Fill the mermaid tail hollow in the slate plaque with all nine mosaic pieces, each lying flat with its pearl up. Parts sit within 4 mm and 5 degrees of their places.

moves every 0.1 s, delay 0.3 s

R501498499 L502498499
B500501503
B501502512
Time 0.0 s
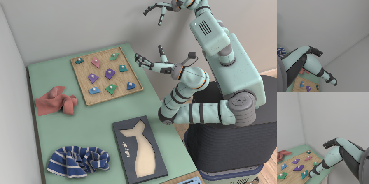C548 R520707564439565454429482568081t513490603i518589604m503590605e588718629 L513676461451483586587496549081t513510603i518411604m503410605e537753449

R502498498 B502504524
B503506536
B504508547
B505509556
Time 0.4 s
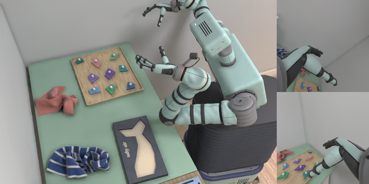C548 R517707559441565452427482565081t513490603i518589604m503590605e583718626 L514675456448483584585496552081t513510603i518411604m503410605e538753444

B506510563
B506512569
B506513573
B506513575
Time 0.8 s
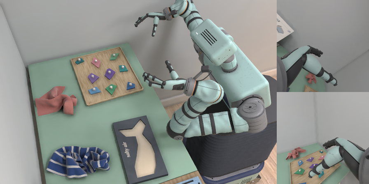C548 R508707533450565443417482552081t513490603i518589604m503590605e561718610 L522676431435483574575496566081t513510603i518411604m503410605e548753424

B506512575
B506512572
B506512568
B505511561
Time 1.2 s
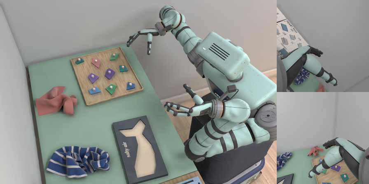C548 R502707496465565433407482532081t513490603i518589604m503590605e537718584 L540676400419483557558496581081t513510603i518411604m503410605e567752399

B504509553
B504507544
B503505534
L501499501 B502504522
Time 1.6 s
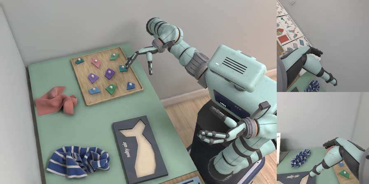C548 R505707465478565427403482513081t513490603i518589604m503590605e522718558 L560676378410483540541496591081t513510603i518411604m503410605e586752382

B501502510
hold
hold
hold
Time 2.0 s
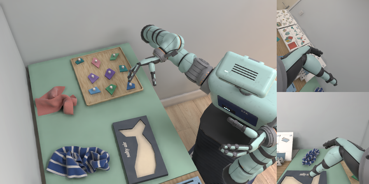C548 R507707453484565426402482506081t513490603i518589604m503590605e517718547 L569676370407483533535496594081t513510603i518411604m503410605e595753377

hold
hold
R502497500 L503497501
R503492502e500494500 L503491502e507497495
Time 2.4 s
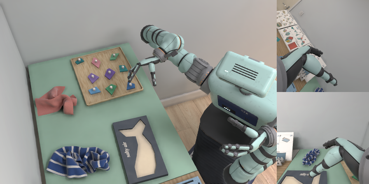C548 R507707453484565426402482506081t513490603i518589604m503590605e517718547 L568676371407483533535496594081t513510603i518411604m503410605e595753377

R503484503499500501500e502486502 L504484503499500501500e515492492
R504478502e504477505 L506479504e519488495
R504475502e504473504 L505475502e520484496
R503471502e502471502 L503472501e519479496
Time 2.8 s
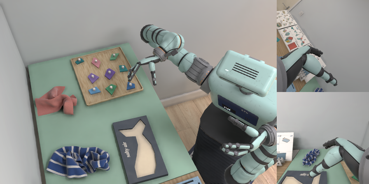C548 R507704454483564425402482506081t513490603i518589604m503590605e517715548 L568672372407483534535497594081t513510603i518411604m503410605e597750375

R502475500e503472502 L502476500e517483499
R501479499e504474504 L502479499e516486503
R501479500e504473504 L502478500e515484503
R502479501e505473504 L502479500e515485504
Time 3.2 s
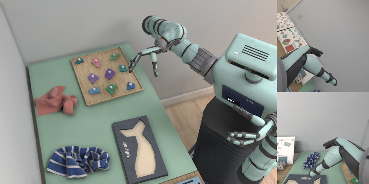C548 R508692455483564425402481506081t513490603i518589604m503590605e519703549 L570661373408482534535497594081t513510603i518411604m503410605e605740374

R502480500e504473504 L502481500e514486505
R502479500e504473503 L501480500e514485505
R501479500e504473503 L501480499e514484505
R501478499e504472503 L501479499e514483504
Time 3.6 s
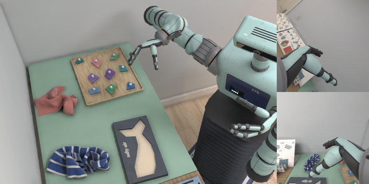C548 R508684455483564425402481506081t513490603i518589604m503590605e521691551 L570652373408482534535497594081t513510603i518411604m503410605e611733375

R501478499e504472502 L501479499e513482503
R501481500e504474503 L502482499e512484504
R501481500e504475502 L501482499e512484504
R501481499e503474501 L500482499e513483503
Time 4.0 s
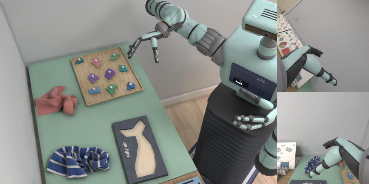C548 R508674454483564425402481506081t513490603i518589604m503590605e523679553 L569643372408482534535497594081t513510603i518411604m503410605e617724377

R501483499e503474502 L501484498e514484503
R501487499e503476502 L501488498501500500500e514488504
R501492499501500499500 L500493498501500499500e511493500
R501497499 L501498499e506498497
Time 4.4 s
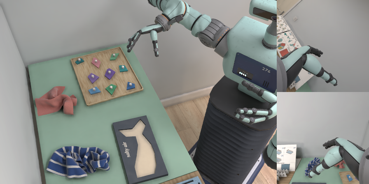C548 R507667454483564425402481506081t513490603i518589604m503590605e525668554 L569636372407482534535497594081t513510603i518411604m503410605e623717378

L501500499
hold
hold
hold
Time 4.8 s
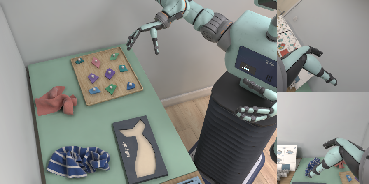C548 R507666453484565426402483506081t513490603i518589604m503590605e525664554 L568635371407483533535496594081t513510603i518411604m503410605e626715378

B503499500
R502497501 B514494500
B528488500
L493501496 B538484501
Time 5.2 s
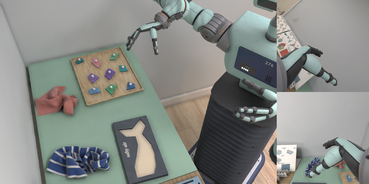C548 R507666453484565426402482506081t513490603i518589604m503590605e525664554 L568634371407483534535496594081t513510603i518411604m503410605e626715378

B539484501
B532487500
B518492500
hold
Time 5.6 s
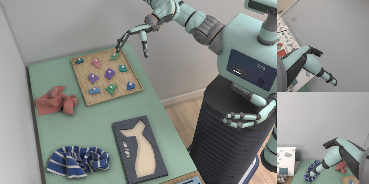C548 R491667445484565426402483506081t513490603i518589604m503590605e510664547 L553635363407483533534495594081t513510603i518411604m503410605e612715371

hold
hold
hold
hold
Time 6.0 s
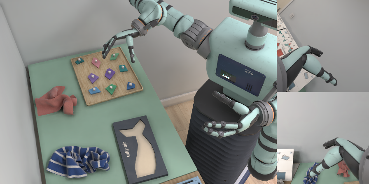C548 R489665444484565426402482506081t513490603i518589604m503590605e506665545 L551634362407483533534496594081t513510603i518411604m503410605e607715368

hold
hold
hold
hold
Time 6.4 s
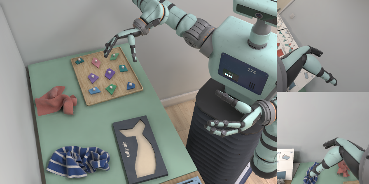C548 R487666443484565426402483506081t513490603i518589604m503590605e506664545 L548635360407483533534495594081t513510603i518411604m503410605e607715369

hold
Rm500499500
Ri498500500m500484499
Ri496500500m500463488
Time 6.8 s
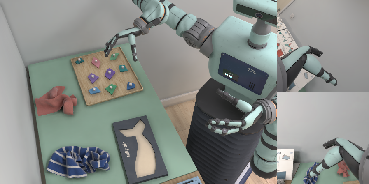C548 R488666444484565426402482506081t513490603i518589604m503590605e506664545 L550634361407483533534496594081t513510603i518411604m503410605e607715369

Ri496500500m501452468
Ri497500500m502463463
Rm502483472
hold
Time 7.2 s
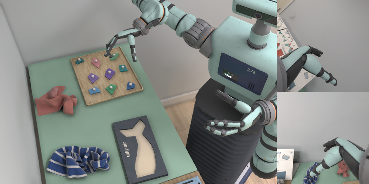C548 R488666444484565426402482506069t513490603i515589604m504554594e506664545 L549634361407483533534496594081t513510603i518411604m503410605e607715369

Rm500498494
Rm500500496
R499500502t500506501i500495501
R496503504t500511501i500489501
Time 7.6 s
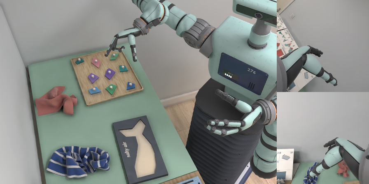C548 R488666444484565426402482506061t513489603i513589604m505537566e506664545 L549634361407483533534496594081t513510603i518411604m503410605e607715369

R490507507500502500500t500512501i500488501m500500499
R484510509500503500500t500513500i500487500
R478514512499507500500t500512500i500487500
R473519516499512500500t500512500i500487500
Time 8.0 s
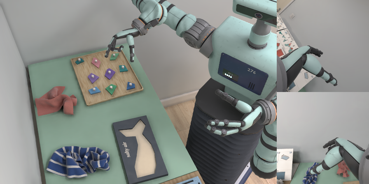C548 R485668445483565426402482507047t513499605i513579605m505537563e506667546 L549634361407483533534496594081t513510603i518411604m503410605e607715369

R471521517499515499500t500513500i500488500
R471522517498519499500t500511500i500493500
R472523519498522500500t500508500i500495500
R472524521498522500500t500502500i500497500
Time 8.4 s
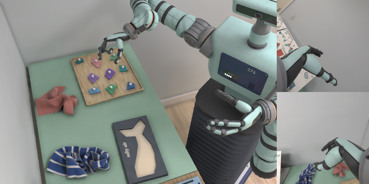C548 R472677452473564429404484522025t513513605i513564605m505537562e507673549 L549634361407483533534496594081t513510603i518411604m503410605e607715369

R476520522498520500500t500499500i499500500e495507495
R485514516499515500500t500507498i500492498m500500499e488532492
R492510510499510500500t500502500i500499500m500499500e486548488 Le499501501
R493510507499508500500t501508498i501492498m500500499e489551484
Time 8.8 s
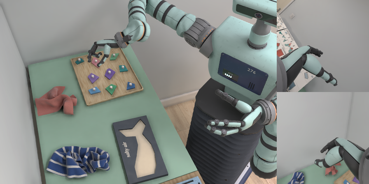C548 R459687461452562438416486552016t513519605i513559605m505537562e506674549 L549634361407483533534496594081t513510603i518411604m503410605e607715369

R492513510499510500500t500499501i500502501m500500501e493556481
R489520518499516500500t500498501e499574472
R488527525498521499500i499504501e508580465
R491533530498524499500e519574465
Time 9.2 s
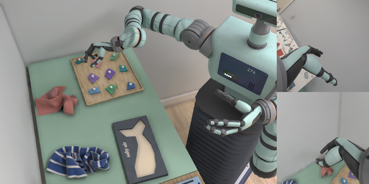C548 R454693466443562446425487564008t513525604i514554604m505536562e502698543 L549634361407483533534496594081t513510603i518411604m503410605e607715369

R496535534498525500500e526562470
R503535537498526500500e530553473
R508534537498526499500e533545474
R513532537498526499500e534538475
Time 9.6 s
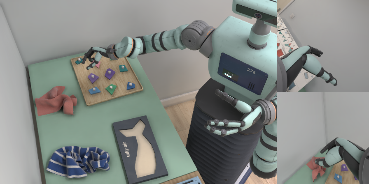C548 R449707479429561465450491586014t513521605i513558605m505537563e510730529 L549634361407483533534496594081t513510603i518411604m503410605e607715369

R518530537498526499500e535532476
R522529536498527499500e535528476
R525527535499526499500e535523476
R526524533499524499500e533520475
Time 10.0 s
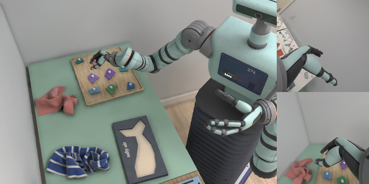C548 R453722495422562491485496599014t513521605i513558605m505537563e525747518 L549634361407483533534496594081t513510603i518411604m503410605e607715369

R525522530499522500500e530516476
R525521529499520500500e530512479
R525519529499516499500e529509484
R522517527500511499500e528506491
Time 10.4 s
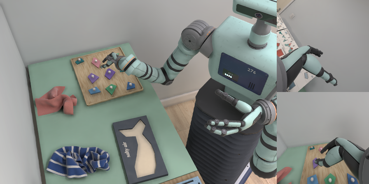C548 R464734510424563516520499598014t513521605i513558605m505537563e540756508 L549634361407483533534496594081t513510603i518411604m503410605e607715369

R518514522500507500500e524505495
R513509516500504500500e517503498
R508505510e510502500
R505502506
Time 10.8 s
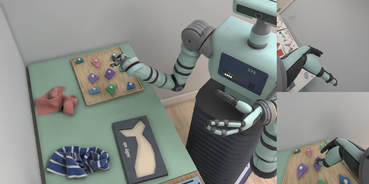C548 R473742521429565528537500593014t513521605i513558605m505537563e553759504 L550634361407483533534496594081t513510603i518411604m503410605e607715369

R504500504
R502499502
hold
hold
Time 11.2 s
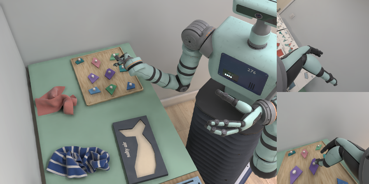C548 R476744524429565529538500593014t513521605i513558605m505537563e556760504 L549634361407483533534496594081t513510603i518411604m503410605e607715369

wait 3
R502497501
hold
R501498500
hold
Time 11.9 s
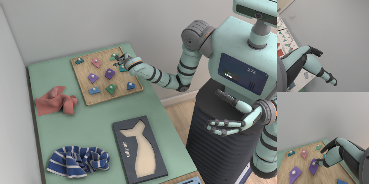C548 R476744524429565529538500593014t513521605i513558605m505537563e556760504 L549634361407483533534496594081t513510603i518411604m503410605e607715369

hold
R498500504500501500500
R494503509
R490507513499502499500
R486510518498504497500
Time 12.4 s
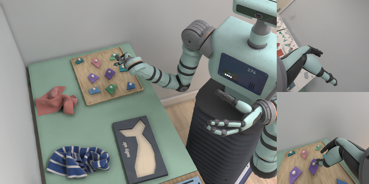C548 R475744525430565530539500592014t513521605i513558605m505537563e556760504 L550634361407483533534496594081t513510603i518411604m503410605e607715369

R479513525498506495500e478495507
R475517530498507495500e473493510
R474518533497508496500e472493505
R474518533498508497500e472493497
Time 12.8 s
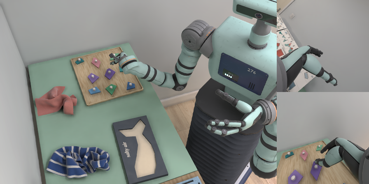C548 R468750533435568532544500590014t513521605i513558605m505537563e549759507 L550634361407483533534496594081t513510603i518411604m503410605e607715369

R478515527499506498500e476493493
R483512521499505499500e481494493
R489507515e487495496
R494503510e493497498
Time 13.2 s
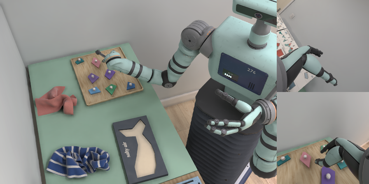C548 R456758547443573537554500584014t513521605i513558605m505537563e538756506 L549634361407483533534496594081t513510603i518411604m503410605e607715369

R498501506e497499498
R499500503e497499497
hold
hold
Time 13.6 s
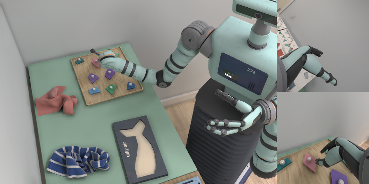C548 R453761552444573538556500583014t513521605i513558605m505537563e534754505 L549634361407483533534496594081t513510603i518411604m503410605e607715369

hold
hold
R497502503
R492506506
R487510508
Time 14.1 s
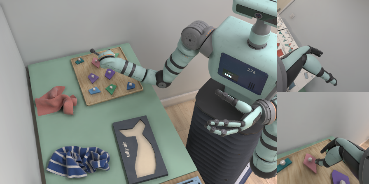C548 R452762552444573538556500583014t513521605i513558605m505537563e533754505 L549634361407483533534496594081t513510603i518411604m503410605e607715369

R485513509
R488512508
R492510506e492496498
R496507504
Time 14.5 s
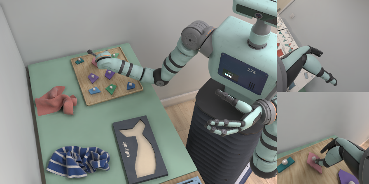C548 R446767555444573539556500583014t513521605i513558605m505537563e529752507 L549634361407483533534496594081t513510603i518411604m503410605e607715369

R499505501
R500501500
hold
hold
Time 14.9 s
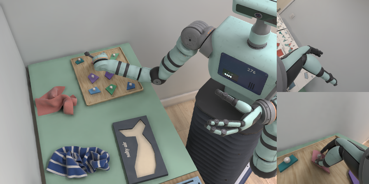C548 R444771557444573538556500583014t513521605i513558605m505537563e527751507 L549634361407483533534496594081t513510603i518411604m503410605e607715369

Rt500507500i500495500
hold
Rt500507499i500495500
Rt500506499i501495500
Rt500505500i501495500
Rt500501500i500499500
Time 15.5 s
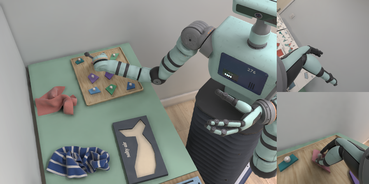C548 R443771557444573538556500583006t513526605i513554605m505537563e527751507 L549634361407483533534496594081t513510603i518411604m503410605e607715369

Rt500504498i500495498m500500499
Rt501508497i501491497m500500497
Rt501510496i502490496
Rm500500497
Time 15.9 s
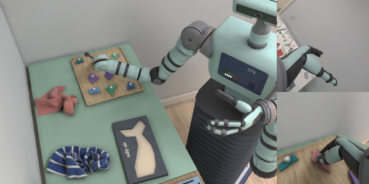C548 R444771557444573538556500583003t513528605i513552606m505537563e527751507 L549634361407483533534496594081t513510603i518411604m503410605e607715369

R501495500t501511497i502490497m500500497
R501491500
R502484499m500500497
R503476498500498500500
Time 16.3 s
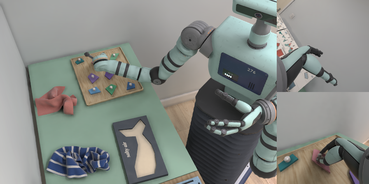C548 R443771557444573538556500583002t513529604i514551605m505537559e527751507 L549634361407483533534496594081t513510603i518411604m503410605e607715369

R504472493500494500500
R507470487500490500500m500500498
R509474482500485500500e516508502
R510483480500482500500e523510507
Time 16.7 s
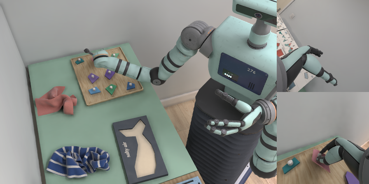C548 R444762555442573535552500585002t513530604i514551605m505537556e528751506 L549634361407483533534496594081t513510603i518411604m503410605e607715369

R511489479500479500500m500500498e527510510
R510493478500476501500e530509514
R510496478500474501500e532507519
R511498477500472500500e532504524
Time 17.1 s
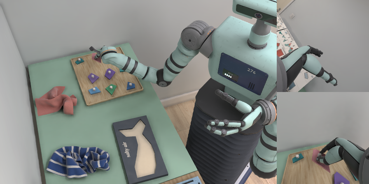C548 R448754546435573519528500596002t513530604i514551605m506537554e537755508 L549634361407483533534496594081t513510603i518411604m503410605e607715369

R511499476500471500500e531501528
R510499476499471500500e529498530
R510499476499471500500e526494532
R510499476499471500500e523490535
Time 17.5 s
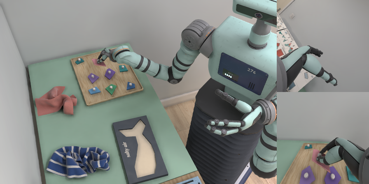C548 R452754534432573491486499599002t513530604i514551605m506537553e551757518 L549634361407483533534496594081t513510603i518411604m503410605e607715369

R510499476499470500500
R509499476499470500500
R509498476499470500500
R509498476499471500500
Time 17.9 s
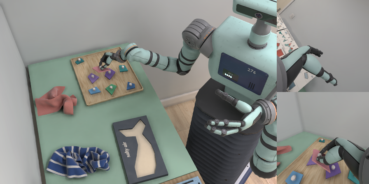C548 R457754522443573463445499584002t513530604i514551605m506537553e561753533 L549634361407483533534496594081t513510603i518411604m503410605e607715369

R509499475499471500500t502510497m500501499
R509499475499470500500
R509499476499471500500
R508498475499471499500
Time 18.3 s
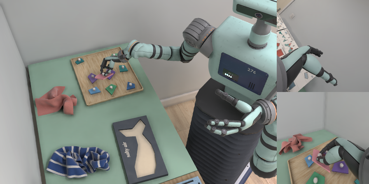C548 R461754510464573442415499552002t513530604i514551605m506537553e564745548 L549634361407483533534496594081t513510603i518411604m503410605e607715369

R508498475499471499500
R509498475499471500500e476476517
R509498474499471500500e473482509
R509498474500471500500e470486503
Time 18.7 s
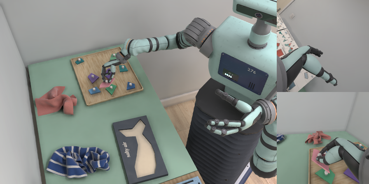C548 R465754498493573433400500510002t514530604i514551605m506538552e557733560 L549634361407483533534496594081t513510603i518411604m503410605e607715369

R509498474500471500500e468491497
R509498473499471499500e467495492
R509498473499471499500e465497488
R510498473500471500500e465498484
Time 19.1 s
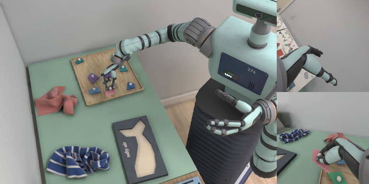C548 R470754486523574436406499466002t514530604i514551605m506538552e545727562 L549634361407483533534496594081t513510603i518411604m503410605e607715369

R510498472500471500500
R510498472500472500500
R511498472500472500500
R511497472500472500500
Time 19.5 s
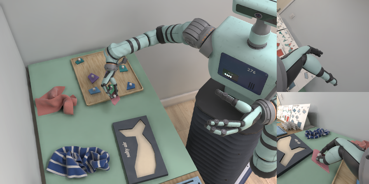C548 R476754474549573452430500428002t514530604i514551605m506538552e530726555 L549634361407483533534496594081t513510603i518411604m503410605e607715369

R512497471500472500500
R512498471500472500500
R512499472500472501500
R512499472500473501500
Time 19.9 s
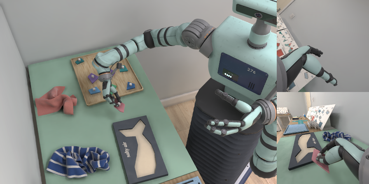C548 R481754462565573478468500405002t514530604i514551605m506538552e514724542 L549634361407483533534496594081t513510603i518411604m503410605e607715369

R513501472501476500500
R514503472500479500500
R514508472500483501500
R514515472500486501500
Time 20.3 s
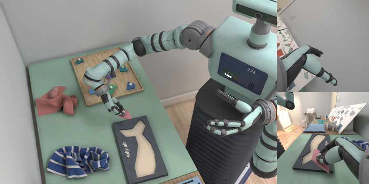C548 R486755450568573506509500400002t514530604i514551605m506538552e503723524 L549634361407483533534496594081t513510603i518411604m503410605e607715369

R511518478500491500500
R507517487
R504512494500499501500
hold
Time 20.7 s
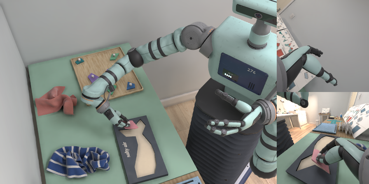C548 R492761439566572521530500405002t514530604i514551605m506538552e500726508 L549634361407483533534496594081t513510603i518411604m503410605e607715369

hold
hold
R502501500
R502504500
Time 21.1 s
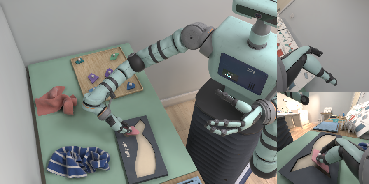C548 R492765438565573522531500405002t514530604i514551605m506538552e501727506 L549634361407483533534496594081t513510603i518411604m503410605e607715369

R501503500
R501501501e502505496
Re502504497
hold
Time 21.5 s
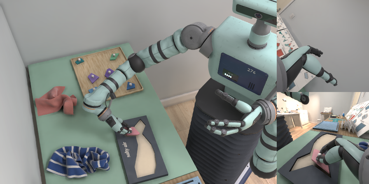C548 R492767438565573521531500405002t514530604i514551605m506538552e501728505 L549634361407483533534496594081t513510603i518411604m503410605e607715369

R501498500
hold
hold
R500501501500497500500
R499504501500494500500
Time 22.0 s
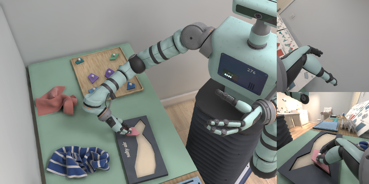C548 R492767438565573521531500405002t514530604i514551605m506538552e502729505 L549634361407483533534496594081t513510603i518411604m503410605e607715369

R499504500500495500500
R500504500500497501500
R501503500
R500501500
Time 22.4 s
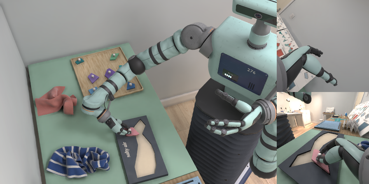C548 R491769438564573525537500407002t514530604i514551605m506538552e501729501 L549634361407483533534496594081t513510603i518411604m503410605e607715369

hold
hold
R501499500t501507498i501492498
Rt500502499i500497499
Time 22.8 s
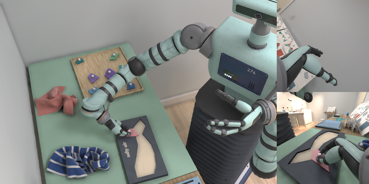C548 R491771438563573526538500408002t514530604i514551605m506538552e501729500 L549634361407483533534496594081t513510603i518411604m503410605e607715369

R501499501t500499500i500501500
Rt500499500i500502500
Rt500498500i500502500
Rt500498500i500502500
Rt500494500i500505500m500500502
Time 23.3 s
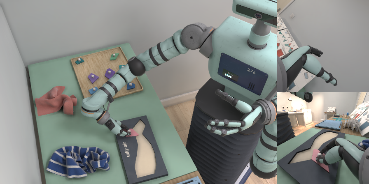C548 R491771438563573526538500408005t514528605i514553606m506538552e501729500 L549634361407483533534496594081t513510603i518411604m503410605e607715369

R502498500t499494500i499505500m500499505
hold
Rm500500505
R501494501t499499500m500500505
R501488501m500500505
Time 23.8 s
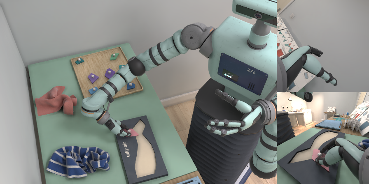C548 R491771438563573526538500407012t514523605i514557606m506537555e501729500 L549634361407483533534496594081t513510603i518411604m503410605e607715369

R501480502499502500500i499499500m500499503
R500474505500504499500i500499500m500500502
R497474510500508499500
R494477514500513500500
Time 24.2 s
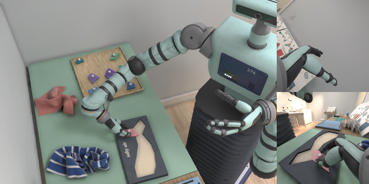C548 R491768438563573526537500407014t513521605i513559606m506537561e500727503 L549634361407483533534496594081t513510603i518411604m503410605e607715369

R493482517500517500500
R492488519500520499500
R492491521500523499500
R492493522500525500500e519504537
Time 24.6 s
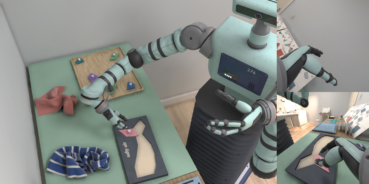C548 R489757443566573515522500403014t513521605i513558606m506537562e501724516 L549634361407483533535496594081t513510603i518411604m503410605e607715369

R491496523500527500500
R490498524499528499500
R491498524499528499500
R491498524500528500500
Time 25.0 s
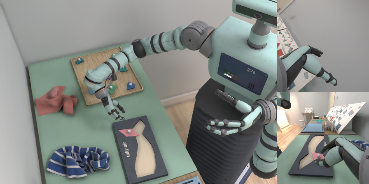C548 R484754451567573490486500401014t513521605i513558606m506537562e509725533 L549634361407483533535496594081t513510603i518411604m503410605e607715369

R491499524500528500500
R492499523500528500500
R492499523500529500500e532504521
R493499523499529500500e533505518
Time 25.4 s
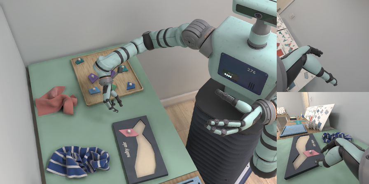C548 R479754461557573462445500417014t513521605i513558606m506537562e522726549 L549634361407483533535496594081t513510603i518411604m503410605e607715369

R494499523499528500500e531503516
R495499523500528500500e530503513
R496499523500528500500e531507508
R497499523499528500500e533514501
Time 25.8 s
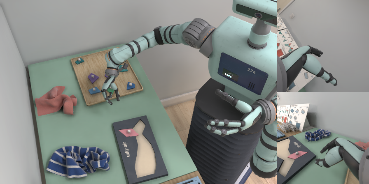C548 R474754471535572441414500449014t513521605i513558606m506537562e536726558 L549634361407483533535496594081t513510603i518411604m503410605e607715369

R499499523499529500500e535522493
R500499523500529500500e535527485
R501499523500529500500e534530477
R502499523500529500500
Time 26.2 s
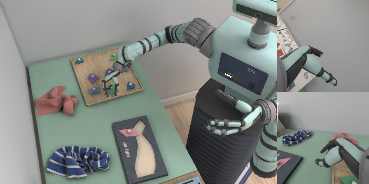C548 R471754481507572430400500490014t513521605i513558606m506537562e551732559 L549634361407483533534496594081t513510603i518411604m503410605e607715369

R504500522500529500500
R505500521500529500500
R506501521500529500500e520523464
R507501521500529500500e513513476
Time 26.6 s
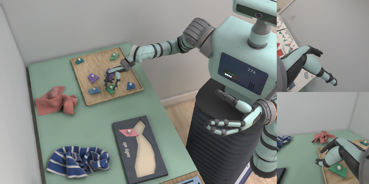C548 R470754493476571434406500534014t513521605i513558606m506537562e566744548 L549634361407483533534496594081t513510603i518411604m503410605e607715369

R507500520500529500500e506507485
R507500520500529500500e499506488
R507500520500529500500e495507488
R506501519500528499500e490508487
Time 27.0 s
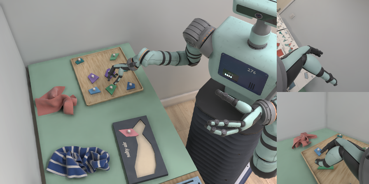C548 R471754503449570450430500572014t513521605i513558606m506537562e573750538 L549634361407483533534496594081t513510603i518411604m503410605e607715369

R505501518501527500500e488509480
R504502518501527500500e490513470
R504503516500524500500e491513466
R504503515501522499500e491511468
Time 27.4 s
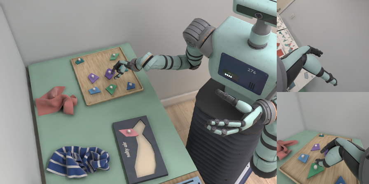C548 R473754514432569476467500594014t513521605i513558606m506537562e571753533 L549634361407483533534496594081t513510603i518411604m503410605e607715369

R504505515501519499500e491509473
R503507516500517500500e494507475
R502509518500514500500e496504482
R502510517500510499500
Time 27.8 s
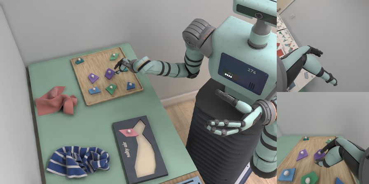C548 R474755522428569502502500600014t513521605i513558606m506537562e569758521 L549634361407483533534496594081t513510603i518411604m503410605e607715369

R502510513500506500500
R501508509500503500500
R501504506
R501502504
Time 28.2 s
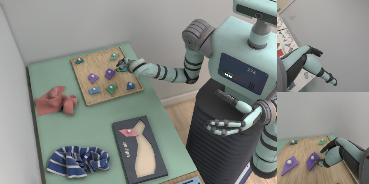C548 R475760530429569515521500598014t513521605i513558606m506537562e568759516 L549634361407483533534496594081t513510603i518411604m503410605e607715369

hold
hold
hold
R495501501
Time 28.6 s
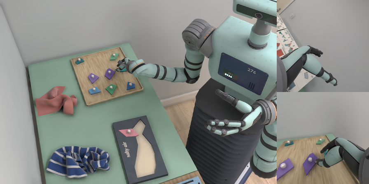C548 R475762533429569516522500597014t513521605i513558606m506537562e569758517 L549634361407483533534496594081t513510603i518411604m503410605e607715369

R489505503
R484510505
R481512505e485499507
R485512504e487498507
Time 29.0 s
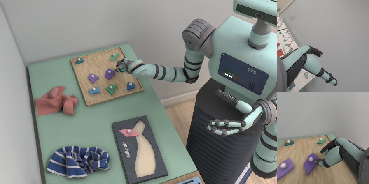C548 R472764533430569516522500597014t513521605i513558606m506537562e567758518 L550634361407483533534496594081t513510603i518411604m503410605e607715369

R490511503
R495508502
R498504501
R500501500
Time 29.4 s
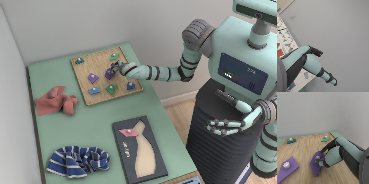C548 R465770535430569516522500597014t513521605i513558606m506537562e561758520 L549634361407483533534496594081t513510603i518411604m503410605e607715369

hold
hold
hold
Rt500505500i500494500
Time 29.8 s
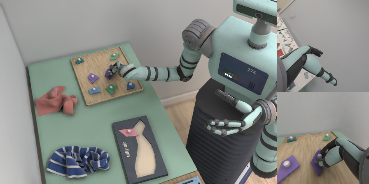C548 R464772535429569516522500597014t513521605i513558606m506537562e561758520 L549634361407483533534496594081t513510603i518411604m503410605e607715369

hold
Rt500505500i500494500
Rt500505500i501494500
Rt500505500i501494500
Rt500503500
Rt500504499i500495498
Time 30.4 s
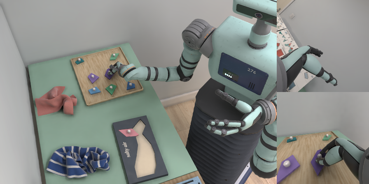C548 R464772535429569516522500597006t513526605i513552606m506537562e561758520 L549634361407483533534496594081t513510603i518411604m503410605e607715369

Rt501508497i501491496m500500498
Rt501512496i502489495m500500497
hold
R501495500t501512496i502489496m500500497
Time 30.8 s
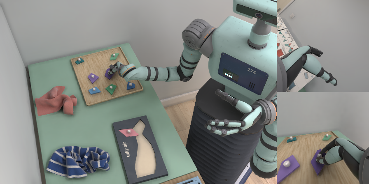C548 R464771535429569516522500597004t513527605i513550606m506537562e561758520 L549634361407483533534496594081t513510603i518411604m503410605e607715369

R501490500m500500497
R501484499500499500500
R502477498501498500500
R502472493500494499500m500500497e496500502
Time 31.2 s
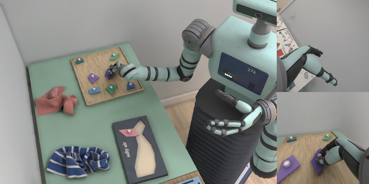C548 R464770535429569516522500597003t513528604i514549605m506537559e561758520 L549634361407483533534496594081t513510603i518411604m503410605e607715369

R503472487500489498500e497499506
R503476483500484497500e501498509
R502483480500481497500m500500498e503496513
R502489478500478497500e505494519
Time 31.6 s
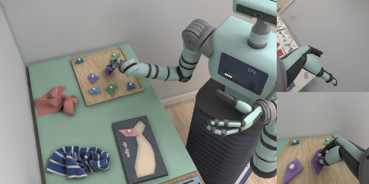C548 R465761533430570511515500599003t513528604i514549605m506537556e560758520 L549634361407483533534496594081t513510603i518411604m503410605e607715369

R502492476500475496500e506492524
R502495474500473496500e505489528
R502497473501472496500e504486532
R502498472501471497500e501483534
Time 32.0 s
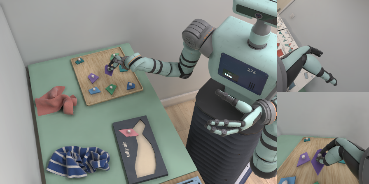C548 R466754522433574490484499599003t513528604i514549605m506537554e562755528 L549634361407483533534496594081t513510603i518411604m503410605e607715369

R502498471500470497500e497481534
R503499471500469498500e494479533
R504499471501470499500e492477532
R505498471501470499500
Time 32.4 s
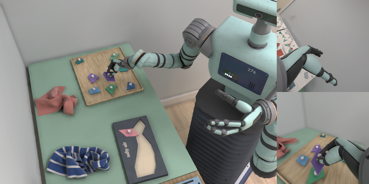C548 R467754509447578466444499583003t513528604i514549605m506537553e562748542 L549634361407483533534496594081t513510603i518411604m503410605e607715369

R507498471500470499500
R509498472499470499500
R511498472499470500500
R513498473499470500500
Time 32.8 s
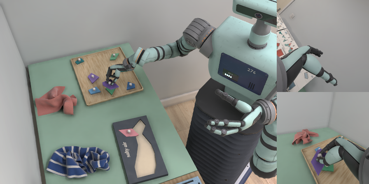C548 R469754495469580448413499550003t513528604i514549605m506537553e557738555 L549634361407483533534496594081t513510603i518411604m503410605e607715369

R515498474498470500500
R516498475498470500500
R517498476497470499500
R517498476497471499500
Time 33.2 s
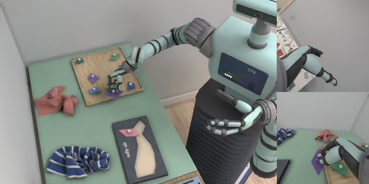C548 R475754482496580440400500506003t513528604i514549605m506537553e549726563 L549634361407483533534496594081t513510603i518411604m503410605e607715369

R517498477497472499500
R517499477497473498500e466476494
R516499478497474498500
R516499477497474498500t503511497m500501499
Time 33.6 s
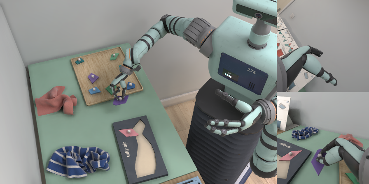C548 R484754471524578442408500461003t513528604i514549605m506537553e534711566 L549634361407483533534496594081t513510603i518411604m503410605e607715369

R516500477496474497500
R516501476496474497500
R516503476497477497500
R516508477498481497500
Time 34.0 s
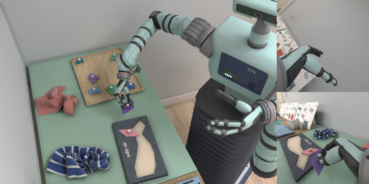C548 R492755461548574454430500428003t514528604i514549605m506538553e523711559 L549634361407483533534496594081t513510603i518411604m503410605e607715369

R516514477499485497500
R514517481499490498500
R510517488500495500500
R505513494t500512496i501489497
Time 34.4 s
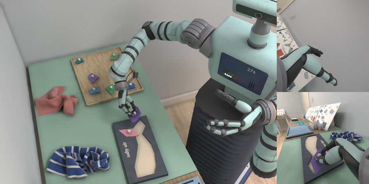C548 R499758451565570469458500409003t515528605i514549605m506538553e515720547 L549634361407483533534496594081t513510603i518411604m503410605e607715369

R502508498
R501505500
R501502500
R501500500
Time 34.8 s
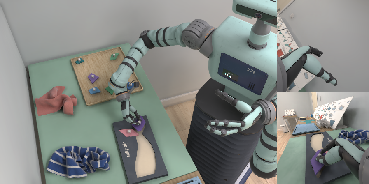C548 R503766446568569474464500407003t514528605i514549606m506538553e515725543 L549634361407483533534496594081t513510603i518411604m503410605e607715369

hold
hold
R501501500500495500500
R501504500500491500500
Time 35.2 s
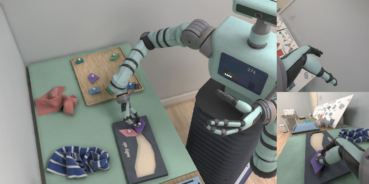C548 R503767446567569474464500407003t514528604i513550606m506538552e516725543 L549634361407483533534496594081t513510603i518411604m503410605e607715369

R501505499500494500500
R501504499500497500500
R501502500
R501500501
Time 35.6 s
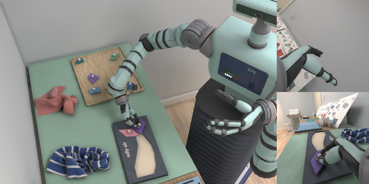C548 R503769446570569480472500404003t514528604i513550606m506538552e514727539 L549634361407483533534496594081t513510603i518411604m503410605e607715369

hold
R501499500
hold
Rt500511497i502488496
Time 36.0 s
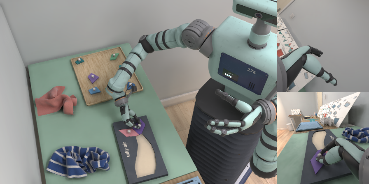C548 R503770446570569480473500404003t514528604i513550606m506538552e514727539 L549634361407483533534496594081t513510603i518411604m503410605e607715369

Rt500508498i502491497
R501500500t500503499i501497499
R501501500t500500499i500501500
Rt500499500i499502500
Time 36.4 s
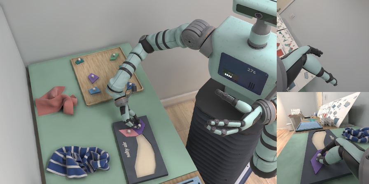C548 R503770446570569480473500404003t514528605i513549606m506538552e514727539 L549634361407483533534496594081t513510603i518411604m503410605e607715369

Rt500499500i499502500
Rt500498500i499503500
Rt500495500i499508500m500500501
Rt499494500i499510500m500500502
Rt499496500i499510499m500499506
Rt499499500m500497505
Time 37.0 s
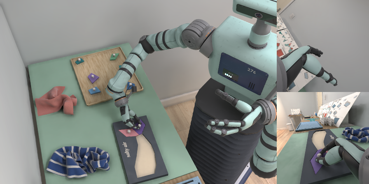C548 R503771446570569480473500404007t514525605i513551606m506538552e514727539 L549634361407483533534496594081t513510603i518411604m503410605e607715369

R501498500i499505500m500499506
R501493501m499500505
R501488501500501500500t499504499i500499500
R500481503500503500500t500508498i501493499m500501500
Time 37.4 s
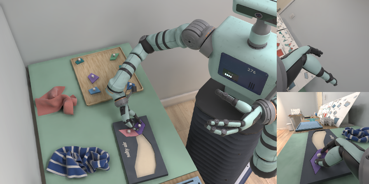C548 R503771446570569481473500404015t514521605i513560605m506536558e514727539 L549634361407483533534496594081t513510603i518411604m503410605e607715369

R499476506500505500500t500499500i501498500m500500501
R497477509499510500500t500499500
R495482512499515500500t500501500i500498500m500500501
R494487514500518500500t500498500i500501500
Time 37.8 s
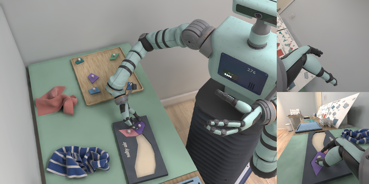C548 R502765447569569478470500405010t513525604i513559605m505537561e514723543 L549634361407483533534496594081t513510603i518411604m503410605e607715369

R494491515500520500500t500503500i500496500
R493493516500523500500t500497501i500499501e520490523
R492494517500526500500i500499500
R492496518500526500500
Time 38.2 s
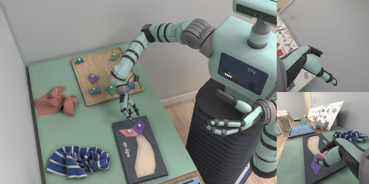C548 R499758452562569462448500415011t513524604i513559605m505536562e520716553 L549634361407483533535496594081t513510603i518411604m503410605e607715369

R493497517500524500500e518489517
R495498514499522500500e525507511
R495498513499521500500e535525506
R494498516500524500500e547540499
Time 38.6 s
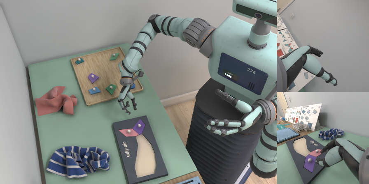C548 R494757459543569442420500440013t513522605i513558605m505537562e528710563 L549634361407483533535496594081t513510603i518411604m503410605e607715369

R493499519500527500500e555548491
R493499519500529501500
R493499519501530501500
R494499519501530500500
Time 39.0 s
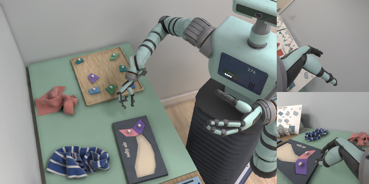C548 R490756466520568430404500472013t513522605i513558605m505537562e548725564 L549634361407483533534496594081t513510603i518411604m503410605e607715369

R495500519501529500500
R497500519500529500500
R498500519500529500500e526521465
R499500519501529499500e513513476
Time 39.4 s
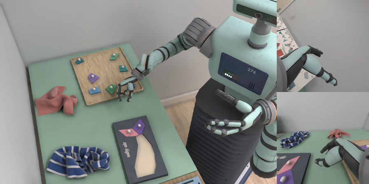C548 R485756475487569428401500517013t513522605i513558605m505537562e569742551 L549634361407483533534496594081t513510603i518411604m503410605e607715369

R499500519501529499500e506511480
R500500518501529500500e501511480
R501500518501529500500e497512479
R501500517500529500500e494513477
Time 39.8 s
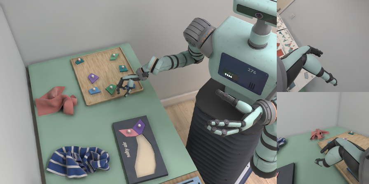C548 R483756484458569441419500558013t513522605i513558605m505537562e578749539 L550634361407483533534496594081t513510603i518411604m503410605e607715369

R500501516500527500500e496514469
R500502514501524499500e499514463
R500503513501522499500e498512462
R499503512501520499500e495510468
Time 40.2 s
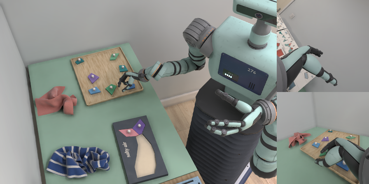C548 R482756494436568464451500587013t513522605i513558605m505537562e577754529 L549634361407483533534496594081t513510603i518411604m503410605e607715369

R499505512501517499500e493507478
R498506513500514500500e492503489
R497507514500511500500e493502495
R498507512500507499500e496501498
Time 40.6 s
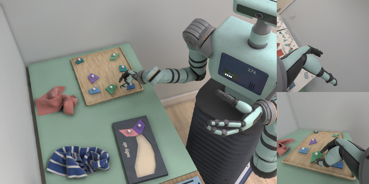C548 R481758501428569487482500598013t513522605i513558605m505537562e576758517 L550634361407483533534496594081t513510603i518411604m503410605e607715369

R499506509
R499503506500501500500
R500501504
hold
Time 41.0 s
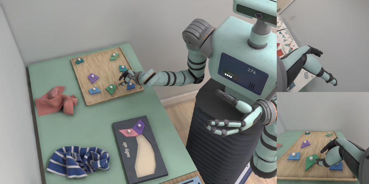C548 R480761507428569497496500600013t513522605i513558605m505537562e575758517 L549634361407483533534496594081t513510603i518411604m503410605e607715369

hold
hold
R495502500
R489506500
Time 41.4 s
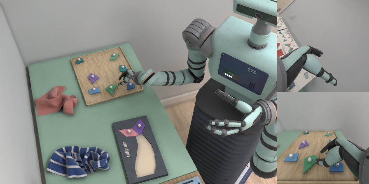C548 R480762508428569497496500600013t513522605i513558605m505537562e575758517 L550634361407483533534496594081t513510603i518411604m503410605e607715369

R483509500
R480512500
R483513500
R489511500
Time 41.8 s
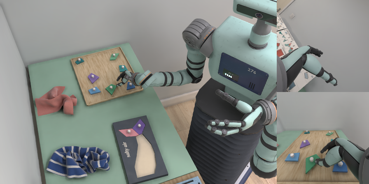C548 R475765508428569497497500600013t513522605i513558605m505537562e571758517 L550634361407483533534496594081t513510603i518411604m503410605e607715369

R494508500
R498504500
R500501500
Re497499504
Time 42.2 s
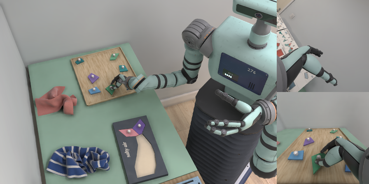C548 R469771508428569497497500600013t513522605i513558605m505537562e566759517 L549634361407483533534496594081t513510603i518411604m503410605e607715369

hold
hold
Rt500504500i500499501
Rt500506500i500497501
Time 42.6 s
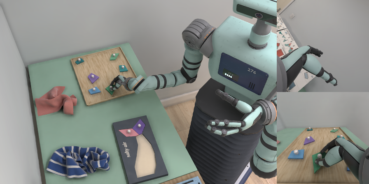C548 R468772508428569497496500600013t513522605i513558605m505537562e566758518 L549634361407483533534496594081t513510603i518411604m503410605e607715369

Ri500496500
Rt500506500i500493500
Rt499505500i500493500
Rt499505500i500494500
Rt500503499i500496499
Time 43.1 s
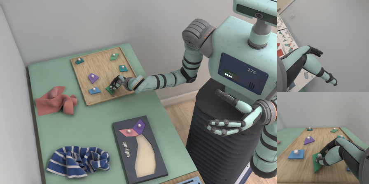C548 R468772507428569497496500600007t513527605i513555606m505537562e566758518 L549634361407483533534496594081t513510603i518411604m503410605e607715369

Rt501507497i501493497m500500499
Rt501511496i502489496m500500497
Rt501512496i502489496
R501497501t501512496i502489496m500500497
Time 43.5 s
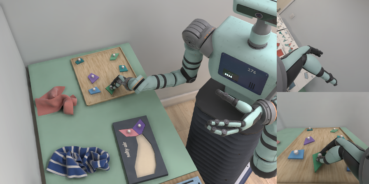C548 R468772508428569497496500600003t513529605i513551606m505537562e566758518 L550634361407483533534496594081t513510603i518411604m503410605e607715369

R501493501m500500497
R501487500
R502479497501499500500
R503472493501498500500m500500497
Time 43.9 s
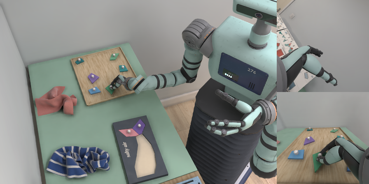C548 R468771508428569497496500600002t513529604i513551605m505537558e566758518 L549634361407483533534496594081t513510603i518411604m503410605e607715369

R504470482500495500500
R506471470500490501500e493502490
R507480459500486501500m500500498e494501494
R508490453500484500500e496501494
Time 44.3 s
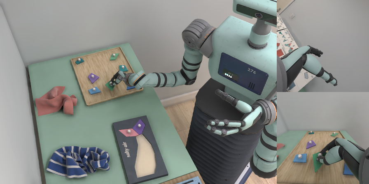C548 R469760503428569494492500600002t513530604i513551605m505537555e564759513 L549634361407483533534496594081t513510603i518411604m503410605e607715369

R509495451500483500500e497500495
R509498450499483500500e496500496
R513499451499483500500e497500496
R517499453500482500500e499501497
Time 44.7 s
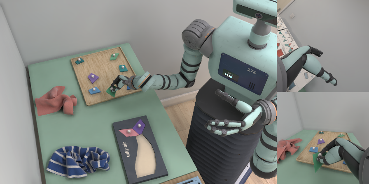C548 R473755483431569478469499595002t513530604i513551605m506537553e563760510 L549634361407483533534496594081t513510603i518411604m503410605e607715369

R522499455500482500500e501501499
R527499457499482500500e502500501
R532499460499482500500e504499503
R535500462499482500500e504499504
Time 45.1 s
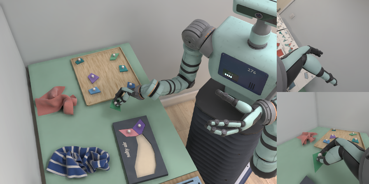C548 R481755461439569461446499584002t513530604i513551605m506537553e562760509 L549634361407483533534496594081t513510603i518411604m503410605e607715369

R536502463499483499500e503500504
R535505464500483499500e501500502
R530512467500486500500e500500501
R525519472500491500500
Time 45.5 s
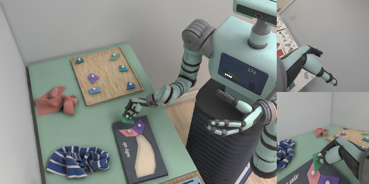C548 R496755443451569447426499567002t513530604i513551605m506537553e564760510 L550634361407483533534496594081t513510603i518411604m503410605e607715369

R517520481499495499500
R509518490
R504514497e496499504
R502508500
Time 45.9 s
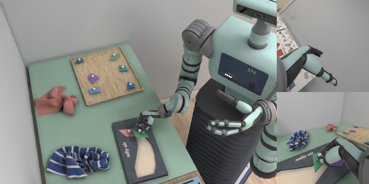C548 R507762430459569440417499556002t513530604i513551605m506537553e565760510 L550634361407483533534496594081t513510603i518411604m503410605e607715369

R500504501
R500502501
hold
hold
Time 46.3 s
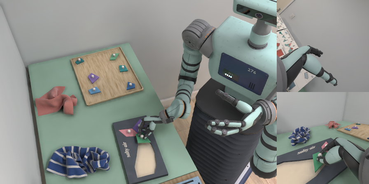C548 R508767429460569440417500555002t513530604i513551605m506537553e564759511 L550634361407483533534496594081t513510603i518411604m503410605e607715369

R502502500
R503505500500501500500
R502505500
R501504501
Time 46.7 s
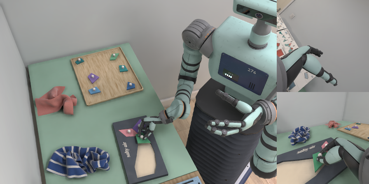C548 R508768429460569440417500555002t513530604i513551605m506537553e564759512 L550634361407483533534496594081t513510603i518411604m503410605e607715369

R501503502
R500501502
hold
R501499501
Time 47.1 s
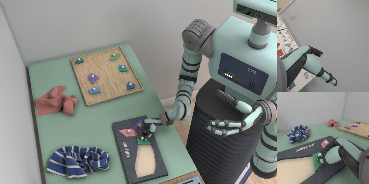C548 R508771430459569440417500556002t513530604i513551605m506537553e565759512 L550634361407483533534496594081t513510603i518411604m503410605e607715369

Rt502511496m500501499
hold
Rt502508497i501492497
R500499500t500503499i500497499m500499500
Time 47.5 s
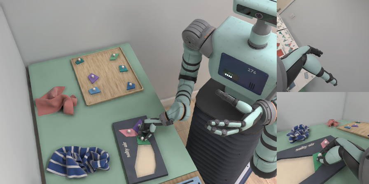C548 R508771430459569440417500556002t513530604i513551605m506537553e565759512 L550634361407483533534496594081t513510603i518411604m503410605e607715369

R500500500t500499500i500501500m500499501
Rt500499500i500501500
Rt500498500i500502500
Rt500498500i500502500
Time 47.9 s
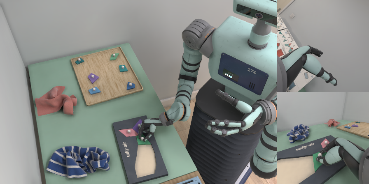C548 R508771430459569440417500556004t513529604i513552605m506537553e565759512 L550634361407483533534496594081t513510603i518411604m503410605e607715369

R500499501t499493500i500506500m500500501
Rt499492500i500507500m500500503
Rt499491500i500507500m500499506
Ri499505500m500499506
R500494501t498495500m500500505
R500487501t499499500i499500500m500501504
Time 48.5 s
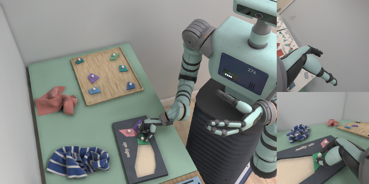C548 R508771430459569440417500556014t513522604i513559605m506537556e565759512 L550634361407483533534496594081t513510603i518411604m503410605e607715369

R499480502500501500500t500504500i500498500e500501492
R496474505501503500500t501509499i501493499m499500500e501502489
R488471512502507500500t501500500i500499500m500500501e504502483
R481472519502512499500t500503500i500496500m499500500e505501477
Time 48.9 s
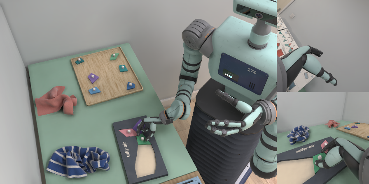C548 R507766430459569440417500557017t512519604i512561605m506537562e565760511 L550634361407483533534496594081t513510603i518411604m503410605e607715369

R476480523502515498500t500498501i500501501m500500501e502501476
R473489526503517497500t500502500i500497500m500500499e498501477
R472494527503518497500t500499500i500501500m500500501e490500482
R472497527503518498500e486499485
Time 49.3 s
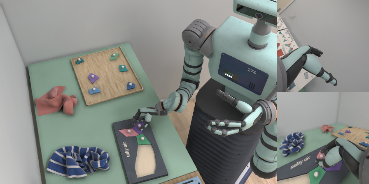C548 R499756438452572449427500569012t513522604i513557605m505536562e567760502 L550634361407483533534496594081t513510603i518411604m503410605e607715369

R472499527502518498500i500501500m500500501e482499487
R472499528502518498500e481499487
R473498529502518498500t500499500e484498484
R475498530501518498500e487497483
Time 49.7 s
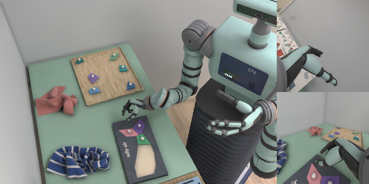C548 R486755450444576466448500586013t513522604i513558605m505536563e562760496 L550634361407483533534496594081t513510603i518411604m503410605e607715369

R476498532501519498500e486497485
R478498533501519498500
R480498535501518499500
R482498536501518499500
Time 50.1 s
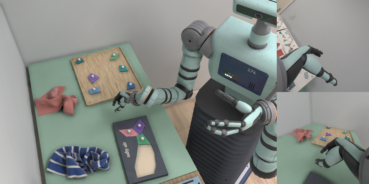C548 R474755464441579483474500596014t513521604i513558605m505536563e556759489 L550634361407483533534496594081t513510603i518411604m503410605e607715369

R484499536501518499500
R484500537501518499500
R484502538500518500500
R484505537500516500500
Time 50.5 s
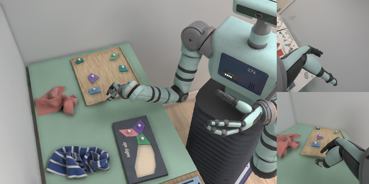C548 R466755480441580500501500600014t513521604i513558605m505536563e550757484 L550634361407483533534496594081t513510603i518411604m503410605e607715369

R486508532501512500500e483497508
R489510526501507500500
R493508519500504500500
R496506511
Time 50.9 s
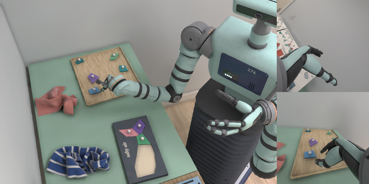C548 R458758495443581514524500597014t513521604i513558605m505536563e542756484 L549634361407483533534496594081t513510603i518411604m503410605e607715369

R498503506500500501500
R499501503
hold
R501499501
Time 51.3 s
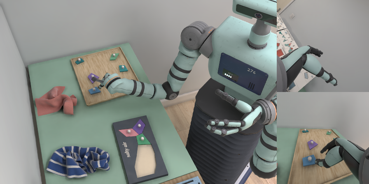C548 R456761501444581516527500596014t513521604i513558605m505536563e540756488 L549634361407483533534496594081t513510603i518411604m503410605e607715369

hold
hold
R496502501
R491506503
R488510504
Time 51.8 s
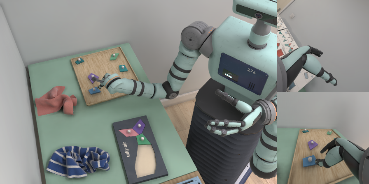C548 R455762502443581516527500596014t513521604i513558605m505536563e541756488 L549634361407483533534496594081t513510603i518411604m503410605e607715369

R486513504
R488513503
R492510502
R496507502
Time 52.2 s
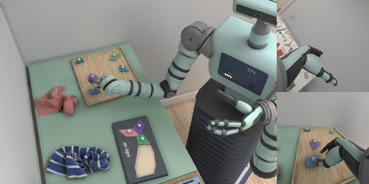C548 R450767503444581516527500596014t513521604i513558605m505536563e537755490 L549634361407483533534496594081t513510603i518411604m503410605e607715369

R498504501
Re497499504
R501499500
hold
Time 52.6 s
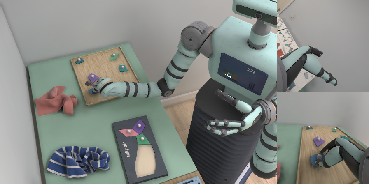C548 R447771504443581516527500596014t513521604i513558605m505536563e535754492 L549634361407483533534496594081t513510603i518411604m503410605e607715369

hold
Rt500502500i500497500
Rt500504500i500495500
Rt500504500
Rt500504500i500495500
Rt500503500i500495500
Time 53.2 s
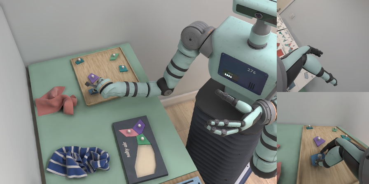C548 R447771504443581516527500596012t513522604i513557605m505536563e535754493 L549634361407483533534496594081t513510603i518411604m503410605e607715369

Rt499503500i500495500
Rt500504500i501494500
Rt500501500i500497499
Rt501505498i501494497m500500498
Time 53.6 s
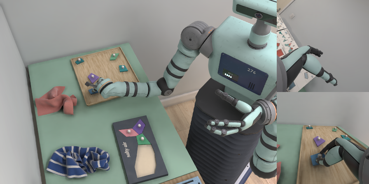C548 R447771504443581516527500596005t513526604i513551606m505536563e535754493 L549634361407483533534496594081t513510603i518411604m503410605e607715369

Rt501509497i502491496m500500497
R501498500t501511496i502490496
R501493500m500500497
R501486500t501510497i501491497m500500497
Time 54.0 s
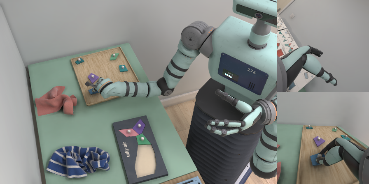C548 R447771504443581516527500596004t513526604i513549605m505537562e535754493 L549634361407483533534496594081t513510603i518411604m503410605e607715369

R502478498500498500500
R504473496500495500500m500500497
R507473493500490500500
R510476489500485500500
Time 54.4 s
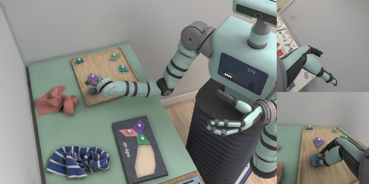C548 R447768503443581516527500596003t513527604i514549605m505537558e535754491 L549634361407483533534496594081t513510603i518411604m503410605e607715369

R511482487501482500500m500500498e511506516
R512487487501479500500e512506523
R512491486500476500500e515506526
R512494485499474500500m500501498e515504531
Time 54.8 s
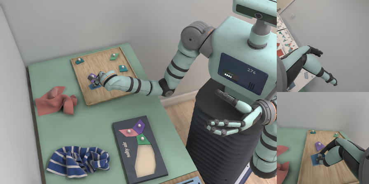C548 R450757499442581505509500600003t513527604i514549605m505537556e538756495 L549634361407483533534496594081t513510603i518411604m503410605e607715369

R512496485499472500500
R513497484500470500500
R513498483499470500500
R512498483499470500500e507492543
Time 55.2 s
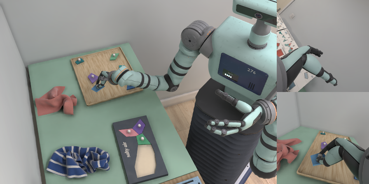C548 R455754492444581484471499596003t513527604i514549605m505537554e545757508 L549634361407483533534496594081t513510603i518411604m503410605e607715369

R512499483499470500500e503487545
R512499483499470500500e500484543
R512498483499470500500e497482540
R512499483499470499500e494480537
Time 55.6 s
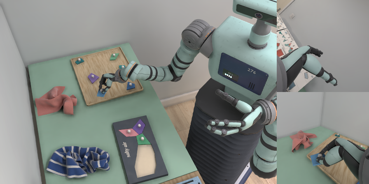C548 R461754483457581461432499573004t513527604i514549605m505538553e548754526 L549634361407483533535496594081t513510603i518411604m503410605e607715369

R512499482499470499500e491477534
R511498482499470500500e488476530
R511498482499470500500
R511498481499470500500
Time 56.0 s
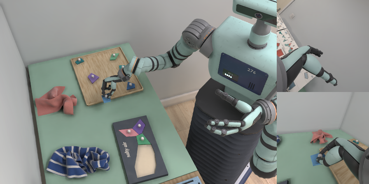C548 R467754475479581446406500535004t513527604i514549605m505538553e546746542 L549634361407483533534496594081t513510603i518411604m503410605e607715369

R511498481499470500500
R511498481499470499500
R511498481499470499500e472477505
R510497480499471500500e472482498
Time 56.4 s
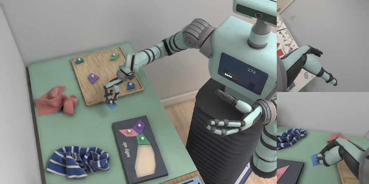C548 R473754466505581442400499490004t513527604i514549605m505538553e538735551 L549634361407483533534496594081t513510603i518411604m503410605e607715369

R510497480500471500500e470485492
R511498480500470500500e470489486
R511497479499470500500e471494480
R511497478499471500500e472497474
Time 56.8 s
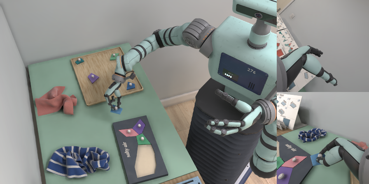C548 R478754457531581450415500447003t513527604i514549605m505538553e525727551 L549634361407483533534496594081t513510603i518411604m503410605e607715369

R512497478500471500500e473499470
R512497478500470500500
R512498478500470499500
R513497478500471500500
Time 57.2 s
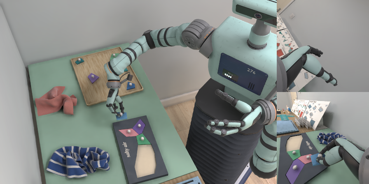C548 R484754448549581469447500415003t513527604i514549605m505538553e514725541 L549634361407483533534496594081t513510603i518411604m503410605e607715369

R514497478500471500500
R514498478500471500500
R514498478500471501500
R515498478500471501500
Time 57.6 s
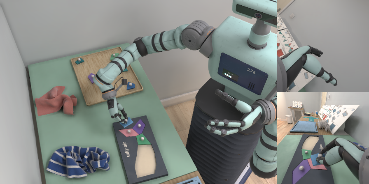C548 R490754439559581494491500400003t513527604i514549605m505538553e503724524 L549634361407483533534496594081t513510603i518411604m503410605e607715369

R515500478500472500500
R515501479500473500500
R516501479500476501500t502509497
R516504479500479501500
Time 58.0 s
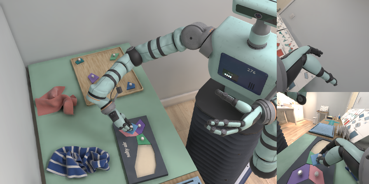C548 R496754430555581520536499407003t513527604i514549605m505538553e497722503 L549634361407483533534496594081t513510603i518411604m503410605e607715369

R516510480500481501500
R516515481500485501500
R513517485500492500500
R508516492500497500500
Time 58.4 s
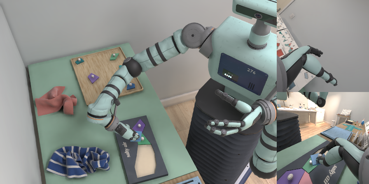C548 R502757421544581539567499426003t514527604i514549605m505538553e498720483 L549634361407483533534496594081t513510603i518411604m503410605e607715369

R504509497
hold
hold
hold
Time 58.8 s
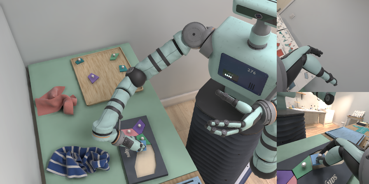C548 R507765416540580544575499434003t514527604i514549605m505538553e501722475 L549635361407483533534496594081t513510603i518411604m503410605e607715369

R501501501
R501504501
R501503500
R501501500
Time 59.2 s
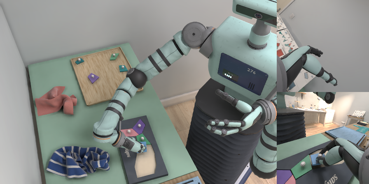C548 R507765415539581544575499434003t514527604i514549605m505538553e501723475 L549634361407483533534496594081t513510603i518411604m503410605e607715369

hold
hold
hold
R502502501500499501500
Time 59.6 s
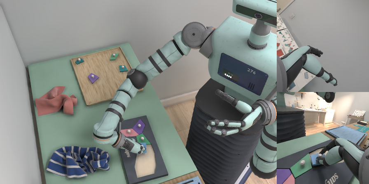C548 R507767415540581544575499434003t514527604i514549605m505538553e502723475 L549634361407483533534496594081t513510603i518411604m503410605e607715369

R502505501500497501500
R501505500
R500504501
R500502502
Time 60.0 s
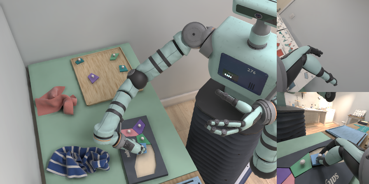C548 R507768416538581545576500435003t514527604i514549605m505538553e503724474 L549634361407483533534496594081t513510603i518411604m503410605e607715369

R501501502
hold
hold
R501498500
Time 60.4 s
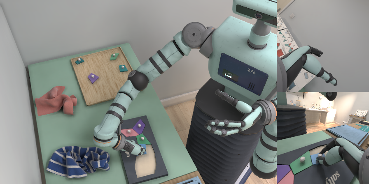C548 R506770416538581545577500436003t514527604i514549605m505538553e503724473 L549634361407483533534496594081t513510603i518411604m503410605e607715369

hold
Rt500507498i501493498
R501499501t500502499i500498499
R501500501t500499500i500501500
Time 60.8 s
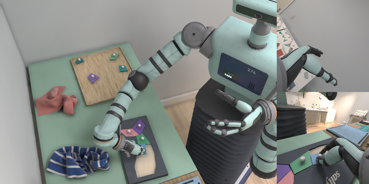C548 R506770416538581545577500436004t514527604i514549605m505538553e503724473 L549634361407483533534496594081t513510603i518411604m503410605e607715369

Rt500499500i500501500
Rt500498500i500502500
Rt500498500i500502500
Rt500496500i499505500
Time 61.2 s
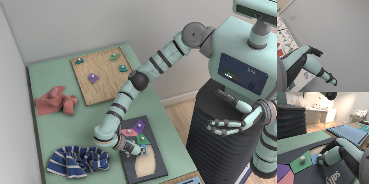C548 R506771416538581545577500436007t514525604i514550605m505538553e503724473 L549634361407483533534496594081t513510603i518411604m503410605e607715369

Ri499505500
Ri499505500
R501497501t500499500i500504500
R501493501t500501500
R501487502i500502500m500499503
R500479503500501500500t499500500m500499506e496496505
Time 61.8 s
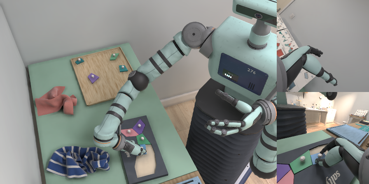C548 R506771416538581545577500436012t514522604i513555605m505538553e503724473 L549634361407483533534496594081t513510603i518411604m503410605e607715369

R498473506500503499500m500499506
R493471515500508499500m500500505
R487472525500514500500t500499501m500500502
R485480530500518499500m500500502
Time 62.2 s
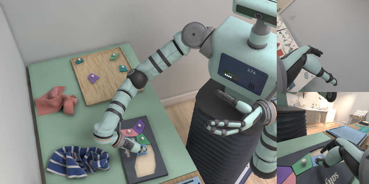C548 R506764417538581544576500435012t513522604i513557605m505537557e501722477 L549634361407483533534496594081t513510603i518411604m503410605e607715369

R484489531501521499500m500500502
R484495530501524499500
R485497529500526499500
R485498530500528498500m500500501e511506549
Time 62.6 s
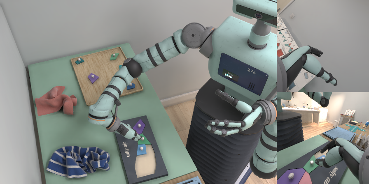C548 R500754427547581534559500419013t513521605i513558605m505536560e496721497 L549634361407483533535496594081t513510603i518411604m503410605e607715369

R485499531500529498500
R485499532500529499500
R486499532500528499500
R487499531500528499500
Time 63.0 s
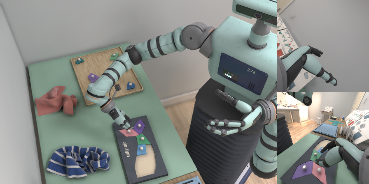C548 R493754439559580512521500402013t513521605i513558605m505536562e501722520 L549635361407483533535496594081t513510603i518411604m503410605e607715369

R486499531500529499500
R487499531500529498500e529501535
R487499530500529498500
R487500530499529499500
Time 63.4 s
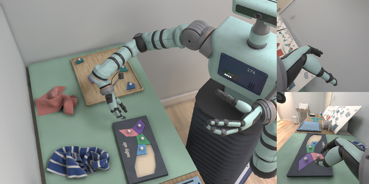C548 R486754452559579486477499403013t513521605i513558605m505536562e511720541 L549634361407483533535496594081t513510603i518411604m503410605e607715369

R488500530499529499500
R488499531499529499500
R488499530499528499500
R489499529499528500500e529500517
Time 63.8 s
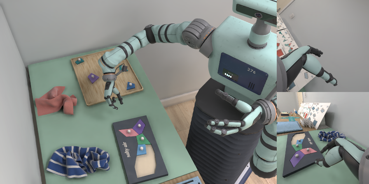C548 R479754465548578460436500423013t513521605i513558605m505536562e525720555 L549634361407483533535496594081t513510603i518411604m503410605e607715369

R489499529499529500500e529503513
R489499529499529499500e528505509
R489499528498529500500e528512503
R489500528498529500500e528520497
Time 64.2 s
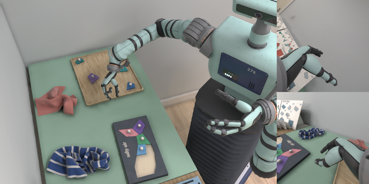C548 R472754478527577442409500458013t513521605i513558605m505536562e538719564 L549635361407483533535496594081t513510603i518411604m503410605e607715369

R489500528499529500500e526527490
R489500527499529500500
R489500526498530501500
R489500525498530501500
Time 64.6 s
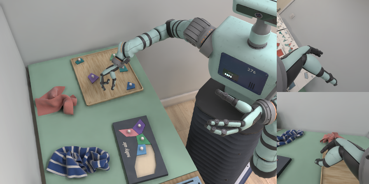C548 R465754491499575433400500501013t513521605i513558605m505536562e550726563 L549634361407483533534496594081t513510603i518411604m503410605e607715369

R489500525499529501500
R488500525499529501500
R488500525499530501500
R488500524499530501500
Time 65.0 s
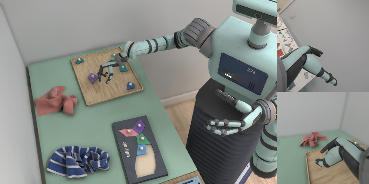C548 R459754504469572438411500545013t513521605i513558605m505536562e558740553 L549634361407483533534496594081t513510603i518411604m503410605e607715369

R488500523499530502500
R488500523499529502500
R487500523499529502500e480514460
R486500522500530502500e476510461
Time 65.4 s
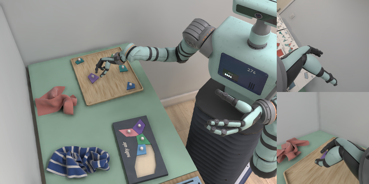C548 R452754516443570457439500580013t513521605i513558605m505536562e557751537 L549634361407483533534496594081t513510603i518411604m503410605e607715369

R486500522500530502500e472507461
R487500521500529502500e470503465
R487499520501528502500
R486499520501525502500
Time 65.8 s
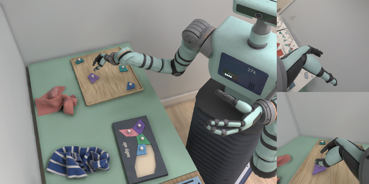C548 R445754529427567485480500598013t513521605i513558605m505536562e548756521 L549634361407483533534496594081t513510603i518411604m503410605e607715369

R486501520501522502500
R485503521501520502500
R485506523501518501500e470487495
R485510523501513501500
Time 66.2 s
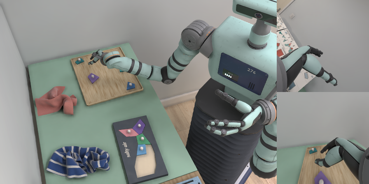C548 R439754540425564515520500598013t513521605i513558605m505536562e535754510 L549634361407483533534496594081t513510603i518411604m503410605e607715369

R487512520500508501500
R493506511500504500500
hold
R501498498
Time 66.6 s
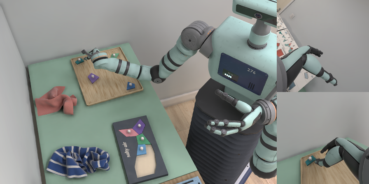C548 R432759552429562533542500591013t513521605i513558605m505536562e525749511 L549634361407483533534496594081t513510603i518411604m503410605e607715369

hold
hold
hold
hold
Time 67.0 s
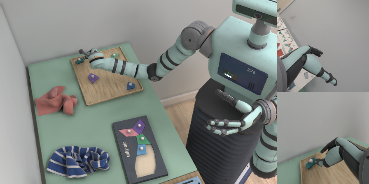C548 R431760553430562535544499590013t513521605i513558605m505536562e524748511 L549634361407483533534496594081t513510603i518411604m503410605e607715369

R500498499
hold
hold
hold
R500502504
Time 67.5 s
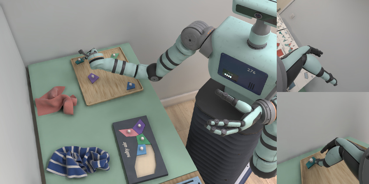C548 R430760553430562535544499590013t513521605i513558605m505536562e523748511 L549634361407483533534496594081t513510603i518411604m503410605e607715369

R499505507500501500500
R499504505
R499501503
hold
hold
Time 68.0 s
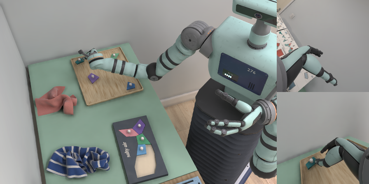C548 R430762555430562536545499589013t513521605i513558605m505536562e523747511 L549634361407483533534496594081t513510603i518411604m503410605e607715369

R502498500
hold
hold
hold
hold
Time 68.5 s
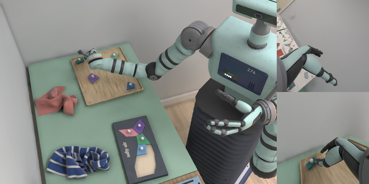C548 R429762555430562536545499589013t513521605i513558605m505536562e522747512 L549634361407483533534496594081t513510603i518411604m503410605e607715369

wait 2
R497501503
R491505505
R486509507
R483511508
R486511507
R492510505
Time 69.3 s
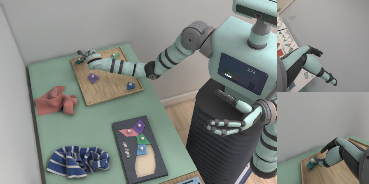C548 R426765557430562536545499589013t513521605i513558605m505536562e519744513 L549634361407483533534496594081t513510603i518411604m503410605e607715369

R496507503
R498504502
hold
hold
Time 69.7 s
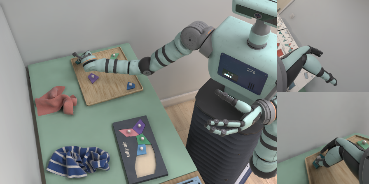C548 R420770560430562536545499589013t513521605i513558605m505536562e513740514 L549634361407483533534496594081t513510603i518411604m503410605e607715369

hold
R501498498t500506500i500497501
R501498497
Ri500496500
Rt499506500i500493500
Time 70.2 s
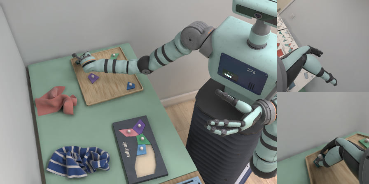C548 R420772560430562536545499589013t513521605i513558605m505536562e513740514 L549634361407483533534496594081t513510603i518411604m503410605e607715369

Rt499505500i500493500
Rt500505500i501494500
Rt501503499i501496499
R501497500t501507497i501492497m500500499
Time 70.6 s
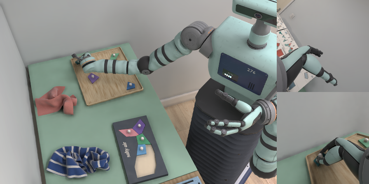C548 R420772559430562536545499589004t513528605i513553606m505536562e513740514 L549634361407483533534496594081t513510603i518411604m503410605e607715369

R501493500t501511496i502489496m500500497
R502487499t501512496i502489496
R503479498500499500500t501513496i502489496m500500497
R505472496500498501500m500500497e506504502
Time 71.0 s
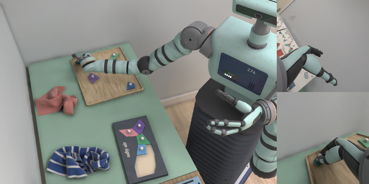C548 R420771559430562536545499589002t513529605i513550606m505536562e513740514 L549634361407483533534496594081t513510603i518411604m503410605e607715369

R510469488500493501500
R516470479500488500500t501512496m500500497
R520478474500484500500
R521487473500480500500
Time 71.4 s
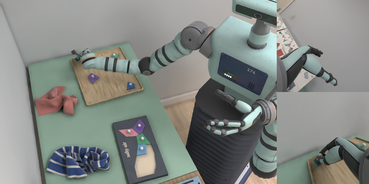C548 R421762557429562533542500591002t513529605i514550606m506537558e517743514 L549634361407483533534496594081t513510603i518411604m503410605e607715369

R521494473500477500500m500500498e538516517
R521497474500474500500
R521499474500472500500
R521499473499471501500m500501498e538501532
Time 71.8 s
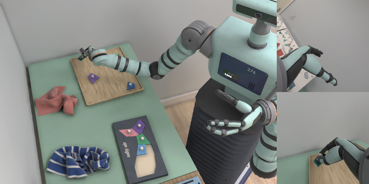C548 R429754545423562513516500599001t513530605i514550606m506537556e532751518 L549634361407483533534496594081t513510603i518411604m503410605e607715369

R521499472499470500500e535495537
R521498472499470500500e530489539
R520498472499470500500e526483541
R520499472499470500500e521477542
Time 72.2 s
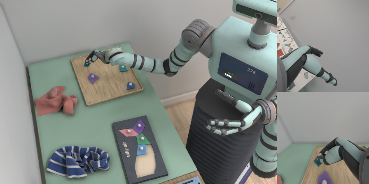C548 R438754532424562480474499597002t513530604i514550606m506537554e549752531 L549634361407483533534496594081t513510603i518411604m503410605e607715369

R520499472499470500500e515472543
R519499473499470500500
R519498472499470500500
R519498472499470500500
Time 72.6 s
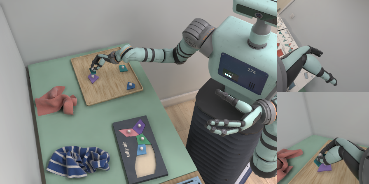C548 R447754519440562450435499576002t513530604i514550606m506538553e558744549 L549634361407483533534496594081t513510603i518411604m503410605e607715369

R518498471499470500500
R518498471499470500500
R517498472499471500500t503512496
R516498474500473499500
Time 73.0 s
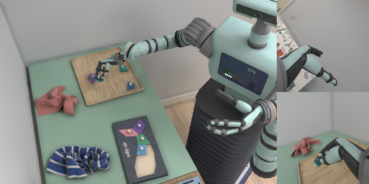C548 R456754505468562429408499540002t513530604i514550606m506538553e556726565 L549634361407483533534496594081t513510603i518411604m503410605e607715369

R514498477500476499500
R512499479500479500500e429413478
R513499476500478500500
R516498473500475500500
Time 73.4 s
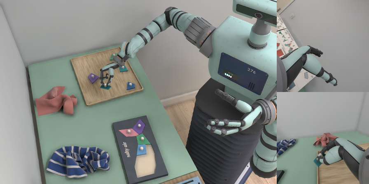C548 R465754492501562422400500499002t514530605i514550606m506538553e534693571 L549634361407483533534496594081t513510603i518411604m503410605e607715369

R518499470500473500500
R519497468499472499500
R518496469500471499500
R518496469500471500500
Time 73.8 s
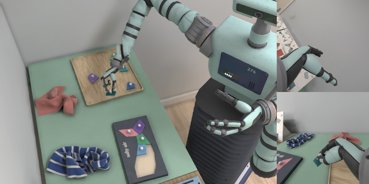C548 R472754481528562427407499464002t514530605i514550606m506538553e511672553 L549635361407483533534496594081t513510603i518411604m503410605e607715369

R519497467500471500500
R520498465500471500500
R519498464500471500500
R520497463500470501500
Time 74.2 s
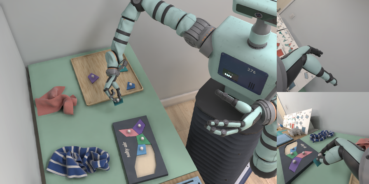C548 R481754468557561446431500427002t514530605i514550606m506538553e504678546 L549634361407483533534496594081t513510603i518411604m503410605e607715369

R520497463500471501500t500511496
R521498464500471500500
R522498465500471500500
R520497467500473501500
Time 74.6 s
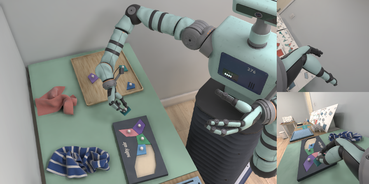C548 R490754453575562476470500405002t514530605i514550606m506538553e496691535 L549634361407483533534496594081t513510603i518411604m503410605e607715369

R513497480500484501500
R506497494500495501500
hold
R501498501
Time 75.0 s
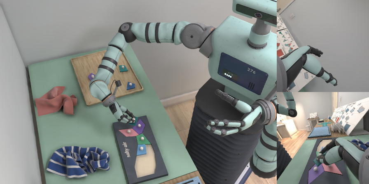C548 R498754440578562508511500401002t513530604i514550606m506538553e491699518 L549635361407483533534496594081t513510603i518411604m503410605e607715369

R503499497500498500500
R511499485500489500500
R518500472500479500500
R523502465500477500500
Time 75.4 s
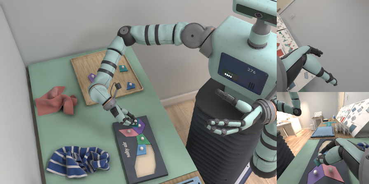C548 R499754440578562510513500401002t513530604i514550606m506538553e491699517 L549634362407483533534496594081t513510603i518411604m503410605e607715369

R525505463500480501500
R524511466500484501500
R521517471500489501500
R515519481499495501500
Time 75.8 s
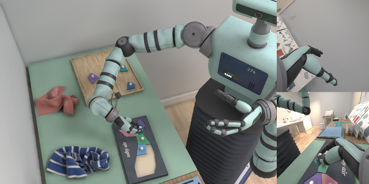C548 R507755428572561532541500409002t513530604i514550606m506538553e490705495 L549635361407483533534496594081t513510603i518411604m503410605e607715369

R508517491
R504512497500500500500
R502507500
R501503501
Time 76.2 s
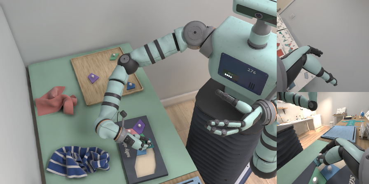C548 R514763417567562542553500415002t513530604i514550606m506538553e494711481 L549634361407483533534496594081t513510603i518411604m503410605e607715369

R501501501
hold
hold
hold
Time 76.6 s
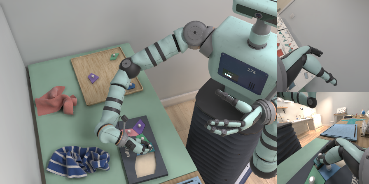C548 R514767417567562542553500415002t513530604i514550606m506538553e494712479 L549634361407483533534496594081t513510603i518411604m503410605e607715369

R501501501
R501504502
R501505502
R501504502
R501503502
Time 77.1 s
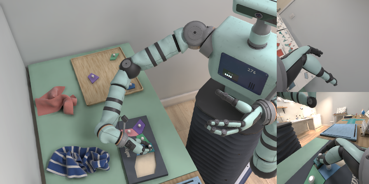C548 R514768417567562542553500415002t513530604i514550606m506538553e495713479 L549634361407483533534496594081t513510603i518411604m503410605e607715369

R501501502
hold
hold
hold
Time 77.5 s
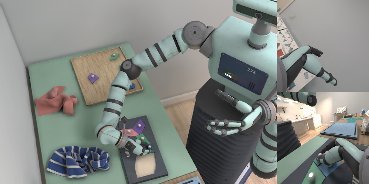C548 R514770417567562542553500415002t513530604i514550606m506538553e495714479 L549634361407483533534496594081t513510603i518411604m503410605e607715369

R501499500500501500500t501506498i501494498
R501500500t500499500i500499500
Ri500501500
R502499501t500499500i500502500
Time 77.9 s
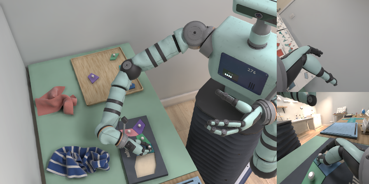C548 R514771417567562541553500415002t513530604i514551606m506538553e495714479 L549634361407483533534496594081t513510603i518411604m503410605e607715369

Rt500498500i500502500
Rt500497500i500503500
Rt499493500i499506500m500499504
Rt499492500i499505500m500499506
Rt499492500m500498506
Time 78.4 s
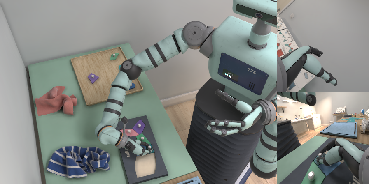C548 R514771417567562541552500415006t514527604i514553606m506538553e495714479 L549634361407483533534496594081t513510603i518411604m503410605e607715369

Rm500500505
R501494500m500500504
R501488500
R501481501t500502500
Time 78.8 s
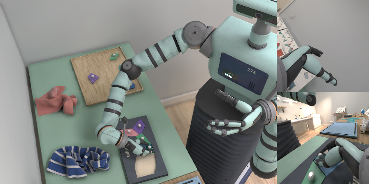C548 R514771418567562541552500415015t513519604i513558606m506536559e495714479 L549634361407483533534496594081t513510603i518411604m503410605e607715369

R502475501t500503500
R502468500i500499500
R501463500
R501465501
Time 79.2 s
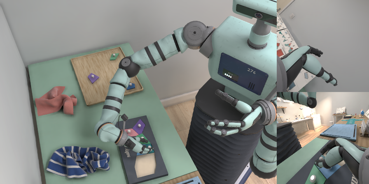C548 R514764418567562541552500415016t513519604i513558606m506536562e493710482 L549634361407483533534496594081t513510603i518411604m503410605e607715369

R501472501
R501483500
hold
hold
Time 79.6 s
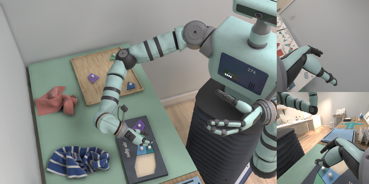C548 R514750418567562541552500415014t513521604i513557606m506536562e490703486 L549634361407483533534496594081t513510603i518411604m503410605e607715369

hold
R503498500499500500500
R507498497496500498500
R514497490491501495500
R523493482484503492500
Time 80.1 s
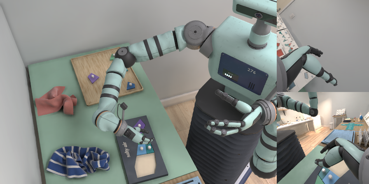C548 R514748417567562541552500415014t513521604i513557606m506536562e490703486 L549634361407483533534496594081t513510603i518411604m503410605e607715369

R530487475477506488500
R533479470472511484500
R529469467468518481500
R518458467466526477500
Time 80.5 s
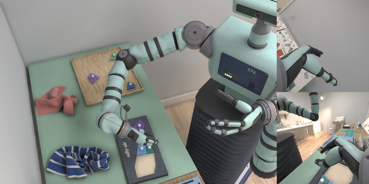C548 R522746411574561527549479415014t513521604i513557606m506536562e492710487 L549634361407483533534496594081t513510603i518411604m503410605e607715369

R498450473467534474500
R471448484471543472500e537551525
R442454501478550470500e544549531
R416470525486555468500e554547535
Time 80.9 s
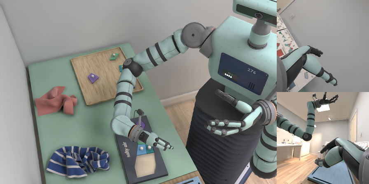C548 R532730395590537476510430429014t513521604i513557606m506536562e502729493 L549634361407483533534496594081t513510603i518411604m503410605e607715369

R400493553495557467500e563542539
R397518582503555466500e569535541
R407538609510551465500e573526541
R429550628515546465500e575515539
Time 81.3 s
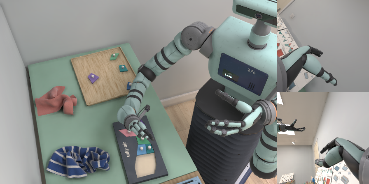C548 R501713397550489414436428472014t513521604i513557606m506536562e523748510 L549634361407483533535496594081t513510603i518411604m503410605e607715369

R456553640517540467500e574506535
R484548642519533470500e570498529
R508538635519527473500e565492524
R527525623519522476500e559486520
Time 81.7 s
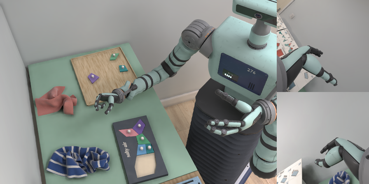C548 R461731447475501403407471523014t513521604i513557606m506536562e553753530 L549634361407483533535496594081t513510603i518411604m503410605e607715369

R539514608519517479500e553483516
R545504591517513482500e546482512
R546497574515510484500e538482509
R541494556514507487500e530483507
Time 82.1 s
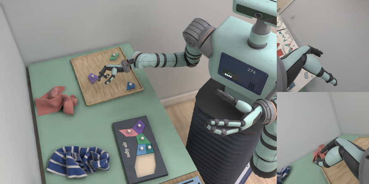C548 R465747505451543424415495552014t513521604i513557606m506536562e580747542 L549634361407483533535496594081t513510603i518411604m503410605e607715369

R534493540511505490500e523485505
R524493526508503493500e515490503
R513495514504501496500e507495502
R505498505
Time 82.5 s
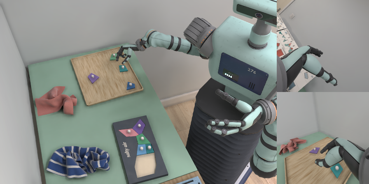C548 R483747535454568443422499563014t513521604i513557606m506536562e594739546 L550634361407483533534496594081t513510603i518411604m503410605e607715369

R502499501
hold
hold
R500500505501500500500
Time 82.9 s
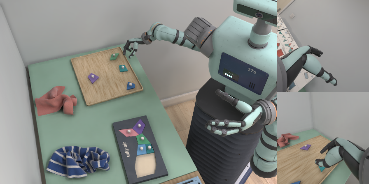C548 R488746541456573447423500564014t513521604i513557606m506536562e596738546 L549634361407483533534496594081t513510603i518411604m503410605e607715369

R498502510
R495504514
R494507520
R492510527500501500500
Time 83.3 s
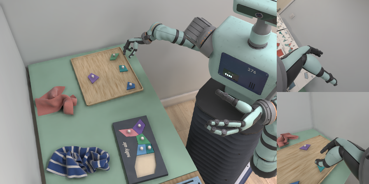C548 R488747543457573448423500564014t513521604i513557606m506536562e596737547 L550634361407483533534496594081t513510603i518411604m503410605e607715369

R489512533
R487514538
R487515540e483498511
R488515539e481500509
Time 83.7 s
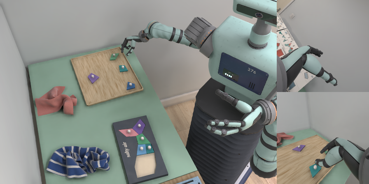C548 R483752554457573448423500564014t513521604i513557606m506536562e592736551 L549634361407483533534496594081t513510603i518411604m503410605e607715369

R488514536
R491511529
R494507522
R496504515
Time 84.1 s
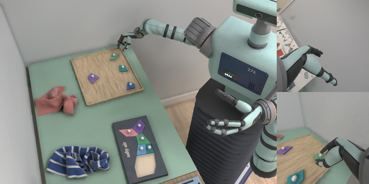C548 R477759571457573447423500564014t513521604i513557606m506536562e584734556 L549634361407483533534496594081t513510603i518411604m503410605e607715369

R498502509
R499500505
R500500504
hold
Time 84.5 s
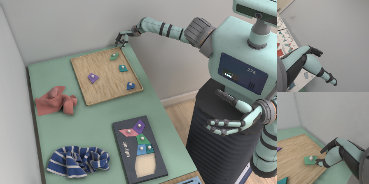C548 R474762578456573448423500564014t513521604i513557606m506536562e579734558 L549634361407483533534496594081t513510603i518411604m503410605e607715369

hold
hold
R498501496
R494505491
R491509487
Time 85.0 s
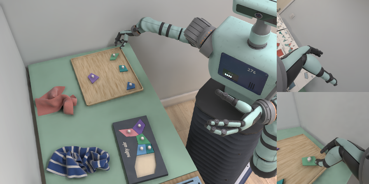C548 R474763579456573448423500564014t513521604i513557606m506536562e579734558 L549634361407483533534496594081t513510603i518411604m503410605e607715369

R489511486
R491512488
R494510491
R497507495
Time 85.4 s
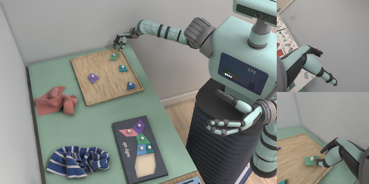C548 R470766575456573448423500564014t513521604i513557606m506536562e576737556 L549634361407483533534496594081t513510603i518411604m503410605e607715369

R499505497
hold
hold
hold
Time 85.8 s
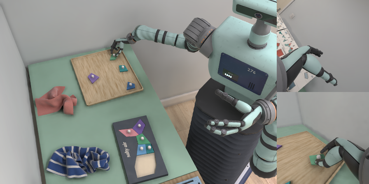C548 R467771572456573448423500564014t513521604i513557606m506536562e574739554 L549634361407483533534496594081t513510603i518411604m503410605e607715369

R502498499t500505500i500493500
R503498497
Ri501493499
Rt500504500i501492499
Rt500504500
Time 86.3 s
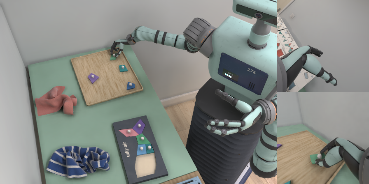C548 R468772571456573448423500564010t513523605i513555606m506536562e574739554 L549634361407483533534496594081t513510603i518411604m503410605e607715369

Rt500501500i500499500
Rt500505498i500496498
R501498500t500509497i501492497m500500498
R501493500t501511496i502490496m500500497
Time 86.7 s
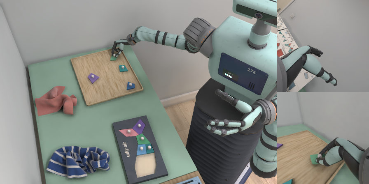C548 R468771571456573448423500564005t513525605i513549606m506536562e575739554 L549634361407483533534496594081t513510603i518411604m503410605e607715369

R501487499t501510497e501499501
R502479497t501510497i502490496m500500497e502497503
R501471493m500500497e504493506
R500468481e504495504
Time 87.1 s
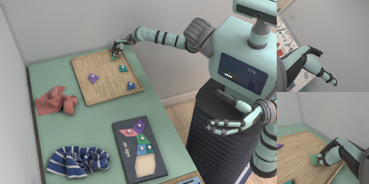C548 R468770570456574448423500564003t513527604i513548605m506536560e575739554 L549634361407483533534496594081t513510603i518411604m503410605e607715369

R499470467e503500499
R498480456m500500497e501508491
R497490449e497515484
R497495447e495519479
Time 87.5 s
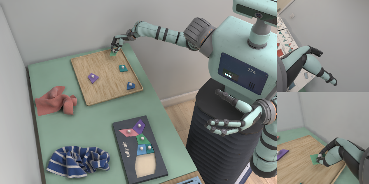C548 R468758564456574448424500565003t513527604i514548605m506536557e577737555 L549634361407483533534496594081t513510603i518411604m503410605e607715369

R497497447
R497498447m500501499e492515482
R497498447e490511485
R497498447e488510486
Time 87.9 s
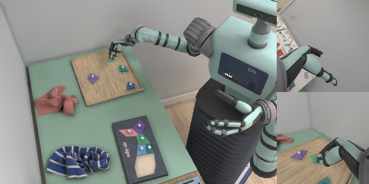C548 R466754542456574449424500565003t513527604i514548605m506536554e575745546 L549634361407483533534496594081t513510603i518411604m503410605e607715369

R498498447e486510485
R498499447e483510484
R497499448500499500500e481510482
R499498448t502511497m500500499e482512475
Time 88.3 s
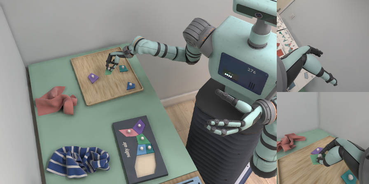C548 R465754518456574449424500565003t513527604i514548605m506537553e569750539 L549634361407483533534496594081t513510603i518411604m503410605e607715369

R502498447e482510476
R506498447e483507482
R511498449e485506483
R517498450e488505483
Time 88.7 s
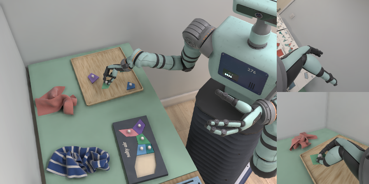C548 R464754494456574448424500564003t513527604i514548605m506537553e562755529 L549634361407483533534496594081t513510603i518411604m503410605e607715369

R521498451e490504483
R524498453e492504480
R525498454e492504479
R526498453e490504477
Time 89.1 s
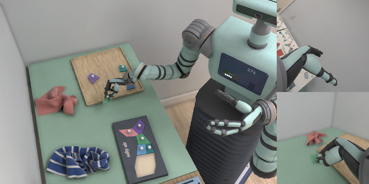C548 R470754471456574449424499565003t513527604i514548605m506537553e557757521 L549634361407483533534496594081t513510603i518411604m503410605e607715369

R526499453e486502476
R526499454e489502472
R525499455e499503464
R525499454e506503460
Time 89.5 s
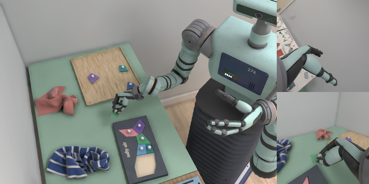C548 R481754449456573448424499565003t513527604i514548605m506537552e552759511 L550634361407483533534496594081t513510603i518411604m503410605e607715369

R526499453e508500460
R526501454e509498462
R526504456e509497465
R524510460e504496473
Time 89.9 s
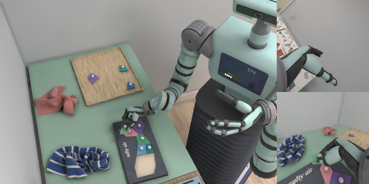C548 R492755429456574449424499564003t513527604i514548605m506537552e554759494 L549634361407483533534496594081t513510603i518411604m503410605e607715369

R520516466499499500500e498496482
R513519478e496497491
R507518490e497499498
R503513497e498500501
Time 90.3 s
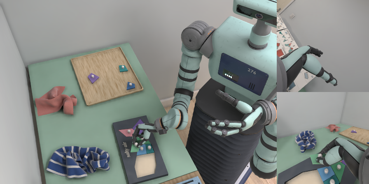C548 R503758409456573448424499564003t513527604i514548605m506537552e557758482 L550634361407483533534496594081t513510603i518411604m503410605e607715369

R501508500e498500501
R501504501
R501502501
hold
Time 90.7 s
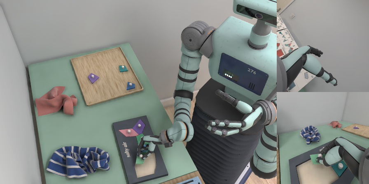C548 R506766404456573448423499564003t513527604i514548605m506537552e556758482 L550634361407483533534496594081t513510603i518411604m503410605e607715369

R500499501
hold
hold
hold
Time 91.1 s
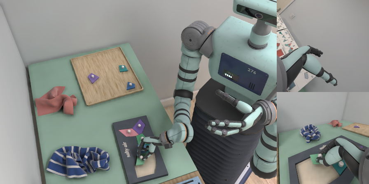C548 R506767404456573448423500564003t513527604i514548605m506537552e556758482 L550634361407483533534496594081t513510603i518411604m503410605e607715369

hold
R500499501
R500499502
Rt503510497i501490497
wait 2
R500502500500502500500
R499505500500503500500
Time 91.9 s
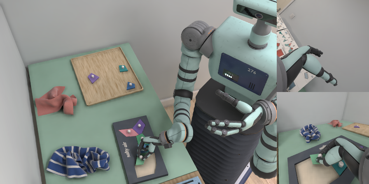C548 R506767405456573448423500564003t514527604i514548605m506537552e556758483 L550634361407483533534496594081t513510603i518411604m503410605e607715369

R499505501500502500500
R499504502t500510497
R499502502
R499501501
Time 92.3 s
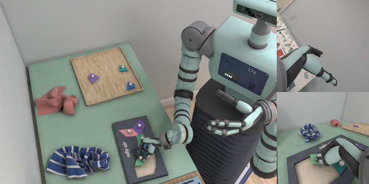C548 R506769405455573449425500566003t515527604i513548605m506537552e556758482 L550634361407483533534496594081t513510603i518411604m503410605e607715369

hold
R500499501
hold
hold
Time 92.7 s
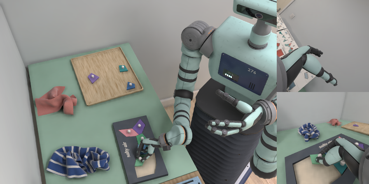C548 R505771405455573449425500566003t514527604i513548605m506537552e556758482 L550634361407483533534496594081t513510603i518411604m503410605e607715369

R499500502t500505499i501495499
R499501502t500501500i500499500
Rt500499500i500501500
Rt500499500i499502500
Rt500499500i499503500
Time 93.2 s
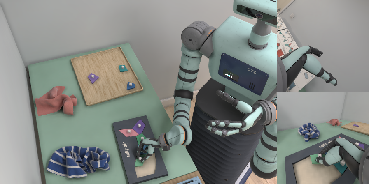C548 R505771405455573449425500566004t514526604i514548605m506537552e556758483 L550634361407483533534496594081t513510603i518411604m503410605e607715369

Rt500498500i499504500
Rt499494500i499511500m500499504
Rt499493500i499512500m500499503
Rt498493500i499512500m500499506
R500499501
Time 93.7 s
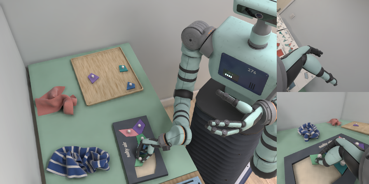C548 R505771405455573449425500566009t514523605i513551605m506537553e556758483 L550634361407483533534496594081t513510603i518411604m503410605e607715369

R500494502t498498500i500503500m499500505
R500488502t499503500m499501504
R499480503t500504500i500497501
R497472507501499500500m500500502e497499496
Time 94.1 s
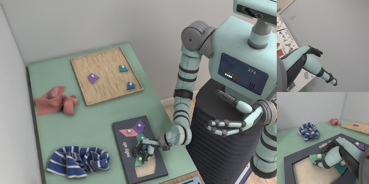C548 R505770405455573449425500566020t513516605i512562605m506536559e556758483 L550634361407483533534496594081t513510603i518411604m503410605e607715369

R492469517502497498500i500496500m500500501e494500503
R486471529503496497500t500501500e492502511
R480480539505493496500t500501500e488503522
R477490545507490495500e485503530
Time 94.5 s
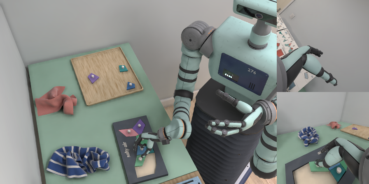C548 R503760409457575449423500564015t513520605i513559606m505536562e556758482 L550634361407483533534496594081t513510603i518411604m503410605e607715369

R476495547508489495500e482501537
R475497547507489496500e478497542
R476498547507489497500e478494546
R477498547506488497500e481491548
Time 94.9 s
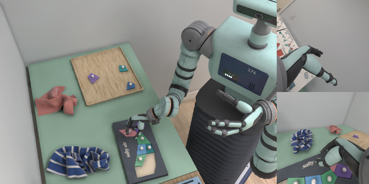C548 R493755428470582452415500553014t513521605i513558605m505536562e549759496 L550634361407483533535496594081t513510603i518411604m503410605e607715369

R477498547505488498500e483486551
R477498547505488498500e484480555
R477498547504488499500e488474556
R477498547503489499500e493470556
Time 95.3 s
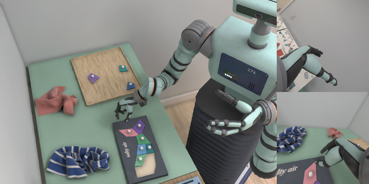C548 R482754449482588455407500536014t513521605i513558605m505536562e541755518 L549634361407483533535496594081t513510603i518411604m503410605e607715369

R477499547502489500500
R477499547501488500500
R478498547500488500500
R478498547499488501500
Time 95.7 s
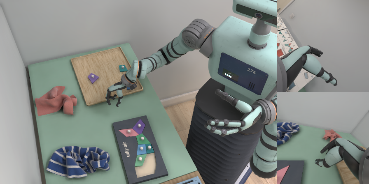C548 R472755470492590457402500518014t513521605i513558605m505536562e537741543 L549634361407483533535496594081t513510603i518411604m503410605e607715369

R478499547498489501500e508476525
R477499548497489500500e505479519
R477499548496488500500e500480514
R477498547495488500500e495484508
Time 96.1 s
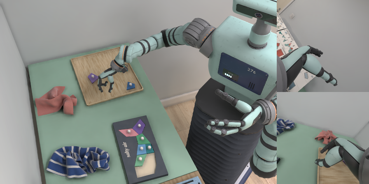C548 R461755491500589455400500500014t513521605i513558605m505536562e540728559 L549634361407483533534496594081t513510603i518411604m503410605e607715369

R477499547495488500500e490491501
R478500547494489500500e484497495
R479503546494491499500e478500490
R480507543495492499500
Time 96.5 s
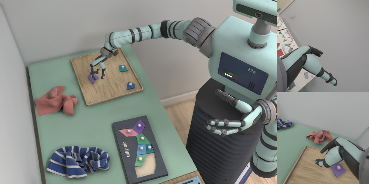C548 R450755512510586450402501481014t513521605i513558605m505536562e538721563 L549634361407483533534496594081t513510603i518411604m503410605e607715369

R484509535497495500500
R488511526499497500500
R493510517
R497507510
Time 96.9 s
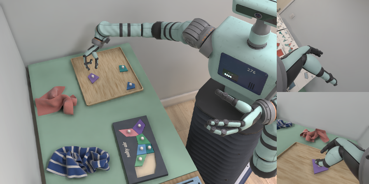C548 R441758530517581444405499470014t513521605i513558605m505536562e528721557 L549634361407483533534496594081t513510603i518411604m503410605e607715369

R500505505
R501502503
hold
R501499500
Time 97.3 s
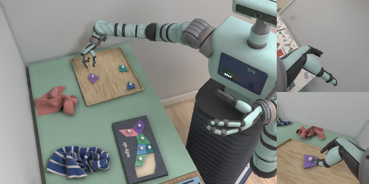C548 R438762536519581444405500468014t513521605i513558605m505536562e522720554 L549634361407483533534496594081t513510603i518411604m503410605e607715369

hold
R501498500
R501498499
R503501495
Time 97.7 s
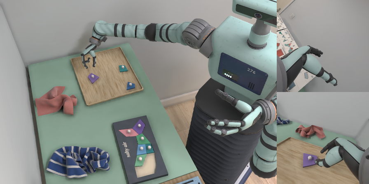C548 R438762536518581444405500468014t513521605i513558605m505536562e522720553 L549634361407483533534496594081t513510603i518411604m503410605e607715369

R504505491
R505509487
R506512485
R506512487
R505510491
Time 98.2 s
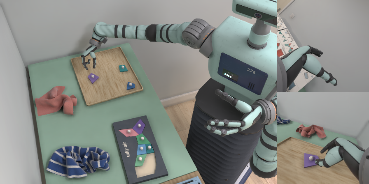C548 R439764534518581444405500468014t513521605i513558605m505536562e524723553 L549634361407483533534496594081t513510603i518411604m503410605e607715369

R503506494
R502504497
hold
R502499500
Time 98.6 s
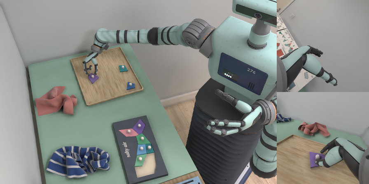C548 R441770528518581444405500468014t513521605i513558605m505536562e526726552 L549634361407483533534496594081t513510603i518411604m503410605e607715369

hold
hold
hold
R501498500
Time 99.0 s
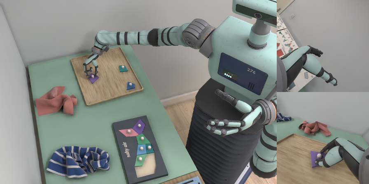C548 R441771528518581444405500468014t513521605i513558605m505536562e526727551 L549634361407483533534496594081t513510603i518411604m503410605e607715369

hold
R502497499
hold
R501498500
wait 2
Rt500505500i500495500
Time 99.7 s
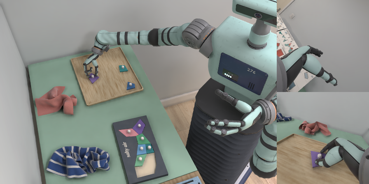C548 R441771528518581444405500468014t513521605i513558605m505536562e526727551 L549634361407483533534496594081t513510603i518411604m503410605e607715369

hold
Rt500505500i500495500
Rt500505500i500495500
Rt500505500i501495500
Rt500505500i501495500
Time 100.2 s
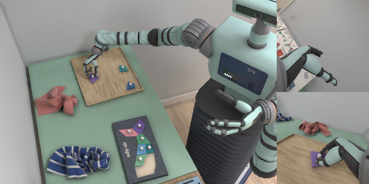C548 R441771528518581444405500468008t513525605i513554605m505536562e526727551 L549634361407483533534496594081t513510603i518411604m503410605e607715369

Rt500502499i500498499
Rt501506498i501494498m500500499
Rt501510496i502490496m500500497
Rt501511496i502489496
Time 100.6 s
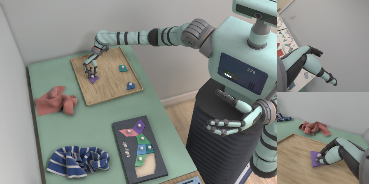C548 R441771528518581444405500468004t513528605i513551606m505536562e526727551 L549634361407483533534496594081t513510603i518411604m503410605e607715369

R502495500m500500497
R502490499t501511497m500500497
R502483498
R502476497m500500497
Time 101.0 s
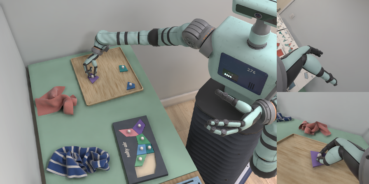C548 R441771528519581444405500468002t513529604i514550605m505537559e526726552 L549634361407483533534496594081t513510603i518411604m503410605e607715369

R506471491500501500500
R512469479500503500500
R517474468500505500500m500500498
R521484460499507500500
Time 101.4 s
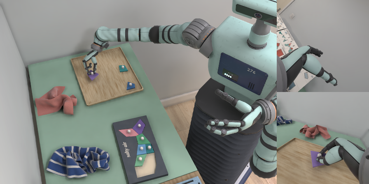C548 R442762525518581445405500469002t513529604i514550605m505537556e529723556 L549634361407483533534496594081t513510603i518411604m503410605e607715369

R523492455499508500500
R523496454499509500500m500501498e514506502
R523498454499510500500e511510498
R523498453499509500500e506513494
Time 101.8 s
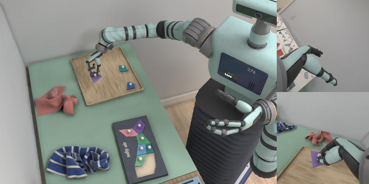C548 R450754509512582444402500479002t513529604i514550605m505537554e537721562 L549634361407483533534496594081t513510603i518411604m503410605e607715369

R524499453499509500500e504520487
R524498453499510500500e502526480
R524497453499510500500e501530474
R524498454499509500500e500532469
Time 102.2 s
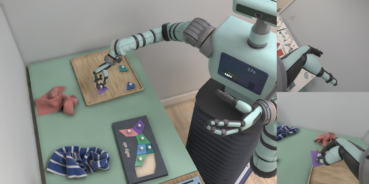C548 R460755488504582442400500494003t513529604i514550605m505538553e541728559 L549634361407483533534496594081t513510603i518411604m503410605e607715369

R525498455500509500500
R526498456500510500500
R528498457500510500500
R530498458500509500500
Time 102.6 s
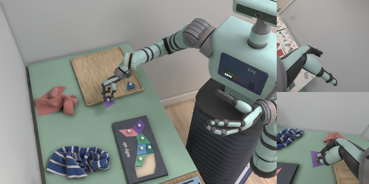C548 R471755467495581442400500509003t513529604i514550605m505538553e542742546 L549634361407483533534496594081t513510603i518411604m503410605e607715369

R531498458500509500500
R532498458500510500500
R532498458500510500500e516516447
R532499458500509499500e506508455
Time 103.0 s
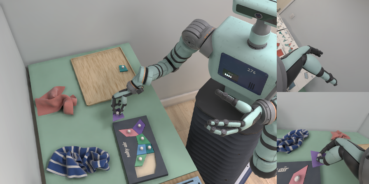C548 R483754448485581443403500524003t513529604i514550605m505538553e547755524 L549634361407483533534496594081t513510603i518411604m503410605e607715369

R532499459500509499500e498503460
R531499459500509500500e498501459
R531501459500509500500t502511497e508500456
R532503460500508500500e517498456
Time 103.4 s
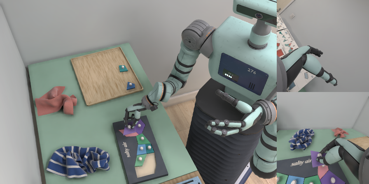C548 R497754430477581446408500539003t513529604i514550605m505538553e551759504 L550634361407483533534496594081t513510603i518411604m503410605e607715369

R529507463500506500500e517497464
R525515469500503499500e509496476
R518519478499501499500e502497488
R509518488e499499496
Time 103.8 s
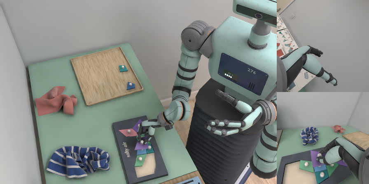C548 R510757412470581450414499550003t513529605i514550605m505538553e557759486 L550634361407483533534496594081t513510603i518411604m503410605e607715369

R504514496e498500500
R501509500e498500502
R501505501500500500500e498500501
R501502501
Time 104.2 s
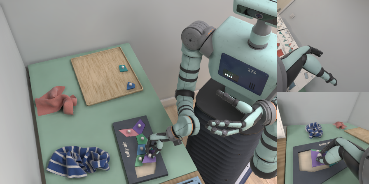C548 R516765405470581450414500552003t513529605i514550605m505538553e558758483 L550634361407483533534496594081t513510603i518411604m503410605e607715369

R500501501
hold
hold
hold
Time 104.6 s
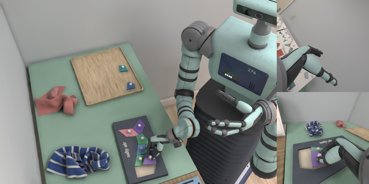C548 R516767405469581450414500552003t513529605i514550605m505538553e557758484 L550634361407483533534496594081t513510603i518411604m503410605e607715369

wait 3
R500499502
hold
R500498501
hold
R501499500
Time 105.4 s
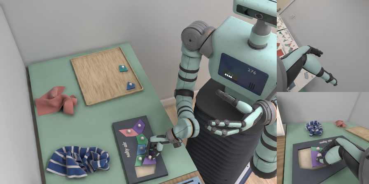C548 R516767405470581450414500552003t513529605i514550605m505538553e557758484 L550634361407483533534496594081t513510603i518411604m503410605e607715369

R501502501
R501505501
R501505502
R501503502
R501502502
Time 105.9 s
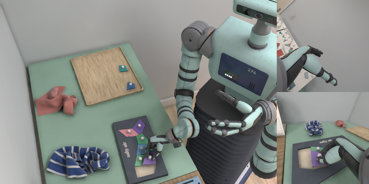C548 R516768405470581450414500552003t513529605i514550605m505538553e557758485 L550634361407483533534496594081t513510603i518411604m503410605e607715369

R501501502
hold
hold
R500500502t502509497i501493498
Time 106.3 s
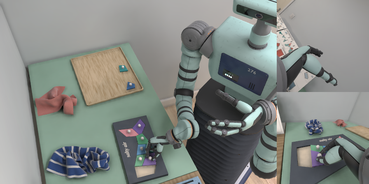C548 R516770405470581450414500552003t513529605i514550605m505538553e557759486 L550634361407483533534496594081t513510603i518411604m503410605e607715369

R500501502t500503499i500497499
Rt500499500i500501500
Ri500501500
Rt500498500i500502500
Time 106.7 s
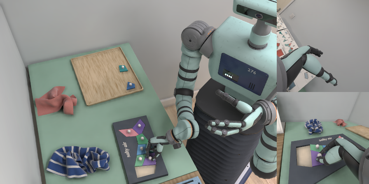C548 R516771406470581450414500552003t514528605i514550605m505538553e557759486 L550634361407483533534496594081t513510603i518411604m503410605e607715369

Rt500497500i500502500
Rt500493500i500506500m500500501
Rt499493500m500500503
Rt498493499i499504500m500498506
R501498501m500498506
R501494501m500499506
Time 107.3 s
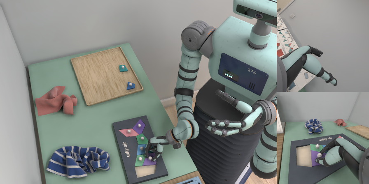C548 R516771406470581450414500552012t514522605i514556605m505538554e557759486 L550634361407483533534496594081t513510603i518411604m503410605e607715369

R500488502t500501500
R499480503e499499495
R497474506t501503501
R490471514501499500500m500501501
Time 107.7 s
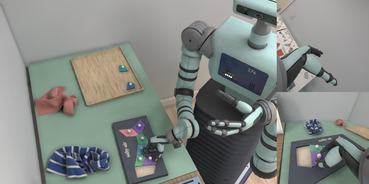C548 R516768406470581450414500552016t512518604i513558605m505536561e558759486 L550634361407483533534496594081t513510603i518411604m503410605e607715369

R482472524t500501500
R474480533501499500500e487501516
R469490537502499499500e481501525
R467495539502498499500e480500529
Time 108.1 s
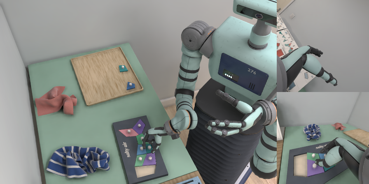C548 R511757412471582450414500551014t513521605i513558605m505537562e557759486 L550634361407483533534496594081t513510603i518411604m503410605e607715369

R467498540502498499500e481499533
R467499540502498500500e482497534
R468498539502498500500e482495535
R468498539502498499500e482492535
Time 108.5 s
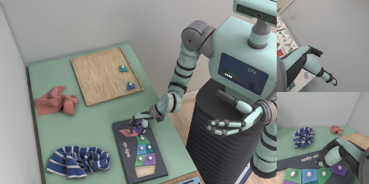C548 R497754429474583452412500548014t513521604i513558605m505537562e549759499 L550634361407483533534496594081t513510603i518411604m503410605e607715369

R467498539502498499500e482489536
R468498540501498500500e483486538
R469499540501498500500e486484539
R473499542502498500500e491482539
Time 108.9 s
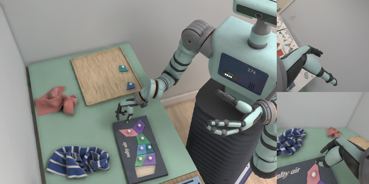C548 R481754446477585453410500544014t513521604i513558605m505537562e541755515 L550634361407483533534496594081t513510603i518411604m503410605e607715369

R479498545502498500500e497480541
R487498548501498500500
R494498550501498500500
R502498551501498500500
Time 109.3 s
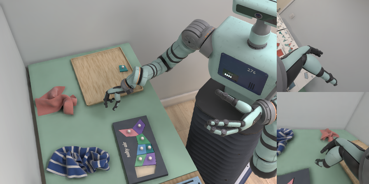C548 R469754465479586454409500541014t513521604i513558605m505537562e537747534 L549634361407483533535496594081t513510603i518411604m503410605e607715369

R509498550501498500500
R512498549502498500500
R512499550502498500500
R512499550501498499500
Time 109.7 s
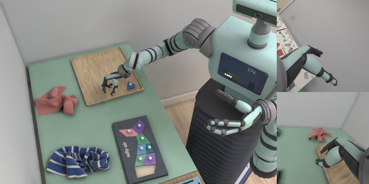C548 R469754488481587454407500538014t513521604i513558605m505537562e547737553 L549634361407483533535496594081t513510603i518411604m503410605e607715369

R512499549501498499500
R512499550501498500500
R512498550500498500500
R512499549500498500500
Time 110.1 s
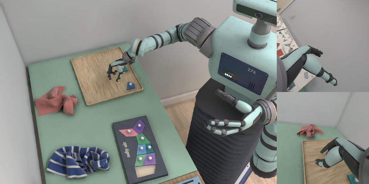C548 R473754510484588455406500534014t513521604i513558605m505537562e562725566 L549634361407483533535496594081t513510603i518411604m503410605e607715369

R512501549501498500500e528476509
R512503548e527494499
R511506545500499500500e522504494
R509510537e516512491
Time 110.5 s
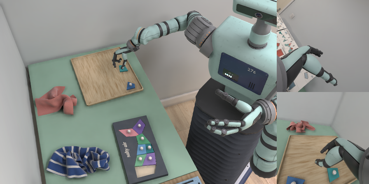C548 R478755532486588455405500531014t513521604i513558605m505537562e576712573 L549634361407483533534496594081t513510603i518411604m503410605e607715369

R508511528e511513491
R506509518e506505496
R504506511
R503503506
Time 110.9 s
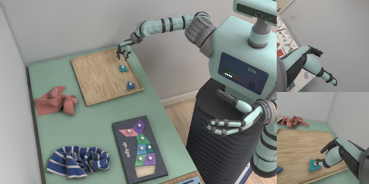C548 R482759549486588455405500530014t513521604i513558605m505537562e584716569 L549634361407483533534496594081t513510603i518411604m503410605e607715369

R502501504
hold
hold
hold
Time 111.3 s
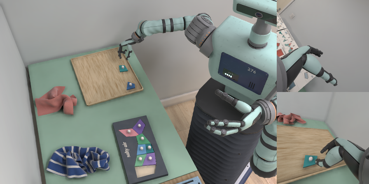C548 R482761553486588455405500530014t513521604i513558605m505537562e584716569 L549634361407483533534496594081t513510603i518411604m503410605e607715369

hold
hold
R502498499
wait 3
R500502496
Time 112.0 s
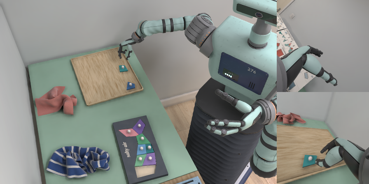C548 R483761553486588455405500530014t513521604i513558605m505537562e585716569 L549634361407483533534496594081t513510603i518411604m503410605e607715369

R499507492
R498511490
R497514488
R498513490
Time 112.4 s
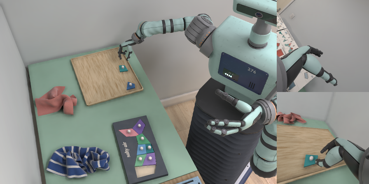C548 R482763551486588455405500530014t513521604i513558605m505537562e584717568 L549634361407483533534496594081t513510603i518411604m503410605e607715369

R500510494
R501507496
R501504498
R500501499
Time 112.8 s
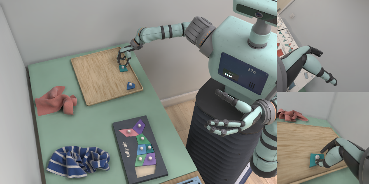C548 R481770547486588455405500530014t513521604i513558605m505537562e583723566 L549634361407483533534496594081t513510603i518411604m503410605e607715369

hold
hold
hold
Rt500504500i500495500
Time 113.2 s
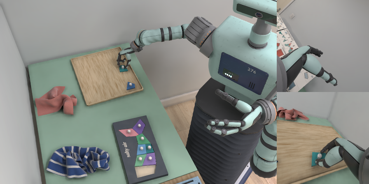C548 R481771546486588455405500530014t513521604i513558605m505537562e582724565 L549634361407483533534496594081t513510603i518411604m503410605e607715369

hold
Rt500504500i500495500
Rt500504500i500494500
Ri501495500
Rt500504500i501494500
Rt500499500i500497500
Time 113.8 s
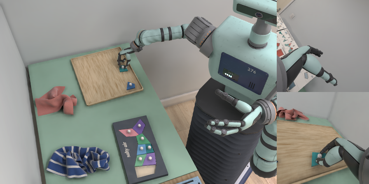C548 R481771546486588455405500530008t513525604i513553605m505537562e582724565 L549634361407483533534496594081t513510603i518411604m503410605e607715369

Rt500504499i500495498
Rt501508497i502491496m500500497
Rt501512497i502490496
R502496500t501511497
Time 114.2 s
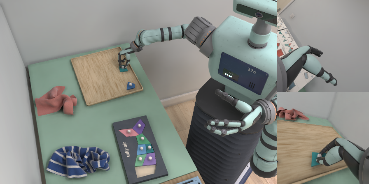C548 R481771546486588455405500530005t513526605i513549606m505537562e582724565 L549634361407483533534496594081t513510603i518411604m503410605e607715369

R502490499t501511497m500500497
R501482498
R501475497m500500497
R500471488500499501500
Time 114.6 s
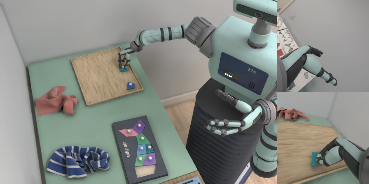C548 R481770546486588455405500530003t513527604i514548605m505537559e583723566 L549634361407483533534496594081t513510603i518411604m503410605e607715369

R498469474e494496504
R496474461m500500498e487505500
R495485452e481515495
R494493449500499500500e477521491
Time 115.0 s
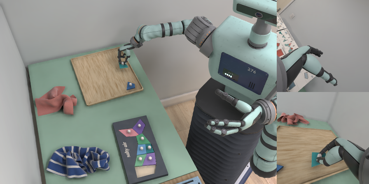C548 R481760542486589456404500529003t513527604i514548605m505537556e581719568 L549634361407483533534496594081t513510603i518411604m503410605e607715369

R494496448m500500498e473523488
R494497448499499500500e470524485
R494498448499498500500e467524482
R494498448
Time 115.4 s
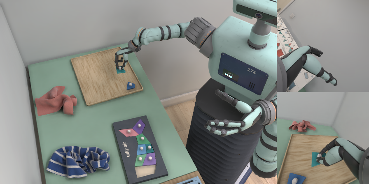C548 R478754520486589456404499529003t513527604i514548605m505537555e572727564 L549634361407483533534496594081t513510603i518411604m503410605e607715369

R494498448500499500500
R495498448
R495498448500499500500
R495498448500498500500
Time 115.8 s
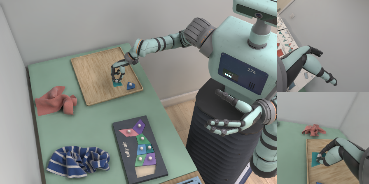C548 R475754497487588455404500527003t513527604i514548605m505537553e557738555 L549634361407483533534496594081t513510603i518411604m503410605e607715369

R496497448
R500497448
R506498448499499500500
R511498449
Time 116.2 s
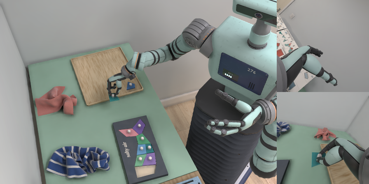C548 R472754473488589455403500526003t513527604i514548605m505537553e542747538 L549634361407483533534496594081t513510603i518411604m503410605e607715369

R517498450500499500500
R521498452500498500500e497509458
R524498453t502511497m500501499e500507460
R525498454e503506459
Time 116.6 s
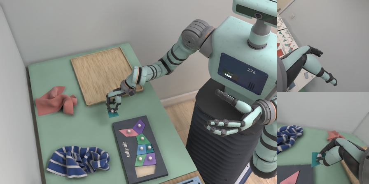C548 R475754450488588455403500525003t513527604i514548605m505537553e537754517 L549634361407483533534496594081t513510603i518411604m503410605e607715369

R526498454500499500500e505504459
R526498454e506501460
R525498453499499500500e500497463
R525499454499498500500e490493469
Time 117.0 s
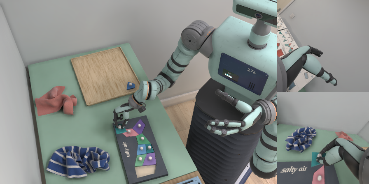C548 R486754429489589455403500524004t513527604i514549605m505538552e538756499 L549634361407483533534496594081t513510603i518411604m503410605e607715369

R525502455e489491470
R523507458e496492471
R521514464e502494476
R517518473e502496485
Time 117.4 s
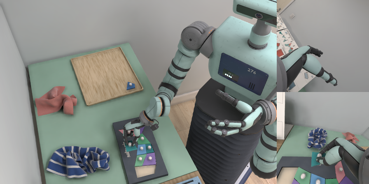C548 R497755407489589455402500522004t513527604i514549605m505538552e537754484 L550634361407483533534496594081t513510603i518411604m503410605e607715369

R510519485e499498494
R504516494
R502511499
R501506501
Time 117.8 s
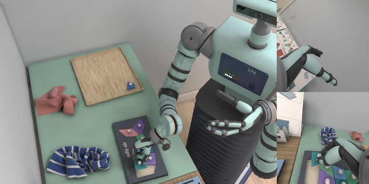C548 R505762393489589455402499522004t513527604i514549605m505538552e538752477 L550634361407483533534496594081t513510603i518411604m503410605e607715369

R500503501
hold
hold
hold
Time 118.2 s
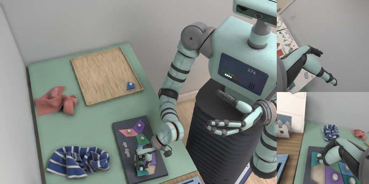C548 R506767392490588454402500522004t513527604i514549605m505538552e538752478 L550634361407483533534496594081t513510603i518411604m503410605e607715369

hold
hold
R500499502
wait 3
R501502501
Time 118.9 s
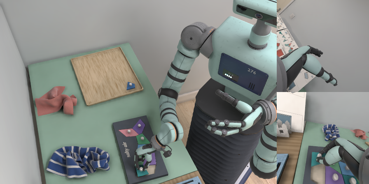C548 R506767392490588454402500522004t513527604i514549605m505538552e537752478 L550634361407483533534496594081t513510603i518411604m503410605e607715369

R500505502500499500500
R500505502
R500503501
R500502501
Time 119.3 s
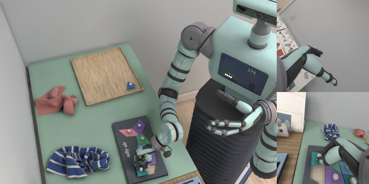C548 R506769392490588454402500521004t513527604i514549605m505538552e537753479 L550634361407483533534496594081t513510603i518411604m503410605e607715369

hold
R500499500
hold
hold
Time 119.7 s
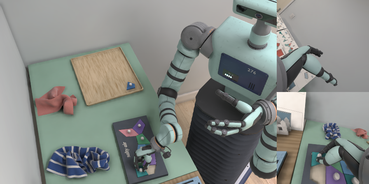C548 R506770392490588454402500521004t513527604i514549605m505538552e537753479 L550634361407483533534496594081t513510603i518411604m503410605e607715369

hold
R501499501t501505499i500495499
R500500502t499500500i500499500
Rt500499500i500501500
Rt500499500i500502500
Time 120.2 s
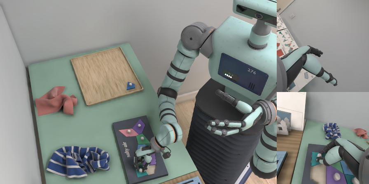C548 R505770392490588454402500521004t513527604i514549605m505538552e537753479 L550634361407483533534496594081t513510603i518411604m503410605e607715369

Rt500498500i500502500
Rt500498500i500503500
Rt500494500i500507500m500499504
Rt499493500m500500504
Ri499504500m500499506
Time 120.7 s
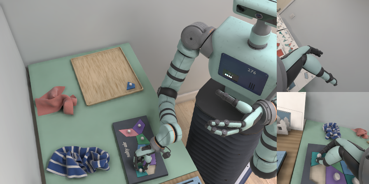C548 R505771392490588454402500521008t514525605i514551606m505538552e537753480 L550634361407483533534496594081t513510603i518411604m503410605e607715369

R501498500t499495500m500500505
R501493501
R501488502t499500500
R500481503t500503500m500500502e498498496
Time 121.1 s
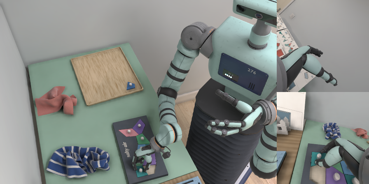C548 R505771392490588454402500521016t513518605i513557606m505537558e537753480 L550634361407483533534496594081t513510603i518411604m503410605e607715369

R498474506500498501500t500504500
R493471516500494501500
R487472527500490500500m500500501
R483481533500487500500e477497536
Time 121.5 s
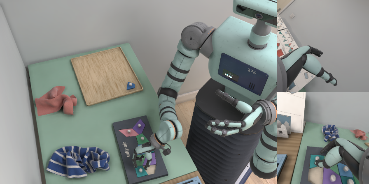C548 R505763394491588454402500519016t513519605i513557606m506537561e537752479 L550634361407483533534496594081t513510603i518411604m503410605e607715369

R482490535499484500500e471492547
R482495535499483499500m500500501e471488553
R482498535499482499500
R482499536499482500500
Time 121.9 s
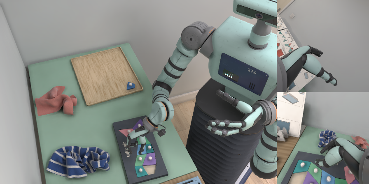C548 R498755407500588453400499500014t513521605i513557606m506537562e528751494 L550634361407483533535496594081t513510603i518411604m503410605e607715369

R482499537499483500500
R481498539498483499500
R480499541498483499500
R481499544498483499500
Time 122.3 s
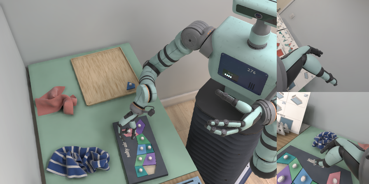C548 R490754423513587453404500473014t513521605i513557606m506537562e518742520 L549634361407483533535496594081t513510603i518411604m503410605e607715369

R484499546497483498500
R488499548497484498500
R492498550497485499500e511468536
R497498550497486498500e517479529
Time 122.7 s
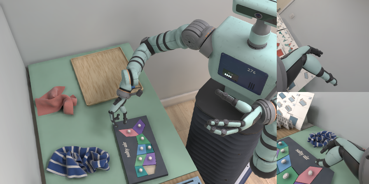C548 R482755442527585456414500448014t513521605i513557606m506537562e516725543 L549634361407483533535496594081t513510603i518411604m503410605e607715369

R501499550498487497500e520488523
R503499549497488497500
R504500549497489497500
R505500550497489497500
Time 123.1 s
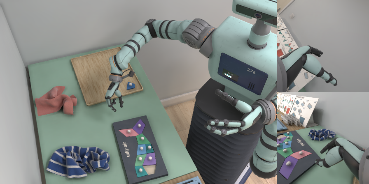C548 R480754465539583459427500431014t513521605i513557606m506537562e524714558 L549634361407483533535496594081t513510603i518411604m503410605e607715369

R506500551497490496500
R506501551498492495500
R505503550498493495500
R505507548498495496500
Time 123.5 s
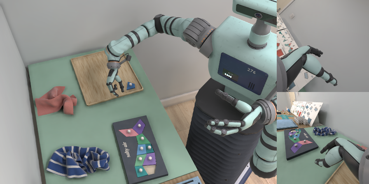C548 R481754487548579461439499421014t513521605i513557606m506537562e533714564 L549634361407483533535496594081t513510603i518411604m503410605e607715369

R505510545499496496500
R505513537499497497500
R505514527
R504512518
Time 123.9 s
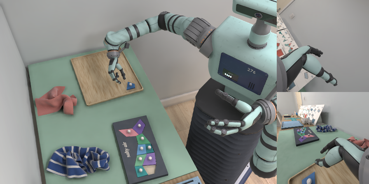C548 R482756509555574462444499417014t513521605i513557606m506537562e538712567 L549634361407483533534496594081t513510603i518411604m503410605e607715369

R503508511501499499500
R502504506
R502502503
hold
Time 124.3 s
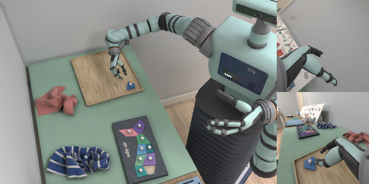C548 R483762518557573462445499416014t513521605i513557606m506537562e539714567 L549634361407483533534496594081t513510603i518411604m503410605e607715369

hold
hold
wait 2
R502498500
hold
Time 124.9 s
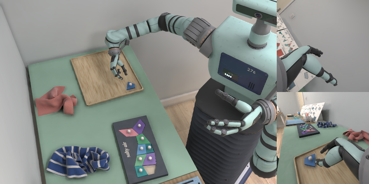C548 R483763518557573463445500416014t513521605i513557606m506537562e538714567 L549634361407483533534496594081t513510603i518411604m503410605e607715369

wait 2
R505501497
R510505493
R515509490
R517511489
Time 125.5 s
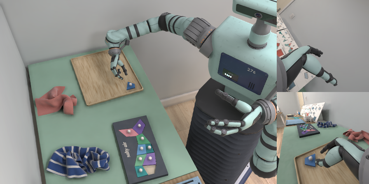C548 R484763518557573463445500416014t513521605i513557606m506537562e539714567 L549634361407483533534496594081t513510603i518411604m503410605e607715369

R514511491
R510511494
R506508496
R504504498
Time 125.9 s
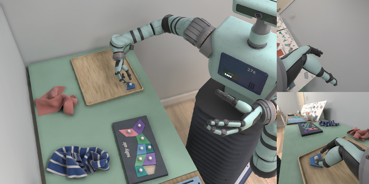C548 R490768514557573463446500416014t513521605i513557606m506537562e544718567 L549634361407483533534496594081t513510603i518411604m503410605e607715369

hold
R502499500
R501499500
hold
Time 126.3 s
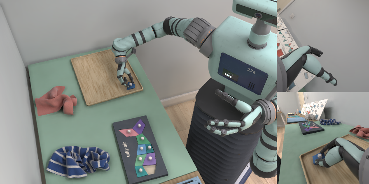C548 R491771513557573463445500416014t513521605i513557606m506537562e545720566 L549634361407483533534496594081t513510603i518411604m503410605e607715369

Rt500503500i500496500
Rt500505500i500494500
Rt500505500i501493500
Rt500505500i501493500
Rt500505500i501493500
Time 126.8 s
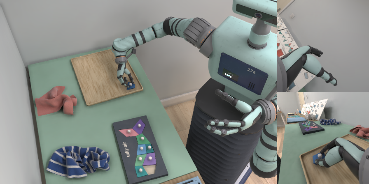C548 R491772513557573463445500416010t513523605i513554606m506537562e545720566 L549634361407483533534496594081t513510603i518411604m503410605e607715369

Rt500505500
Rt500504499i500495498
Rt500508497i501491496m500500498
R501498500t501511496i502488495m500500497
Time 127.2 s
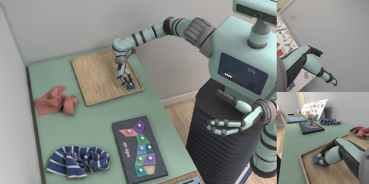C548 R491772513557573463445500416004t513526605i513549607m506537562e545720566 L549634361407483533534496594081t513510603i518411604m503410605e607715369

R501493500
R502486499t501513496m500500497
R502479497m500500497
R501472494500501500500t501512496i502488496
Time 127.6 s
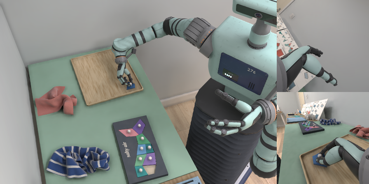C548 R491771513557573463445500416003t513527605i513548605m506537560e545719566 L549634361407483533534496594081t513510603i518411604m503410605e607715369

R500469482500505500500
R499470468500509500500m500500497
R498479458499513500500
R498489452499516500500
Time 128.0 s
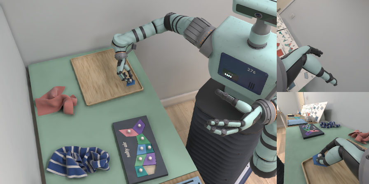C548 R491760508556574461443500418003t513527604i513548606m506537557e546714569 L549634361407483533534496594081t513510603i518411604m503410605e607715369

R498496450500518500500m500500498
R497498449500519501500e491508493
R497498449499519501500e485508491
R498498449499519501500e481510488
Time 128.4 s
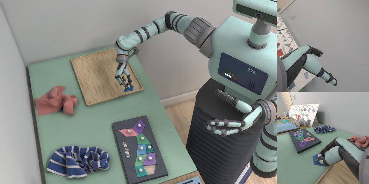C548 R490755487546574450426501433003t513527604i513548606m506537554e544714569 L549634361407483533534496594081t513510603i518411604m503410605e607715369

R499498448499519501500e484527478
R499498448499518501500e492548465
R501498449500519501500e499559452
R504498448500519501500
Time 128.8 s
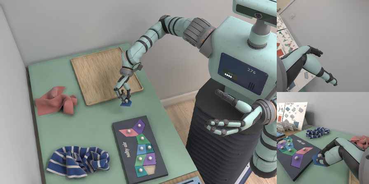C548 R488755464530574439410501456003t513527604i513548606m506537553e537720563 L549634361407483533534496594081t513510603i518411604m503410605e607715369

R509498448500519501500
R515498449500519500500
R522497450500519500500
R527498452500519501500
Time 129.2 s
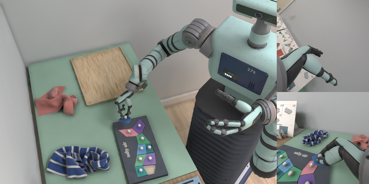C548 R489755441512573433401500483003t512527604i513548606m506537553e539745539 L549634361407483533534496594081t513510603i518411604m503410605e607715369

R530498454501519501500e528520432
R532498454501518500500e514509441
R532500454500517500500e505502447
R530504456500516500500e508498450
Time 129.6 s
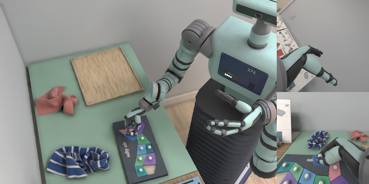C548 R499755420492573433401500512003t512527604i513548606m506537553e551759508 L550634361407483533534496594081t513510603i518411604m503410605e607715369

R526511461500512500500e512497459
R521517468500507500500e511496471
R514519480500503500500
R507517490
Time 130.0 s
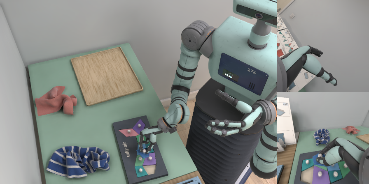C548 R512758401476573437406500535003t512527604i513548606m506537553e555759487 L550634361407483533534496594081t513510603i518411604m503410605e607715369

R502513497
R500508501
R500504502
R501502501
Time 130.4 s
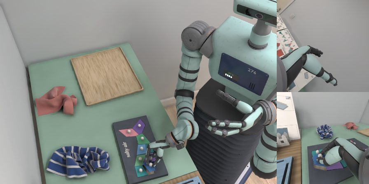C548 R515765394474573437407499538003t512527604i513548606m506537553e557758483 L550634361407483533534496594081t513510603i518411604m503410605e607715369

hold
hold
hold
hold
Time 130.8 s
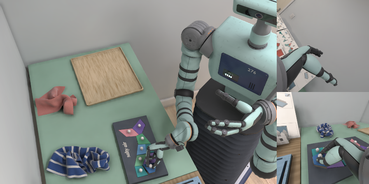C548 R515767395474573437407500538003t512527604i513548606m506537553e557758484 L550634361407483533534496594081t513510603i518411604m503410605e607715369

R500498501
R499498501
hold
Rt502511497m500501499
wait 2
R501502501500503500500
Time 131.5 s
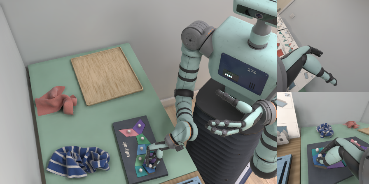C548 R515767395474573437407500538003t512527604i513548606m506538553e557758484 L550634361407483533534496594081t513510603i518411604m503410605e607715369

R501505501500505500500
R501505501500504500500
R500504501
R500502501
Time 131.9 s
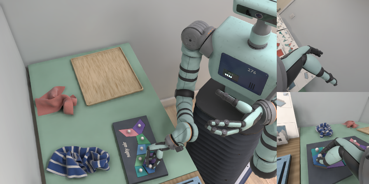C548 R515769395472574438409500541004t513527604i513548606m506538553e558758483 L550634361407483533534496594081t513510603i518411604m503410605e607715369

R500501501
hold
hold
hold
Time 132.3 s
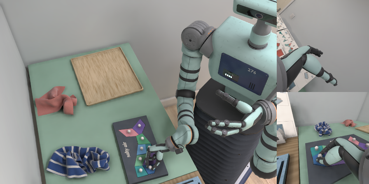C548 R515771395471574439410500543004t513527604i513548606m506538553e559758483 L550634361407483533534496594081t513510603i518411604m503410605e607715369

R501499500t501506499i501494498
Rt499500500i500499500
R500499500t500499500i500501500
Rt500498500i500502500
Rt500498500i500502500
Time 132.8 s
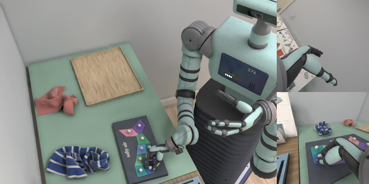C548 R515771395471573439410500543006t513526605i513549606m506538553e559758483 L550634361407483533534496594081t513510603i518411604m503410605e607715369

Rt500497500i499503500
Rt500493500i499508500m500498503
Rt500492499i500507499m500499503
Rt500492499i500507499m500500505
Rt500497500m500500503
R501498501t500501500i500501500m499499506
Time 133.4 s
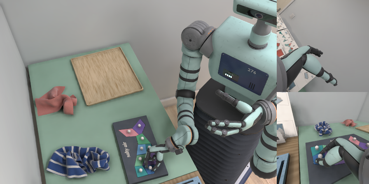C548 R515771395471574439410500543014t513520605i513555606m506537555e559758483 L550634361407483533534496594081t513510603i518411604m503410605e607715369

R501493501t500504500m499500504e494499499
R500487502t500504500m500500502e491499498
R499480503i500499500m500500502e491499497
R497474506500498500500e492499499
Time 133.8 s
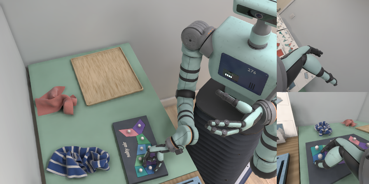C548 R515770395471574439410500543017t513518604i513559605m505536560e558758483 L550634361407483533534496594081t513510603i518411604m503410605e607715369

R491471514500492500500
R485472522500486500500
R482478526500484500500
R482483527500483500500
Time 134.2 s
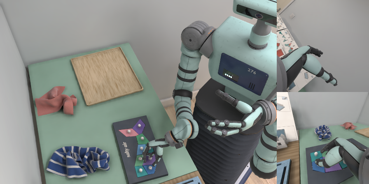C548 R513760398475574437407500537014t513521604i513558605m505536562e554758485 L550634361407483533534496594081t513510603i518411604m503410605e607715369

R482487528499482500500
R482489528499482500500
R481489528500482500500
R481490528500482500500
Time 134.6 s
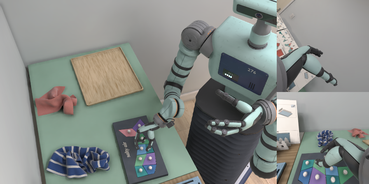C548 R505752409492573432401500512014t513521604i513558605m505536562e542757501 L550634361407483533535496594081t513510603i518411604m503410605e607715369

R482491528500482500500e466471549
R482491528500482500500
R482490527500481500500
R482490527500482500500
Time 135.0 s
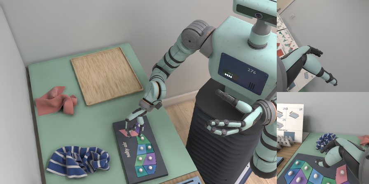C548 R497748421511574433401500484014t513521604i513558605m505536562e528748522 L550634361407483533534496594081t513510603i518411604m503410605e607715369

R481490527500482500500
R482491527500482499500
R482491527500482499500
R482490526500482500500e491465516
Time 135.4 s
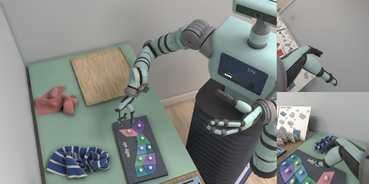C548 R490744433529574439410500456014t513521604i513558605m505536562e517729541 L549634361407483533535496594081t513510603i518411604m503410605e607715369

R482490526500483500500e496480509
R483490525499485500500
R487490522499489500500
R490492519500493500500
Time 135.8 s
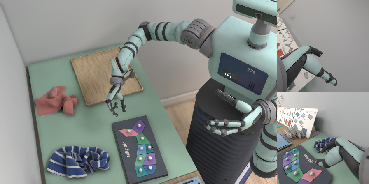C548 R481741446545574449425500434014t513521604i513558605m505536562e513713549 L549634361407483533534496594081t513510603i518411604m503410605e607715369

R493495514
R497496508
R500497503
R501498501
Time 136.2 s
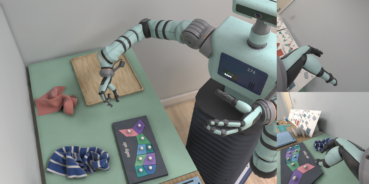C548 R476738454550573454433500426014t513521604i513558605m505536562e513711550 L549634361407483533534496594081t513510603i518411604m503410605e607715369

hold
hold
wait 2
R502498500
R503498499
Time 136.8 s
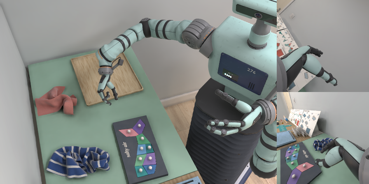C548 R475738455550573454433500426014t513521604i513558605m505536562e513711551 L549634361407483533534496594081t513510603i518411604m503410605e607715369

hold
hold
hold
hold
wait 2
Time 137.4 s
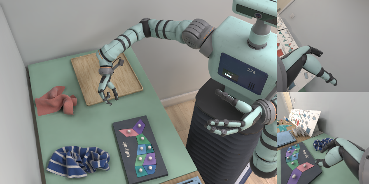C548 R476738455550573454433500426014t513521604i513558605m505536562e513711551 L549634361407483533534496594081t513510603i518411604m503410605e607715369

hold
hold
hold
hold
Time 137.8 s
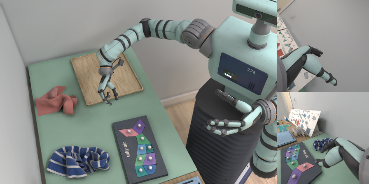C548 R476738455550573454433500426014t513521604i513558605m505536562e513711551 L549634361407483533534496594081t513510603i518411604m503410605e607715369

hold
hold
hold
hold
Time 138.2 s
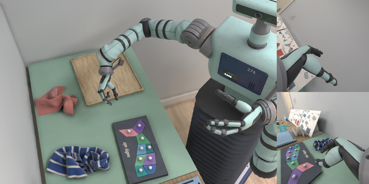C548 R476738455550573454433500426014t513521604i513558605m505536562e513711551 L549634361407483533534496594081t513510603i518411604m503410605e607715369

done
